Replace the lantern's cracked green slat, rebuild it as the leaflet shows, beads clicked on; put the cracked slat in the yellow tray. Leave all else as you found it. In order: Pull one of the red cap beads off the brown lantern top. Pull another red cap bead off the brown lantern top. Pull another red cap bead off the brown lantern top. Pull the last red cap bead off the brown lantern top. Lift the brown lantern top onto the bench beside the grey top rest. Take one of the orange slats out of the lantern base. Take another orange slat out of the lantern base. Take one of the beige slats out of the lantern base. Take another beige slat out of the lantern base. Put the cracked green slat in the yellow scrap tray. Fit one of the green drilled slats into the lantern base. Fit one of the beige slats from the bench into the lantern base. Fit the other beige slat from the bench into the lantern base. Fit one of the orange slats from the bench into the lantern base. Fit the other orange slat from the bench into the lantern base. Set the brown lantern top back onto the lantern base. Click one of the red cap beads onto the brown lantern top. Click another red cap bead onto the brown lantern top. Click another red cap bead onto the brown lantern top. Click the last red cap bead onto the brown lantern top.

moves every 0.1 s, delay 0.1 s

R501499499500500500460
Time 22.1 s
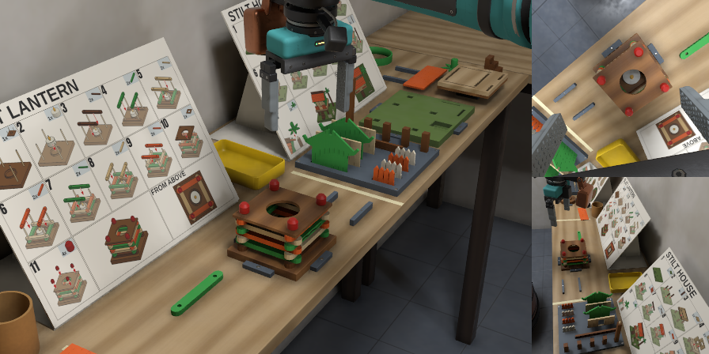C528 R514620510500600500415500447110

R501501500500495500460
R502505501500487500460
R503511503500475500460
R504517504500463500469
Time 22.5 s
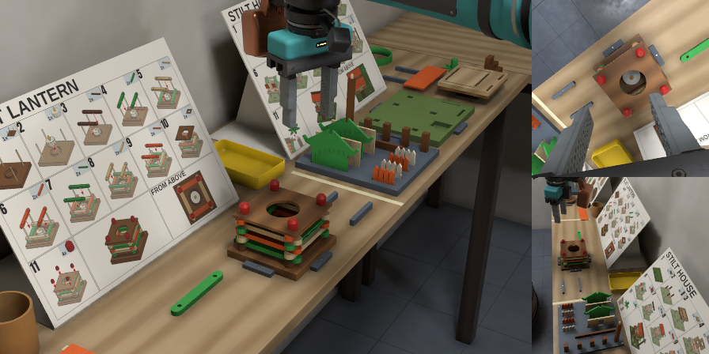C528 R515621511500600500420500440045

R505521506500454500500
R506523506500449500500
R507524507500447500500
R507524507500447500500
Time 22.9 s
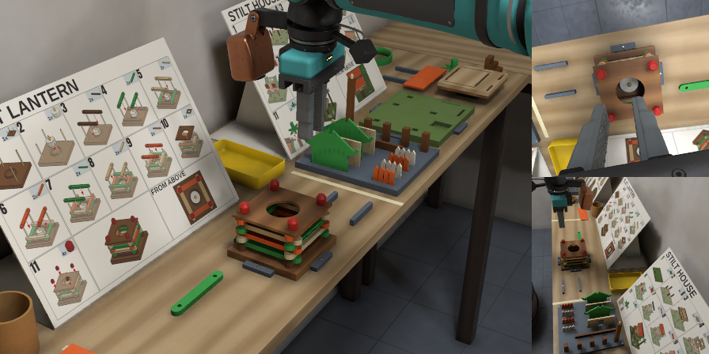C528 R516628512500600500457500410024

R507525507500446500500
R506525506500446500500
R506525506500446501500
R506526506500447500500
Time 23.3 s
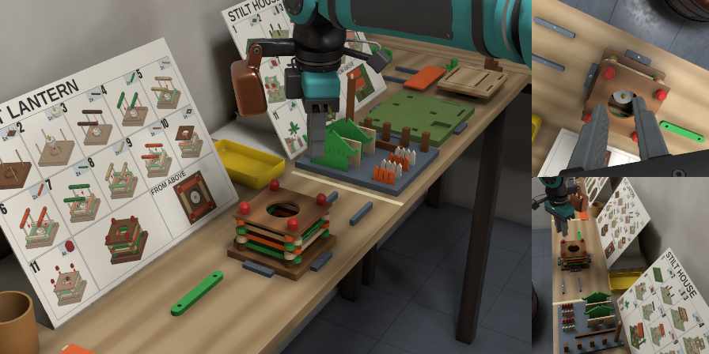C528 R518636515500600500515500401024

R507526507500447500500
R507526507500449500500
R506524506500455500500
R504521504500464500500
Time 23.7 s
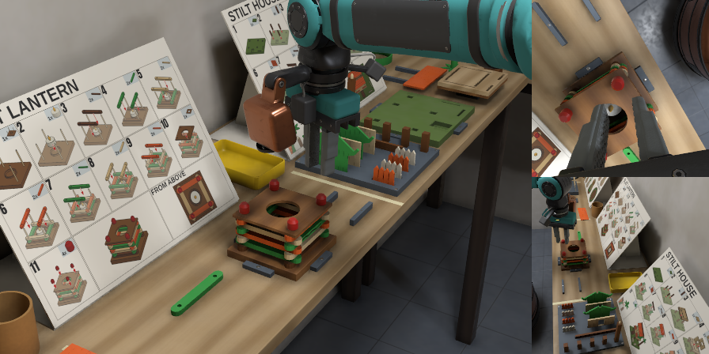C528 R520644517500600500566500425024

R503515502500475500500
R502508501
hold
hold
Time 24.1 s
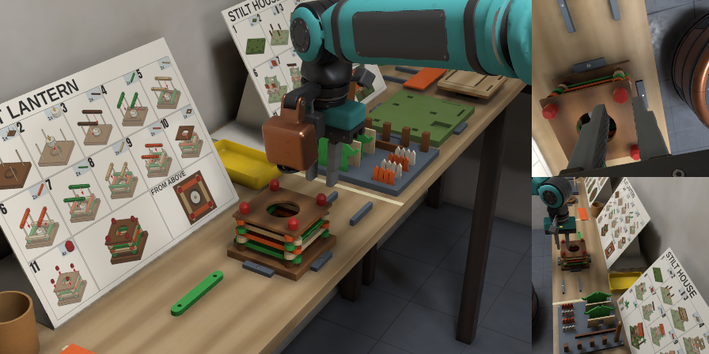C528 R521649518500600500584500445024

hold
R500499499
hold
hold
hold
R501498498
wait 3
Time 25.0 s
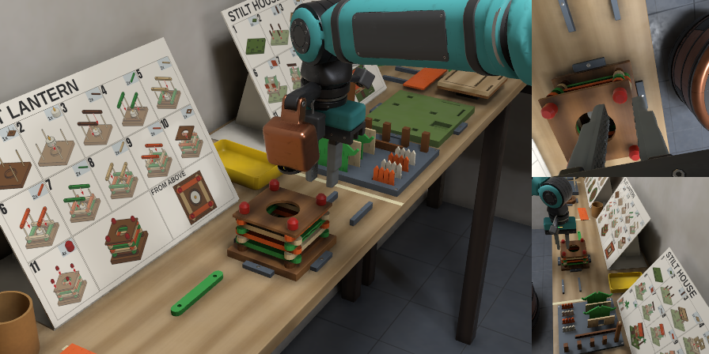C528 R521649518500600500584500446024

R500500500
R500507500
R500515500
R500521499
R500524499
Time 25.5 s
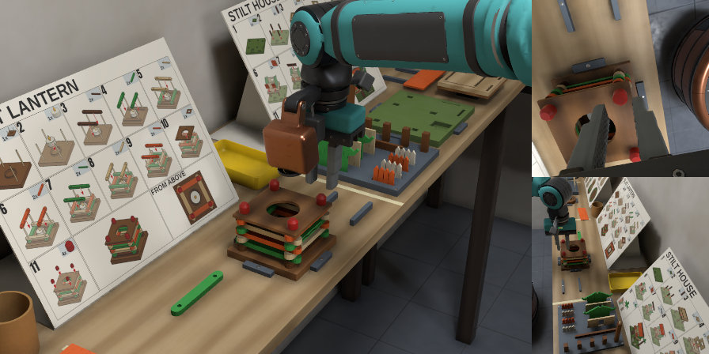C528 R521651518500600500584500446024

R500520499
R500516499
hold
R500504499
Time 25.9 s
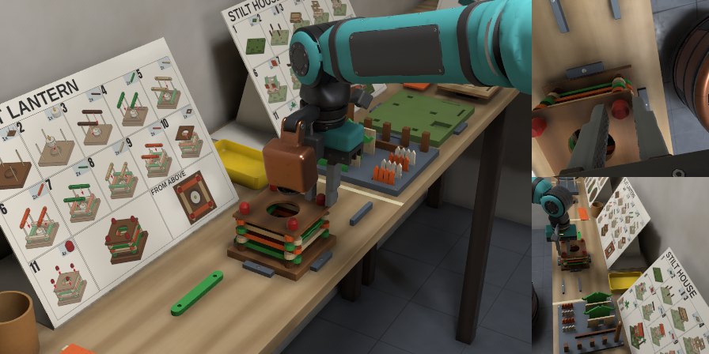C528 R521658518500600500584500446024

hold
R501500499
hold
hold
R501500499500500500476
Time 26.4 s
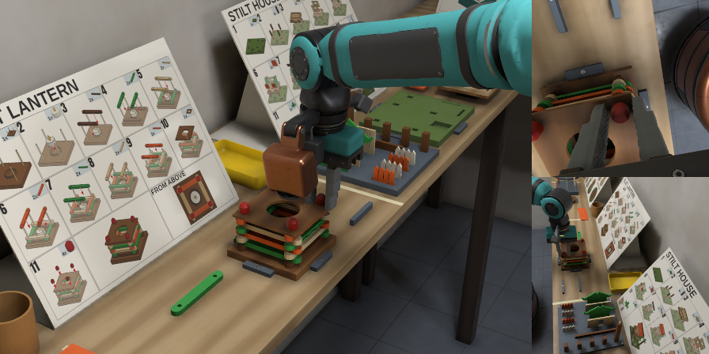C528 R521659518500600500584500446024

hold
hold
hold
R500500500499500497500
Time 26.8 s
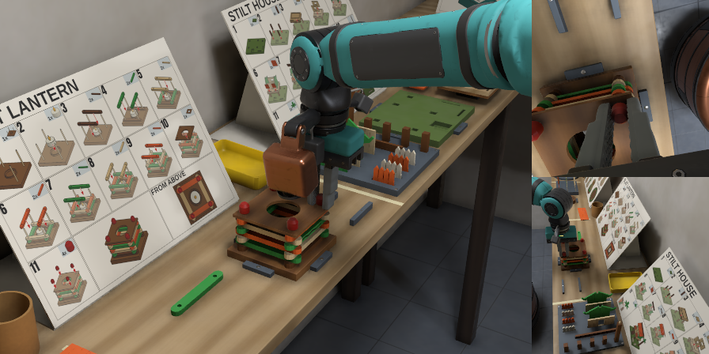C528 R521659518500600500584500446015

R500500500495500492500
R500501500492499487500
R500500500490499484500
R500501499491500485500
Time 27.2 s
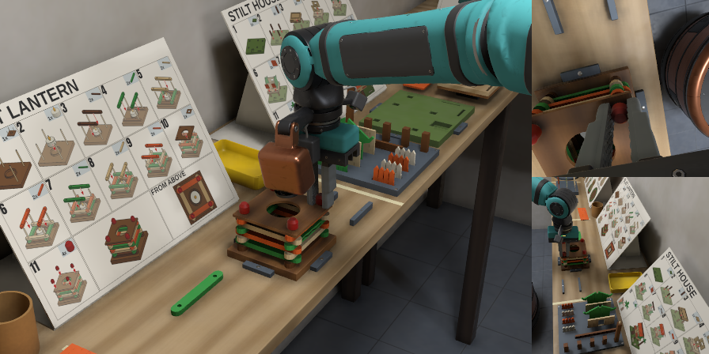C528 R521659518507600495584491446015

R500502500494500489500
hold
hold
hold
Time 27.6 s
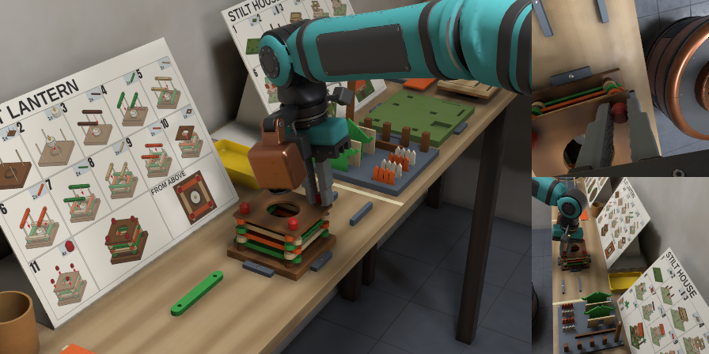C528 R521658518519598488582478448015

hold
R500496499503500505500
R500489498506500510500
R500482498510500515500
R500476496511500516500
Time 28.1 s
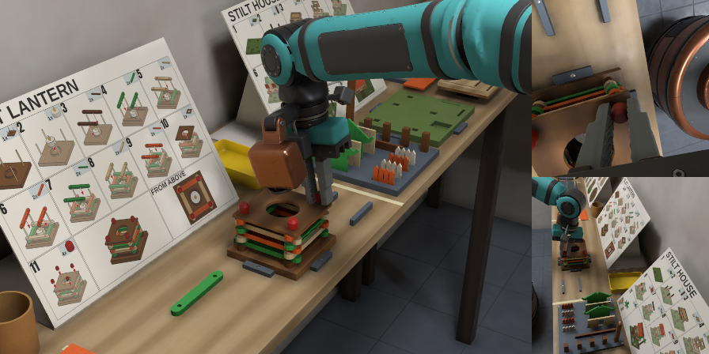C528 R521658518515598490583482447015

R497474490508500513500
R492474482505500508500
R485474469
R479474456
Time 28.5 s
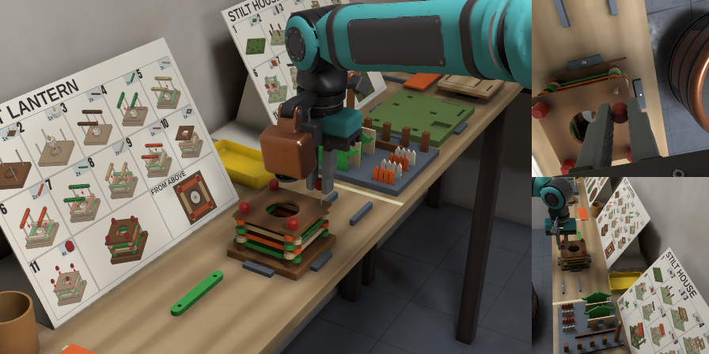C528 R520651516501600499584499446015

R475482446
R474494442
R476514446
R479532453
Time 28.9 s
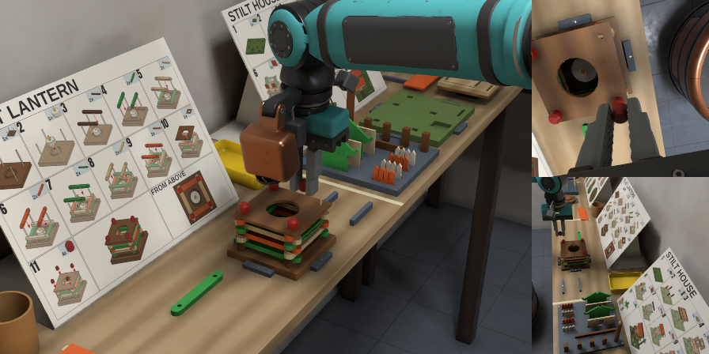C528 R512645501500600501584500446015

R484547465
R490555476
R495555486
R498551492
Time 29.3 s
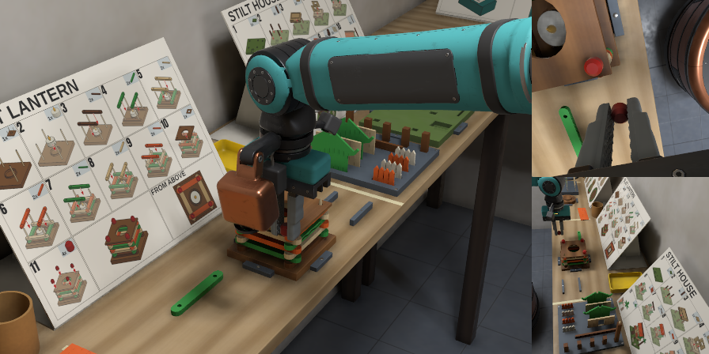C528 R506657489500600501584500446015

R499544496
R500536498
R500527499
R501519499
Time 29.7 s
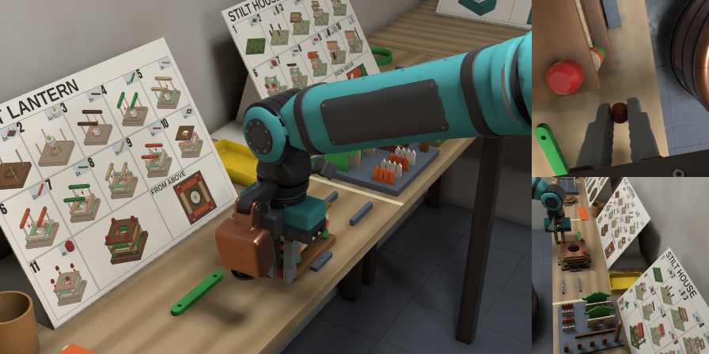C528 R505672487500600500584500446015

R501511499
hold
hold
hold
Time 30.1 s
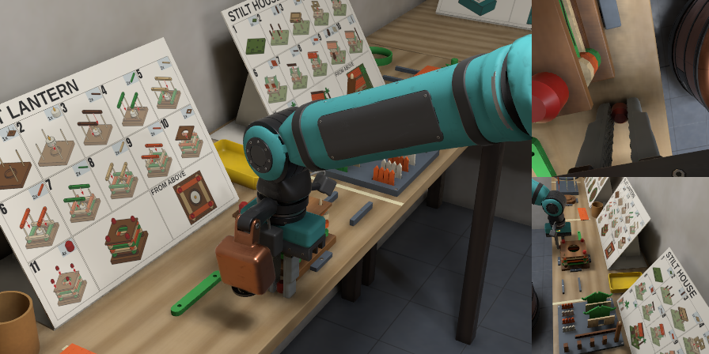C528 R506677487500600500584500446015

hold
R501499500500500500510
R501499500500500500509
hold
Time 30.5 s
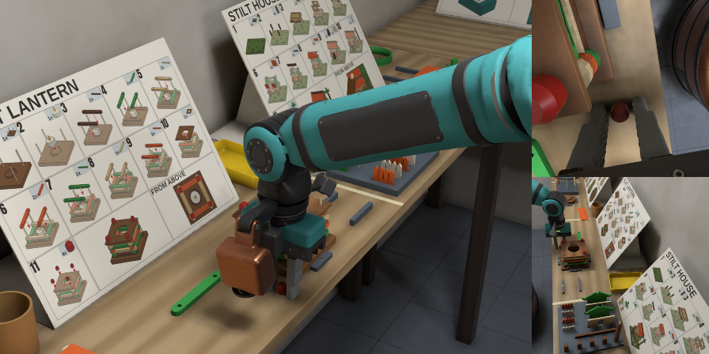C528 R506677487500600500584500446025

hold
R500497499
R500487499
R500475499
R501457501
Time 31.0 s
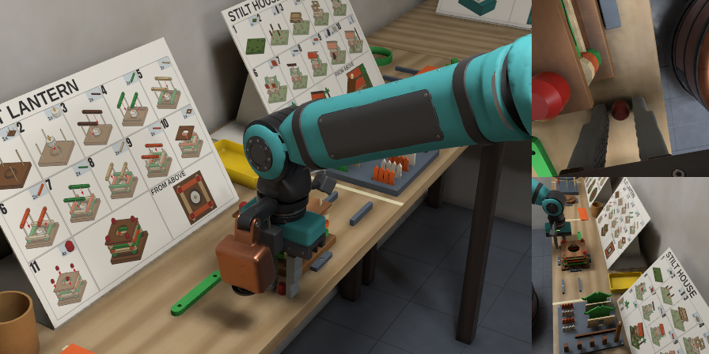C528 R505676487500600500584500446024

R501443504
R500435513
R499435524
R498441537
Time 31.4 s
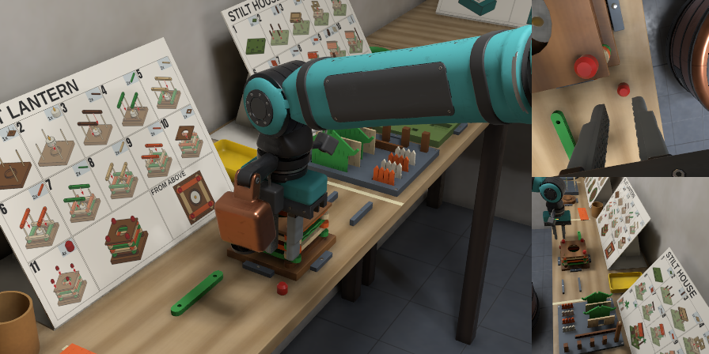C528 R505659489500600500584500446024

R497450549
R496463559
R496475565
R496492568
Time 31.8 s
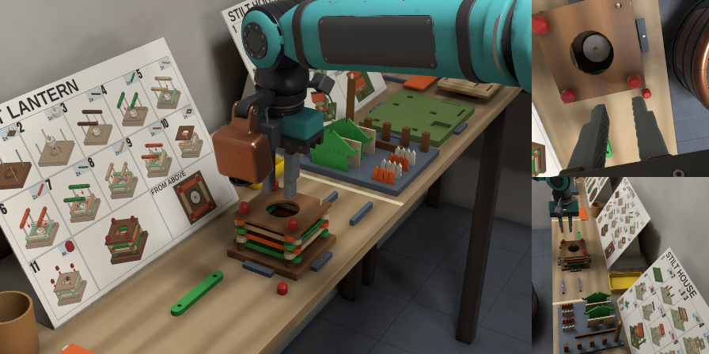C528 R504644504500600500584500446024

R496507566
R497522556
R498532542
R499536526
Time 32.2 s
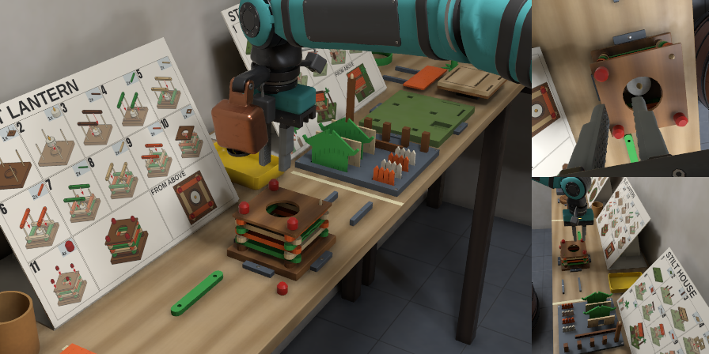C528 R503646524500600499584500446024

R500535514
R500529506
R500521502
R500512500
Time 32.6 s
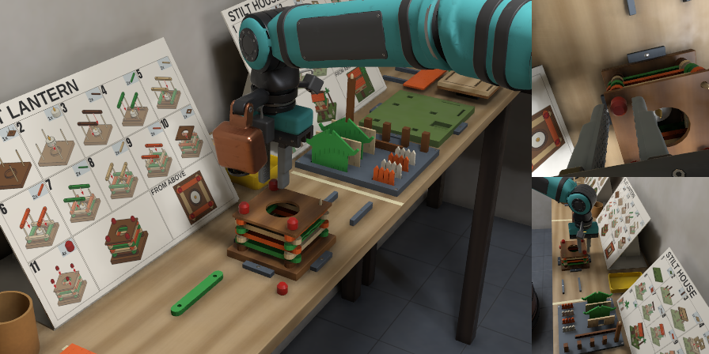C528 R503657529500600500584500446024

hold
hold
hold
R501500499500500500476
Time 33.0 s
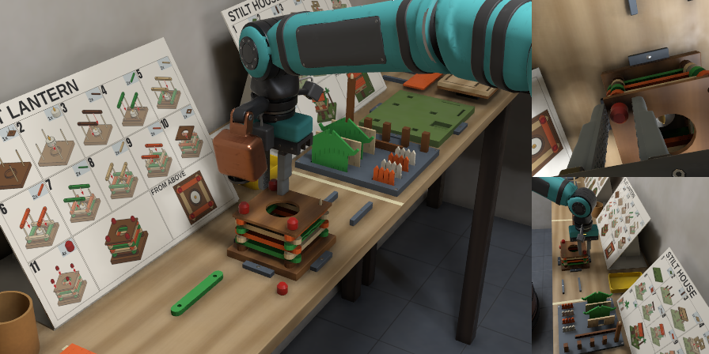C528 R503659529500600500584500446024

hold
hold
hold
R501500499501500501500
R501500499504500506500
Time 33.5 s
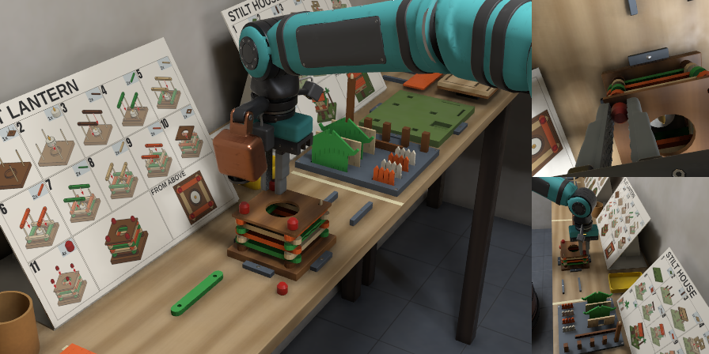C528 R503659529500600500584500446015

R501500499507500511500
R501500499509500515500
R501500499510500516500
R501501499508500512500
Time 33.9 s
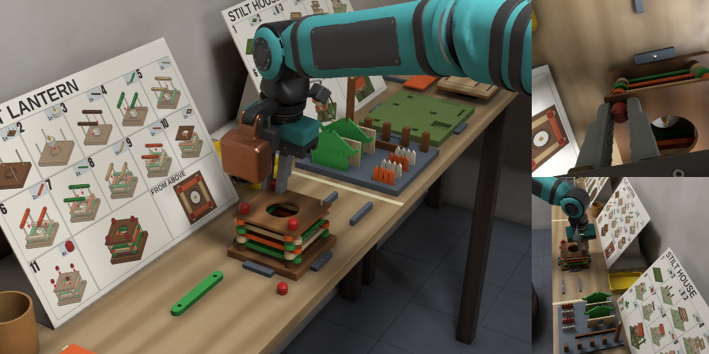C528 R503659529489599507584513447015

R501502499505500507500
hold
hold
hold
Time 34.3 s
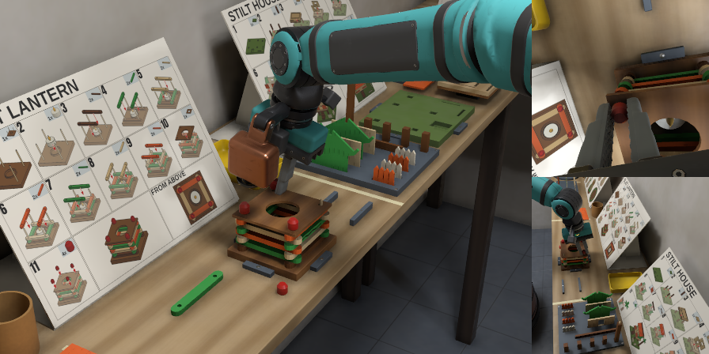C528 R503658529481597512582522448015

hold
R500496499497500495500
R499489499494500490500
R499482499491500485500
R499476498490500484500
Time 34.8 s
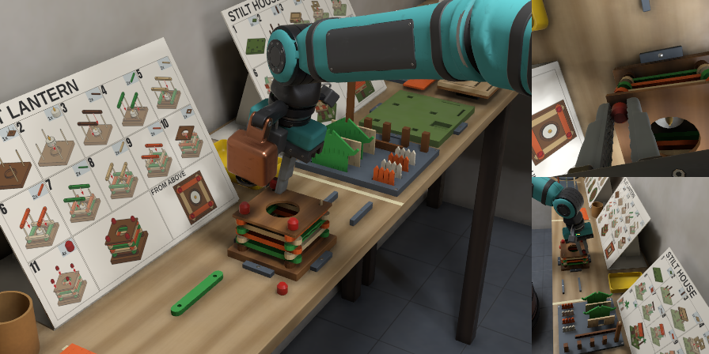C528 R503658529485598510583518447015

R494475493492500487500
R486474487
R473473476
R462474468
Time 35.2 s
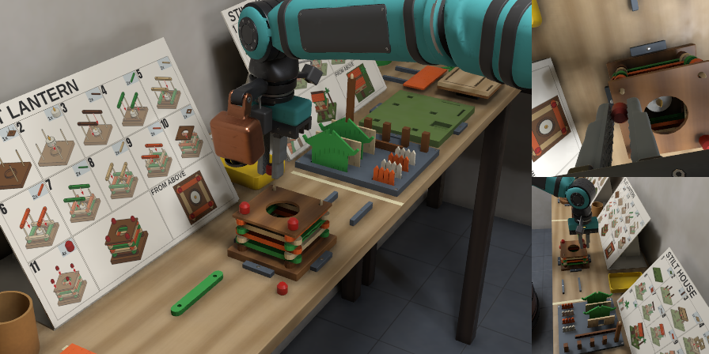C528 R501651528499600501584501446015

R453482461
R450493459
R452512461
R458529466
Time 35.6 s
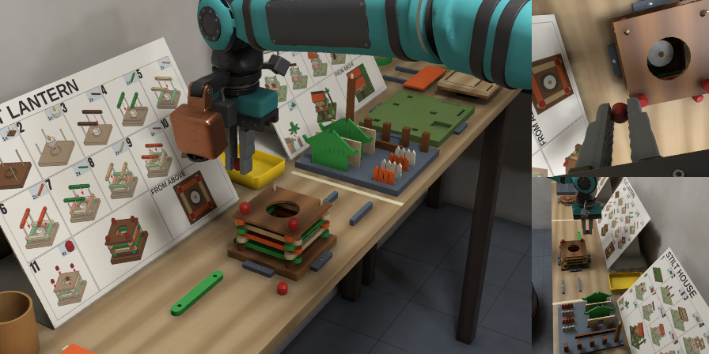C528 R488645517501600501584500446015

R469546474
R479555481
R488556489
R494553494
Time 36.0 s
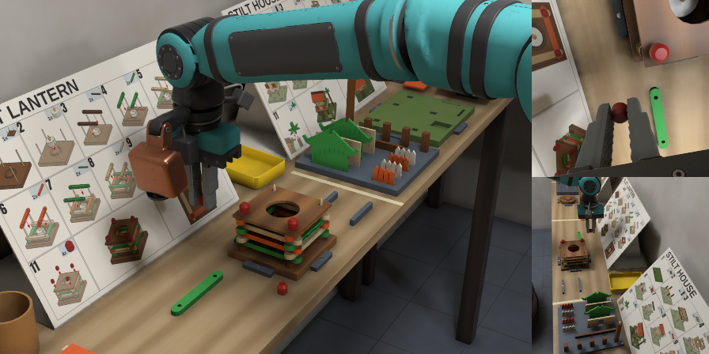C528 R476656508501600501584500446015

R498545497
R500537498
R501527499
R501520499
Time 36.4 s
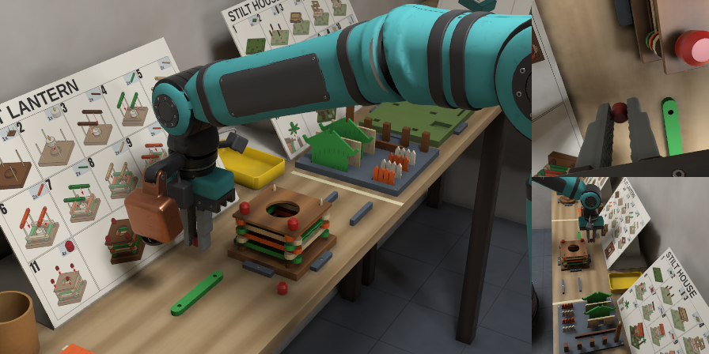C528 R474672507500600500584500446015

R501511500
R501505500
hold
hold
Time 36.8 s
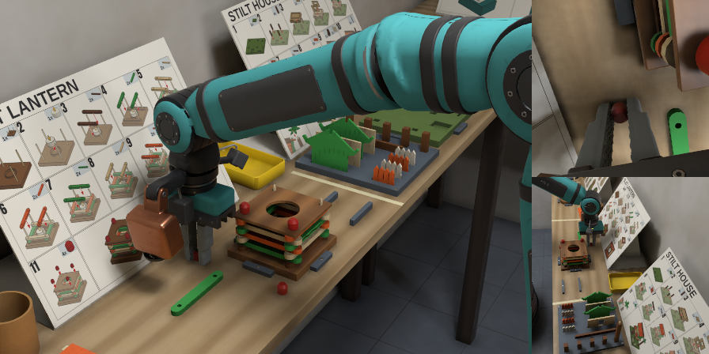C528 R474677507500600500584500446015

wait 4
R502499500
hold
hold
R501498500
hold
hold
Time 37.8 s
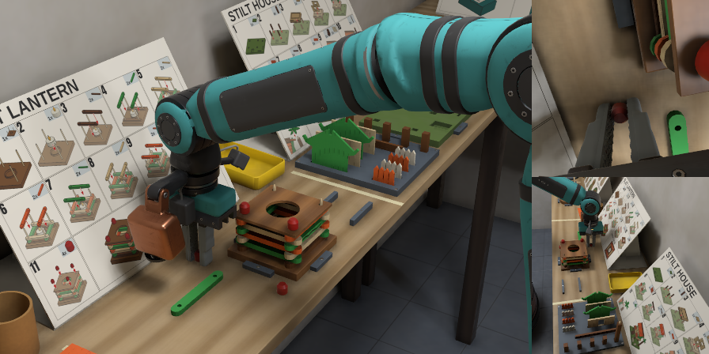C528 R475677507500600500584500446015

R501499499500500500510
R501499499500500500509
hold
hold
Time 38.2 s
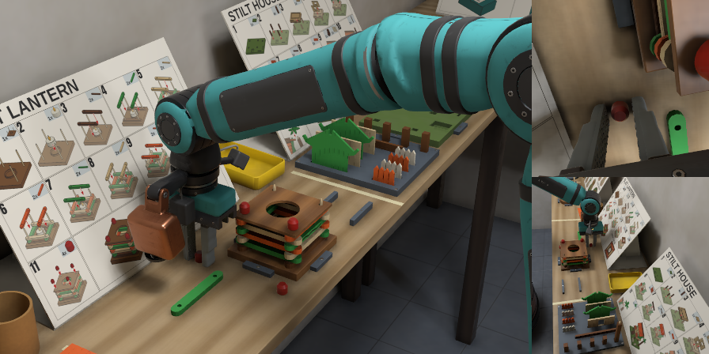C528 R475677507500600500584500446024

R501493500
R501484500
R504470501
R511456503
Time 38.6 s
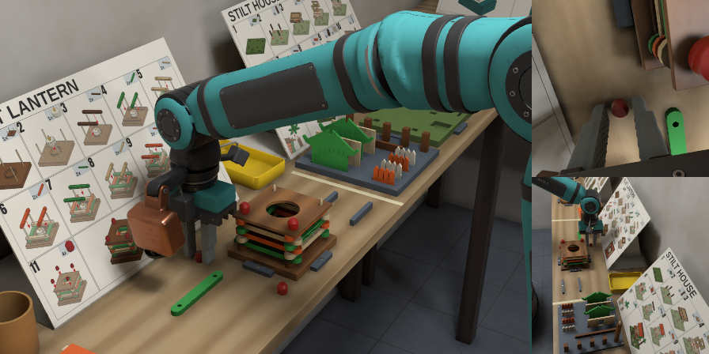C528 R475675507500600500584500446024

R519445505
R527440507
R532443508
R535451509
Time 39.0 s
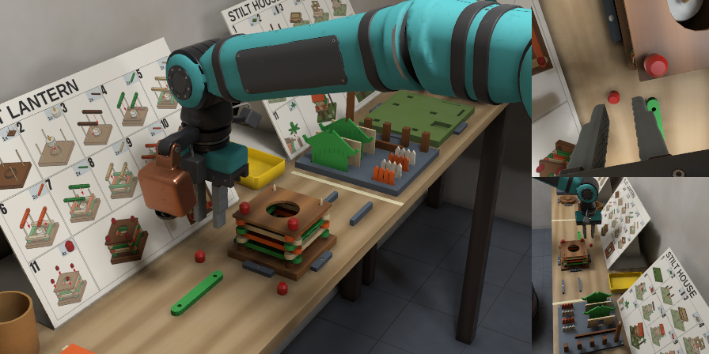C528 R480659509500600500584500446024

R532469508
R527492507
R519512504
R511524503
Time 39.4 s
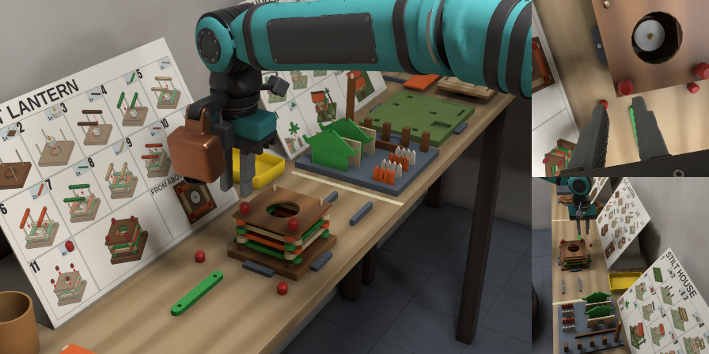C528 R490650511500600500584500446024

R506525501
R503521500
R502515499
hold
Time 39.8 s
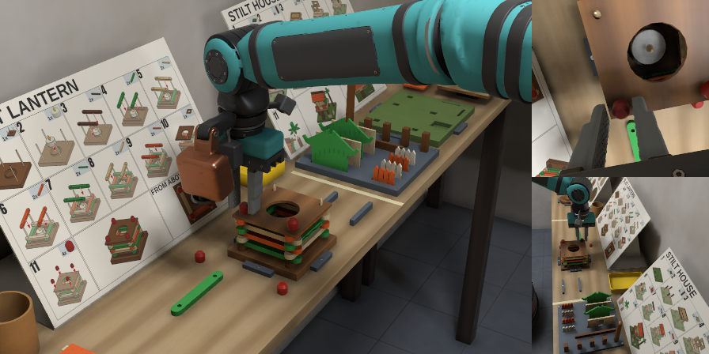C528 R492658512500600500584500446024

hold
hold
hold
R500500499500500500476
hold
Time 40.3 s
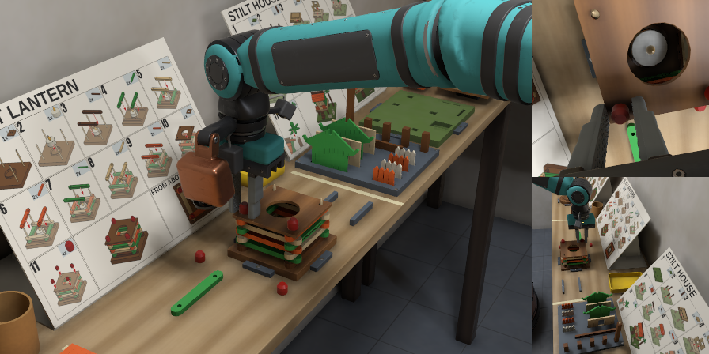C528 R492659512500600500584500446024

hold
hold
R501500500502500503500
R501500500505500508500
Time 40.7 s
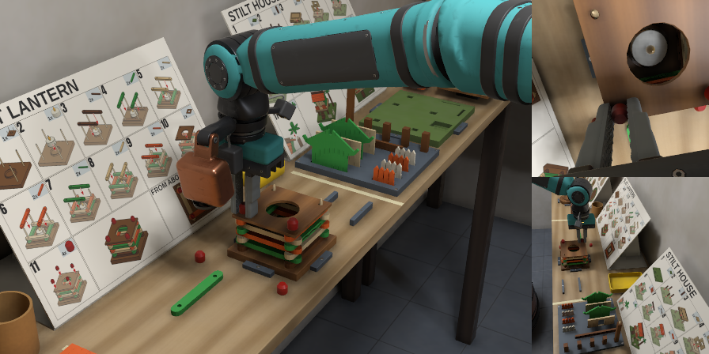C528 R492659512500600500584500446015

R501500499508500513500
R501500499510500517500
R501500499509500516500
R501501499506500511500
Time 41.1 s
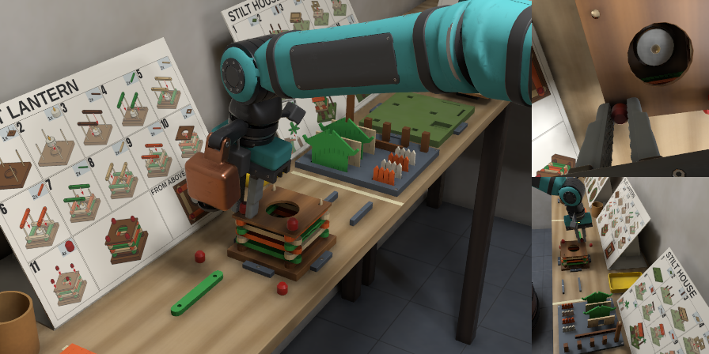C528 R492659512487599508584515447015

R502502499503500505500
hold
hold
hold
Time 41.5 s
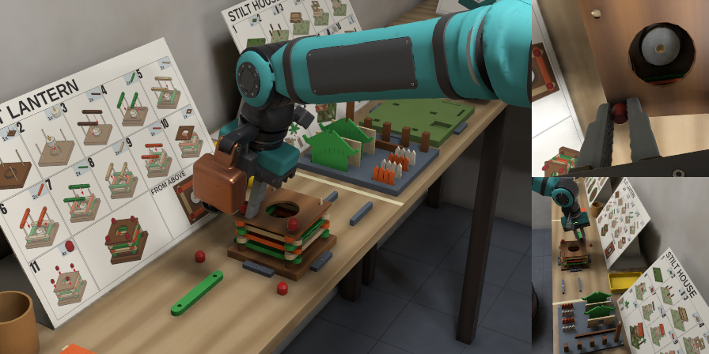C528 R492658512481597512582523448015

R501496500497500495500
R501489500494500490500
R501482500491500485500
R501476498490500484500
R502476489492500487500
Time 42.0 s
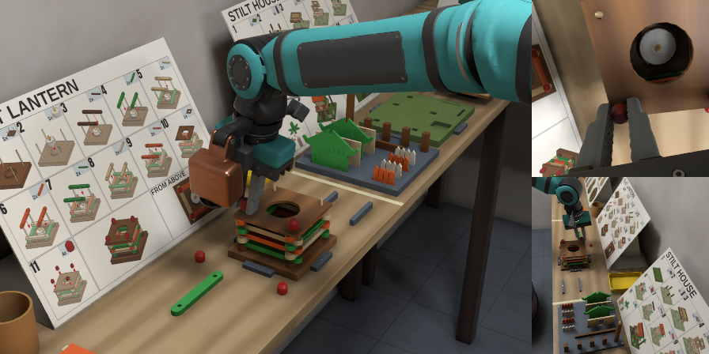C528 R492656512489599507584514447015

R502479478
R503490466
R503505459
R503526461
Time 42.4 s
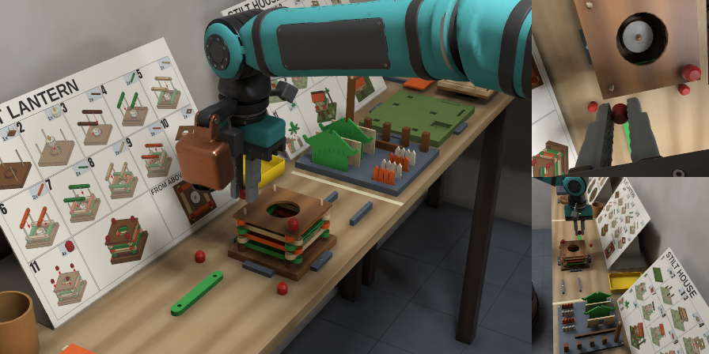C528 R492650507500600501585501447015

R502543468
R502551479
R501551487
R501544493
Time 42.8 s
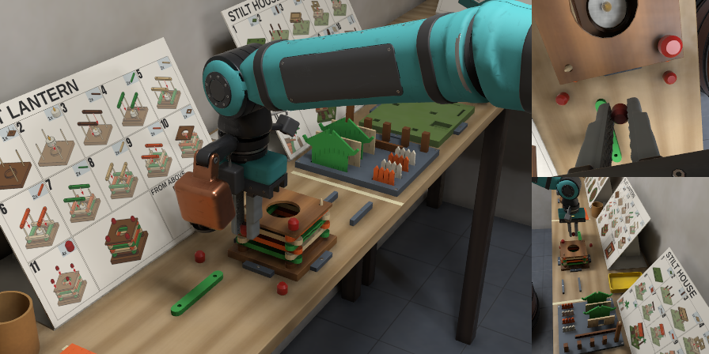C528 R493661496500600501585500447015

R501537497
R501528499
R501520499500501500500
R501511500
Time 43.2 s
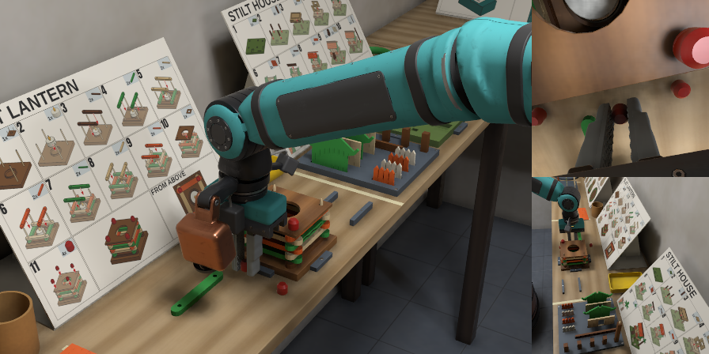C528 R493674495500600500585500447015

hold
hold
hold
hold
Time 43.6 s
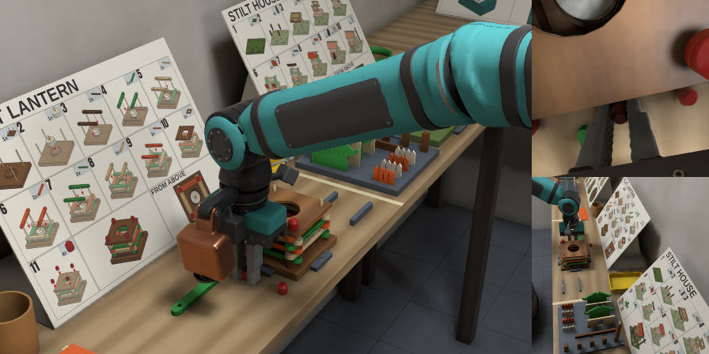C528 R493677495500600500584500446015

R501499499500500500510
R501499499500500500509
hold
hold
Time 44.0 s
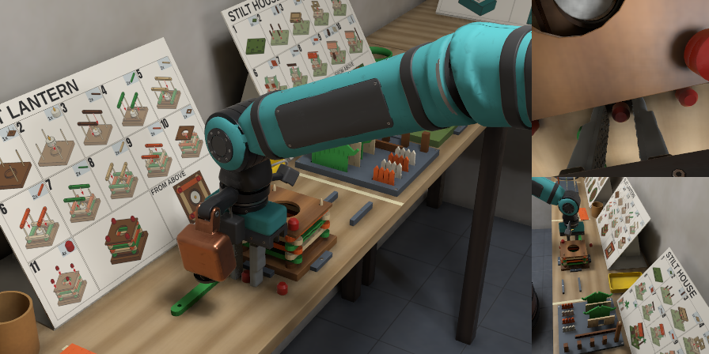C528 R493677495500600500584500446024

R501493500
R501484500
R504470501
R510456503
R518445506
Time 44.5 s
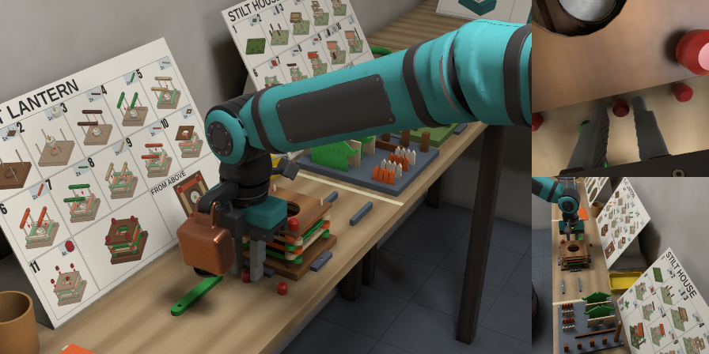C528 R493674495500600500584500446024

R526440508
R531443510
R535451511500500500500
R532469510
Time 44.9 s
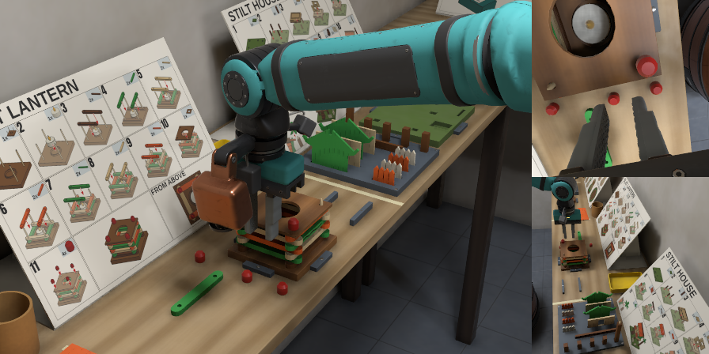C528 R500656497500600500584500446024

R527492508
R519512506
R511524503
R506525501
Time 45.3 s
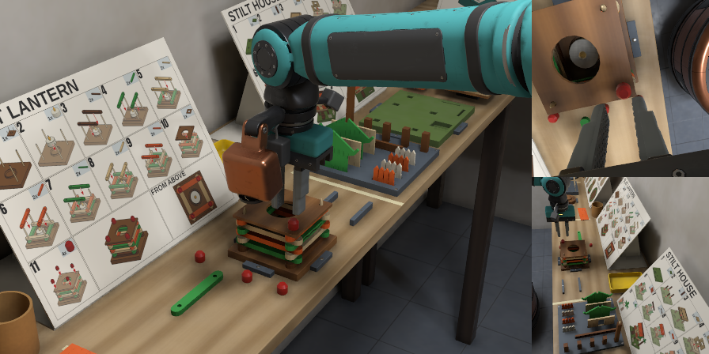C528 R508651500500600500584500446024

R502522500
R501515500
hold
hold
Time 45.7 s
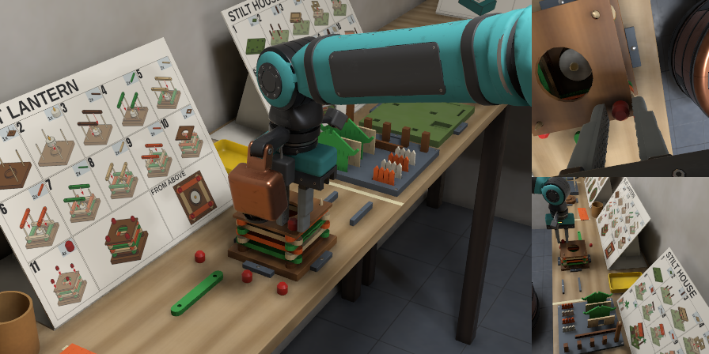C528 R510658500500600500584500446024

hold
R501500499500500500476
hold
hold
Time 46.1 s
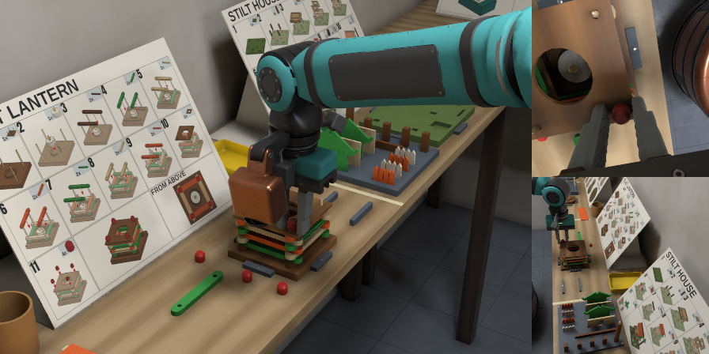C528 R510659500500600500584500446015

hold
R501500499499500499500
R501500499496500495500
R501500499493500489500
R500500500491500485500
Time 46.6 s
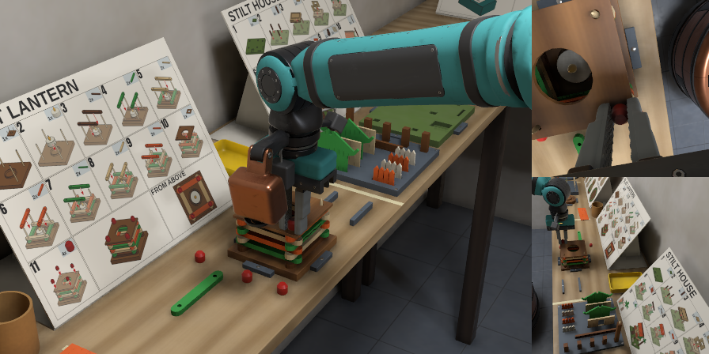C528 R510659500501600499584499446015

R500500500490500484500
R499502500492500487500
R500502500
hold
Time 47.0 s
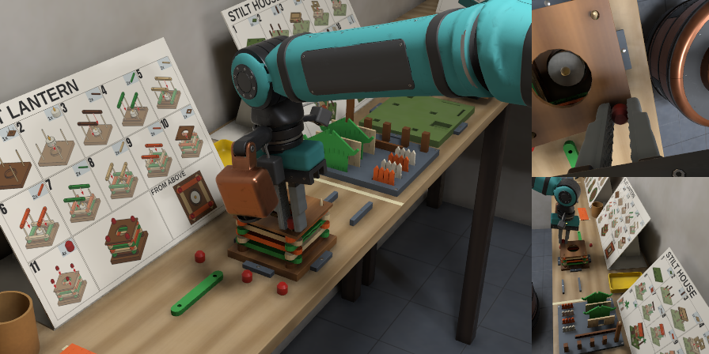C528 R510659500516598490583481447015

hold
hold
hold
R501496499503500505500
R502489499506500510500
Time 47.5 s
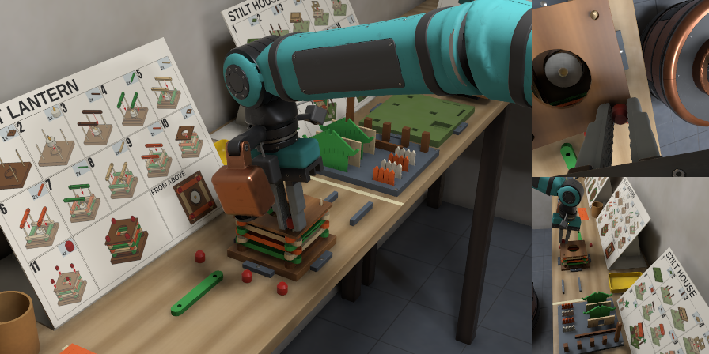C528 R510658500519597488582478447015

R502482499509500515500
R501477497510500517500
R495480491508500513500
R489488483505500508500
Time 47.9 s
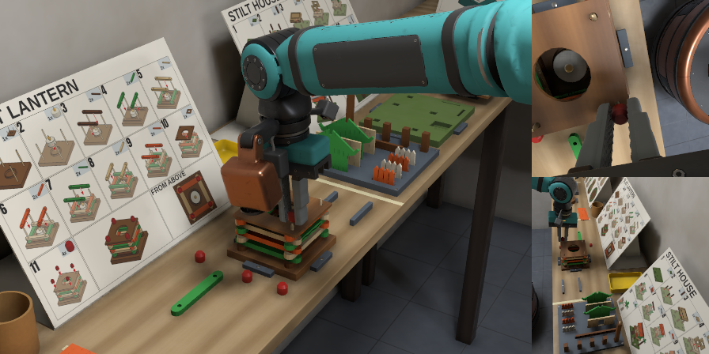C528 R510655500507600496584492446015

R482502471
R476515463
R476528462
R479539466
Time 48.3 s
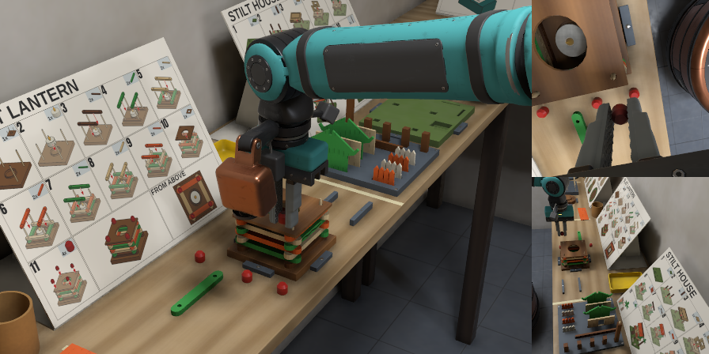C528 R505654493500600500584500446015

R486544475
R491544484
R496539491
R498533496
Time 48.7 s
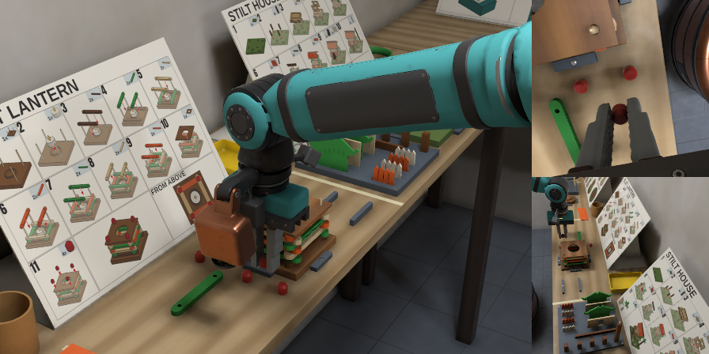C528 R499667485500600500584500446015

R500525498
R501517499
R501510499
hold
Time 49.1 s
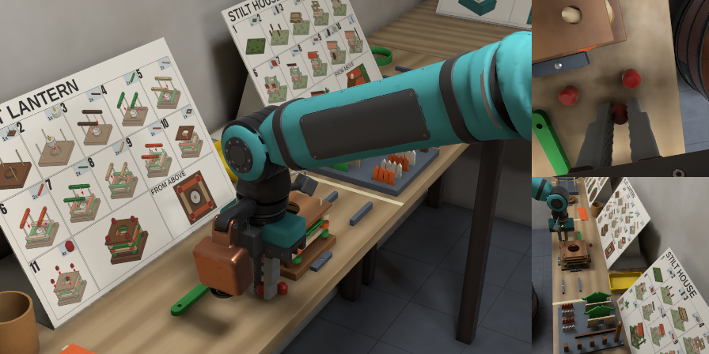C528 R499676484500600500584500446015

hold
hold
hold
R501499500500500500510
R501499500500500500509
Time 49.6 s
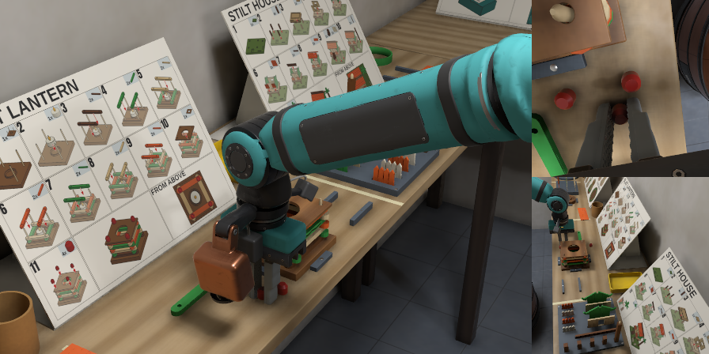C528 R499677484500600500584500446015

hold
hold
R500493499
R500483499
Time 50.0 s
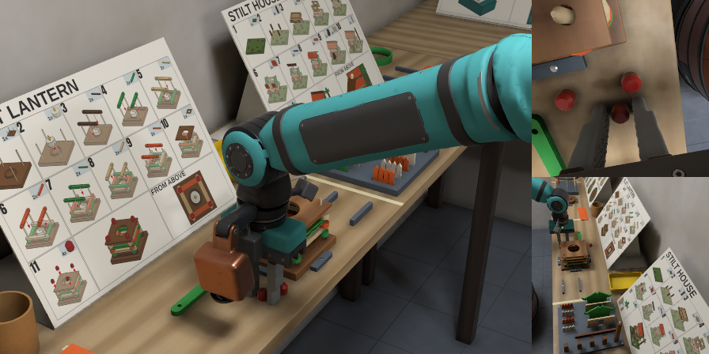C528 R499677484500600500584500446024

R502469502
R506454508499500501500
R512447518497500502500
R519447529495499503500
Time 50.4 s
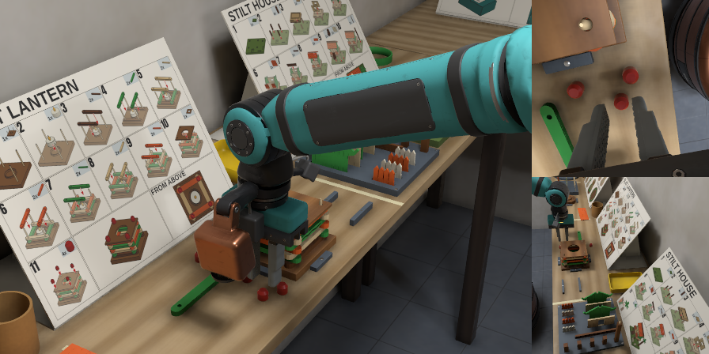C528 R500668485499600499584500446024

R525455539494499504519
R529465546493499505500
R530478548492500505500
R529492546493500504500
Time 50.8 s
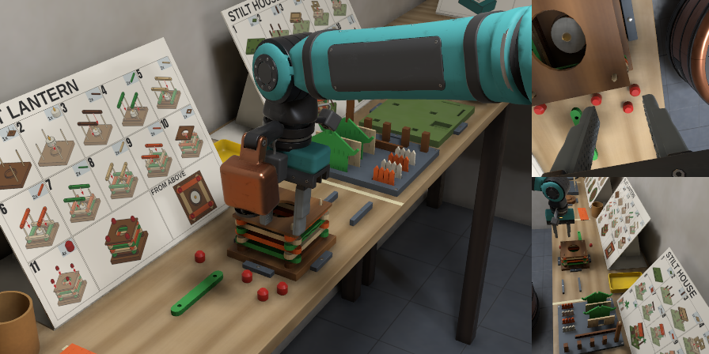C528 R507654497495600493585501447043

R524505537494500503500
R517516526496500502500
R511520515
R506520507
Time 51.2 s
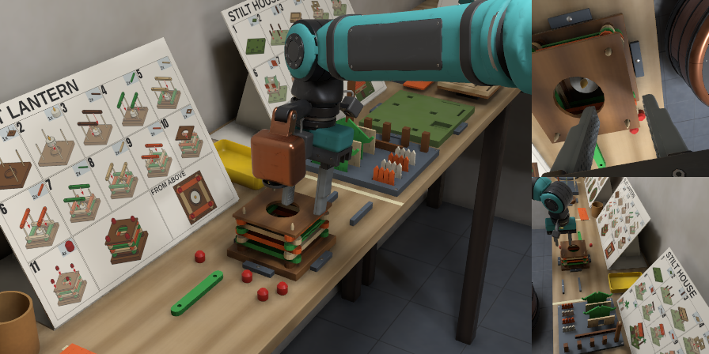C528 R514656508491599486585500447043

R503514502
hold
hold
hold
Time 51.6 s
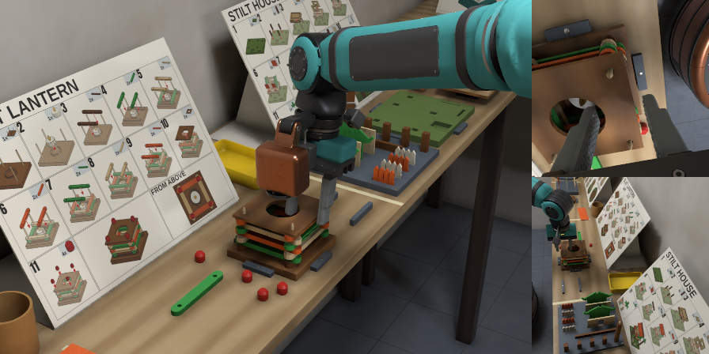C528 R515660510491599486585500447043

hold
hold
hold
R499499500
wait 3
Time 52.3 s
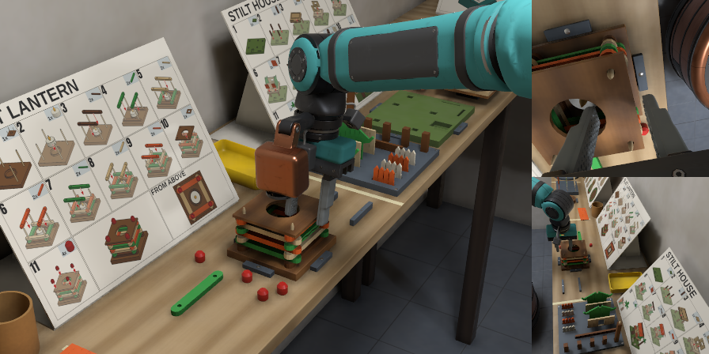C528 R515660510491599486585500447043

R500499500500500500460
R500499500500500500460
R500499500500500500471
hold
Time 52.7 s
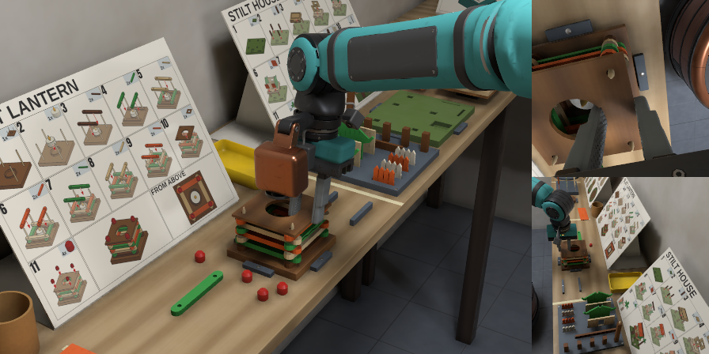C528 R515660510491599485585500447028

R500496499
R500490499
R501480500
R502469501
R507464508
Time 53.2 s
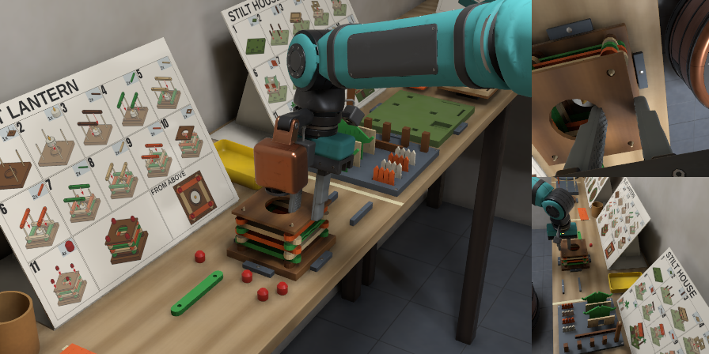C528 R515658510491599485585500447028

R516465518
R527474531
R536487541
R541502547
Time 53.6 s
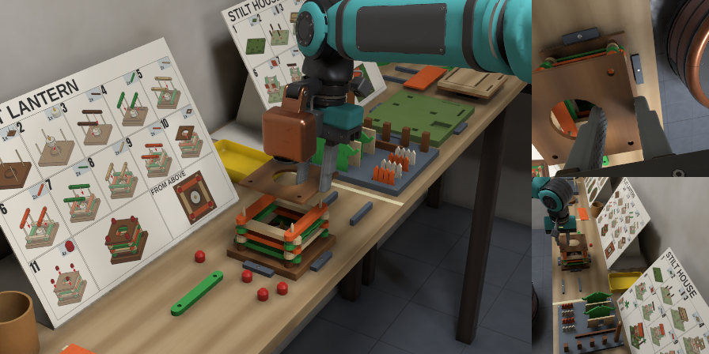C528 R518648515491598485585500447028

R542516549
R541527546
R537537541
R531542534
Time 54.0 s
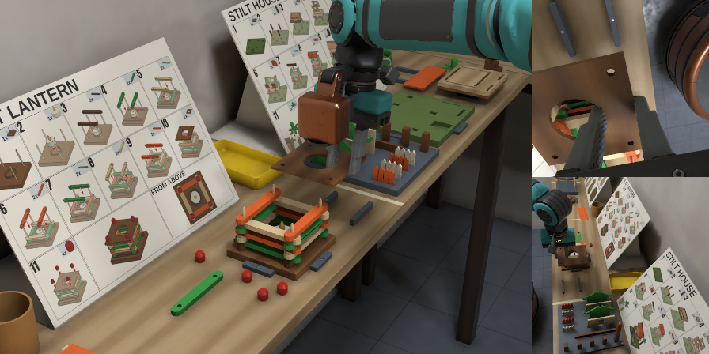C528 R531651529490598485585500447028

R523545525
R515544516
R508539508
R504531503
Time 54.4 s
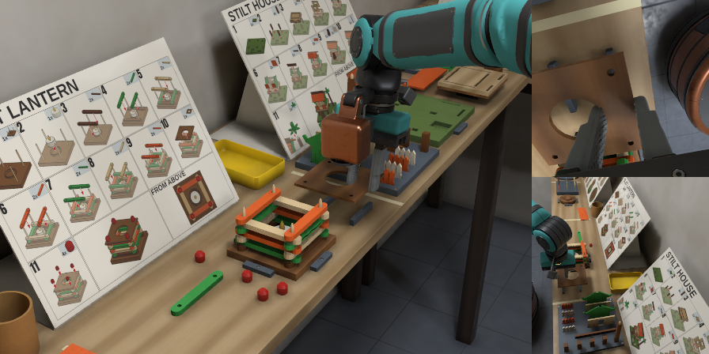C528 R539665539491598485585500447028

R502524500
R500515500
hold
hold
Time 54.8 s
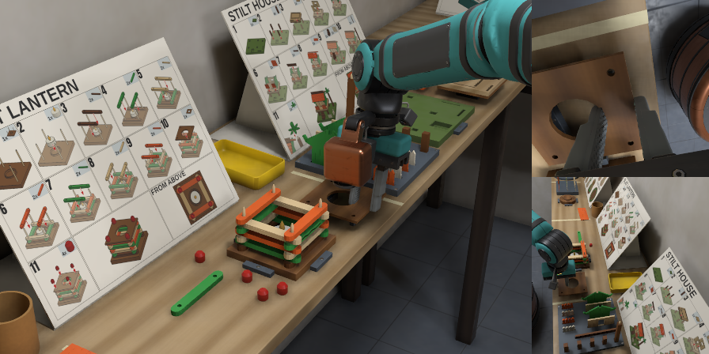C528 R540674540491599485585500447028

R500500499
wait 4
R499499498
hold
hold
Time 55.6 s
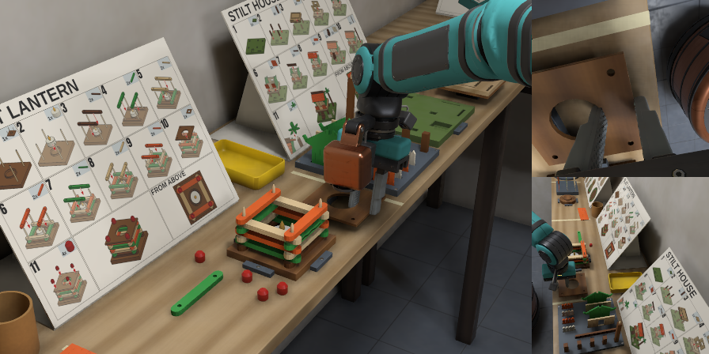C528 R540675540491599485585500447028

hold
hold
R500498499500501500515
hold
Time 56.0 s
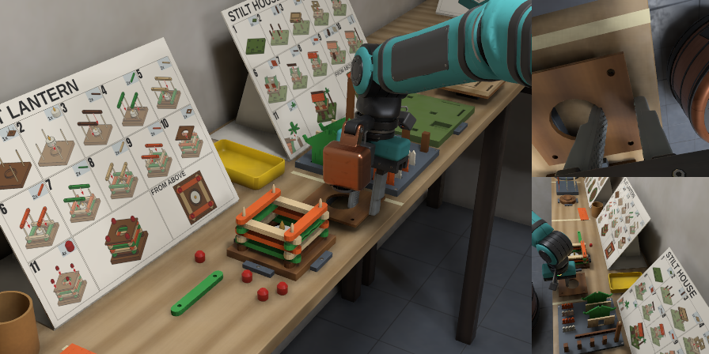C528 R540675540491599485585500447031

hold
hold
R500494499
R500484499
R496472494501500500500
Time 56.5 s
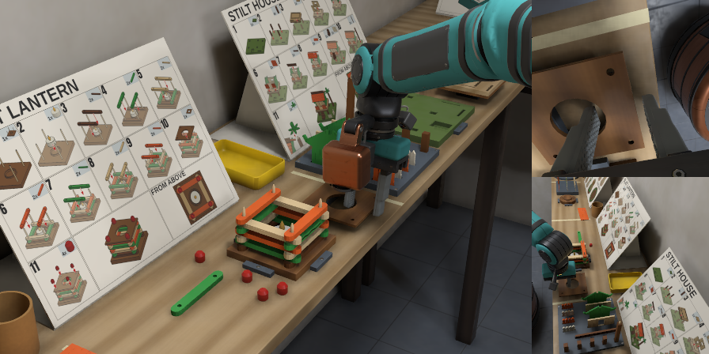C528 R540674540491598485584500446043

R490462486502500499500
R480460474504500498500
R471464464505499497500
R464473455506499496481
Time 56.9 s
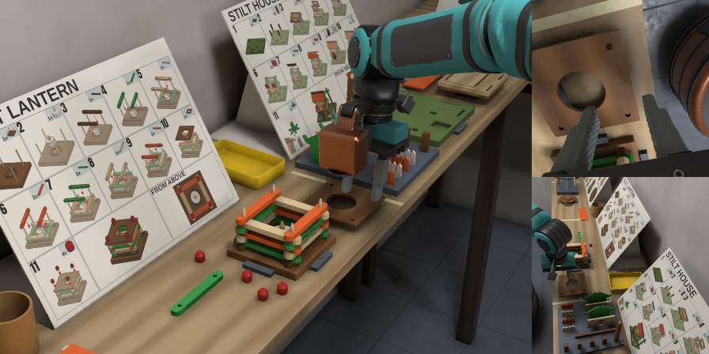C528 R538665537492599487584500446043

R461483451506500496500
R462491451506500496500
R465497455506500497500
R469502461505500497500
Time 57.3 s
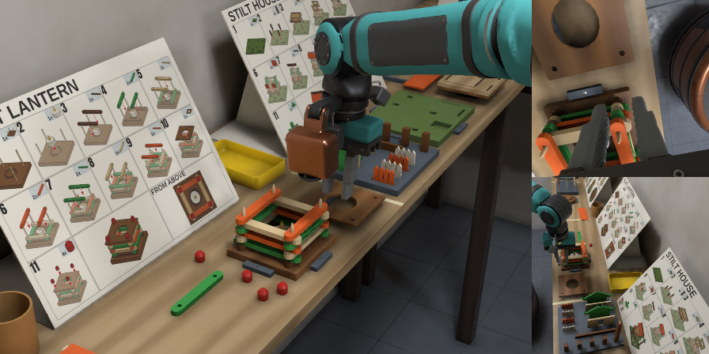C528 R526658522497600494584500446024

R475506467504500498500
R481508475503500499500
R487509483
R493508490501500500500
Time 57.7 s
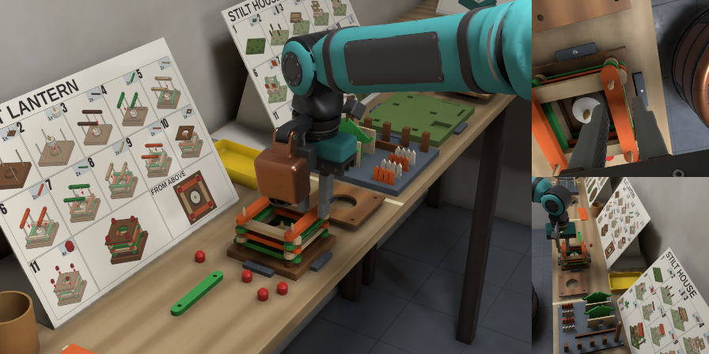C528 R517660512500600499584500446024

hold
hold
hold
R500499499
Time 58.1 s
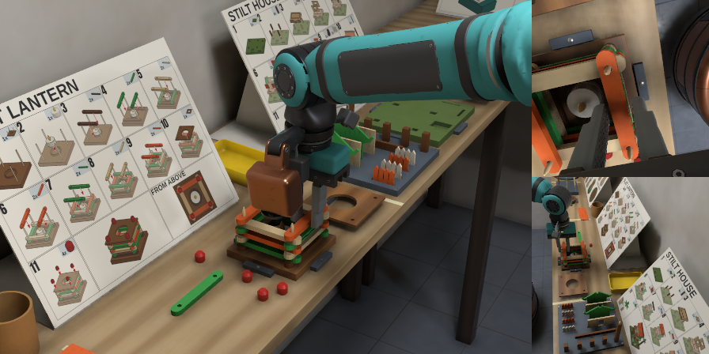C528 R515662509500600500584500446024

hold
hold
R500499499500500500476
hold
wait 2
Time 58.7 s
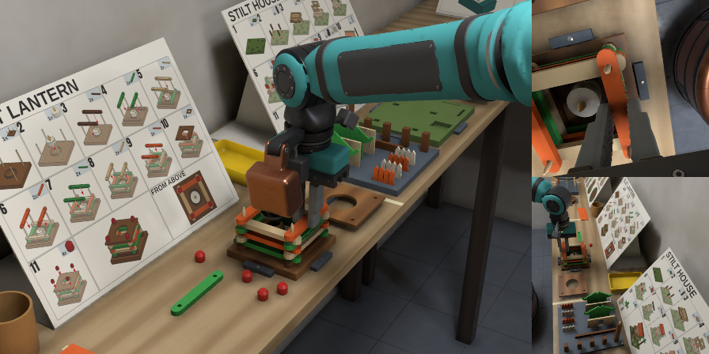C528 R515662509500600500584500446015

R501495499
R501489500
R500479499
R500469499
R494462493
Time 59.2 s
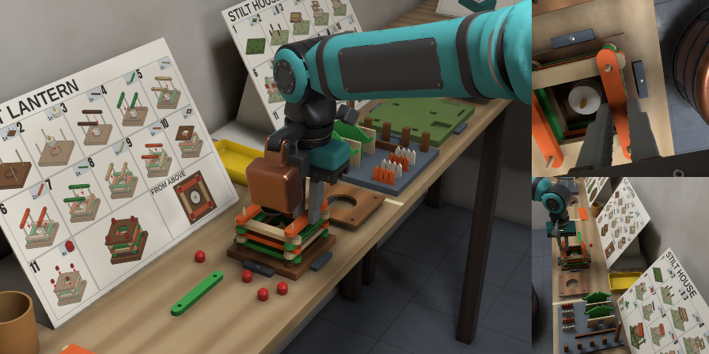C528 R515659509500600500584500446015

R485460484
R473465472
R463475462
R457488455
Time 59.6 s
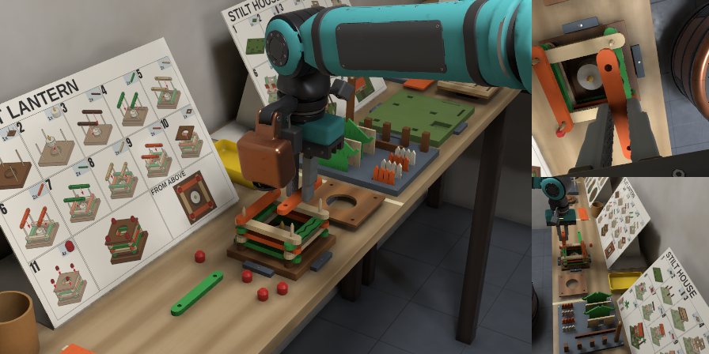C528 R511648506500600500584500446015

R454501452
R454514452
R456525454
R461536459
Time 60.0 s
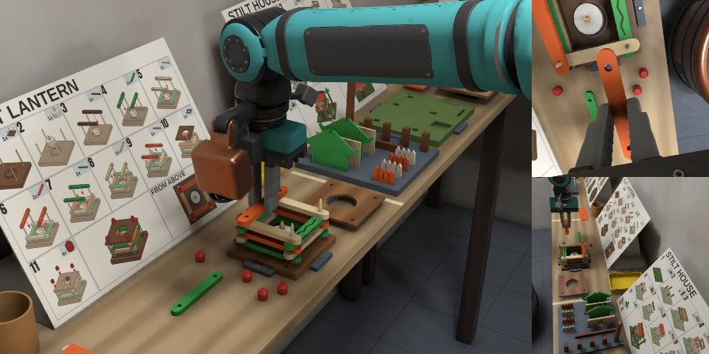C528 R497646492501600500584500446015

R467545465
R476550474
R484551482
R491547490
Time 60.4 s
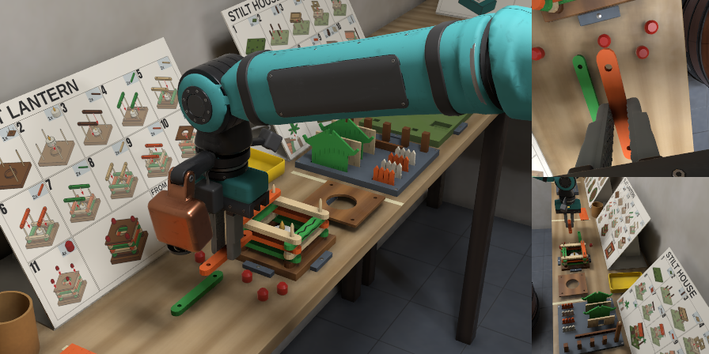C528 R485659480501600500584500446015

R496541495
R499533497
R500523499
R501515499
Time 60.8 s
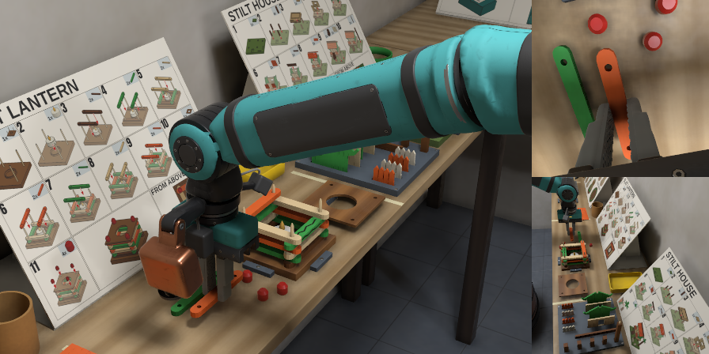C528 R483673478500600500584500446015

hold
hold
hold
hold
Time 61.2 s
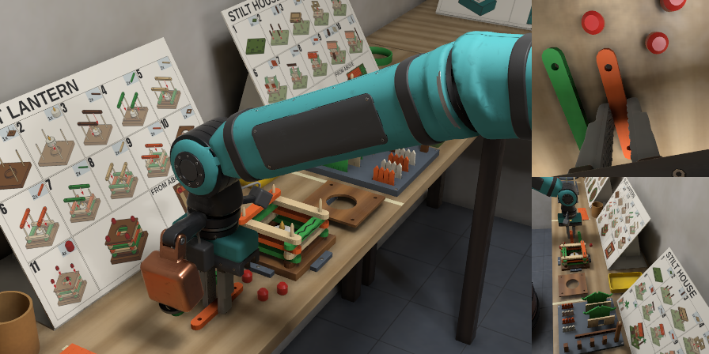C528 R483677478500600500584500446015

hold
hold
R501499500
R502500500
hold
hold
R501499500
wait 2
R501499500500500500510
R501499500500500500509
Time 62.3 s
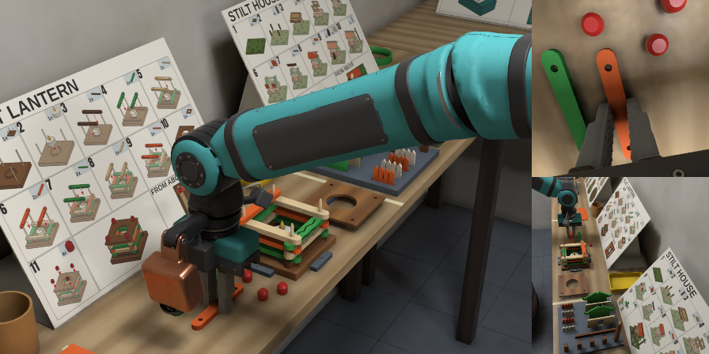C528 R483677478500600500584500446015

hold
hold
R501493499
R501484499
R503471505
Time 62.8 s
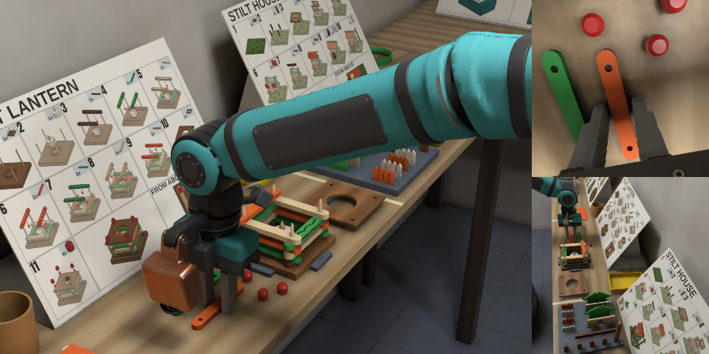C528 R483677478500600500584500446024

R506459515
R510453528
R514454541
R517461550
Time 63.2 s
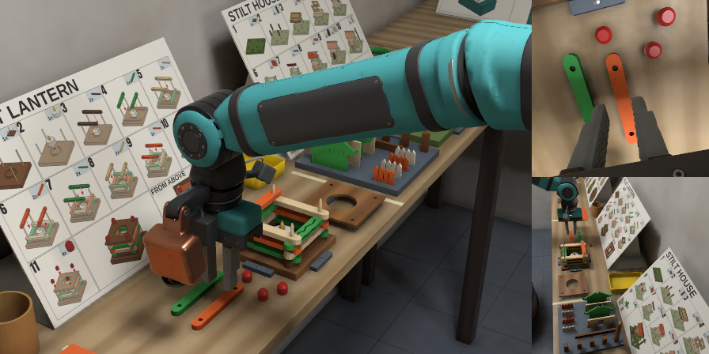C528 R484667482500600500584500446024

R519468557
R520476561
R521483562
R520492560
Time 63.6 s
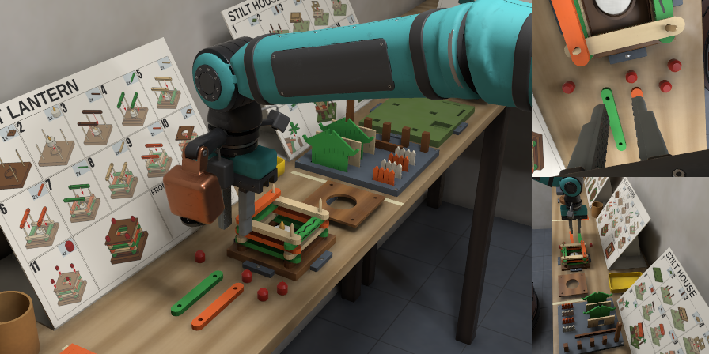C528 R490656498499600499584500446024

R518501554
R515510543
R511517531
R507520518
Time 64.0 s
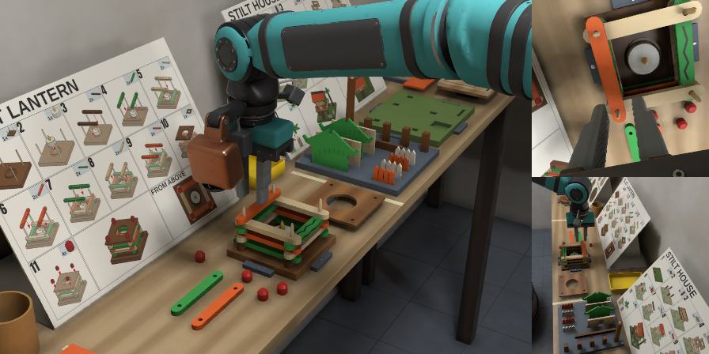C528 R495655516500600499584500446024

R504519509
R502514503
hold
hold
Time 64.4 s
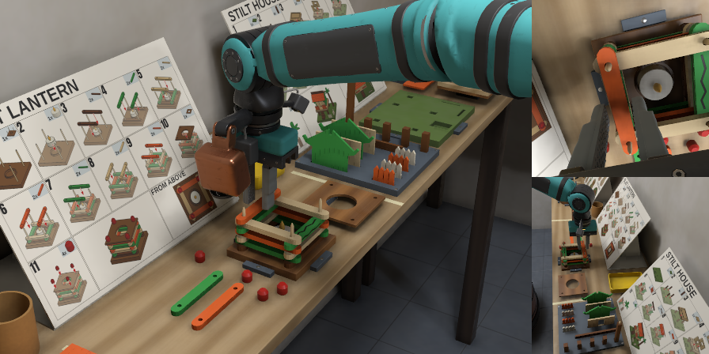C528 R497661521500600500584500446024

hold
hold
R500499500501500500476
hold
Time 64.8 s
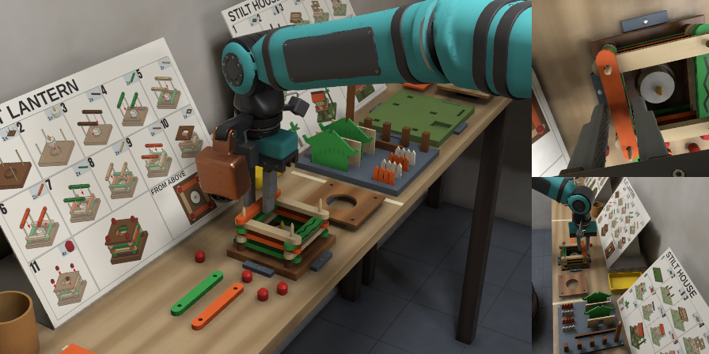C528 R497662521500600500584500446024

hold
R501499499500500500500
R501498499
R501492499
R500483499
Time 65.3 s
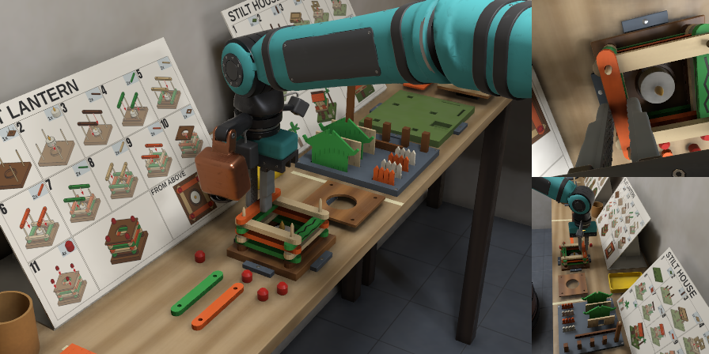C528 R497662521500600500584500446015

R500469499
R498458497
R491456490
R480461481
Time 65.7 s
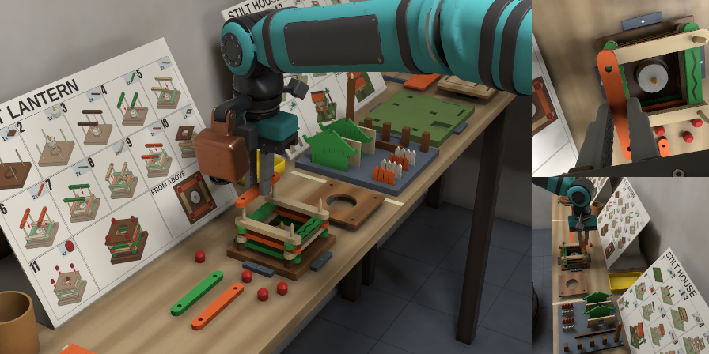C528 R497653520500600500584500446015

R467479470
R456497461
R451516456
R450529455
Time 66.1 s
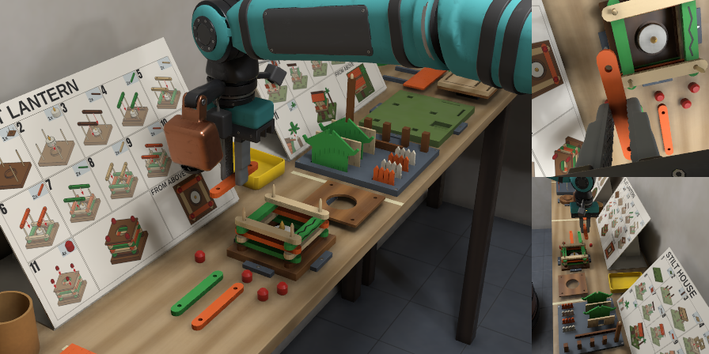C528 R486647512501600501584500446015

R453538457
R456544460
R462547465
R470548471
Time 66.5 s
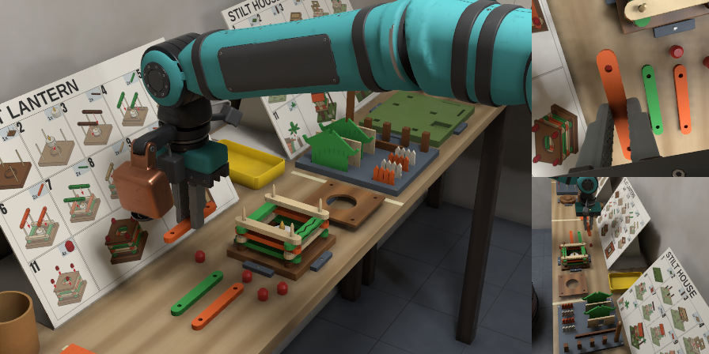C528 R471658499501600501584500446015

R479545480
R487540487
R494531494
R498522497
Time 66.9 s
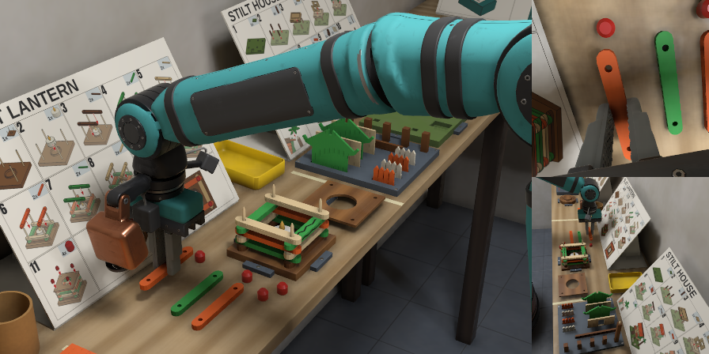C528 R464673492501600500584500446015

R500513498
hold
hold
hold
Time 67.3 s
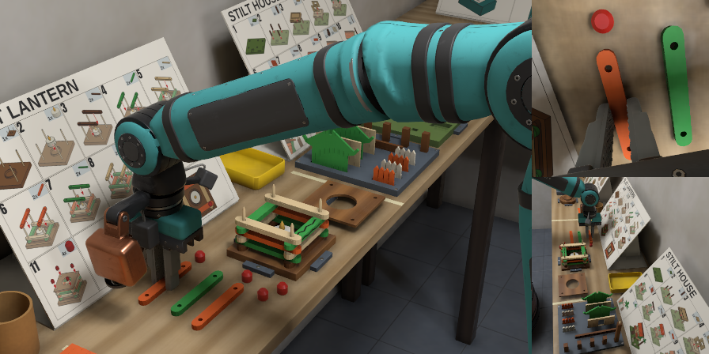C528 R463677492500600500584500446015

R501499500500500500510
R501499500500500500509
hold
hold
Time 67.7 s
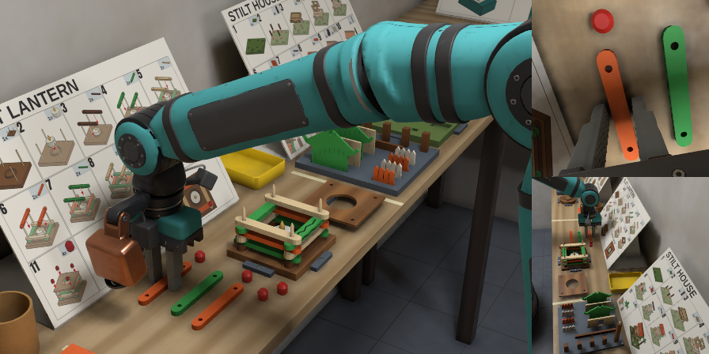C528 R463677492500600500584500446024

R501497500
R502488500
R504476501500502500500
R513462508500511500500
R524453515500522500500
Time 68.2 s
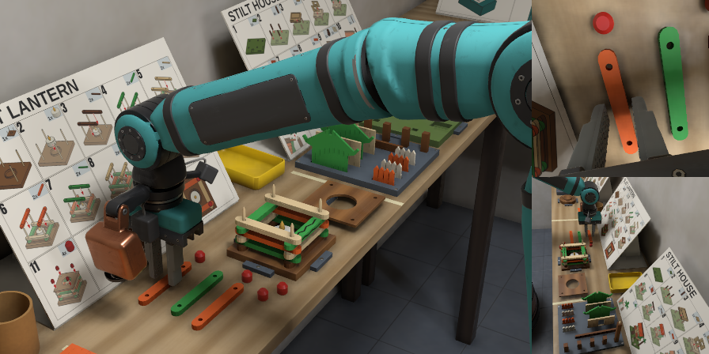C528 R464674492500600500584500445024

R537451525500534500500
R547455531500543500500
R553463535500549500500
R556468537501552500500
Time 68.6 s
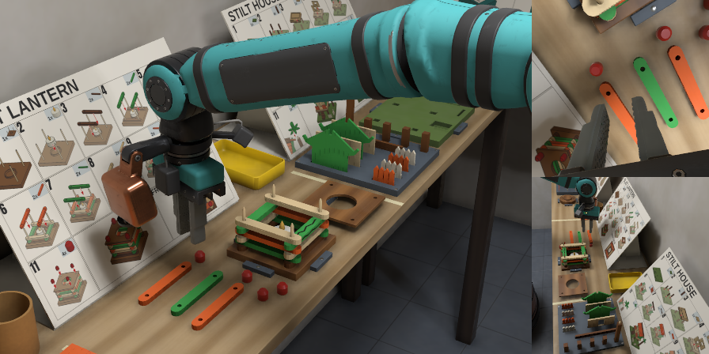C528 R475659500500600500559500419024

R557475538501553500500
R558481538501553500500
R558489538500553499500
R557497537500552499500
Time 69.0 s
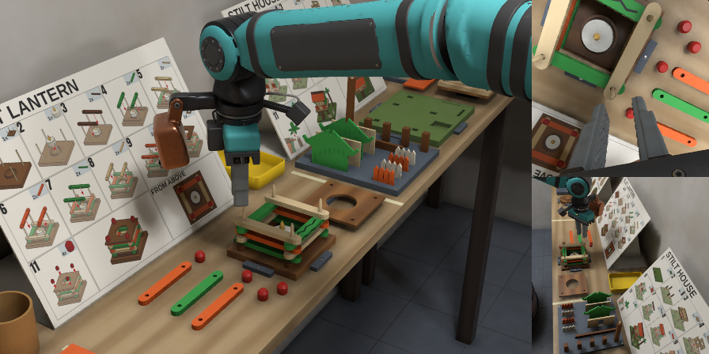C528 R493652512499600500505500400024

R552508533500547499500
R544518528501540499500
R532526520501529499500
R520530512501518499500
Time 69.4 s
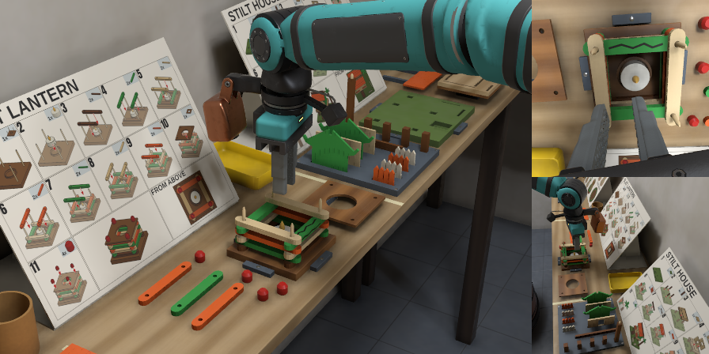C528 R508654522500600499456499410024

R510527506
R504522502
hold
hold
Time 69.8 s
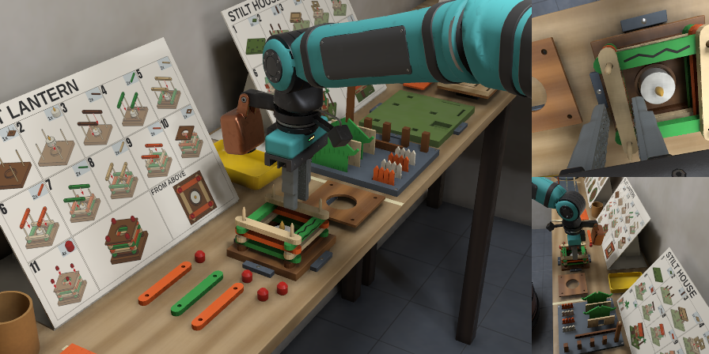C528 R512663524500600500447500415024

R501502499
hold
hold
hold
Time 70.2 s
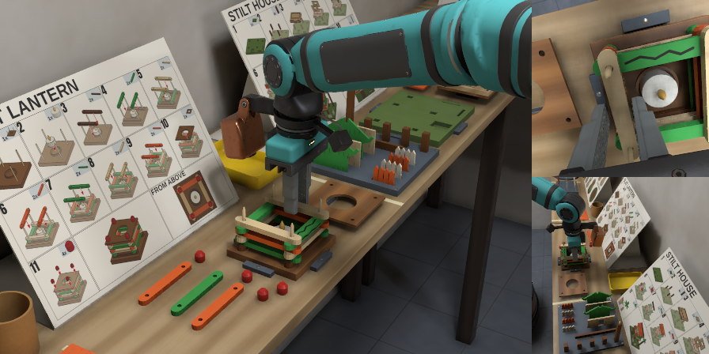C528 R512664524501600500447500415024

R500499499500500500476
hold
hold
hold
R500497500
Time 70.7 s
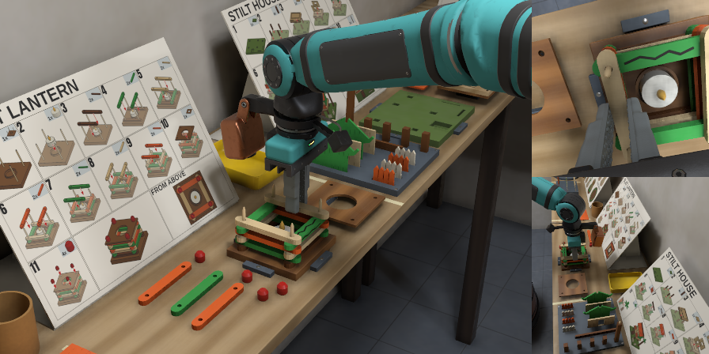C528 R512664524501600500447500415015

R500491500
R500483500
R500472499
R499464497
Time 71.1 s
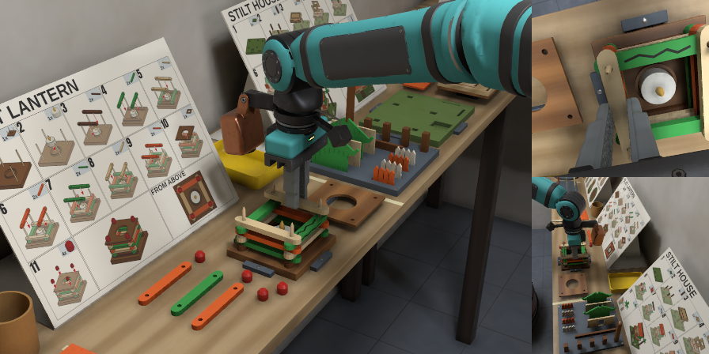C528 R512661524501600500447500415015

R492464488
R483471476
R472484462
R464496451
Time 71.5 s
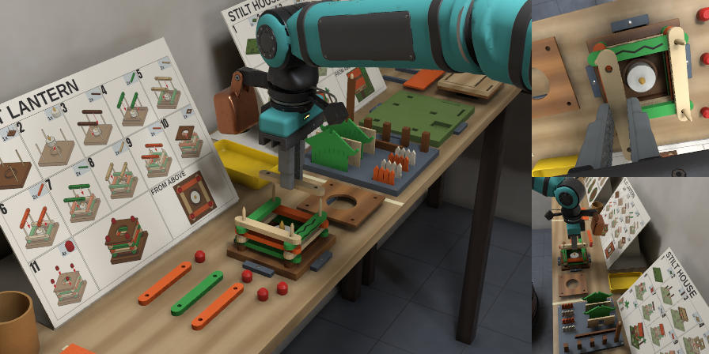C528 R509651520501600500447501415015

R460507444
R458513442
R458518441
R458521442
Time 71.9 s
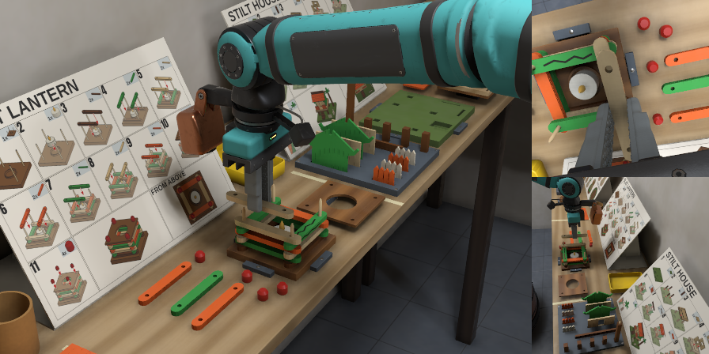C528 R496653504501600501447501415015

R458524442
R459526443
R459528444500501501500
R461529445
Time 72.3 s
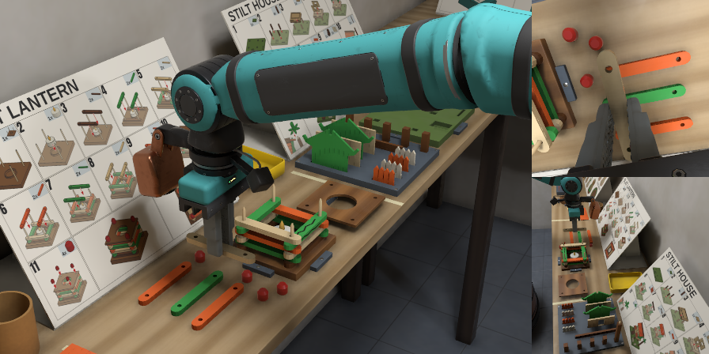C528 R482661486501600501447501415015

R464529449
R468527455
R474525463
R480523471
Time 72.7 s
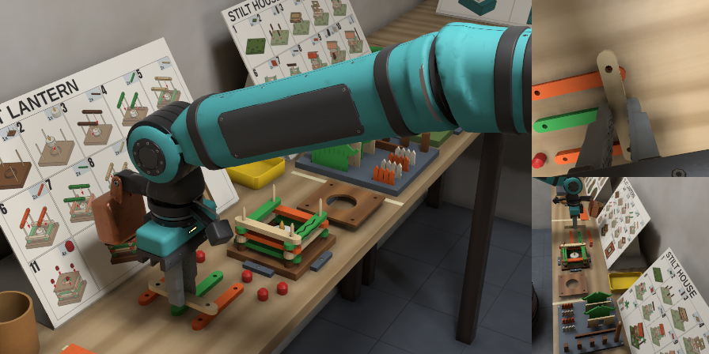C528 R471670471501600501446501416015

R487520481
R493516489
R497510495
R500505498
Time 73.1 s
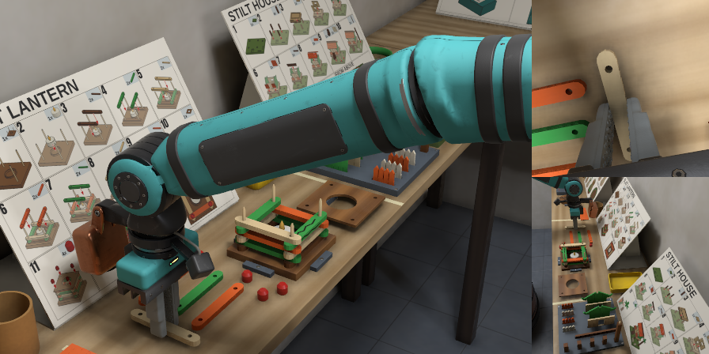C528 R466676465501600501446501416015

hold
hold
hold
R501499500500500500510
R501499500500500500509
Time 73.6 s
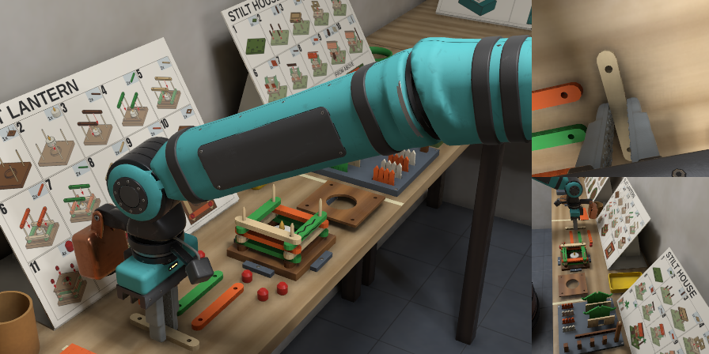C528 R466677464501600501446501416015

hold
hold
R501497500
R502491501
R504483503
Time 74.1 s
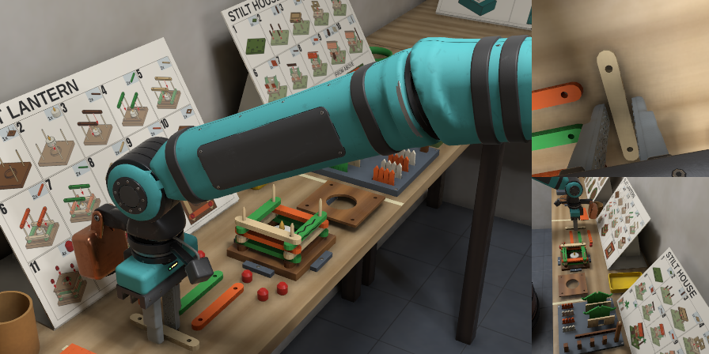C528 R466677464501600501446501416024

R511474512
R519467522
R528464533
R534463540
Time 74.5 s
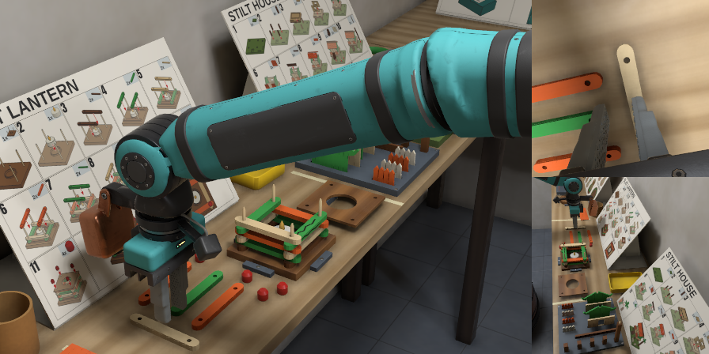C528 R469670469501600500446501416024

R538465545
R540467548
R541471550500500500500
R542475550
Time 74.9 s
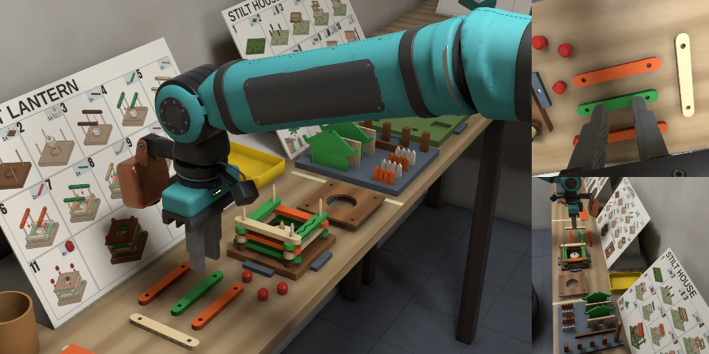C528 R481659482500600500446500416024

R542480551
R541488549
R537500544
R531512537
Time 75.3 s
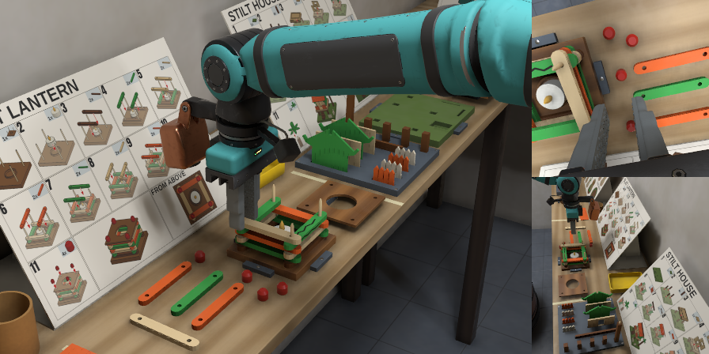C528 R494654498500600500446500416024

R521521525
R513526514
R506524506
R503519502
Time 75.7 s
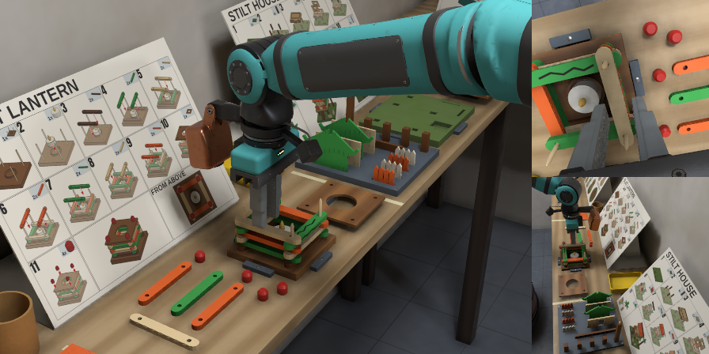C528 R500660506500600500446500416024

hold
R501505500
hold
hold
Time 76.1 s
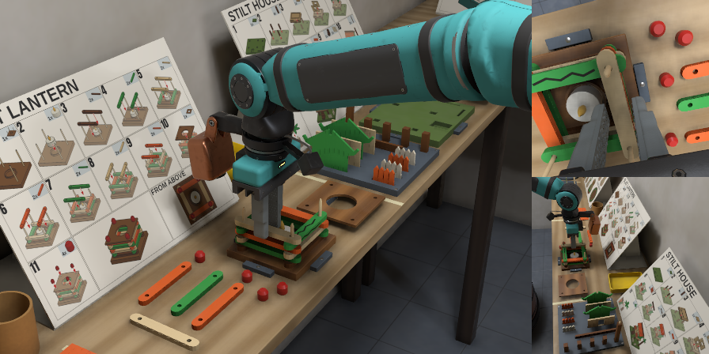C528 R500664506500600500446500416024

hold
hold
R501499499500500500476
hold
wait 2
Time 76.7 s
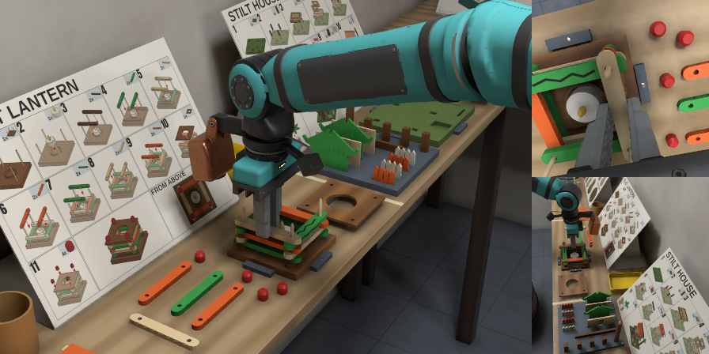C528 R501664506500600500446500416015

R500495499
R500488499
R500478499
R501467499
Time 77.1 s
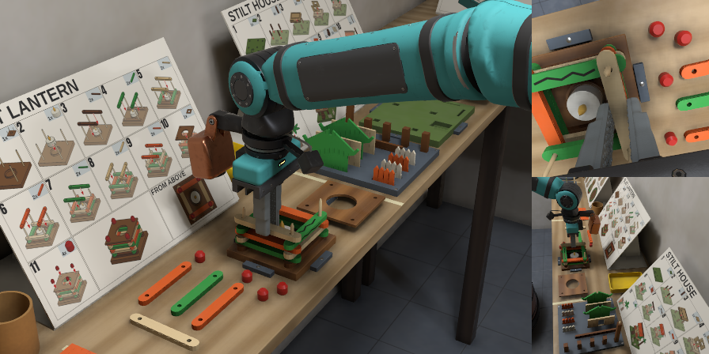C528 R500662506500600500446500416015

R500462495500495501500
R498464488500486500500
R495475477500474500500
R491488466500463500500
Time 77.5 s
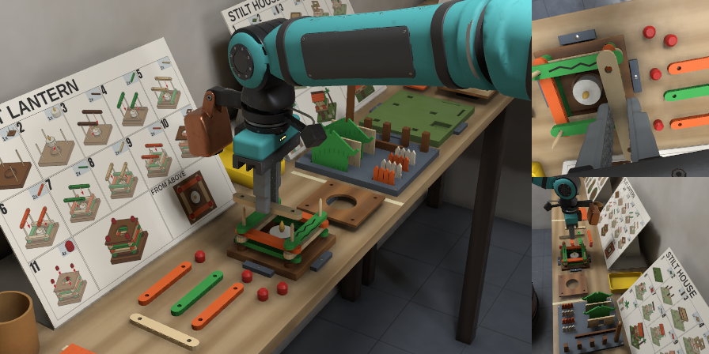C528 R500652504500600500453500412015

R490501458500455500500
R489511454500451500500
R489518453500449500500
R489523453499448500500
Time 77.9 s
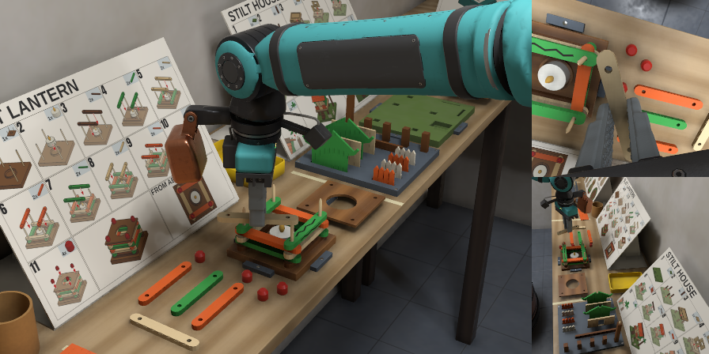C528 R497652492500600501499501400015

R489528453499448500500
R489531454499449500500
R489534456499452501500
R490535459499456501500
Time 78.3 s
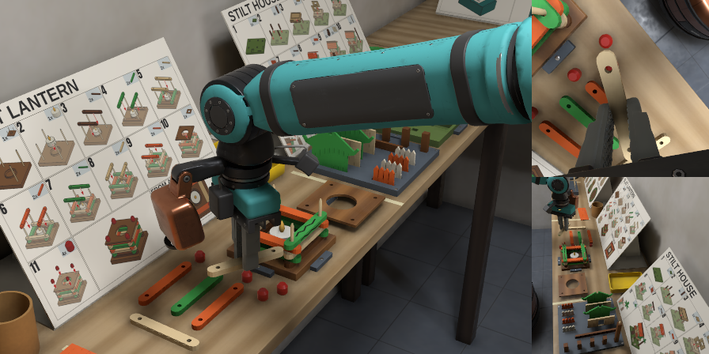C528 R493661478500600501553500415015

R492535466499463501500
R494533474500473500500
R497529483500482500500
R499523491
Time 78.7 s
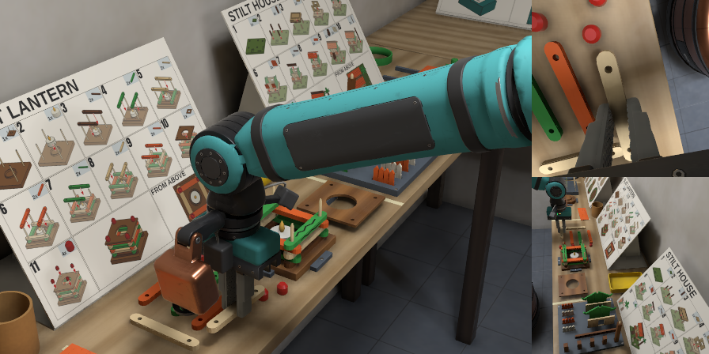C528 R490672467500600501581500441015

R500515496
R501508498
hold
hold
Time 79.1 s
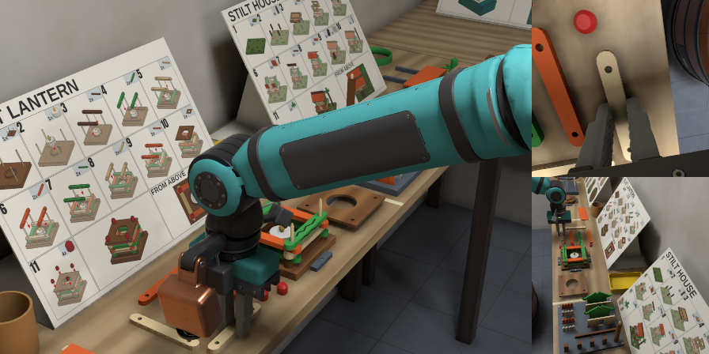C528 R490677466500600500584500446015

hold
R501499500500500500510
R501499500500500500509
hold
hold
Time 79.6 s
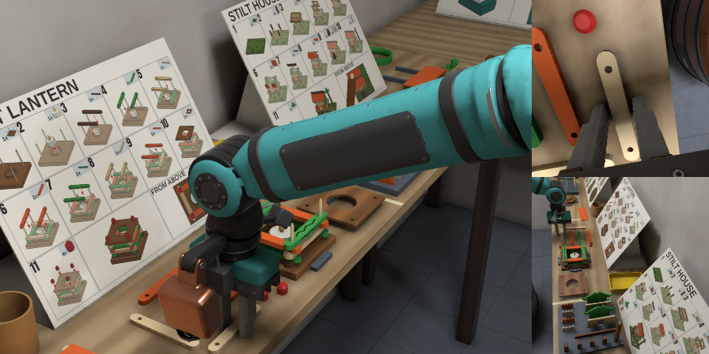C528 R490677466500600500584500446024

R500497500
R501488501
R503478504
R510466515
R517458528
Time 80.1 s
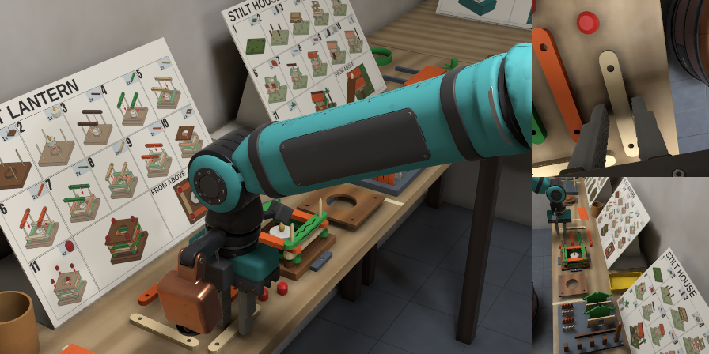C528 R490675466500600500584500446024

R524457541
R530459550
R533465556
R535470560
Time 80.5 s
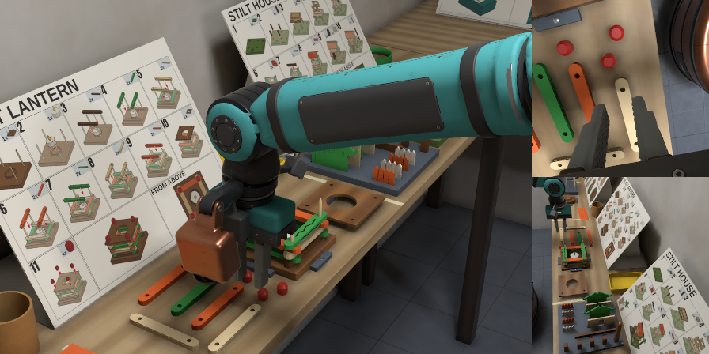C528 R496662477499600500584500446024

R536478562
R537486563
R534500557
R529513549
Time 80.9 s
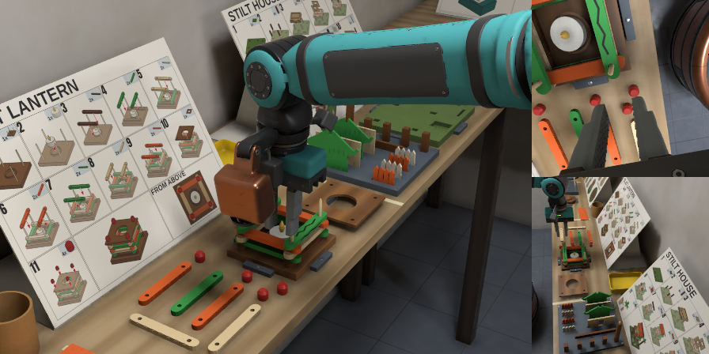C528 R507654496499600500584501446024

R521524534
R513529521
R507527509
R503521503
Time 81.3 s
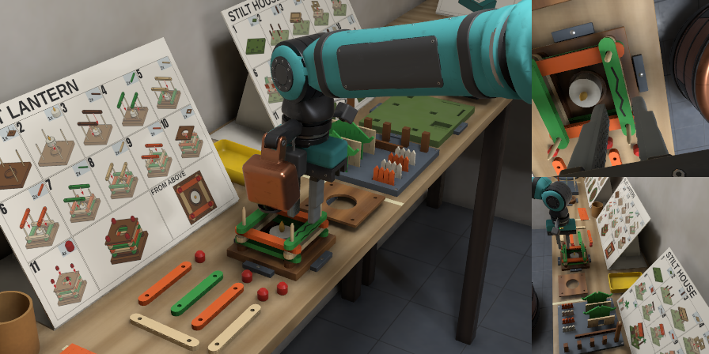C528 R514660509499600500584500446024

R501513500
hold
R500502500
hold
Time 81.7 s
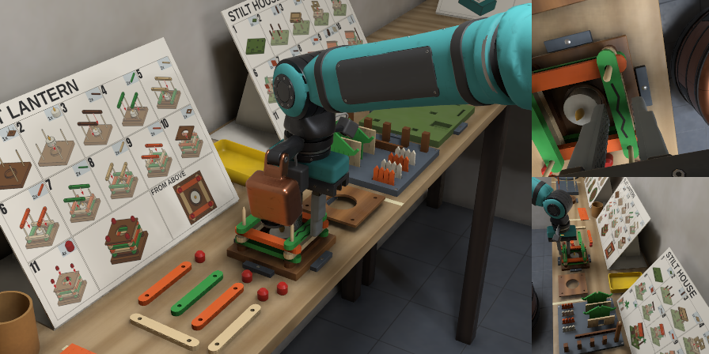C528 R515666510500600500584500446024

hold
hold
R501499499500500500476
hold
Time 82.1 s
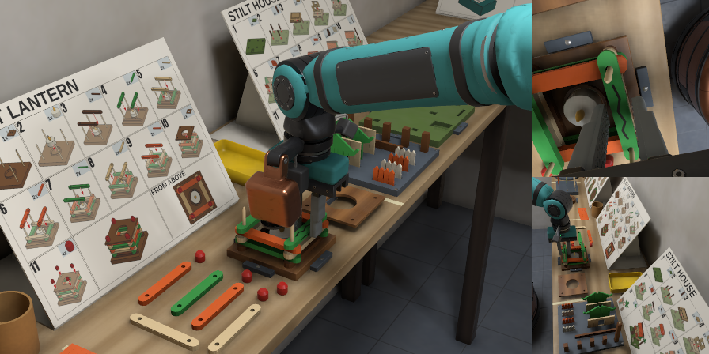C528 R515666510500600500584500446023

hold
hold
R500498499
R500492499
R500485499
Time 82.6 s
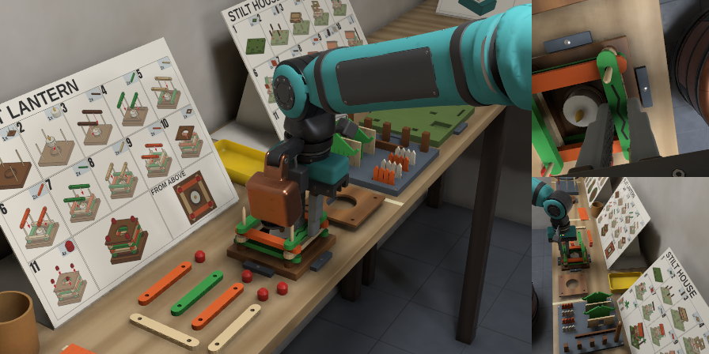C528 R515666510500600500584500446015

R500473500
R501463500
R502456504500502500500
R505454510500505500500
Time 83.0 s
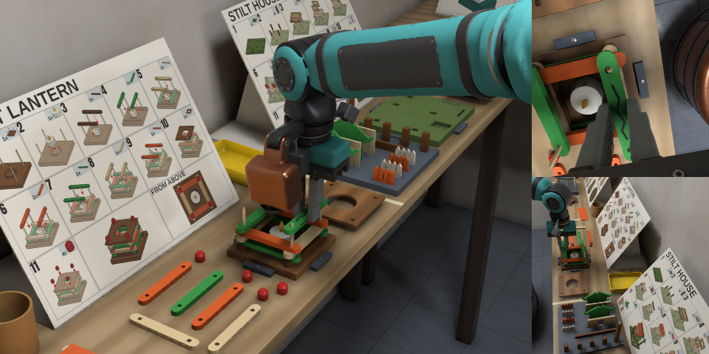C528 R515658510500600500584500446015

R511460525500512500500
R516468541500520500500
R518480555500528500500
R517490563500532500500
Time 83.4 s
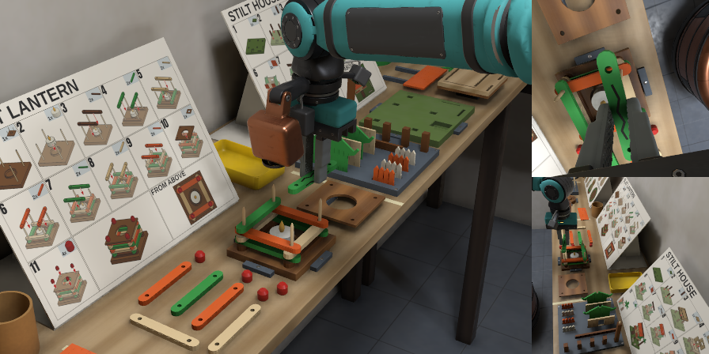C528 R518646518500600500576500435015

R512498567501536500500
R507504568501538499500
R498509568501540499500
R490513567501541500500
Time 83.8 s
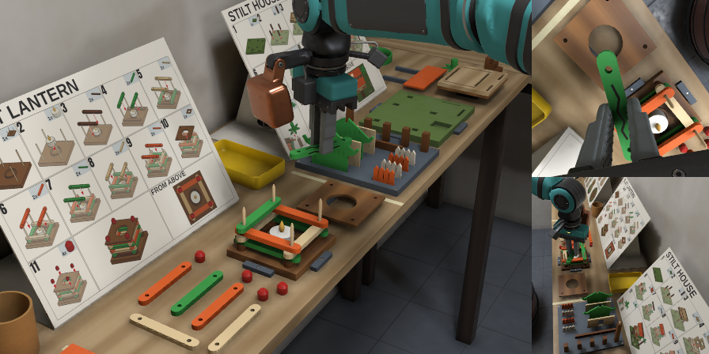C528 R522645539500600499545500411015

R480516564501541500500
R471519559501541500500
R463521554501539500500
R456523549501538500500
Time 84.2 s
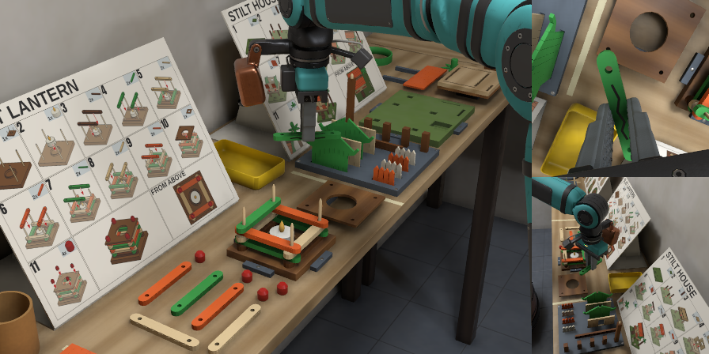C528 R516650559500600499502499400015

R450524543501536500500
R447526538501534500500
R446527532501531500500
R449528526501527500500
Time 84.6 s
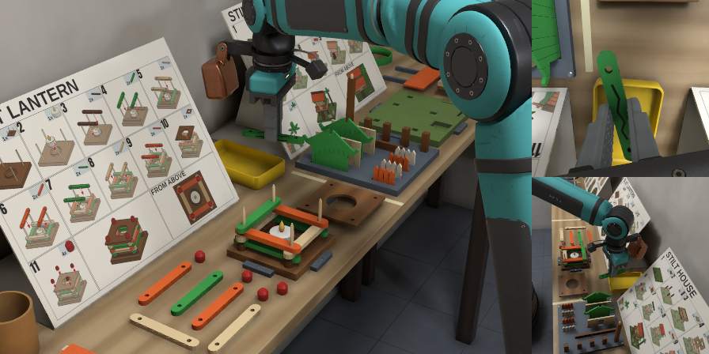C528 R501658574501600500463500407015

R459527518501520501500
R472524511501514501500
R485516505
hold
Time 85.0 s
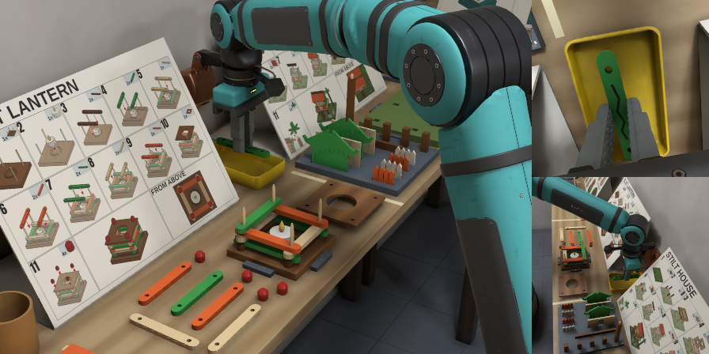C528 R489667580500600500444500417015

R497502500500501500500
R499500499
hold
hold
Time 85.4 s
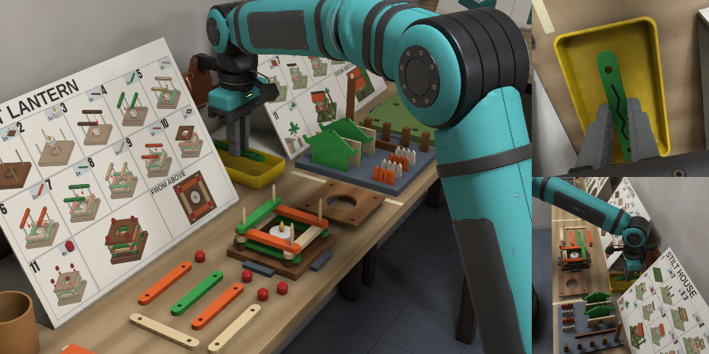C528 R488668580500600500442500418015

R501505499
R501511499
R501516500
R500518500
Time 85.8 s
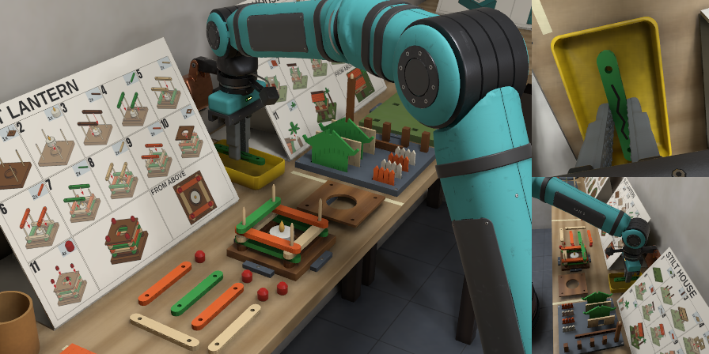C528 R488671580500600500442500418015

R500516500
R500512499
hold
R500502499
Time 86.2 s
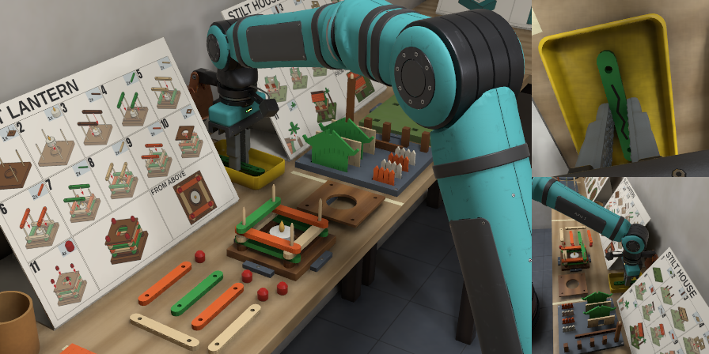C528 R488676580500600500442500418015

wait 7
R500498499
hold
hold
R500498499500500500510
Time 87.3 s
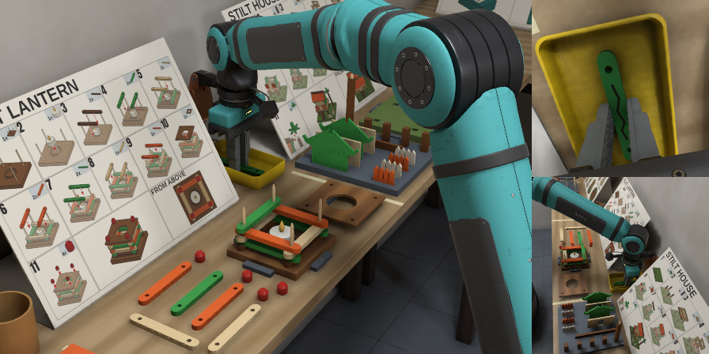C528 R488676580500600500442500418015

R501499499500500500509
hold
R501499499
R500492499
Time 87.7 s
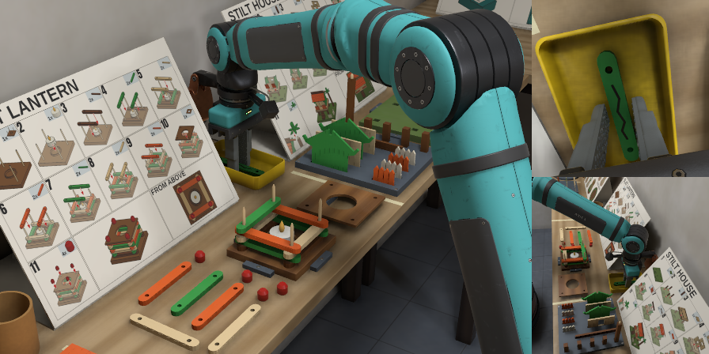C528 R488676580500600500442500418024

R500481499
R501466498
R503452496
R511447488
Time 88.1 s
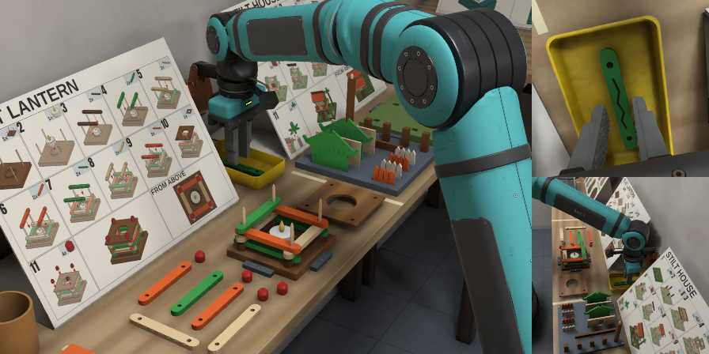C528 R488670580500600500442500418024

R523449476
R535459463
R542470453
R544480445
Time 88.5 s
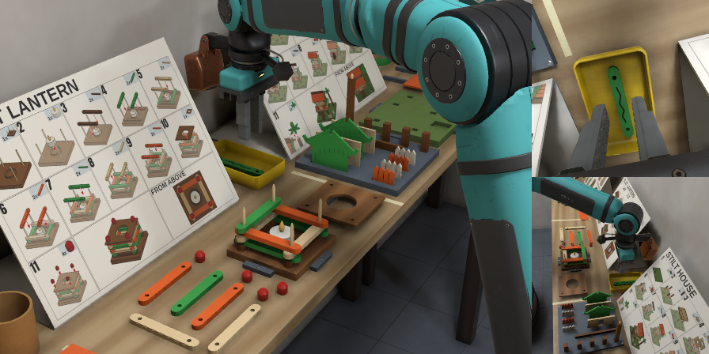C528 R495655573500600500442500418024

R543487440
R540493436
R535498433500499500500
R527503430500495500500
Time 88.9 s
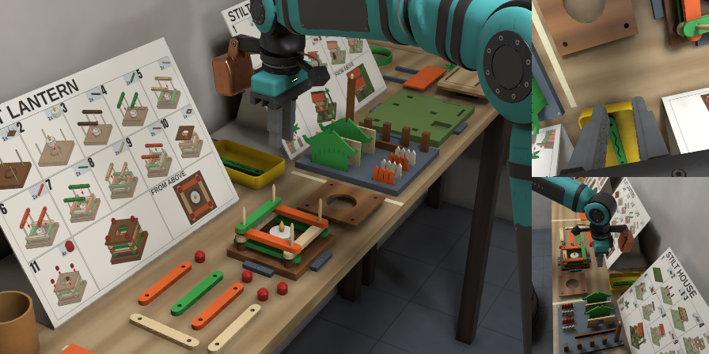C528 R508652554500600500442500418024

R518506427500489500500
R508510426500480500500
R497512426499470500500
R486514429499462500500
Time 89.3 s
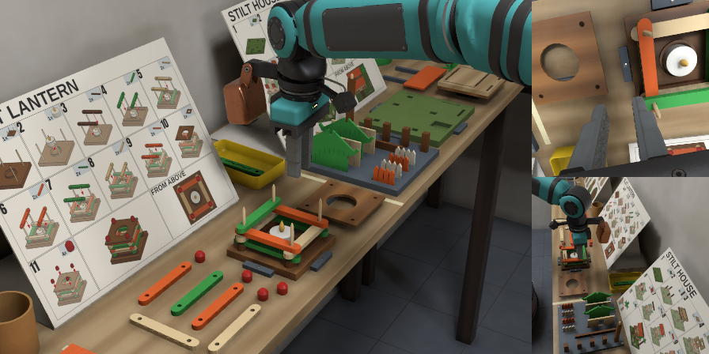C528 R513654531500600501454501411024

R475516432499455500500
R466517436500451500500
R459518440500448500500
R453518444499447500500
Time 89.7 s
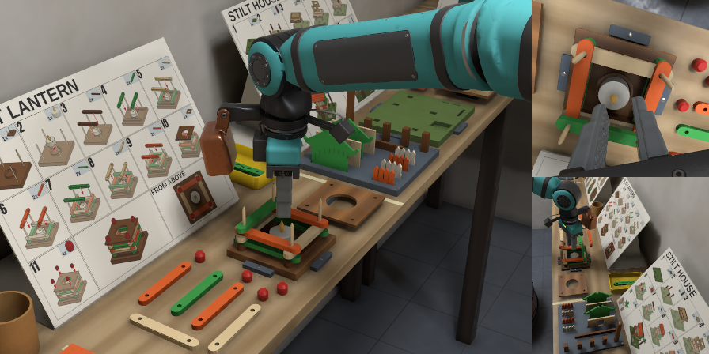C528 R505659511500600501500501400024

R448518449499446500500
R445519453499447500500
R443519457499448500500
R448519464499455501500
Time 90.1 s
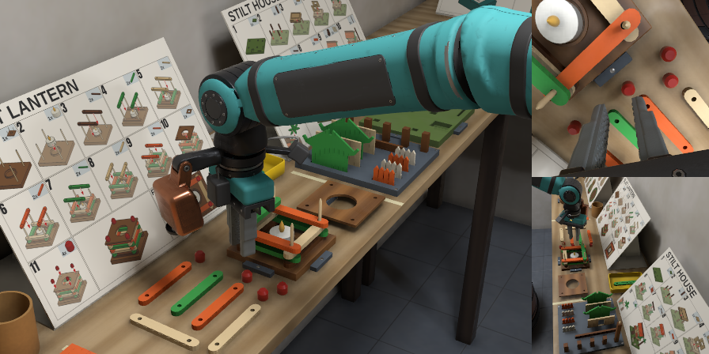C528 R489666495501600501555500416024

R458517473499464501500
R471513482499476501500
R484508490499486501500
hold
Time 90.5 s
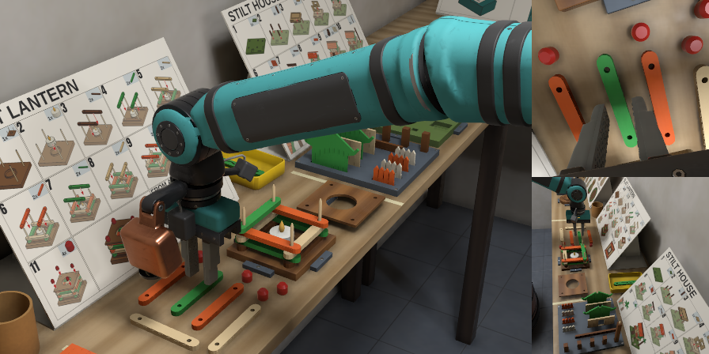C528 R476671486500600500582500443024

R498500499
hold
R500499500500500500500
hold
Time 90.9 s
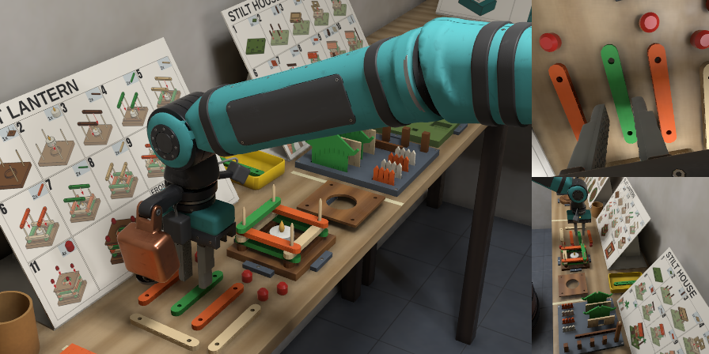C528 R475672486500600500584500446024

R501503500
R502510500
R502515500
R502515500
R502510499
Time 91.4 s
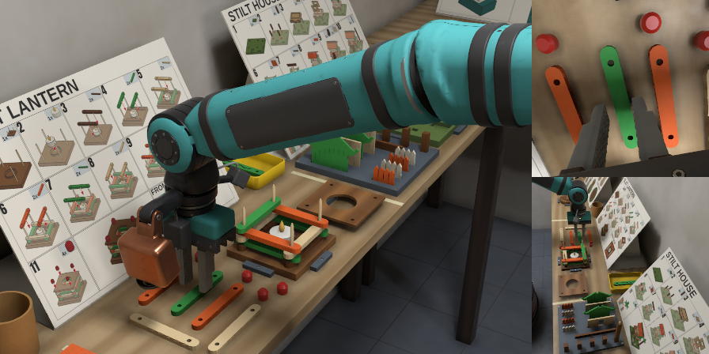C528 R475674486500600500584500446024

R502505499
hold
hold
R501499500500500500476
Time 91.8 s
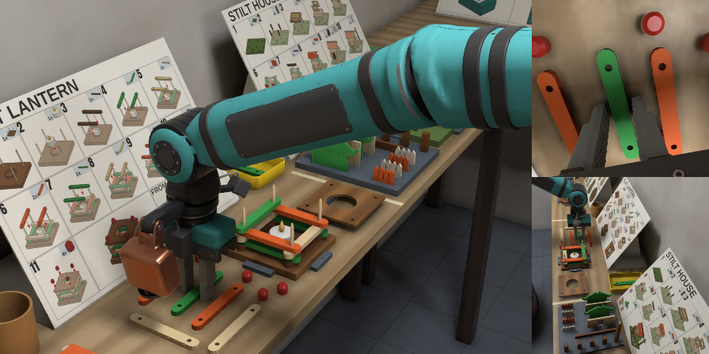C528 R475677486500600500584500446024

hold
hold
hold
R501497500
R501488500
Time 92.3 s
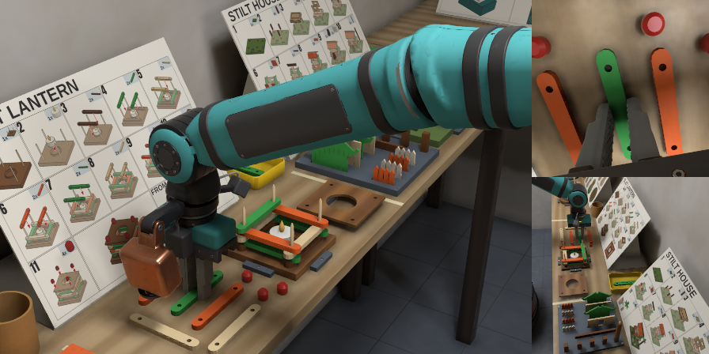C528 R475677486500600500584500446015

R501477500
R504460501
R509448505
R520443512
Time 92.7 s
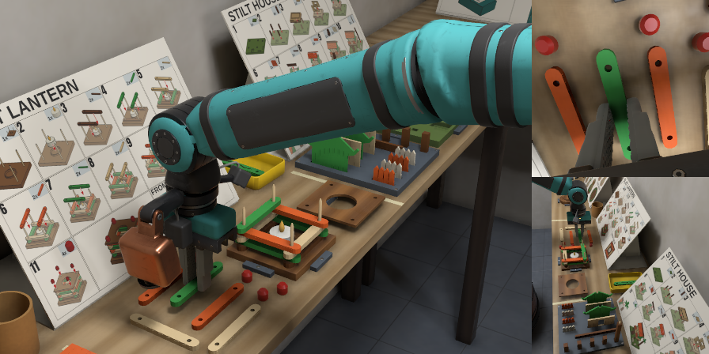C528 R476672486500600500584500446015

R532446519
R544457525
R552469530
R558481534
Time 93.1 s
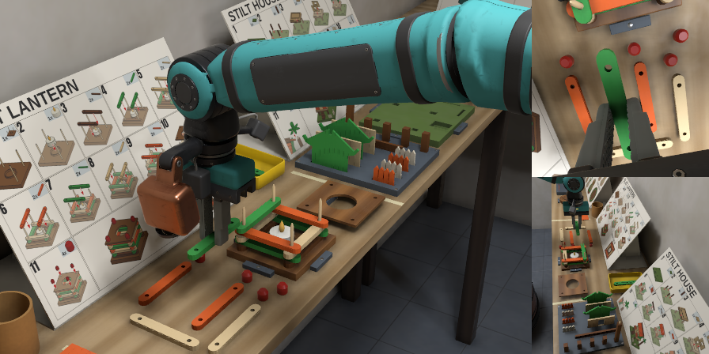C528 R484655491500600500584500446015

R560491535
R560499535
R556505533
R546509527
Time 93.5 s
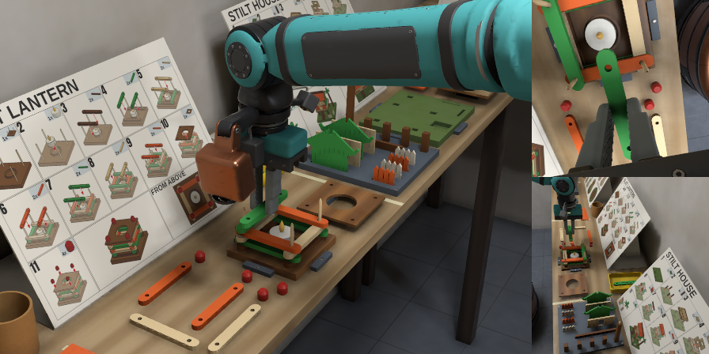C528 R502651502499600499584500446015

R535510520
R521508512
R511504506
hold
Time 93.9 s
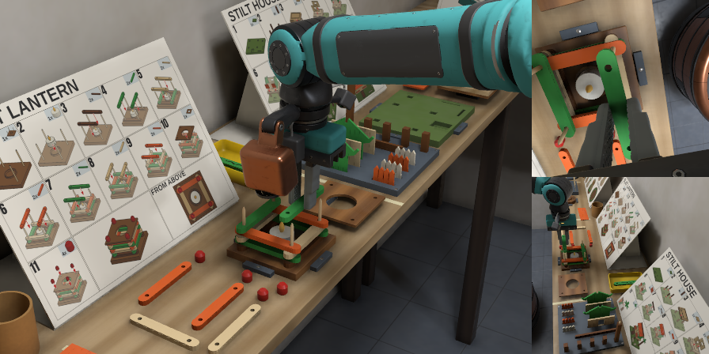C528 R514654509500600499584500446015

hold
hold
hold
R500503498
R500508498
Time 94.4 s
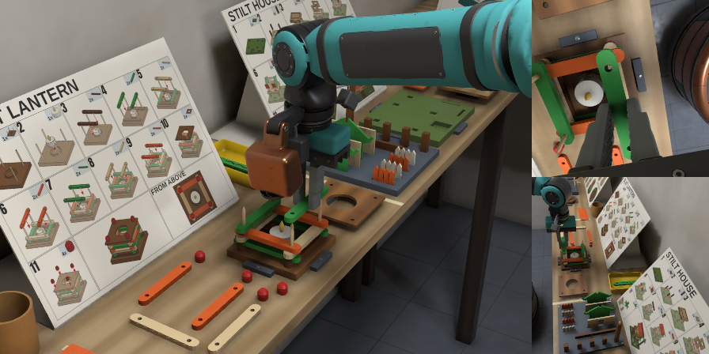C528 R515654510500600500584500446015

R500514498
R500518499
R500521499
R500523500
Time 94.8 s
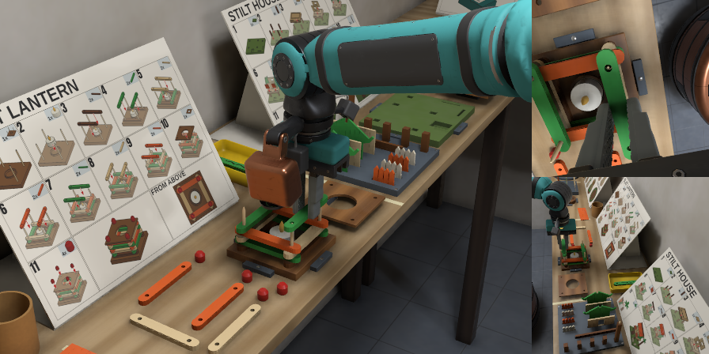C528 R515659509500600500584500446015

R501520499
R501515499
R501508499
hold
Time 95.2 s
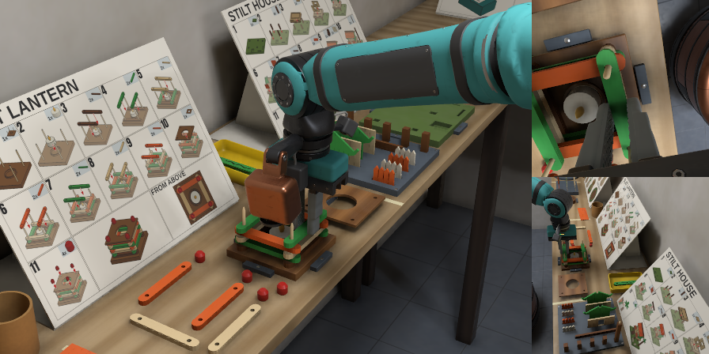C528 R515665509500600500584500446015

hold
hold
R500499500501500500510
R500499499501500500509
R500499499
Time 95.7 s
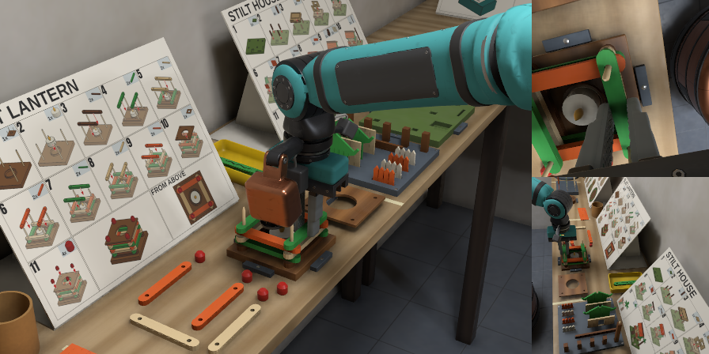C528 R515666509500600500584500446015

hold
hold
hold
R501497500
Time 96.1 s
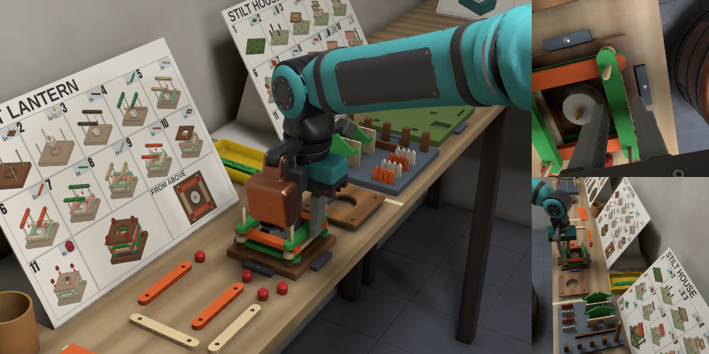C528 R515666509500600501584500446024

R501488500
R500476498
R496465492
R491461482
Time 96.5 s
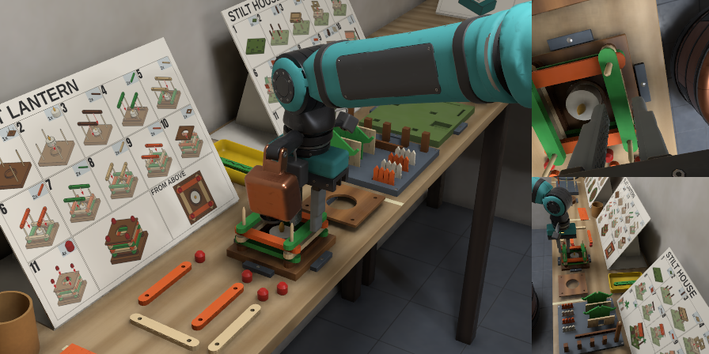C528 R515662509500600501584500446024

R482471467
R475485453
R469502443
R467514439499499500500
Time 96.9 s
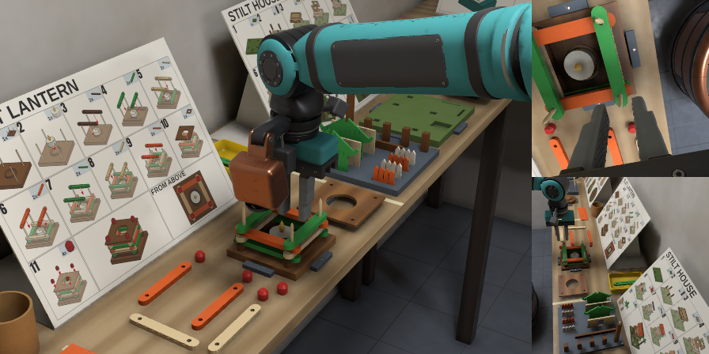C528 R509654499500600501584500446024

R467523439
R468529439
R469533442
R471534445
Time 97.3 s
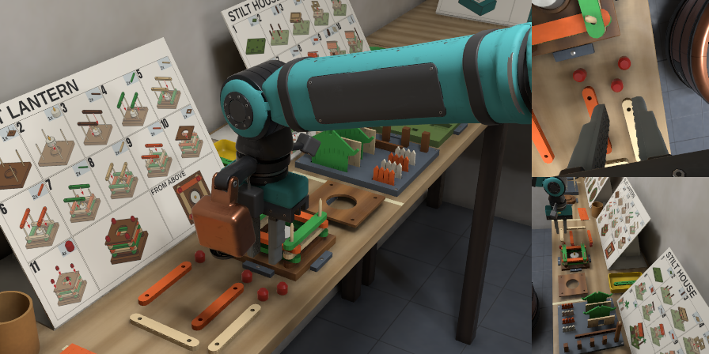C528 R498661481501600501584500446024

R476531455
R483526466
R490516480
hold
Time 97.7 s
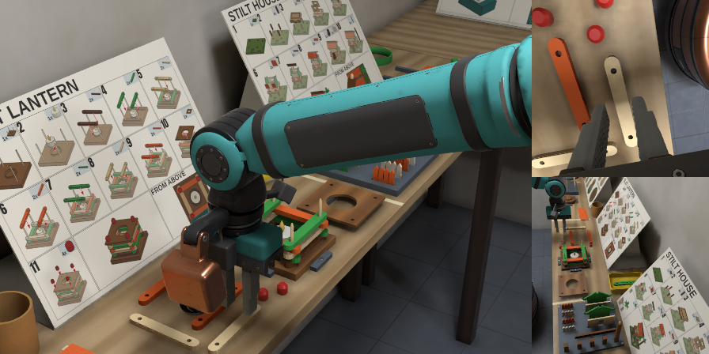C528 R491670467501600501584499446024

R499503496
hold
hold
hold
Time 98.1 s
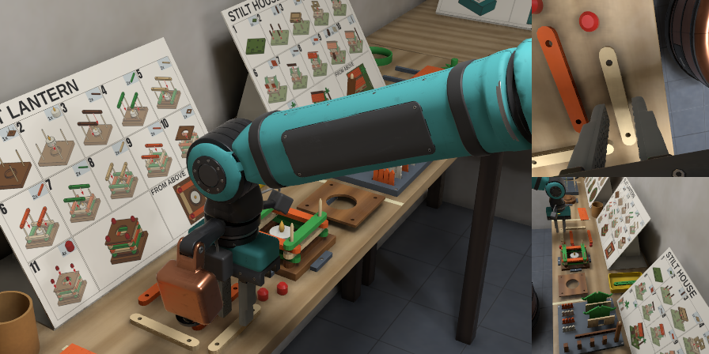C528 R490672465500600500584500446024

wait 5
R501507500
R501514500
R501516500
R501513500
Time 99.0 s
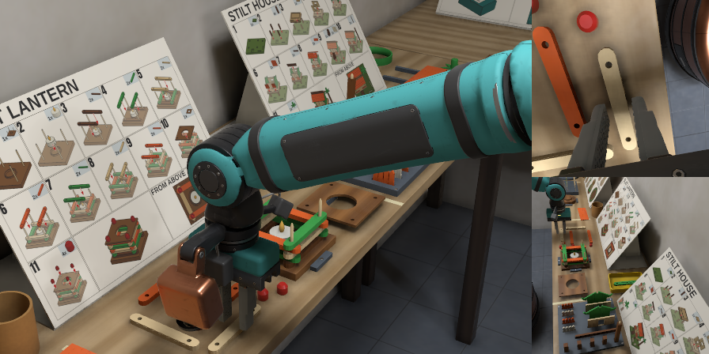C528 R490674466500600500584500446024

R501508500
R501503500500500501476
hold
hold
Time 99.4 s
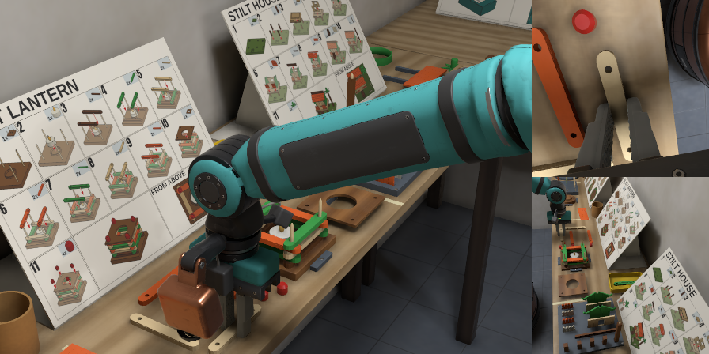C528 R490677466500600500584500446015

hold
R501497500500501500500
R502489505500506500500
R503478511500513500500
R507466524500527500500
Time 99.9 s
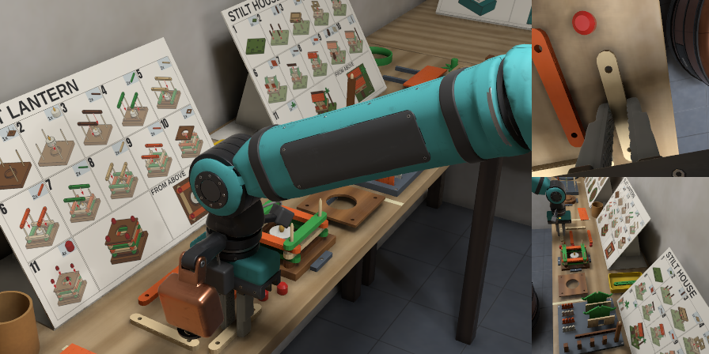C528 R490677466500600500584500445015

R510458535501539500500
R512456544501548500500
R513457547501552500500
R513461549500554499500
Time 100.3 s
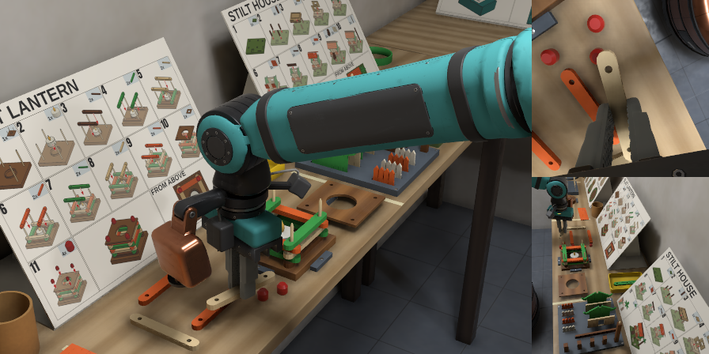C528 R492665475500600500559500419015

R514463549500555499500
R514468549500555499500
R514473549501555500500
R513483546501551500500
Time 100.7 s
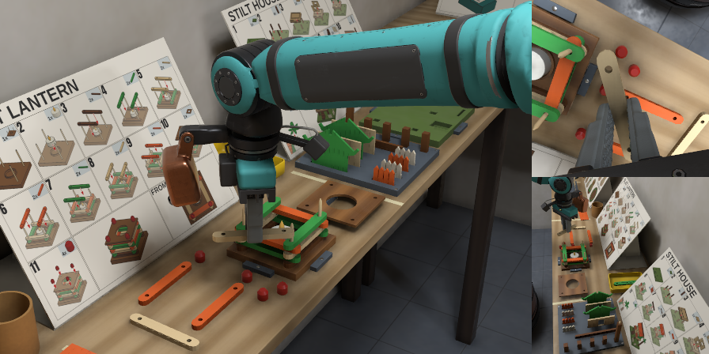C528 R496654491500600499504499400015

R511493541501546500500
R508507529501533499500
R505516518501521499500
R503516508
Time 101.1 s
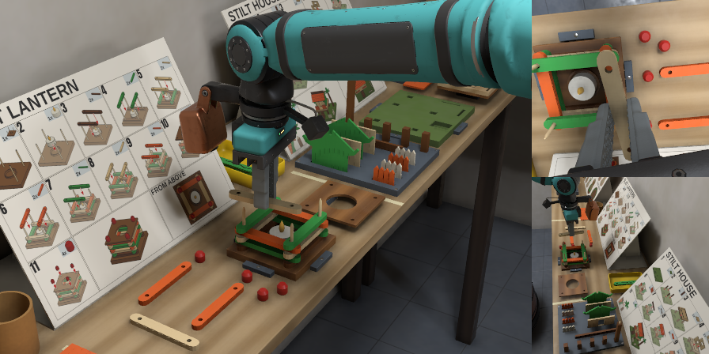C528 R500650504500600500454500411015

hold
hold
hold
hold
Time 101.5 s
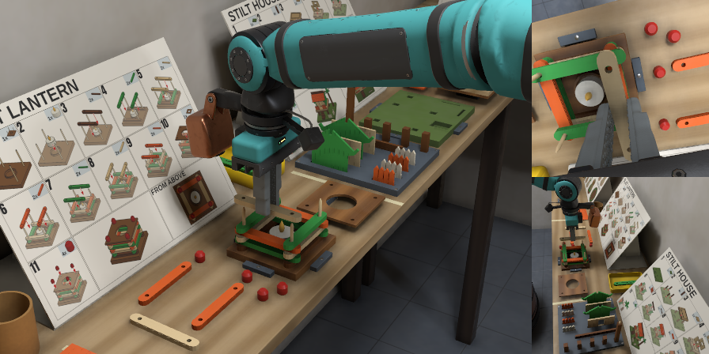C528 R500654506500600500446501416015

hold
R501503500
R501507500
R501513500
R500516499
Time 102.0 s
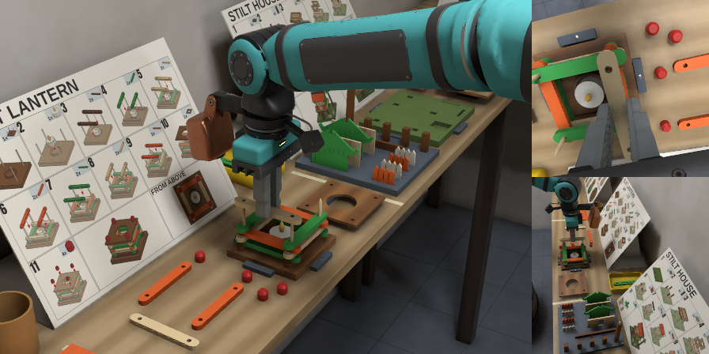C528 R501656506501600500446501416015

R500517499500501501500
R501516499
R501514499
R501510500
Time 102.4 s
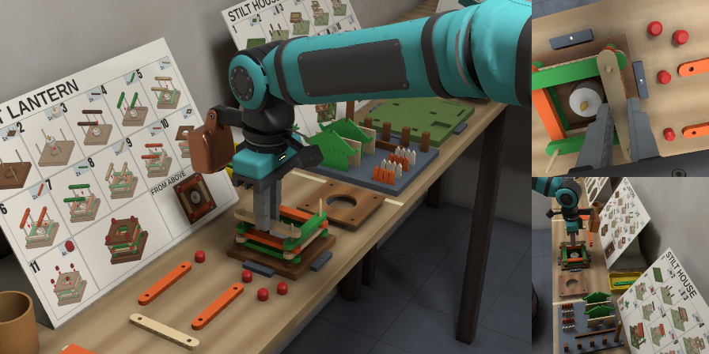C528 R500662506500600500446500416015

R500506499
R501503499
hold
hold
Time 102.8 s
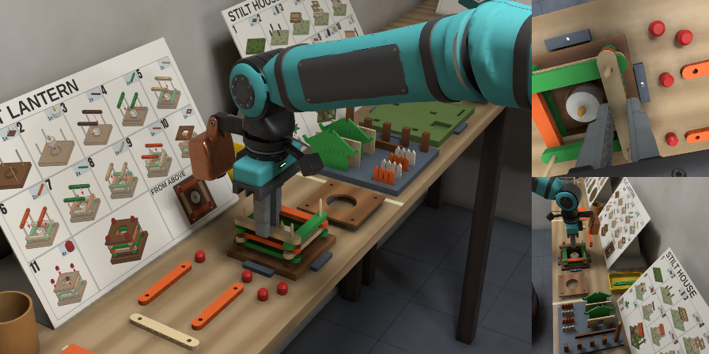C528 R500664506500600500446500416015

hold
R500499500500500500510
R500499500500500500509
hold
hold
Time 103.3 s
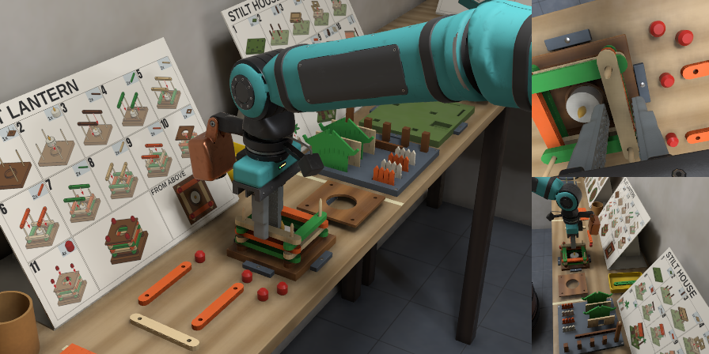C528 R500664506500600500446500416024

R501494499
R500486498
R495481492
R487481482
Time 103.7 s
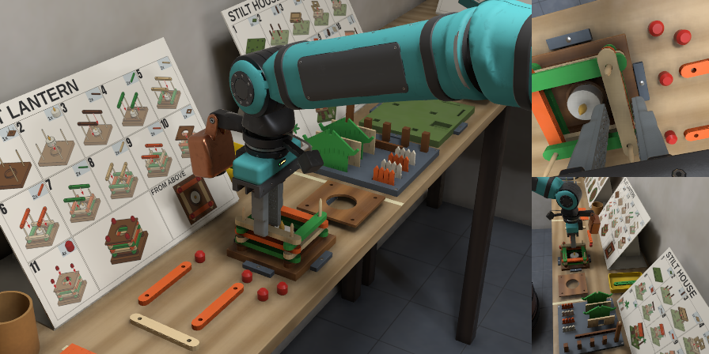C528 R500662506500600500446500416024

R476487469
R467496457
R460504449
R458511446
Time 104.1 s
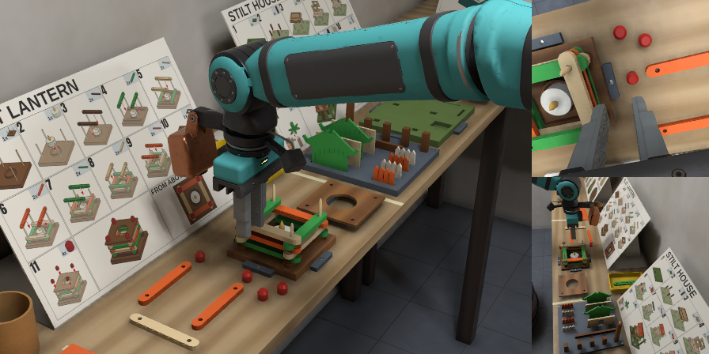C528 R493659497500600500446500416024

R457515445
R457519445
R458521446
R460522448
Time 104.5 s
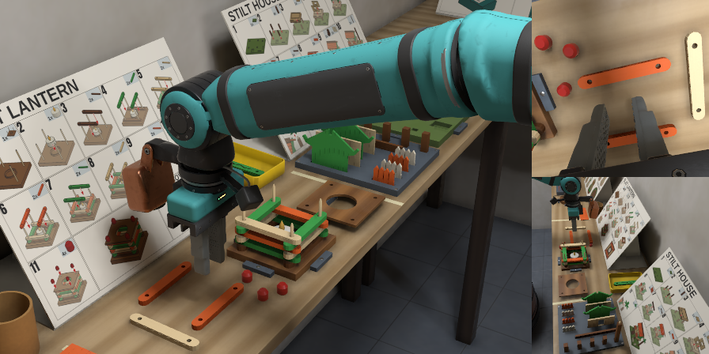C528 R479664480500600501446501416024

R465521455
R473519464
R482514475
hold
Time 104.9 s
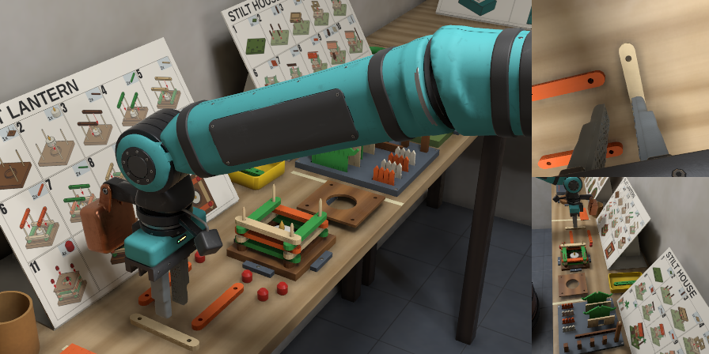C528 R468670467500600501446501416024

hold
hold
hold
hold
R500507499
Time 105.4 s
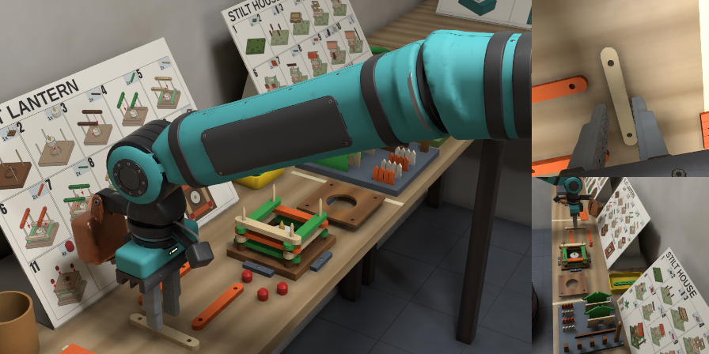C528 R466672464500600500446500416024

R500514499
R500516499
R501513500
hold
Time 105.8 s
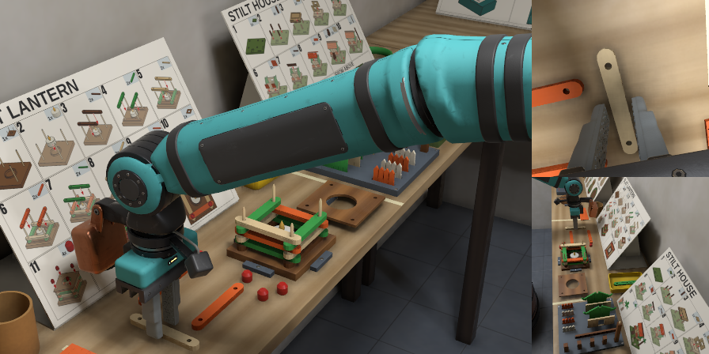C528 R466676464500600500446500416024

hold
hold
hold
R501499499500500500476
hold
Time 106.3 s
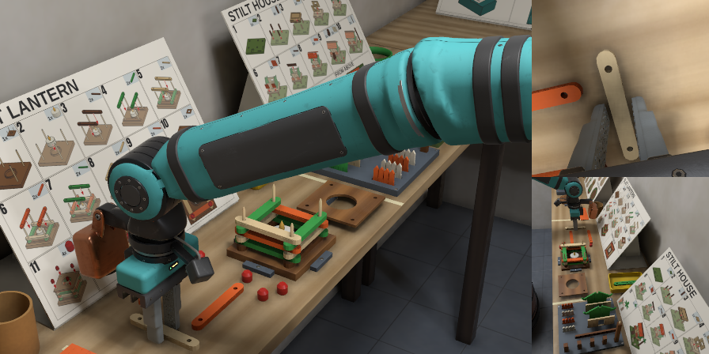C528 R466677464500600500446500416024

hold
R501499500
R502494501
R504486504
R510477512
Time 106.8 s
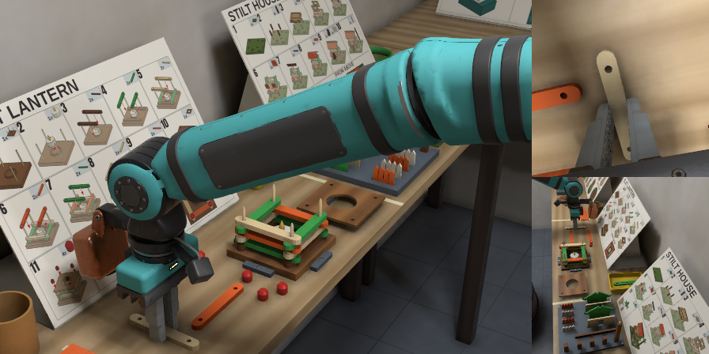C528 R466677464500600500446500416015

R519469524
R528466536
R534467545
R538470549
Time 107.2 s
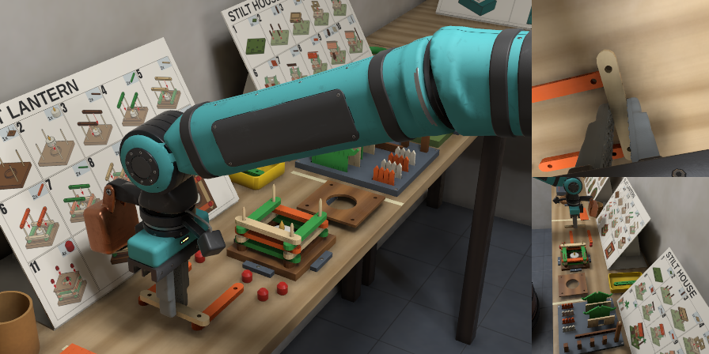C528 R470669470500600500446500416015

R540472551
R541474553
R542477554
R542479554
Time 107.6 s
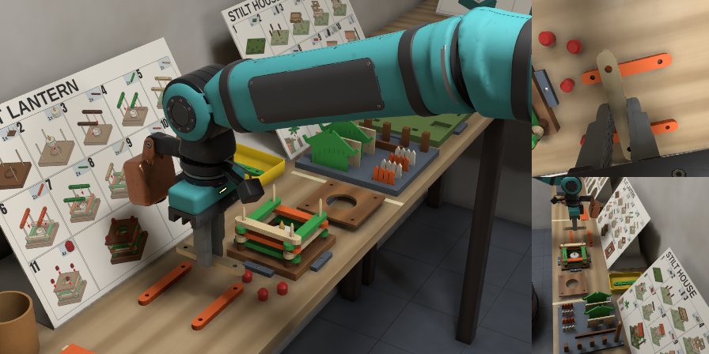C528 R482660486499600500446499416015

R542480555
R542482555
R542485555500499499500
R542489554
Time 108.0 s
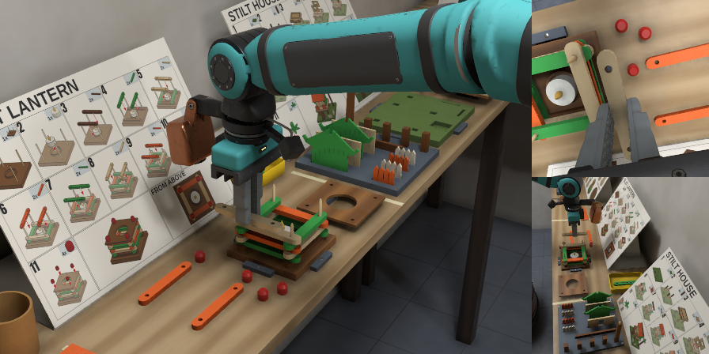C528 R495654503499600500445499416015

R541494553
R535500545
R526508533
R516510520
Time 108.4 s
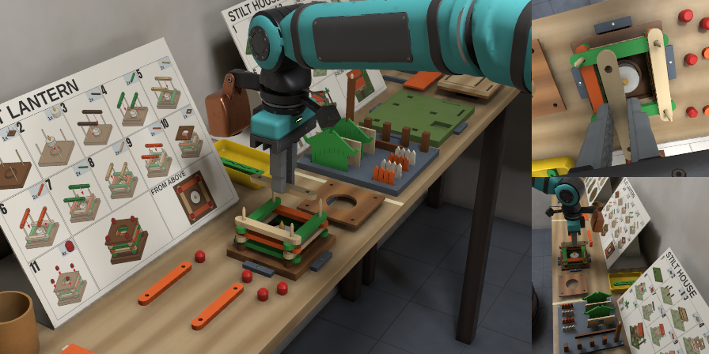C528 R508652519500600499446499416015

hold
R503503503501500500500
hold
hold
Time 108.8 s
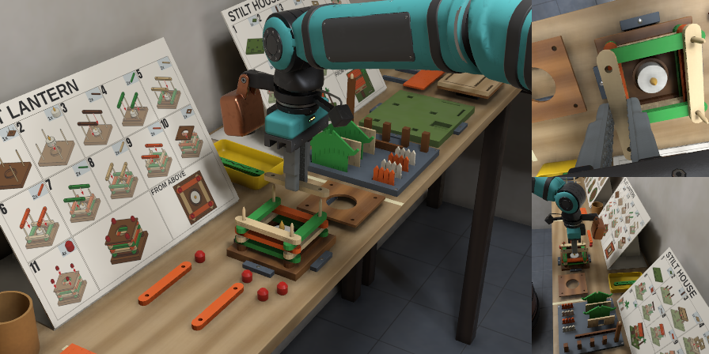C528 R512654524500600499446500416015

hold
R501502499
R501506499
R501512499
R501516499
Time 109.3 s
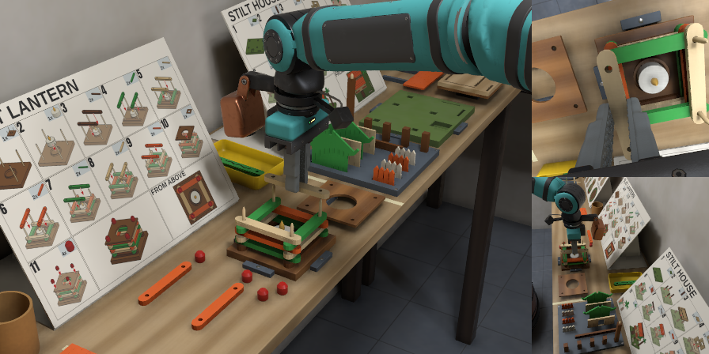C528 R512655524500600500446500416015

R501518499
R501517499
R500514499
R500510499
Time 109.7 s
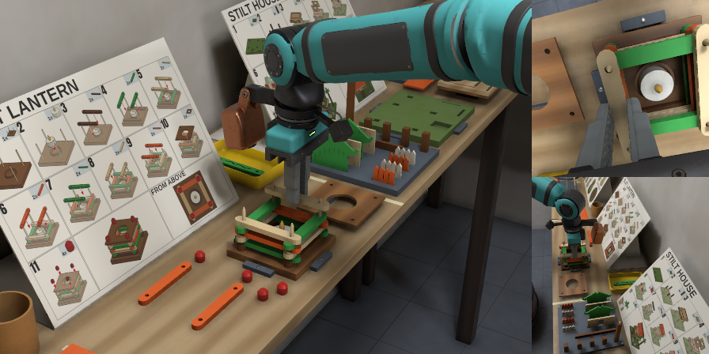C528 R512661524500600500446500416015

R500506499
hold
hold
hold
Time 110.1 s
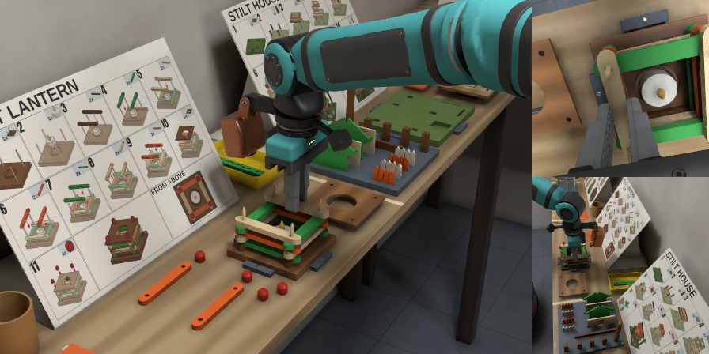C528 R512664524500600500446500416015

hold
R501499499500500500510
R501499499500500500509
hold
hold
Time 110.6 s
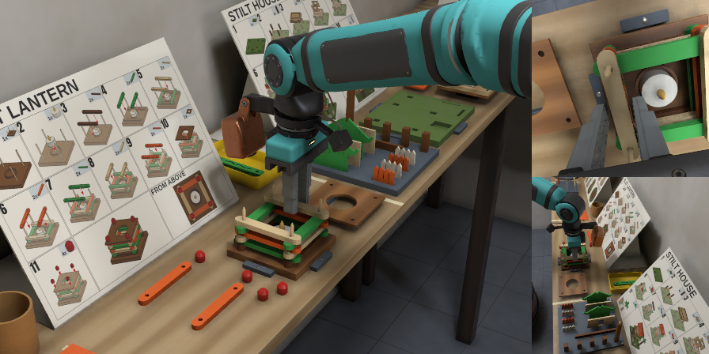C528 R512664524500600500446500416024

R500493499
R500483499
R494473495500494500500
R484468488500484500500
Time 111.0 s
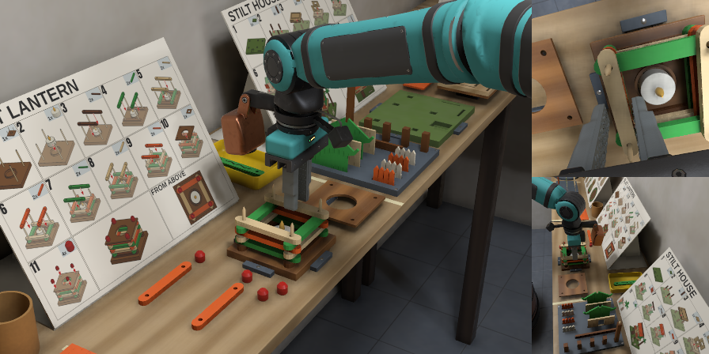C528 R512661524500600500446500416024

R470470479500472500500
R458478471500461500500
R450487465500453500500
R446496463500449501500
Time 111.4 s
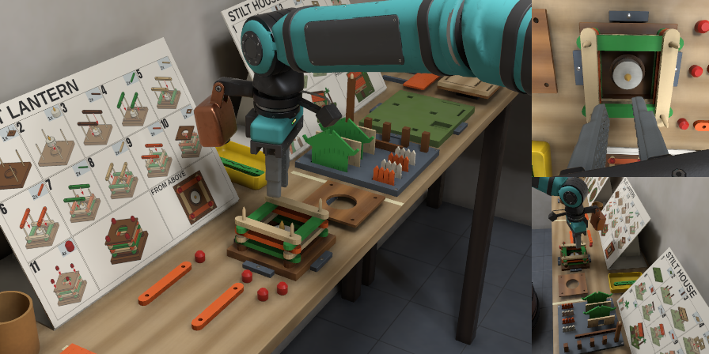C528 R502653518501600500474500403024

R445503461500448501500
R445509461499447501500
R444515461499447500500
R444520461499447500500
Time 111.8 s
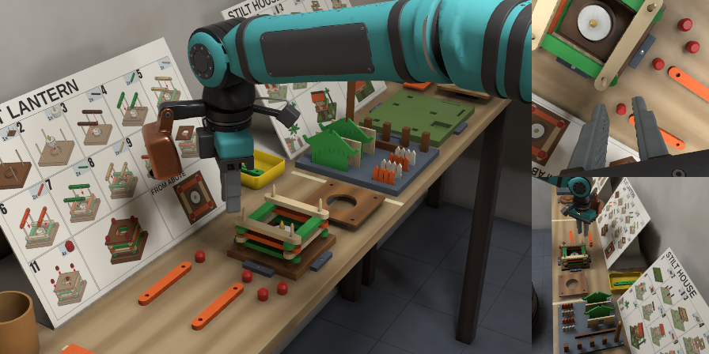C528 R485654506500600500530500405024

R447527463499450500500
R452534465499454501500
R462538472500463501500
R475537482500476501500
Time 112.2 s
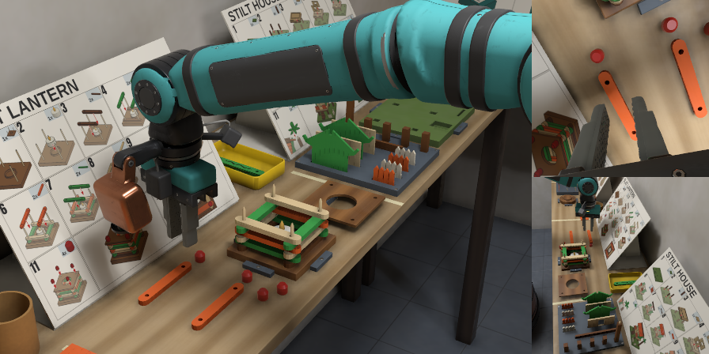C528 R468663495501600500575499434024

R487528490500487501500
hold
hold
R501501499
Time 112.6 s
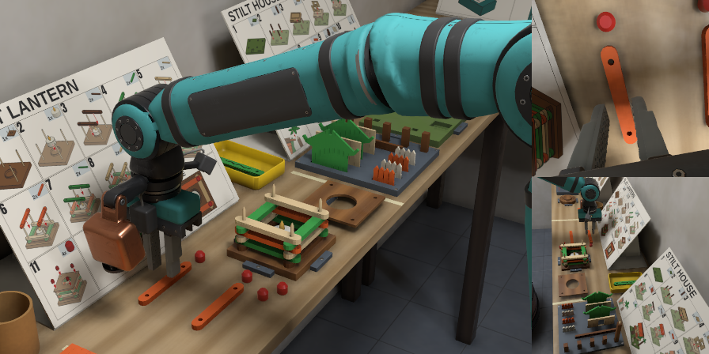C528 R463671492500600500584500446024

hold
hold
hold
R501506500
R501513500
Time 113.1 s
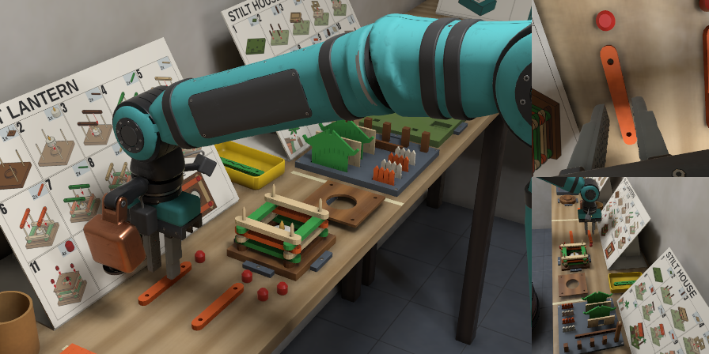C528 R463672492500600500585500447024

R501516500
R502513500
R502508500
hold
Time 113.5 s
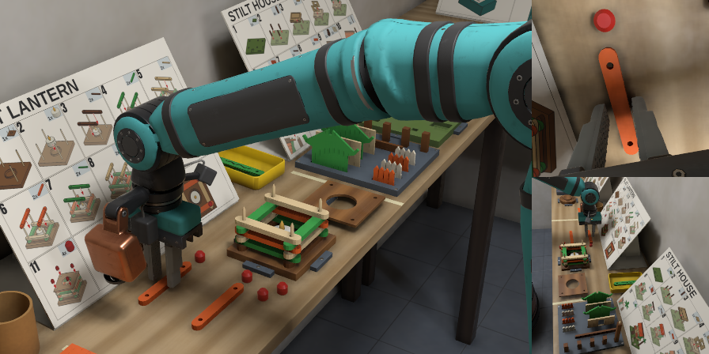C528 R463676492500600500584500446024

hold
hold
R501499499500500500476
hold
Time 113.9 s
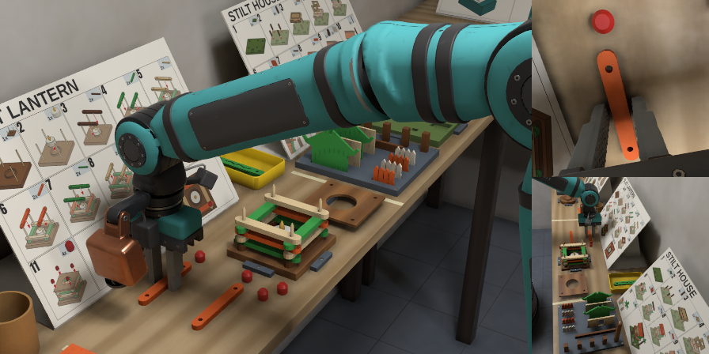C528 R463677492500600500584500446024

hold
hold
R501493500
R501484500
R504469503
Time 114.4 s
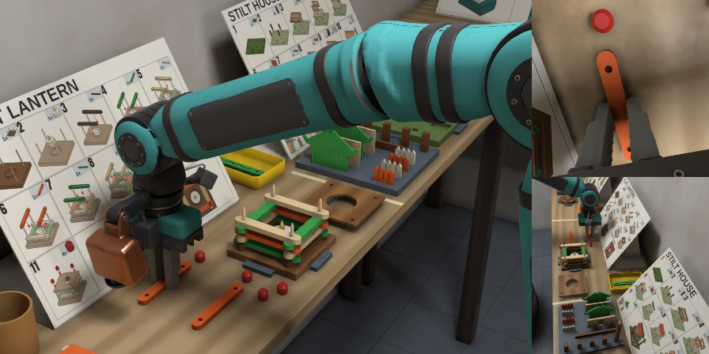C528 R463677492500600500584500447015

R510456508
R519448516
R529448524
R537454531
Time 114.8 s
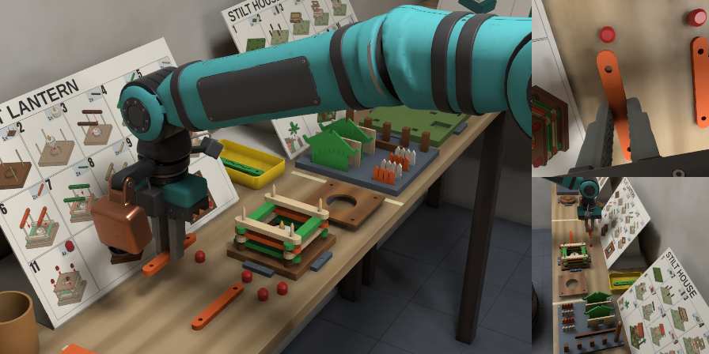C528 R467664495500600500585500447015

R543461536
R547469540
R550477543
R551486543
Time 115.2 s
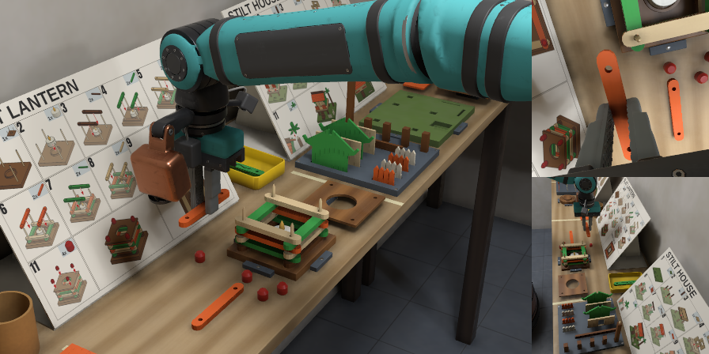C528 R480652506499600500585500447015

R550496542
R542505535
R530513525
R518515514
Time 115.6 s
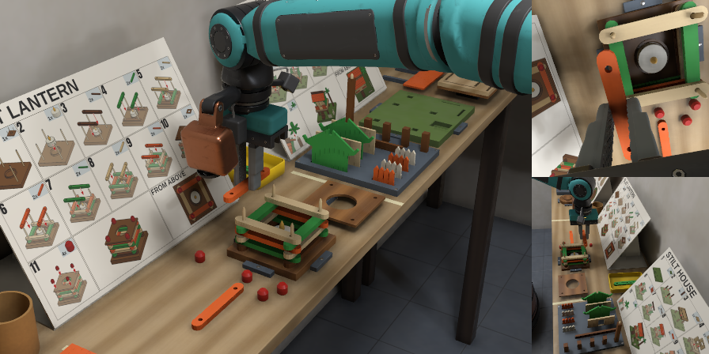C528 R494651518499600500585500447015

hold
R504505502
hold
hold
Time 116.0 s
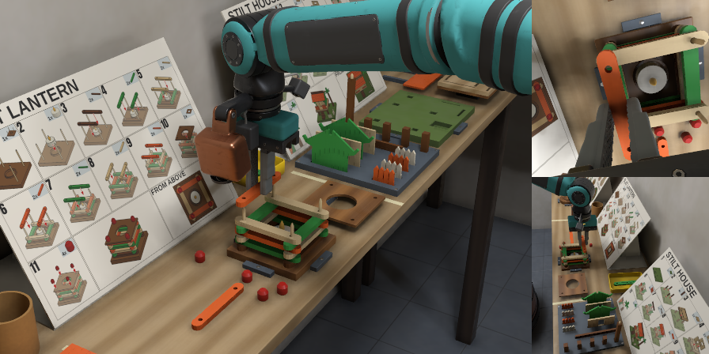C528 R497654521500600500585500447015

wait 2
R500503500500501500500
R500507500
R500514500
R500518499
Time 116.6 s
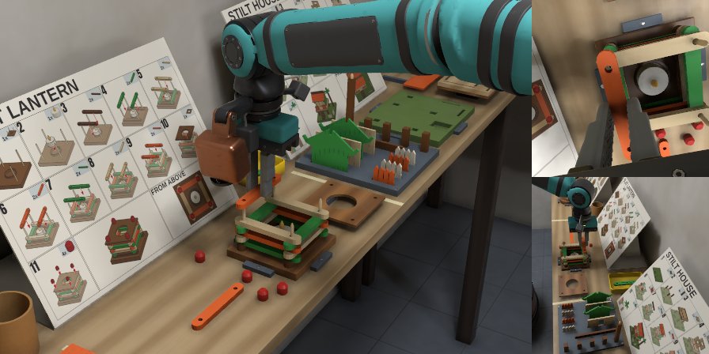C528 R497656521500600500584500446015

R500517499
R500514499
R500508500
hold
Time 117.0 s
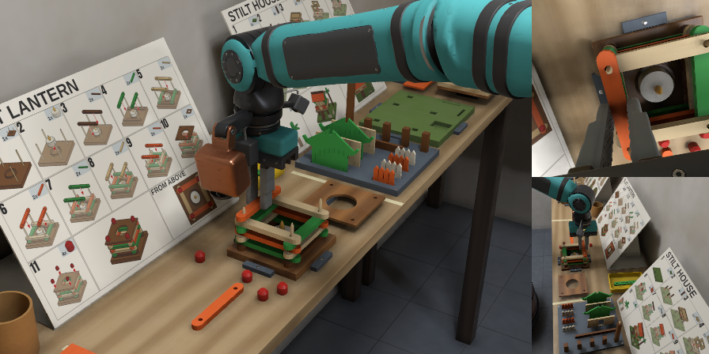C528 R497661521500600500584500446015

hold
hold
hold
R500499499500500500510
R500499499500500500509
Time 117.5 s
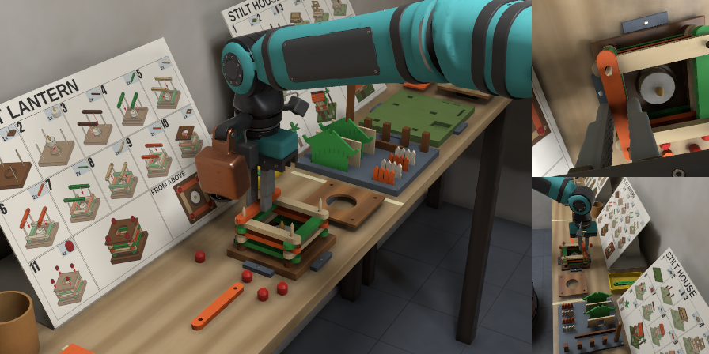C528 R497662521500600500584500446015

hold
hold
R501493499
R501484500
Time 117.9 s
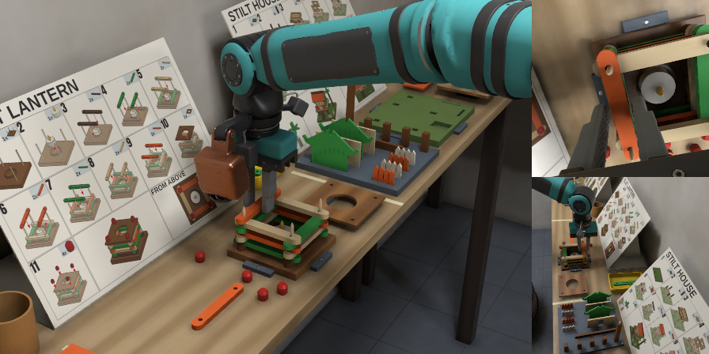C528 R497662521500600500584499446024

R499476495
R497472487
R492477473
R487488457
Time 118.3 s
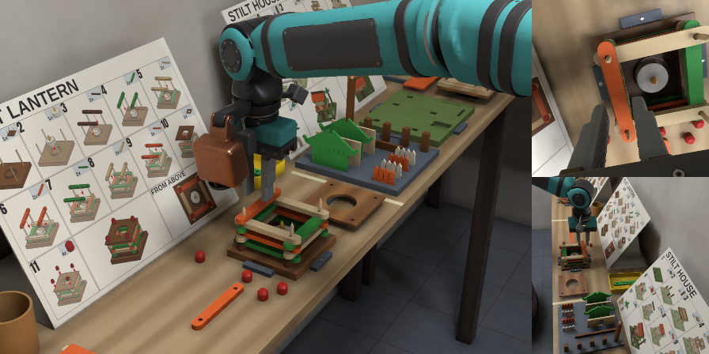C528 R496655519500600500584500446024

R484500446
R482511440
R482519439
R482525439
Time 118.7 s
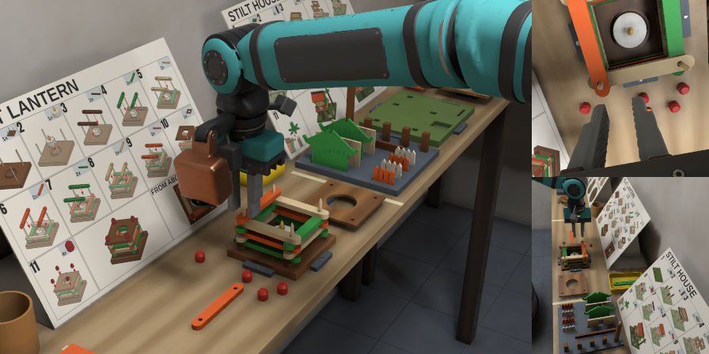C528 R491656503501600500584500446024

R483529442
R484531446
R487531454
R491528466
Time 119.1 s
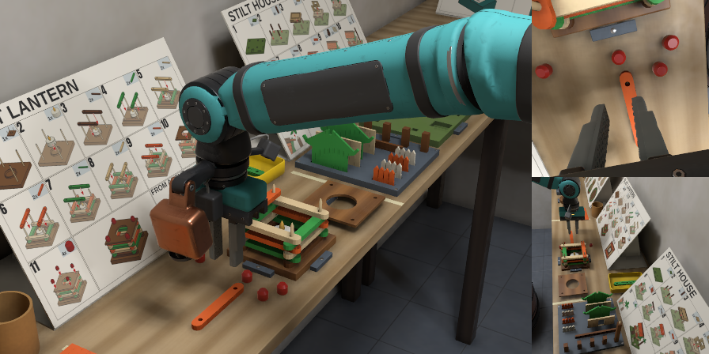C528 R485665485501600500584499446024

R495521478
R498512488
hold
R500501498
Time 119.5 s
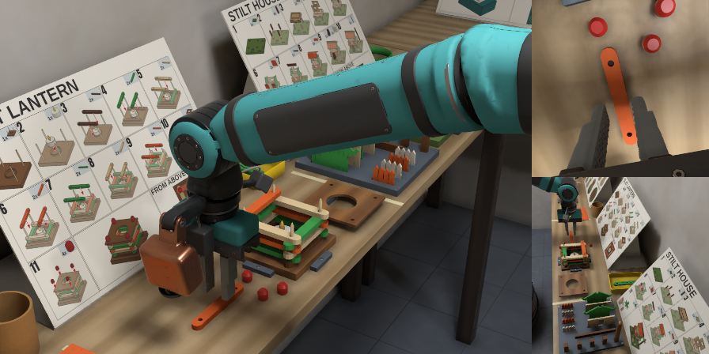C528 R483671478501600500584499446024

hold
hold
R501507500
R501514500500499501500
R501516500
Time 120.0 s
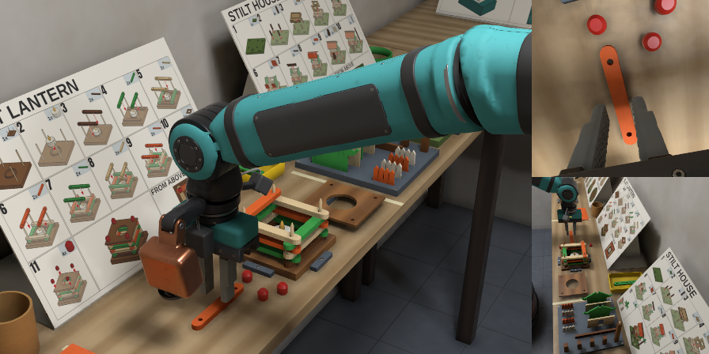C528 R483672478500600500584500446024

R501513500
R501507500
hold
hold
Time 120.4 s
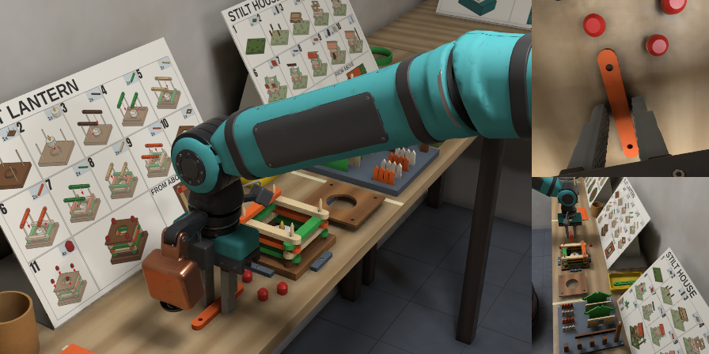C528 R483677478500600500585500447024

hold
R501499499500500500476
hold
hold
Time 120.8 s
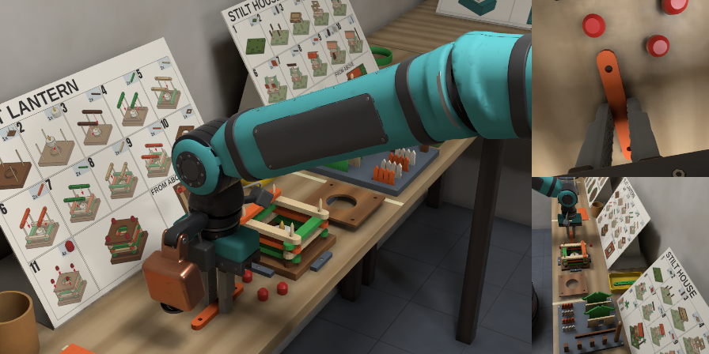C528 R483677478500600500585500447015

hold
R501494500
R501484500
R502469501
R505453504
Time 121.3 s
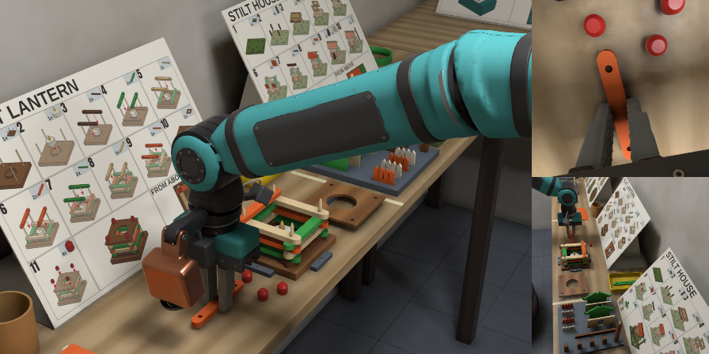C528 R483675478500600500585500447015

R511445511
R521444520
R530452529
R539462538
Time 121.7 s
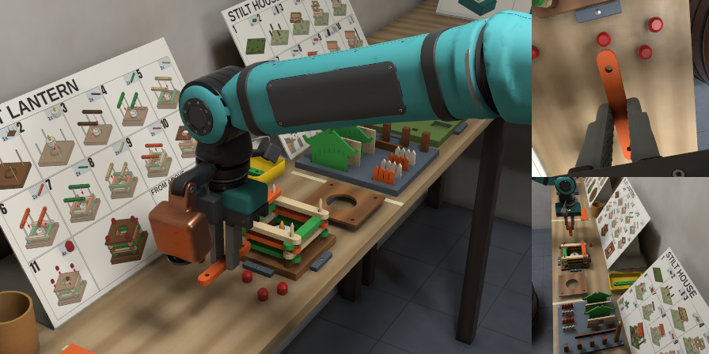C528 R487659482499600500585500447015

R544474543
R548486547
R548496547
R547503547
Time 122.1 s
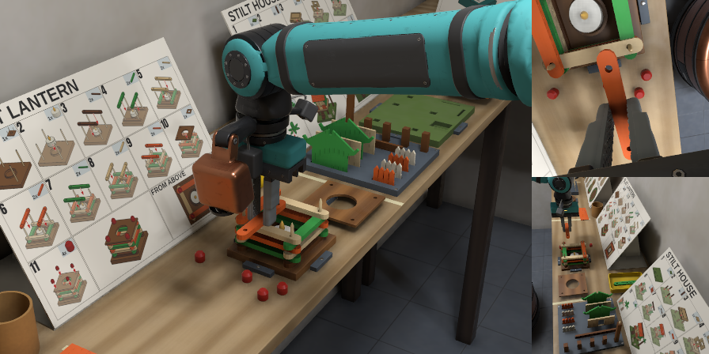C528 R500651495499600499585500447015

R542507541
R533510532
R523509521
R513506511
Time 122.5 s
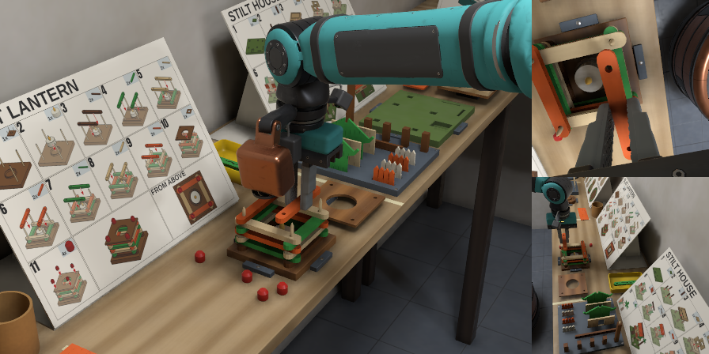C528 R513653508499600499585500447015

hold
hold
hold
hold
R500503499500501500500
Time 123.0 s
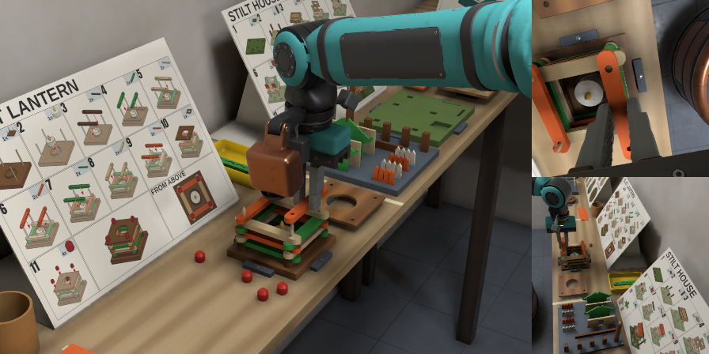C528 R515655510500600500585500447015

R500507499
R500514499
R500518499
R500518499
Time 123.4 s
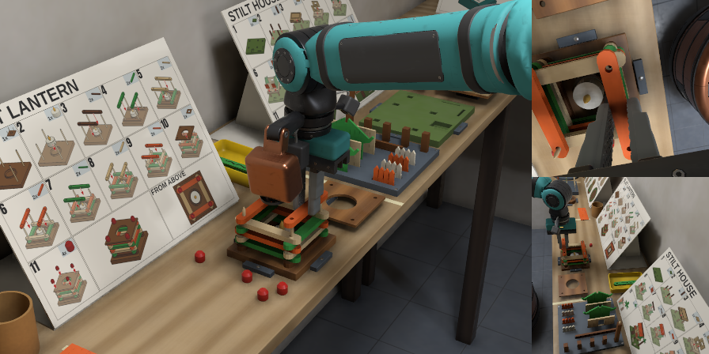C528 R515657510500600500584500446015

R500514500501500500500
hold
hold
hold
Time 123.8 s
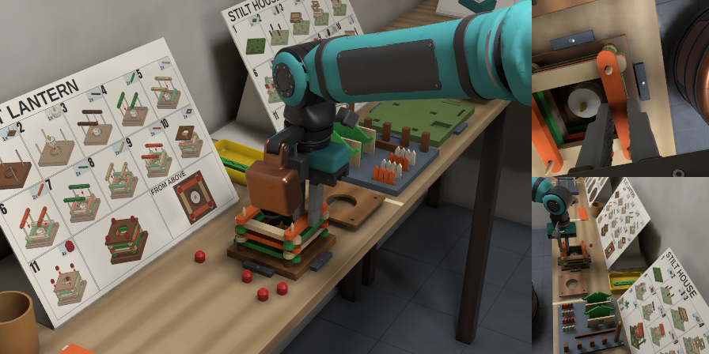C528 R515662510500600500584500446015

hold
R500500499500500500510
R500500499500500500509
hold
hold
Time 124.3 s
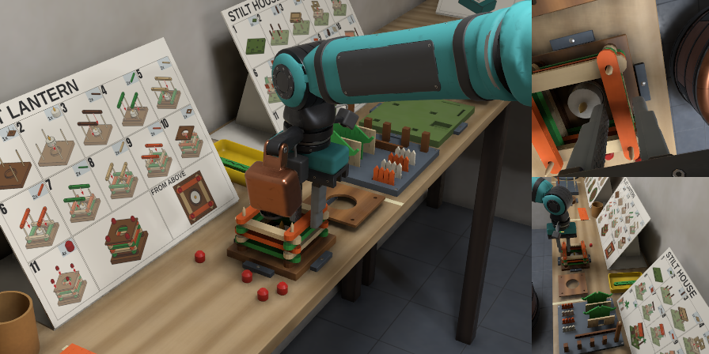C528 R515662510500600500584500446024

R501497500
R501490500
R503482502
R510479510499500501500
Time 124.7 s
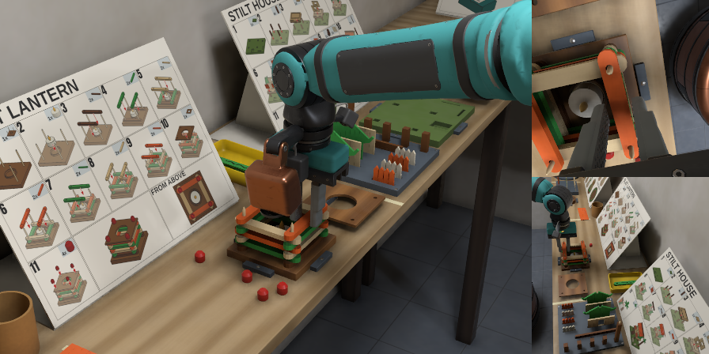C528 R515661510500600500584500446024

R518482521497500502519
R529492534495500503500
R536504543494500504500
R541513548493500504500
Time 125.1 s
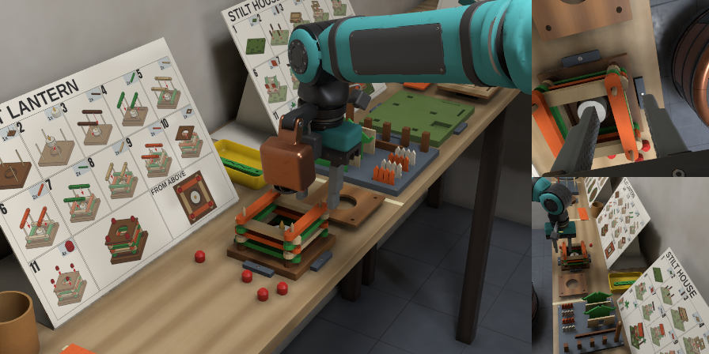C528 R521656517498600497584500446043

R542520549493500504500
R540525547494500504500
R537528543494500504500
R529527533
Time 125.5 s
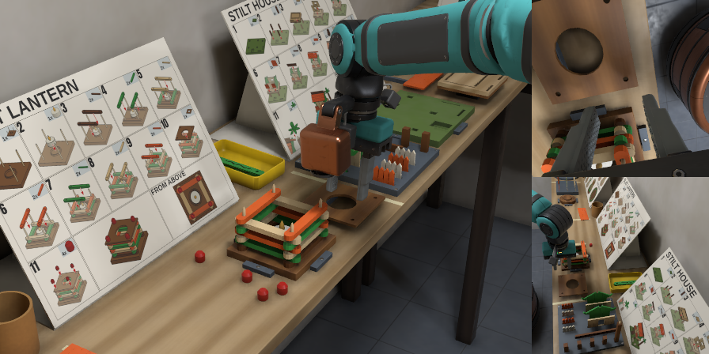C528 R533663532493599489584500446043

R520524523497500502500
R511516512
hold
hold
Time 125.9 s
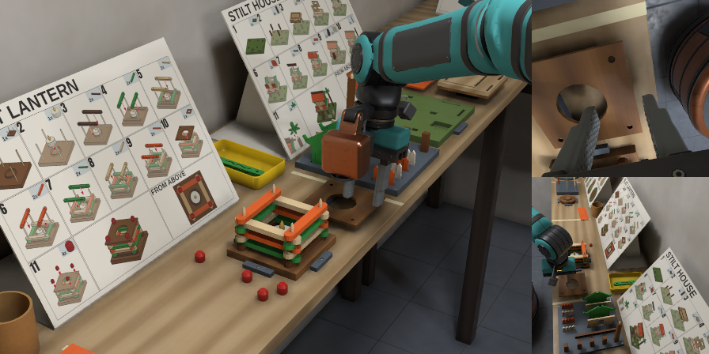C528 R540670539490598485584500446043

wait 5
R499498499
hold
hold
R500499499
hold
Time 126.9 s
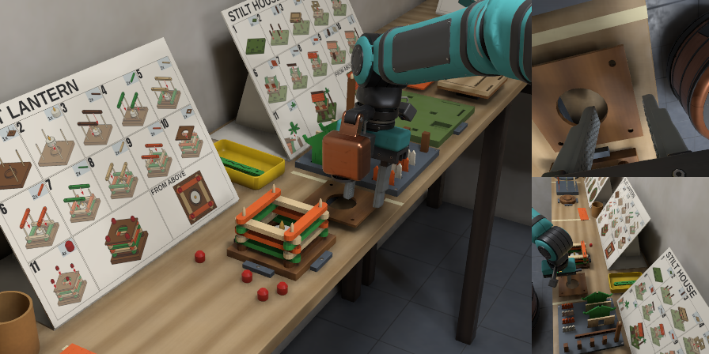C528 R540671540490598485584500446043

hold
R500505499
R500510499
R500512499
R500511499
hold
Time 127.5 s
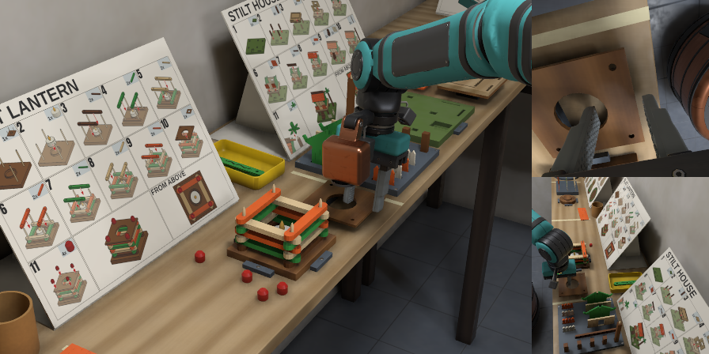C528 R540673540490598485584500446043

hold
hold
R500499499500500500460
R500499499500500500460
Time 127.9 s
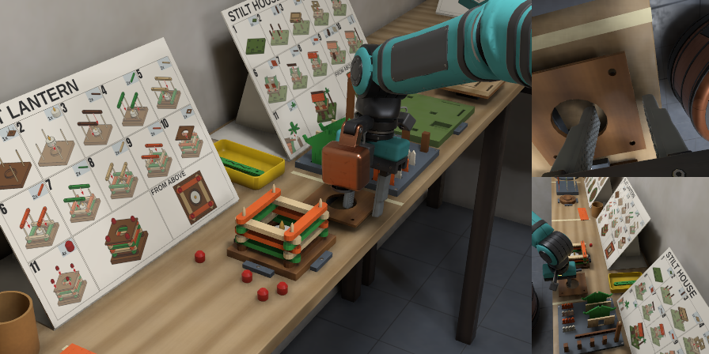C528 R540675540490598485584500446043

R500499499500500500465
hold
R500497499
R500488499
R499474498
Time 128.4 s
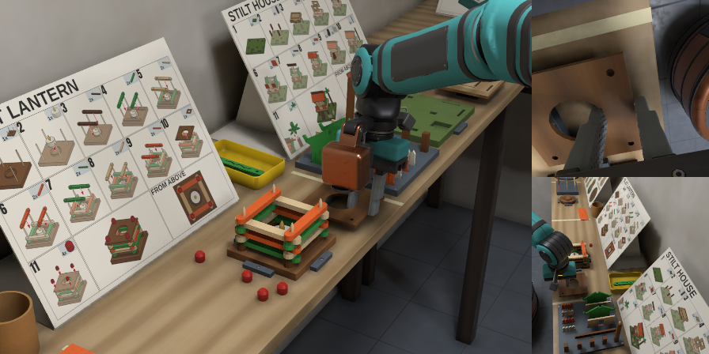C528 R540675540491598485584500446028

R497456495
R492443489
R482441478
R472448466
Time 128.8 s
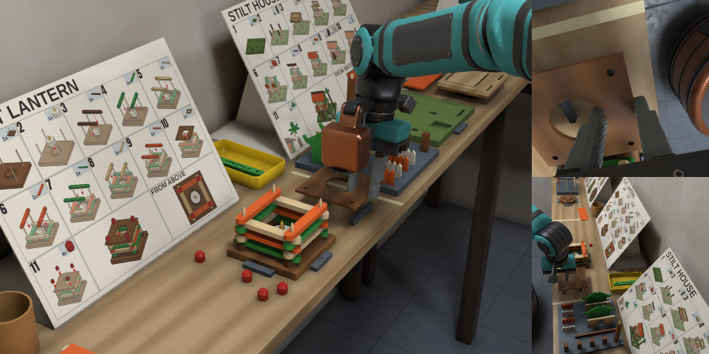C528 R539664539490598485584500446028

R462463454
R457479447500500500500
R455495445
R456506447
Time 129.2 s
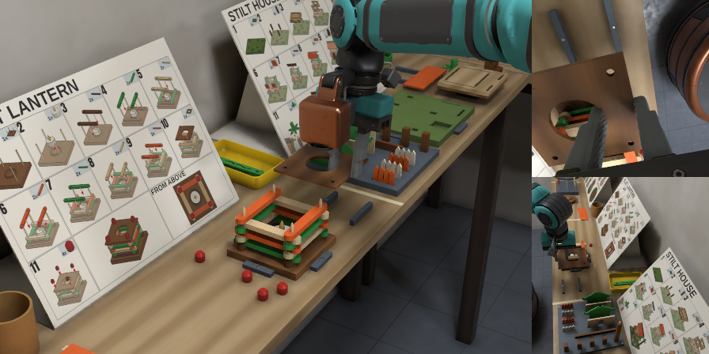C528 R529651527491599486584500446028

R464512456
R473514466
R484510479
hold
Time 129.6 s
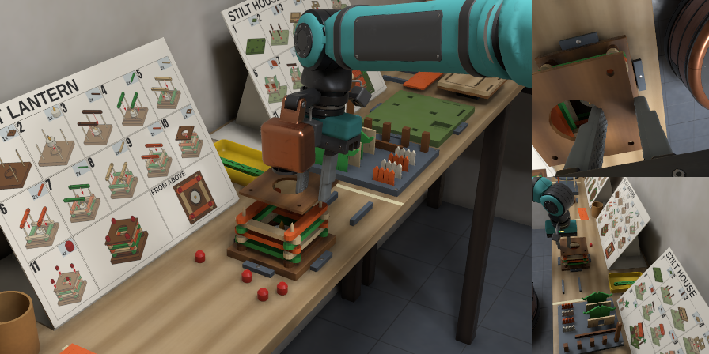C528 R516654512491599486584500446028

hold
hold
hold
hold
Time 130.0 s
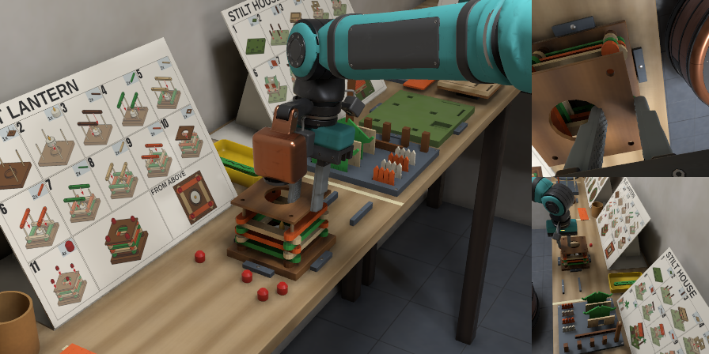C528 R514655510491598485584500446028

R501503499
R501506499
R501509499
R501511499
R501510499
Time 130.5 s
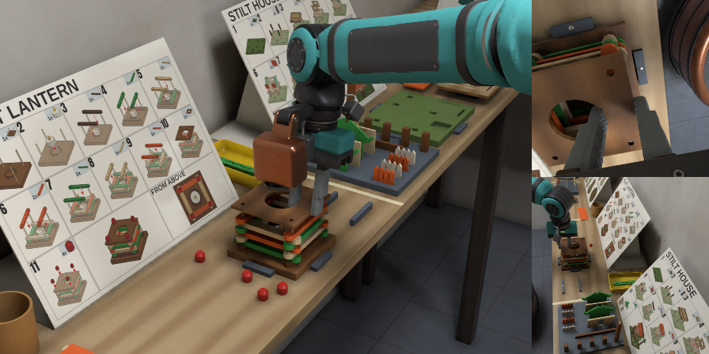C528 R514657510491598485584500446028

R501509499
R500506499500500500500
hold
hold
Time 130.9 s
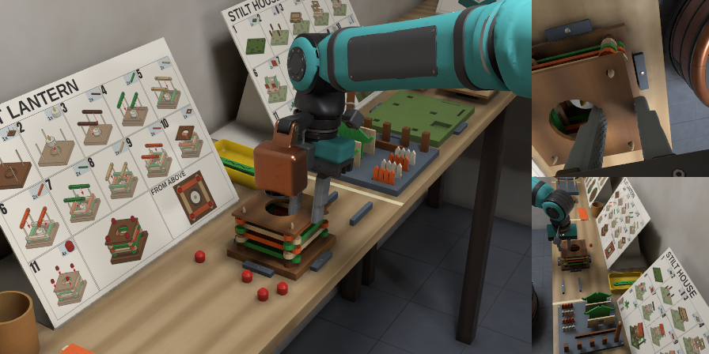C528 R514660510491598485584500446028

hold
hold
R501499499500500500515
hold
hold
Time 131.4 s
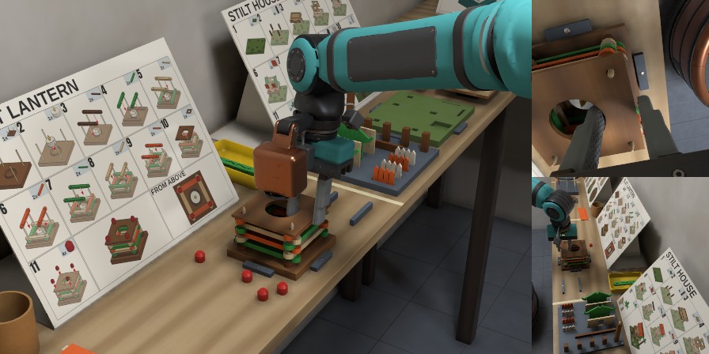C528 R514661510491598485584500446042

hold
R500496499
R499489499
R496484493501500499500
R490482482503500498500
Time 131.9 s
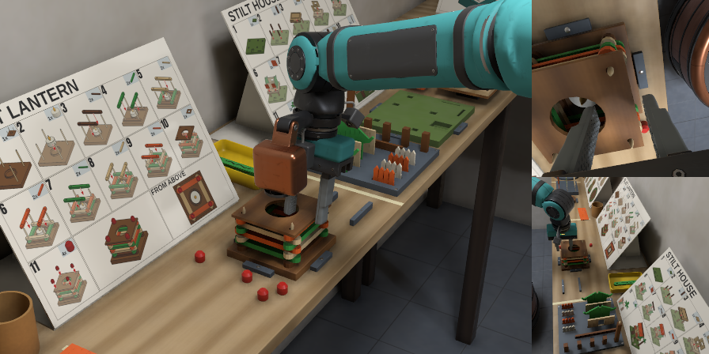C528 R514659510491598485584500446043

R483486469505500497500
R476494458507500496500
R472503452508500496481
R471514450508500495500
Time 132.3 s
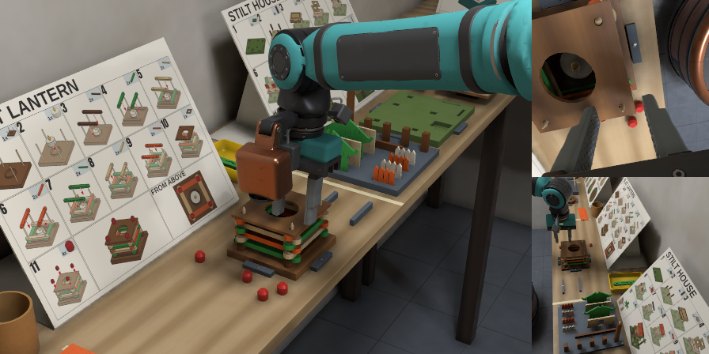C528 R509656500495599490584499446042

R474523453507500496500
R478533460506500497500
R484535471505500498500
R491533483
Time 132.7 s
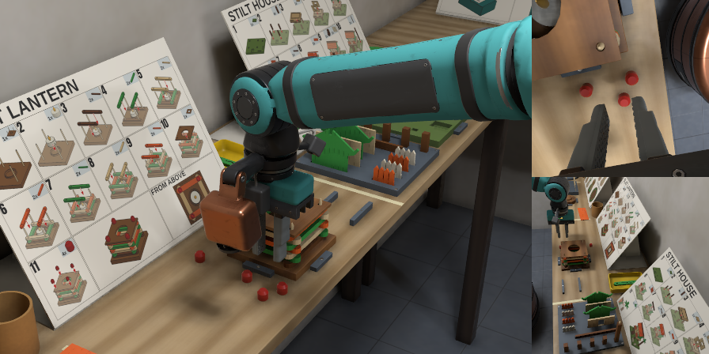C528 R500663486500600498584499446024

R496524492
R499514497
hold
R501501499
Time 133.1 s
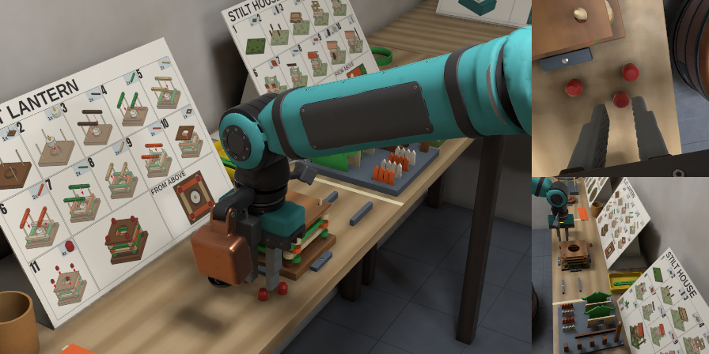C528 R498671484500600500584500446024

hold
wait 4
R502499500
hold
hold
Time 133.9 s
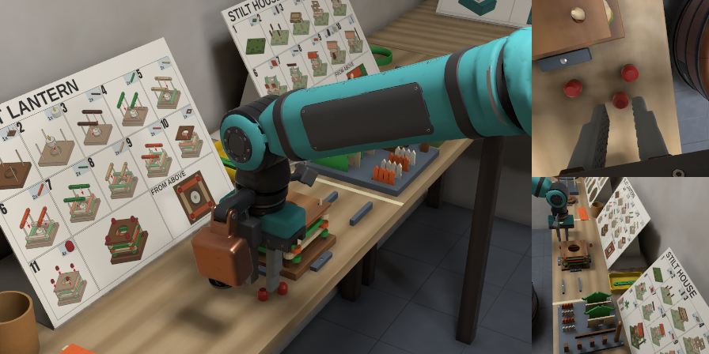C528 R499671484500600500584500446024

hold
hold
R500507500
R500515499
R500518499
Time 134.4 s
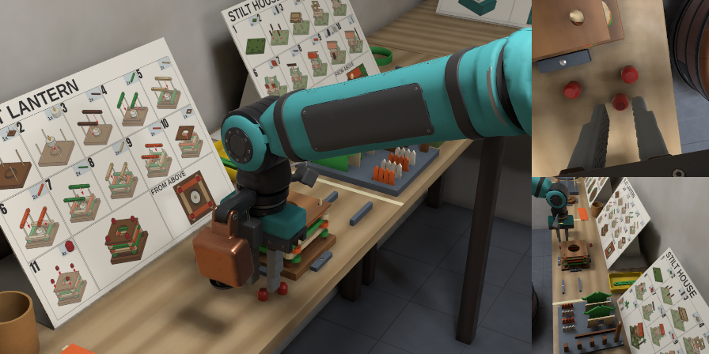C528 R499672484500600500584500446024

R501515499
hold
R501503500
hold
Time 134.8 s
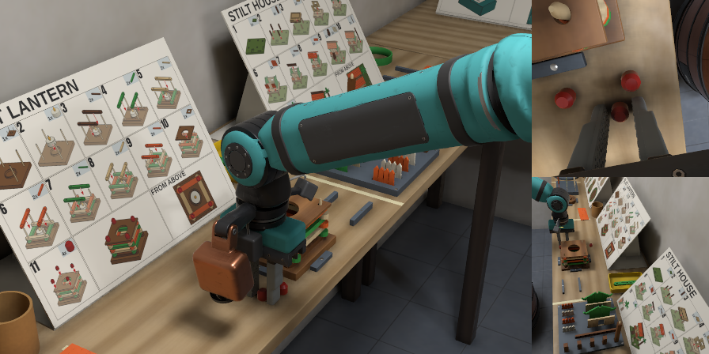C528 R499677484500600500584500446024

hold
R501499500500500500476
hold
hold
R500499499
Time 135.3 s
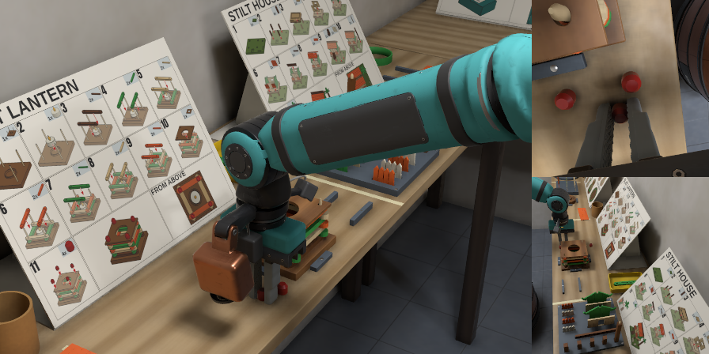C528 R499677484500600500584500446015

R500494499
R500485499
R502470501
R504455505
R508447512
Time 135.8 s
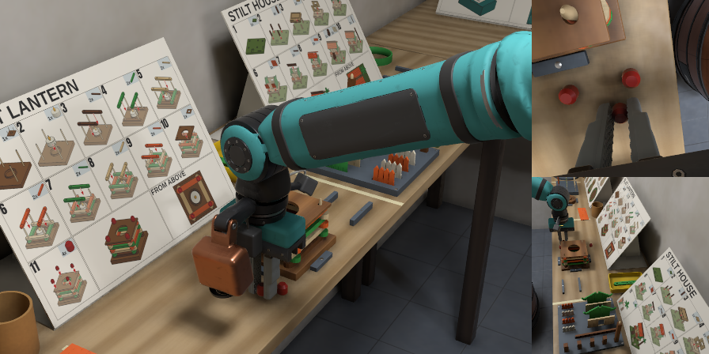C528 R499674484500600500584500446015

R514444521
R519451530
R525463539
R524480538
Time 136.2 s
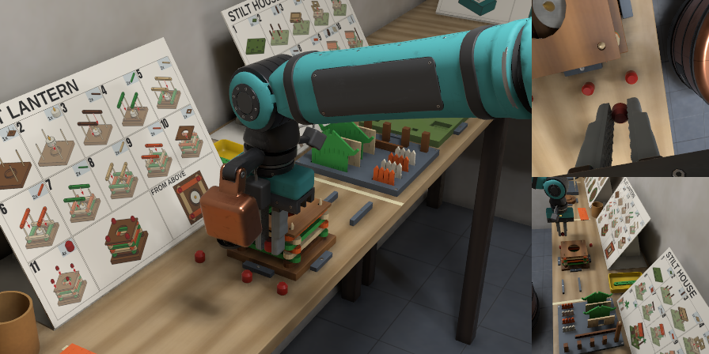C528 R502657489500600500584500446015

R520496531
R513504520
R507505510
R503503504
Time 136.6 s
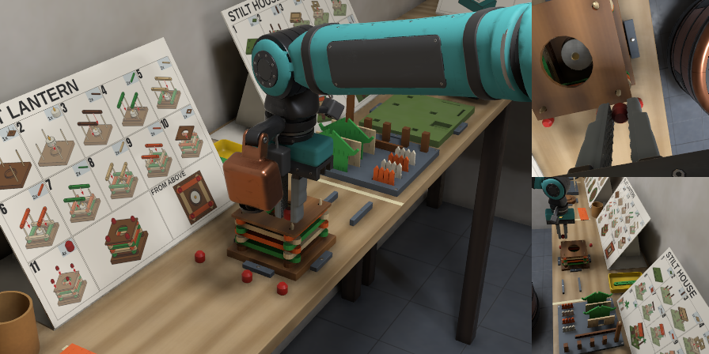C528 R509654500500600500584500446015

hold
hold
hold
hold
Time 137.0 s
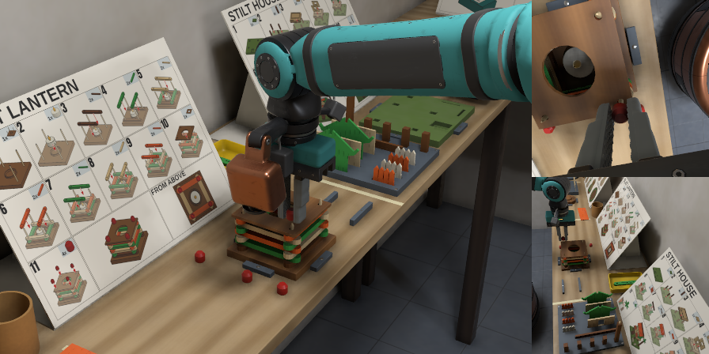C528 R509655501500600500584500446015

R501504499
R501509499
R501512499
R501513500
R501512500
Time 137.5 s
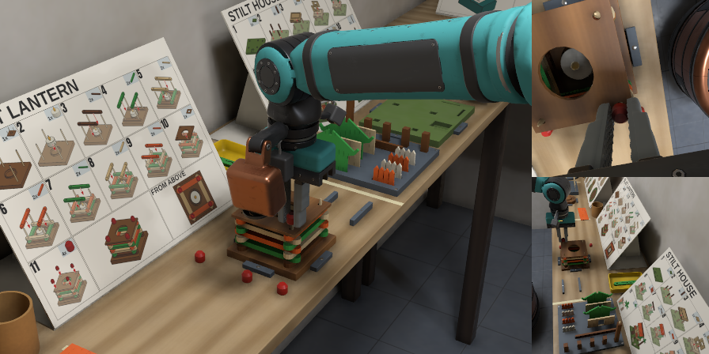C528 R509657501500600500584500446015

R501511500
hold
hold
R500504499
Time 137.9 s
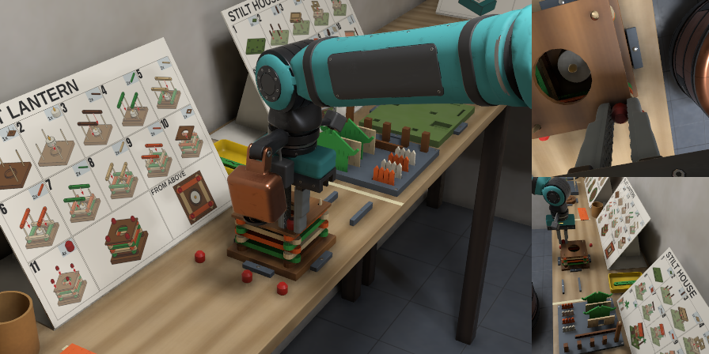C528 R509659501500600500584500446015

R500500499
R500499499
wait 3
R500499499500499500510
R500499499500499500509
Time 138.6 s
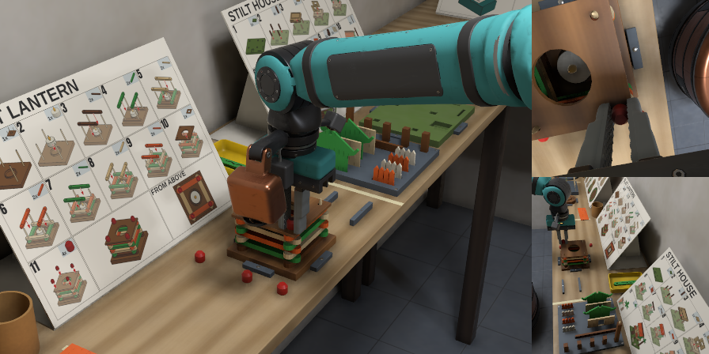C528 R509659501500600500584500446015

hold
hold
R501493499
R500482499
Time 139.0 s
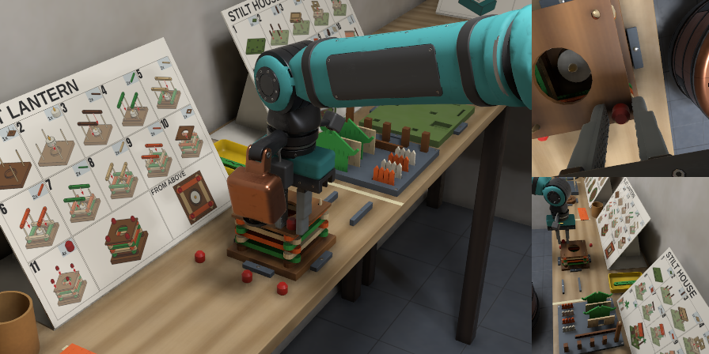C528 R509659501501600500584500446024

R493473497
R482470493
R470482488
R460503484
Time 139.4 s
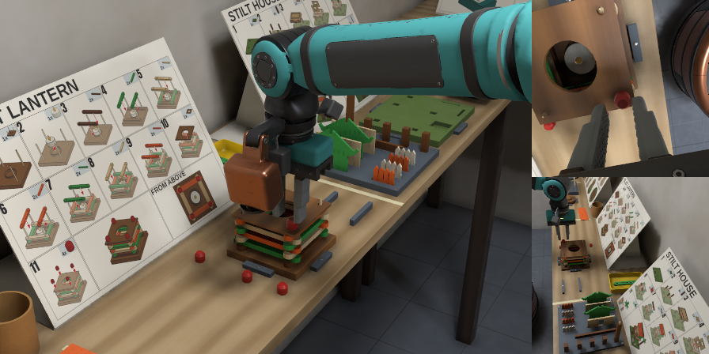C528 R507653500500600500585500447024

R461527484
R468546487
R479552491
R490548495
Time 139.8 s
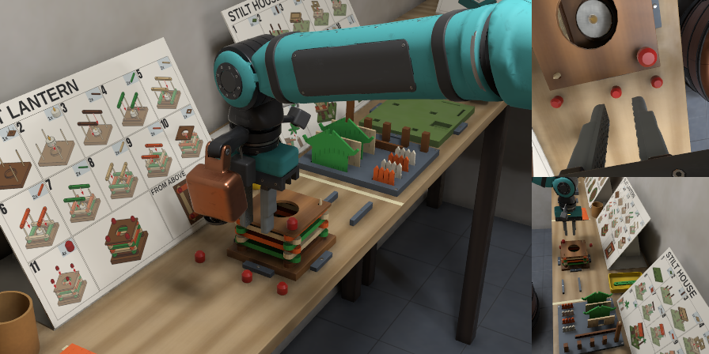C528 R496658496501600500584499447024

R496534497
R500519499
hold
hold
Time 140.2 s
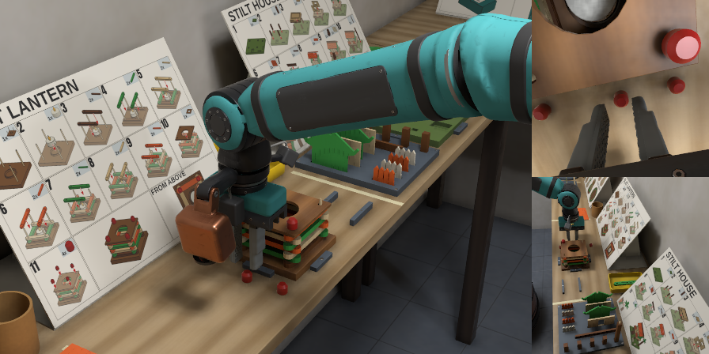C528 R493671495501600500584499447024

R501500499
hold
hold
R501507499
R502515499
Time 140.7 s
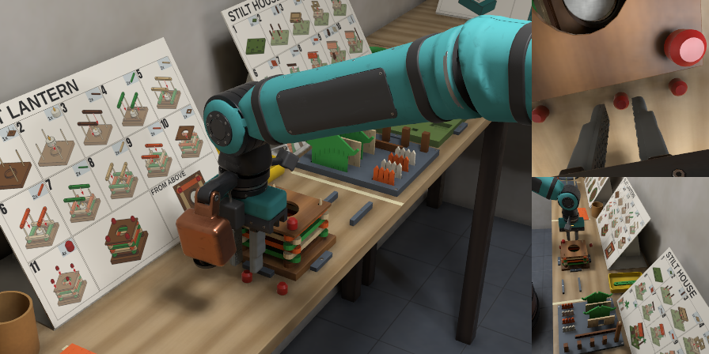C528 R493671495501600500585500447024

R502518499
R501514500500500501500
R501508500
hold
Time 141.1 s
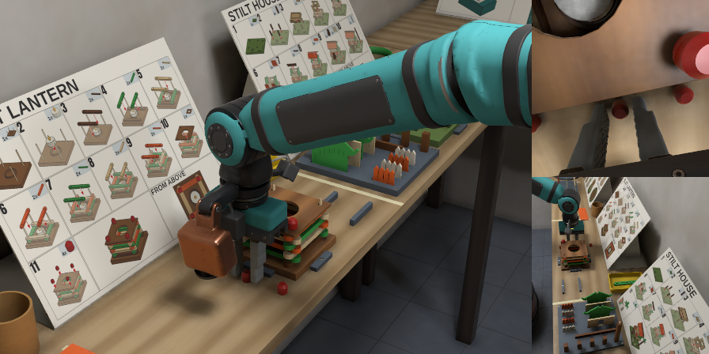C528 R493676495500600500585500447024

R501501499
hold
R500499499500500500476
hold
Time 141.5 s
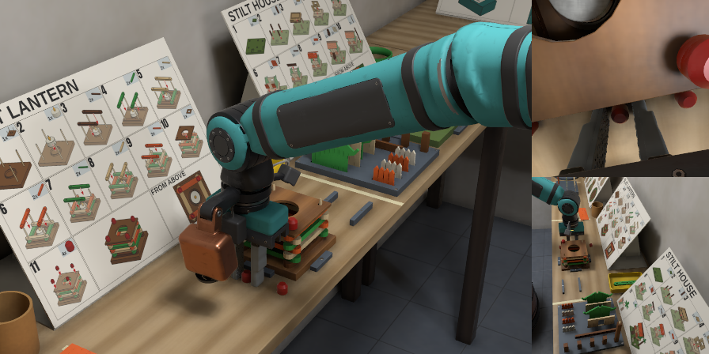C528 R493677495500600500585500447024

hold
hold
R501497500
R501487500
R501474500
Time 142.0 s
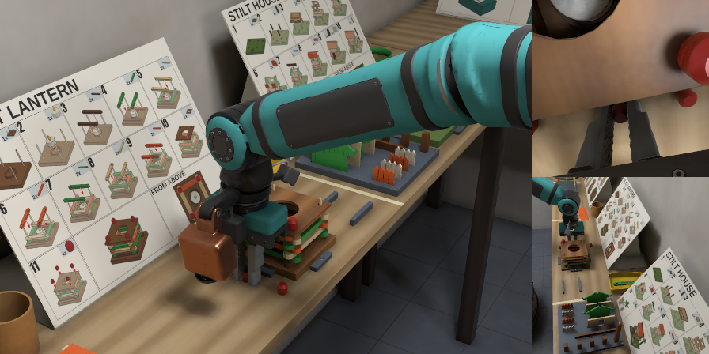C528 R493677495500600500585500447015

R501456502
R500441505
R499435514
R498438525
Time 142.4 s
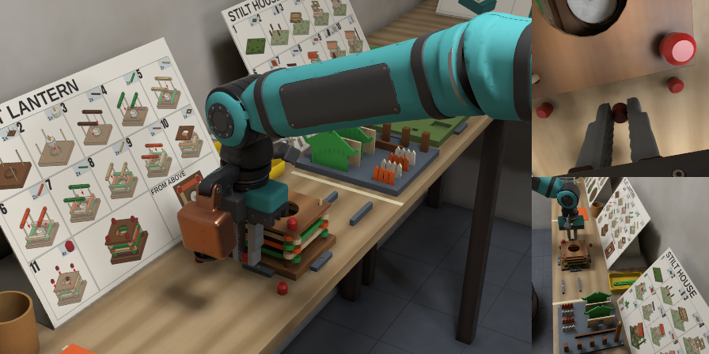C528 R493666495500600500585500447015

R497456536
R497477543
R498499538
R498512528
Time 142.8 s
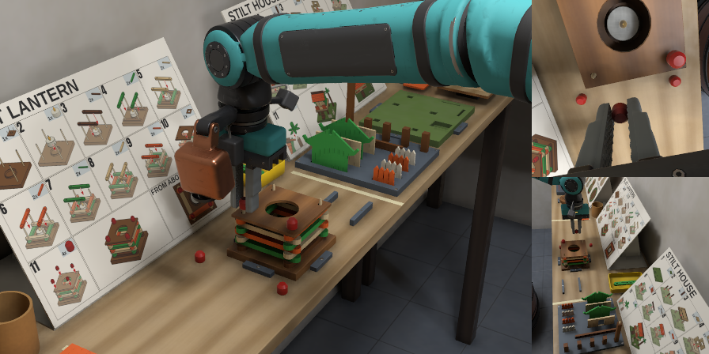C528 R492651505500600500585500447015

R500513515
R500508506
hold
hold
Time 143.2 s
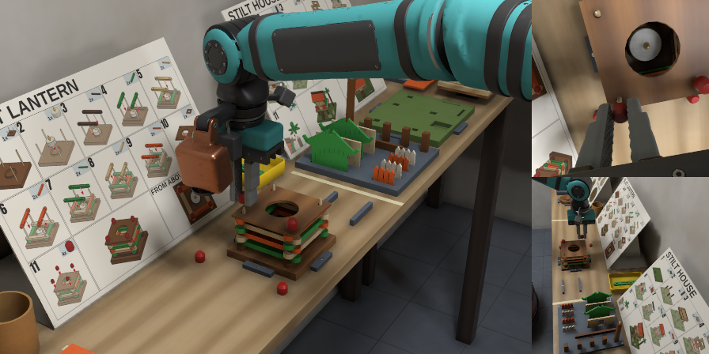C528 R492654512500600500585500447015

hold
hold
R501504500
R501509500
R501513500
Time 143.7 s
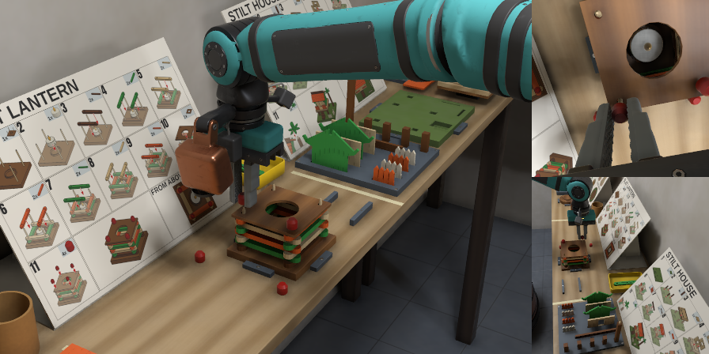C528 R492655512500600500585500447015

R501513499
R501512499
R501510499
R501510499
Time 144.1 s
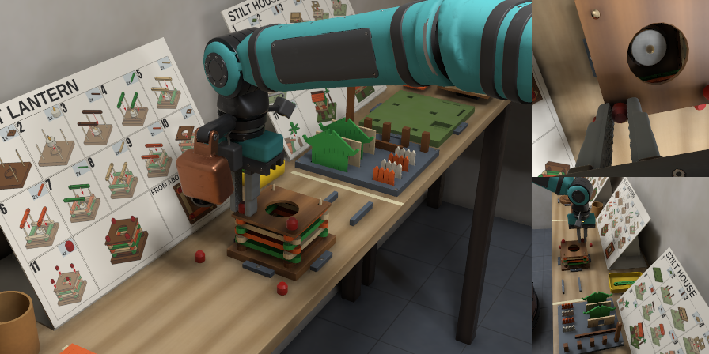C528 R492658512500600500584500447015

R500508499
R500504499
R500500499
R500499499
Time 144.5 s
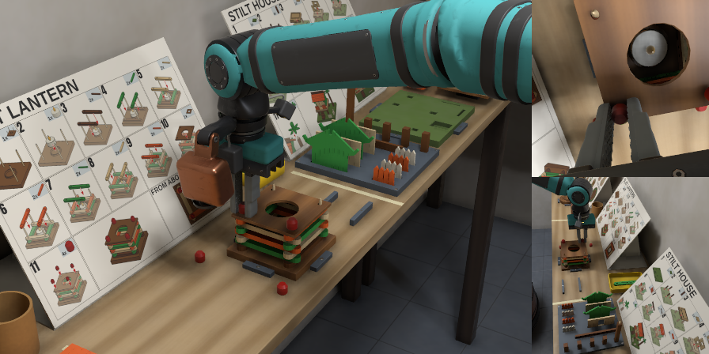C528 R492659512500600500585500447015

hold
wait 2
R501499499500501500510
R500499499500501500509
hold
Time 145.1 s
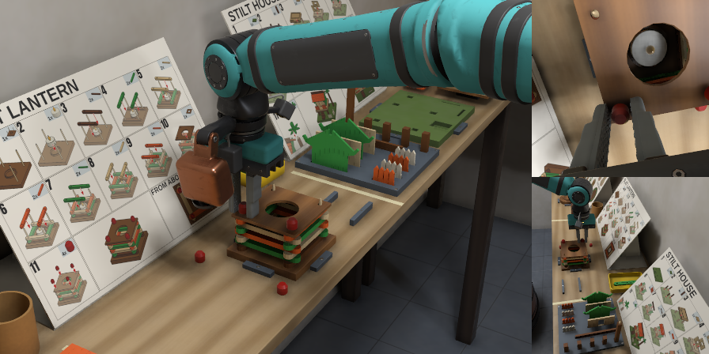C528 R492659512500600500584500446024

hold
R500493499
R500482499
R493473497
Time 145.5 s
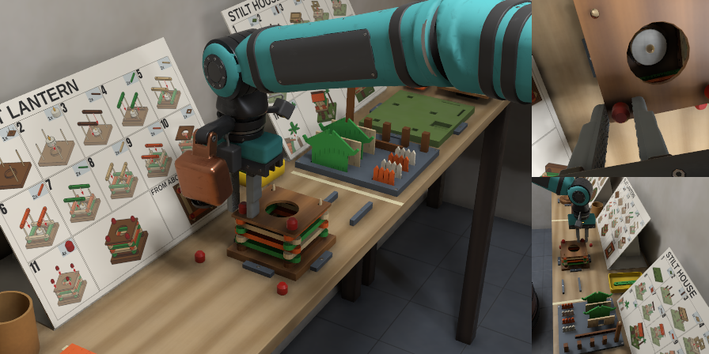C528 R491658512500600500584500446024

R482470494
R470482491500499500500
R460504489
R461527488
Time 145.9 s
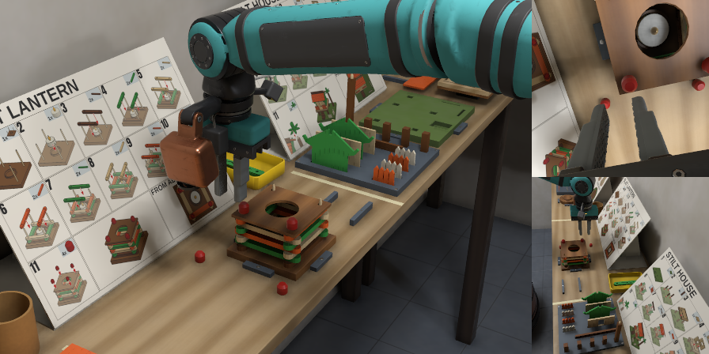C528 R485651510500600500584500446024

R468546490
R479552493
R490547496
R496533498
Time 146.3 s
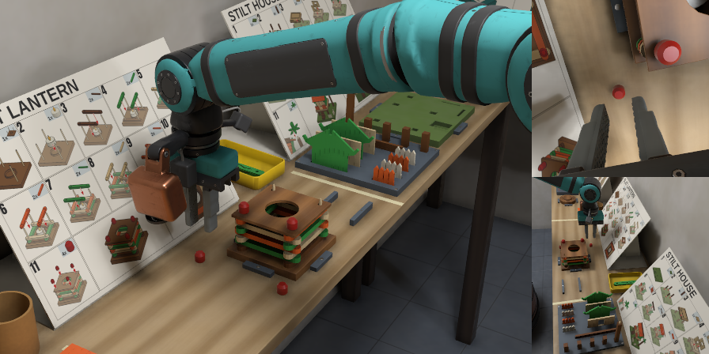C528 R475665508501600500584499446024

R500518499
R501507499
R501502499
hold
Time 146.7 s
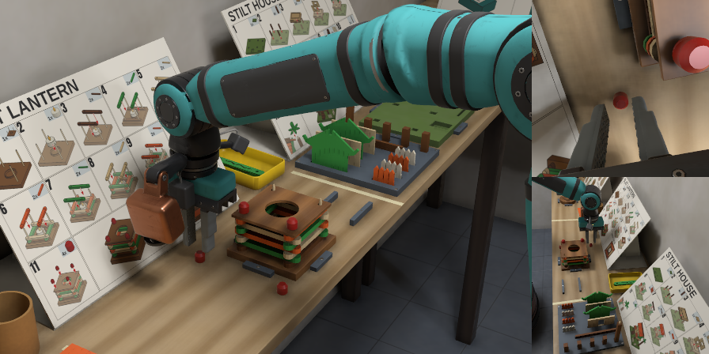C528 R475671507500600500584500446024

hold
R501508500
R501515500500499500500
R501518500
R501514500
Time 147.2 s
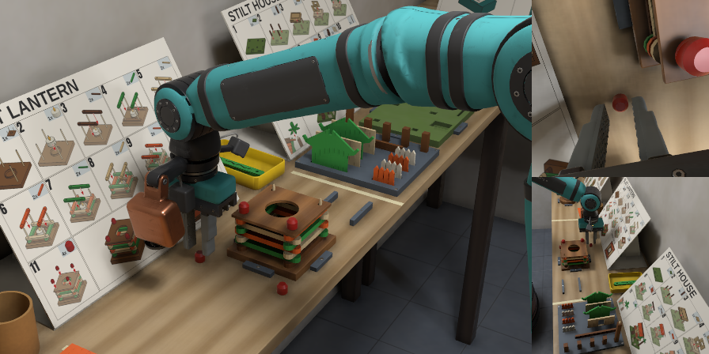C528 R475673507500600500585500447024

hold
R501503499
hold
hold
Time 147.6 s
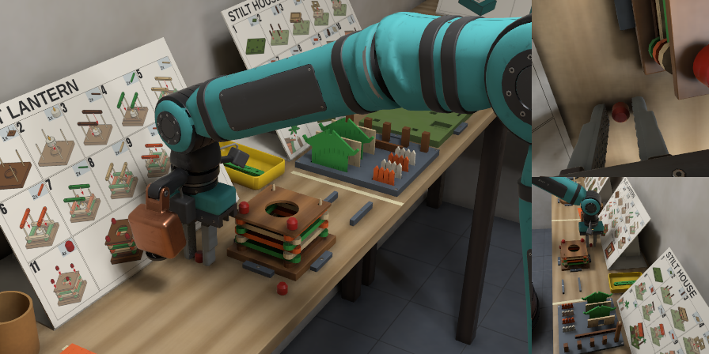C528 R475677507500600500585500447024

R501499500500500501476
hold
hold
hold
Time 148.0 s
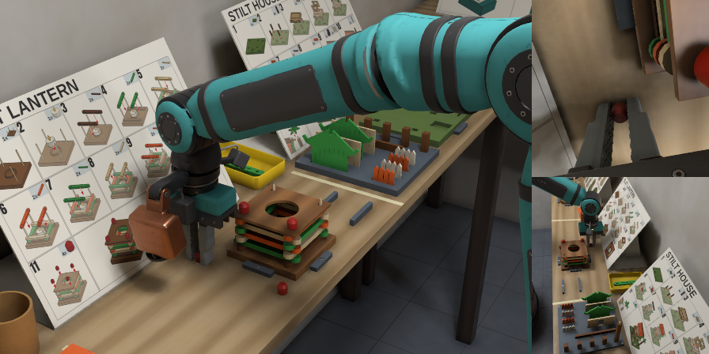C528 R475677507500600500585500447015

R501497499
R501488499
R501476499
R501459500
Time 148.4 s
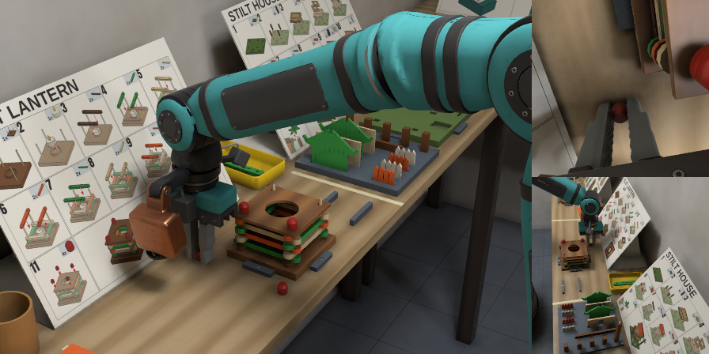C528 R475676507500600500585500447015

R503445502
R507436506
R514434510
R524442519
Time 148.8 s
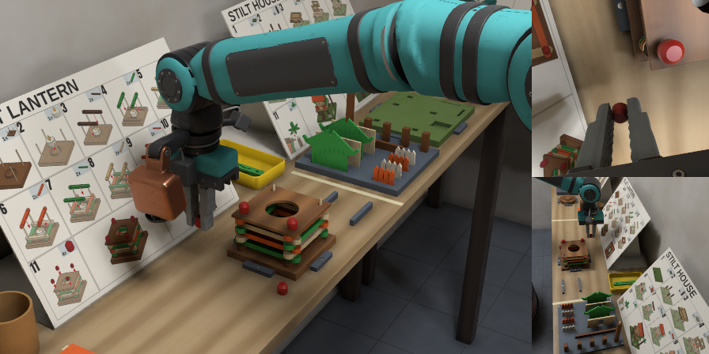C528 R476660508499600500585501447015

R535454527
R544473535
R549490539
R550508540
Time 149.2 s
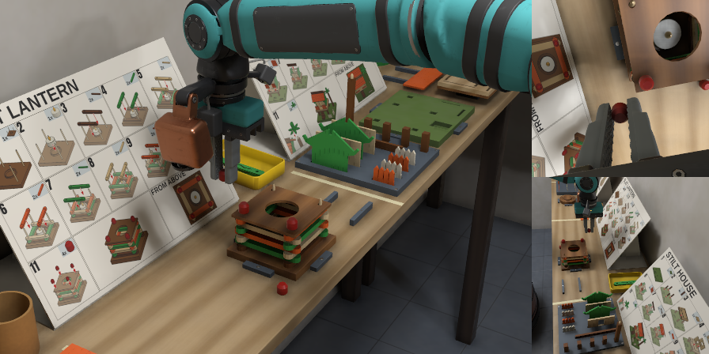C528 R486646517499600500585501447015

R547519537
R537524529
R527522520
R515515511
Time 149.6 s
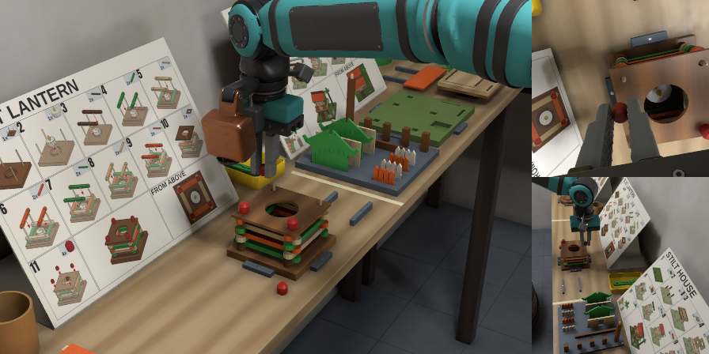C528 R500651528499600499585500447015

hold
hold
hold
hold
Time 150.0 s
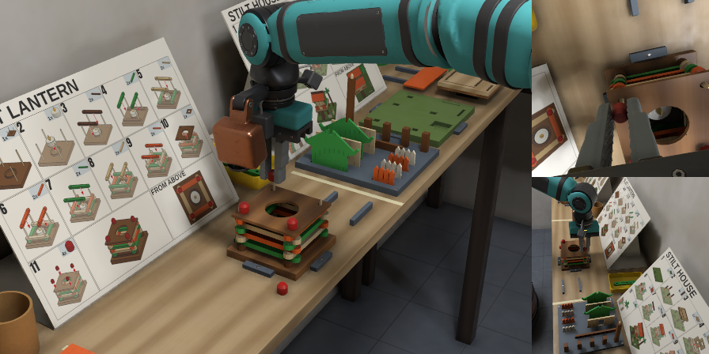C528 R503655530500600500585500447015

R501504499
R502509499
R502512499
R501512500
R501512499
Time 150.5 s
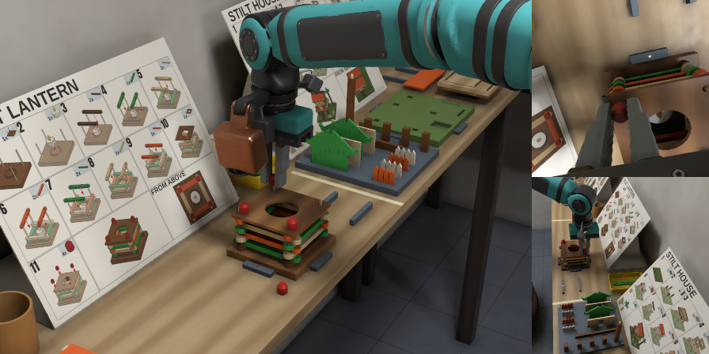C528 R503657530500600500585500447015

R501511499
R501509499
R500508500500500499500
R500504500
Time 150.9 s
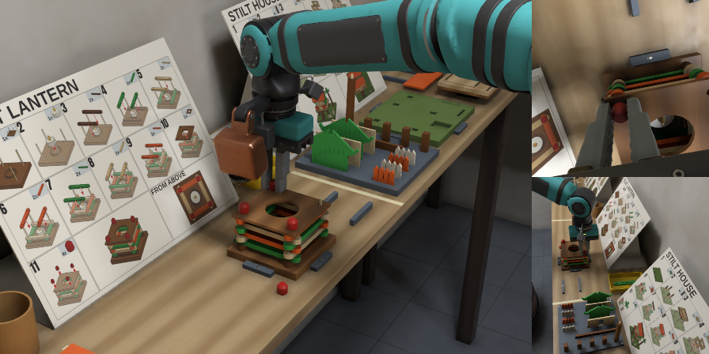C528 R503659530499600500585501447015

R500500500
hold
R500499500
hold
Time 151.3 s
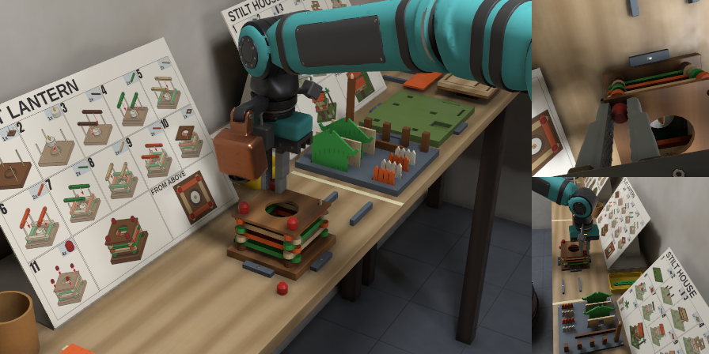C528 R503659530500600500585500447015

hold
R501499500500500500510
R501499500500500500509
hold
R500499499
R500497499
R500489499
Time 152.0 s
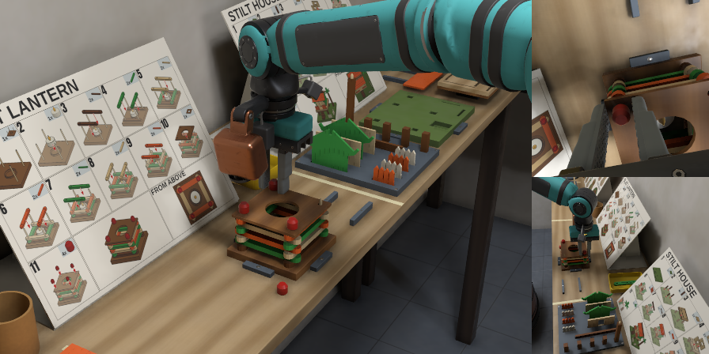C528 R503659530501600500585499447024

R501479497
R501468489
R502461478
R503462462
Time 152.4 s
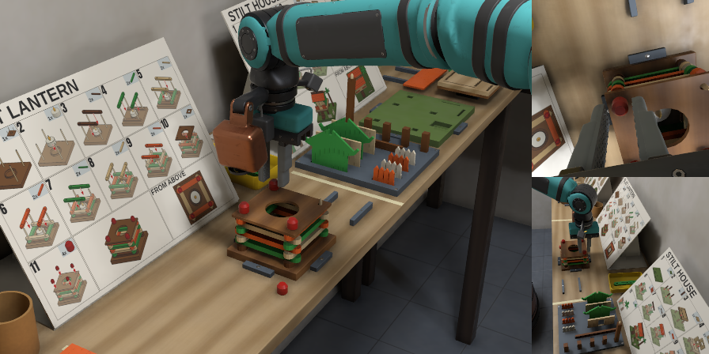C528 R503654529501600500585499447024

R504469448500501500500
R505482439
R506494435
R506508435
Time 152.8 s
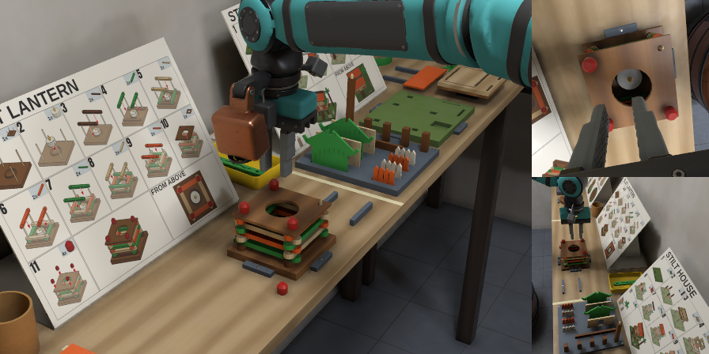C528 R504644515500600500585500447024

R506520438
R505533446500501501500
R504544454
R503551467
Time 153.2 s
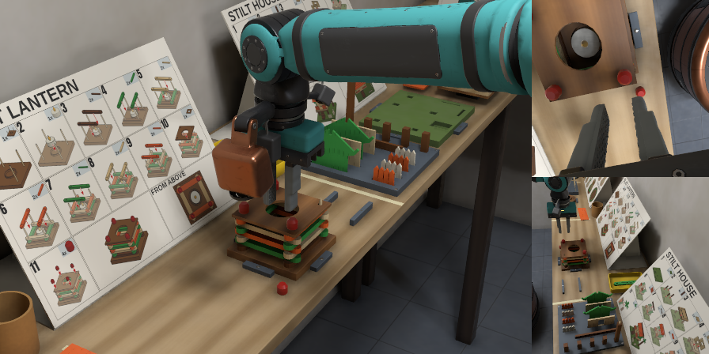C528 R505649496501600500584500446024

R502553479
R502547489499500500500
R501537494
R501522497
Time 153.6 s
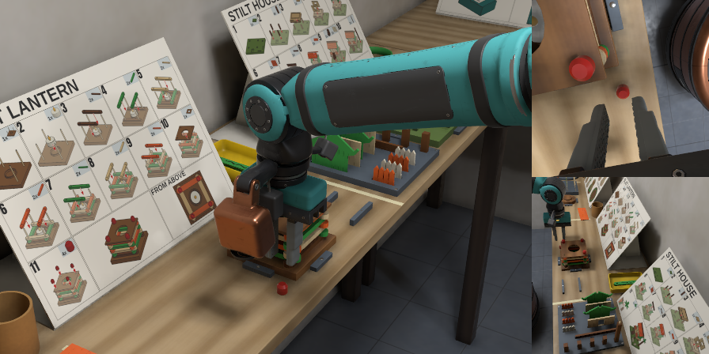C528 R506665488500600500584500446024

hold
R501503499
hold
hold
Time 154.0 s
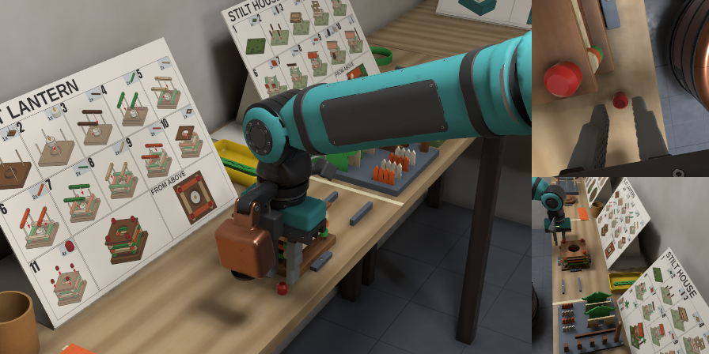C528 R506671487500600500584500446024

hold
R501508500
R501515500
R501518500
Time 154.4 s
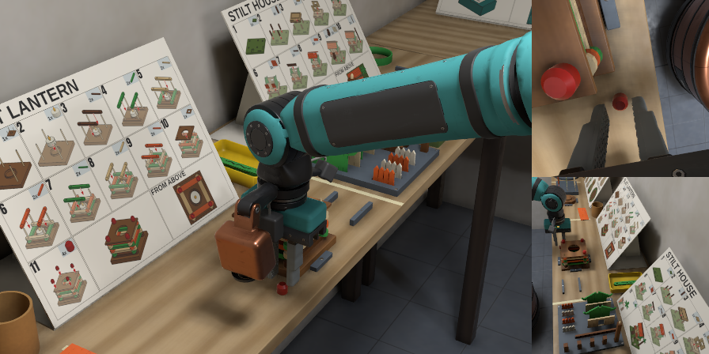C528 R506672487500600500584500446024

R500514500
hold
hold
R501501499
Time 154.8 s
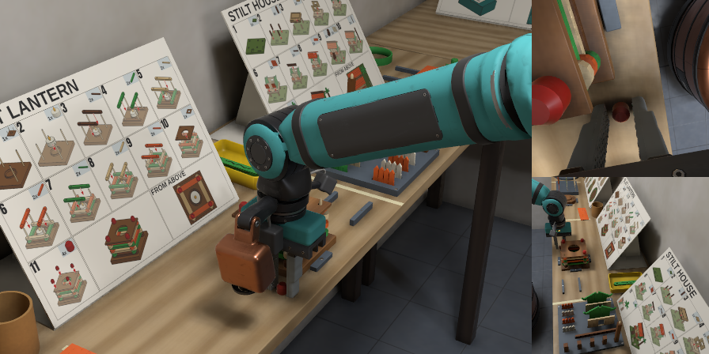C528 R506677487500600500584500446024

R501500499500500500476
hold
hold
hold
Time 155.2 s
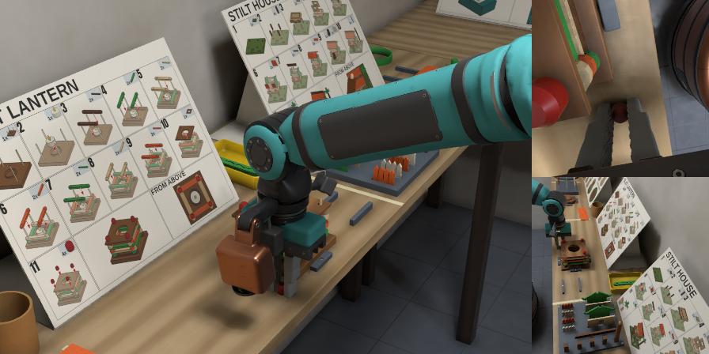C528 R506677487500600500584500446015

R500497500
R500489500
R501477500
R501460500
R502446501
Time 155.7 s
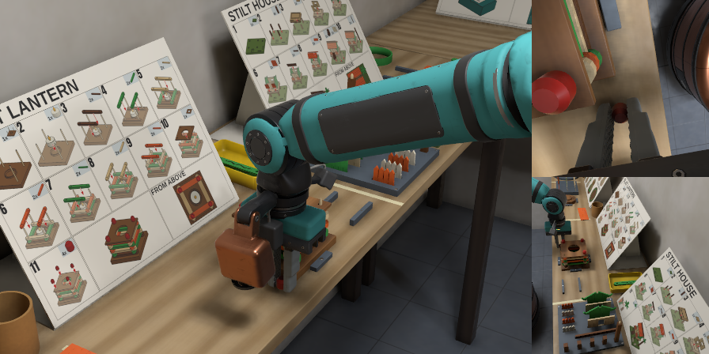C528 R506674487500600500584499446015

R504436506
R507435513
R512442525
R518453537
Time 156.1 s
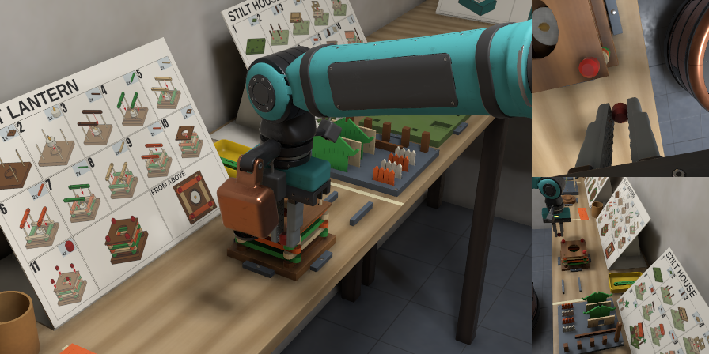C528 R507655490500600500584500446015

R523472549
R527490556
R527508556
R526519552
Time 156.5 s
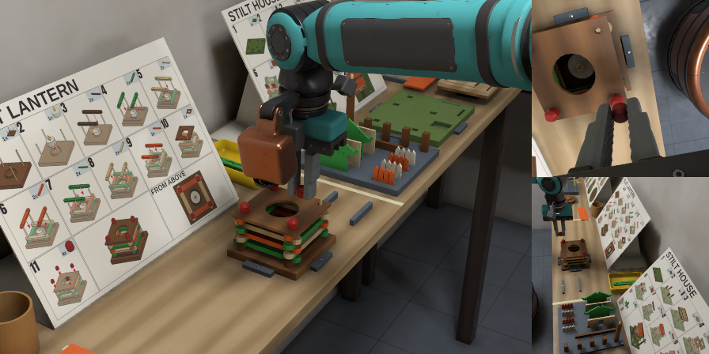C528 R514646505500600499584500446015

R521523541
R515522529
R508516516
hold
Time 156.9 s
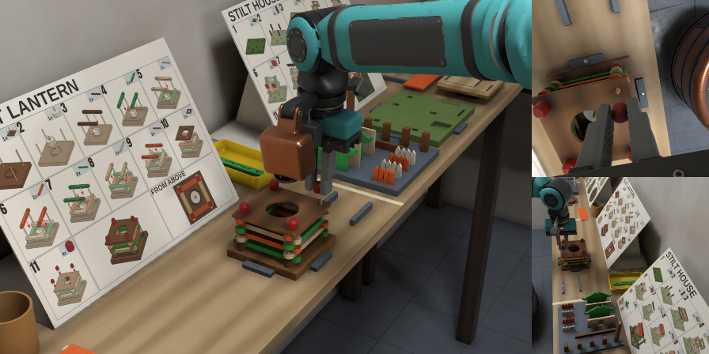C528 R520653517500600499584499446015

hold
R501500500
hold
hold
R501504500
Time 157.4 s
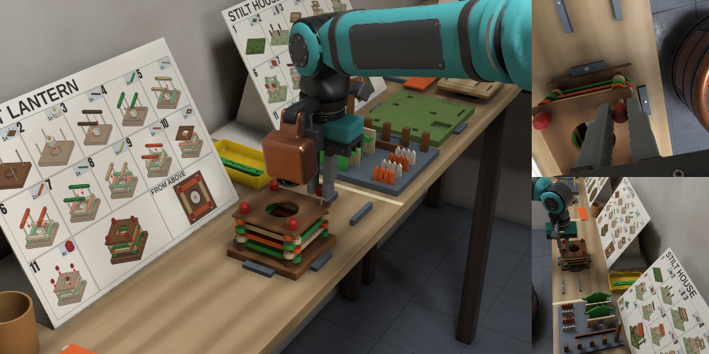C528 R521654518500600500584500446015

R501509500
R501513500
R501513499
R501512499
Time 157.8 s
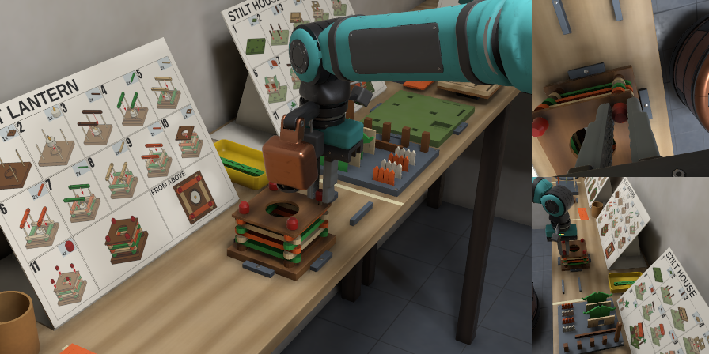C528 R521657519500600500584499446015

R501510499
R500509499
R500509499500500500500
R500504499
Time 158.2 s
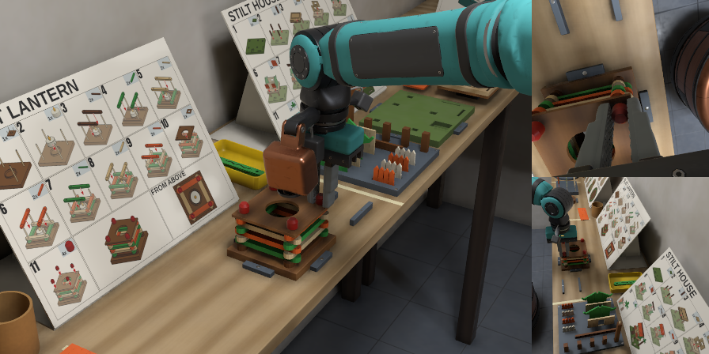C528 R521659519500600500584500446015

R500500499
R500499499
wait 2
R501498499500500500510
R501499499500500500509
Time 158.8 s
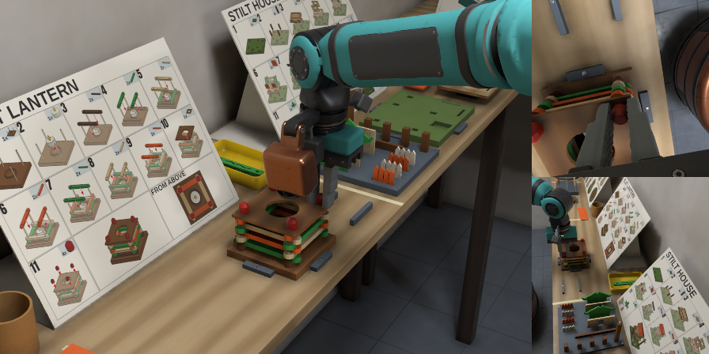C528 R521659519500600500584500446015

hold
hold
R500497500
R501487499
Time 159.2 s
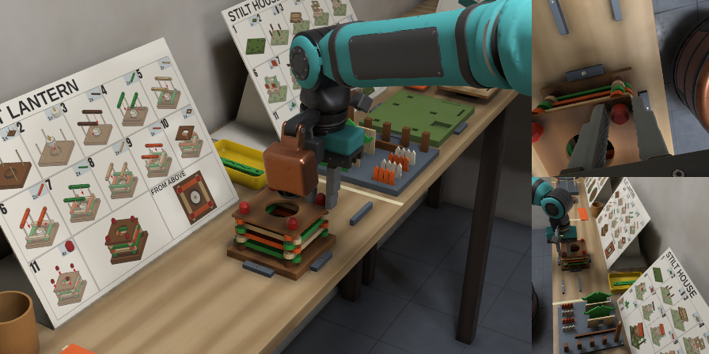C528 R521659519500600500584500446024

R503474498
R512458494
R523446489500500500540
R534442484500500500540
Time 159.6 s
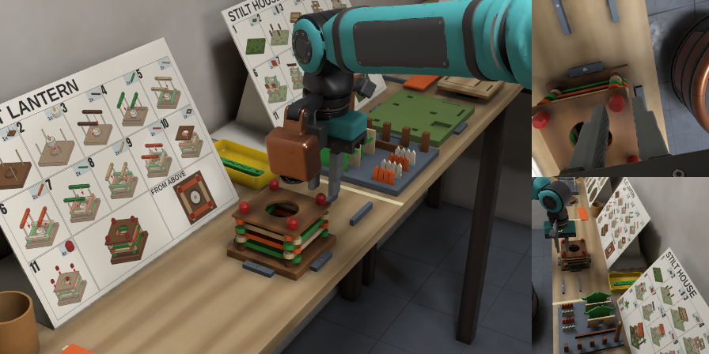C528 R522651518500600500584500446024

R540445481500500500540
R537456482500500500540
R530467486500500500536
R519481491
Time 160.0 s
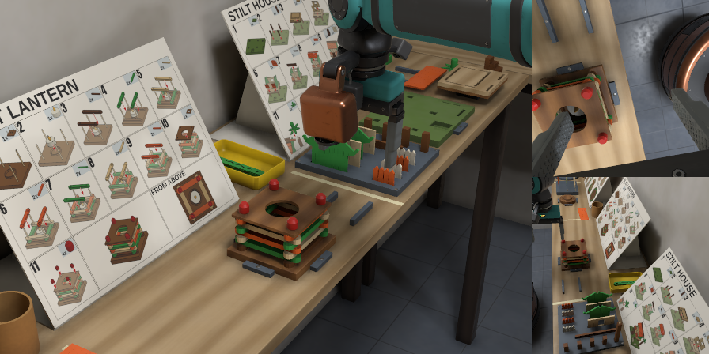C528 R534635512500600500584500446106

R511490495
hold
hold
hold
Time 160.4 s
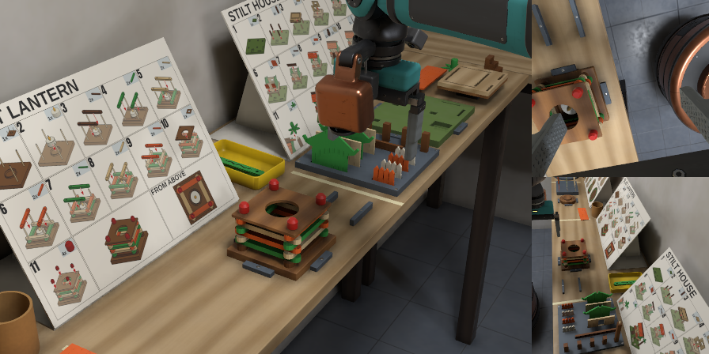C528 R537631511500600500584500446110

hold
hold
hold
hold
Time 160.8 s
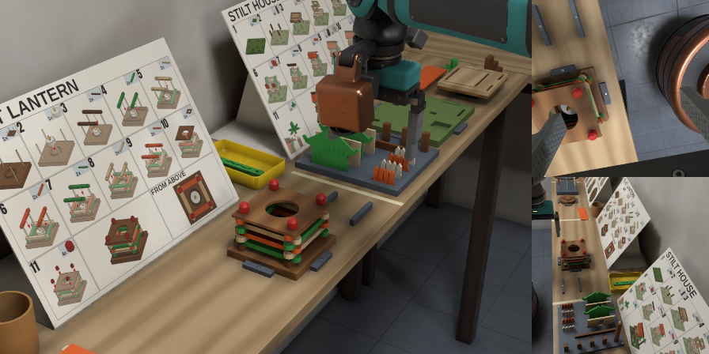C528 R538631511500600500584500446110

R500499499
hold
hold
hold
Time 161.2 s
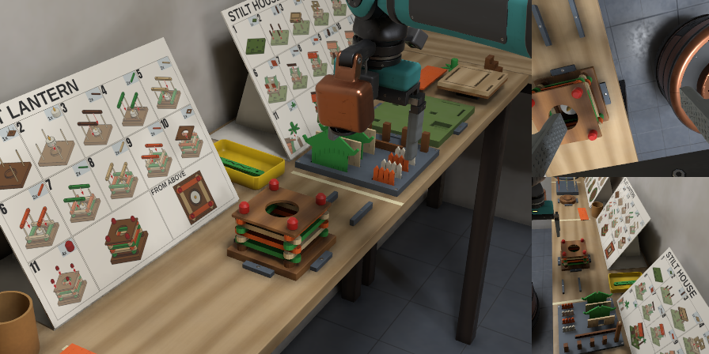C528 R538631511500600500584500446110

done
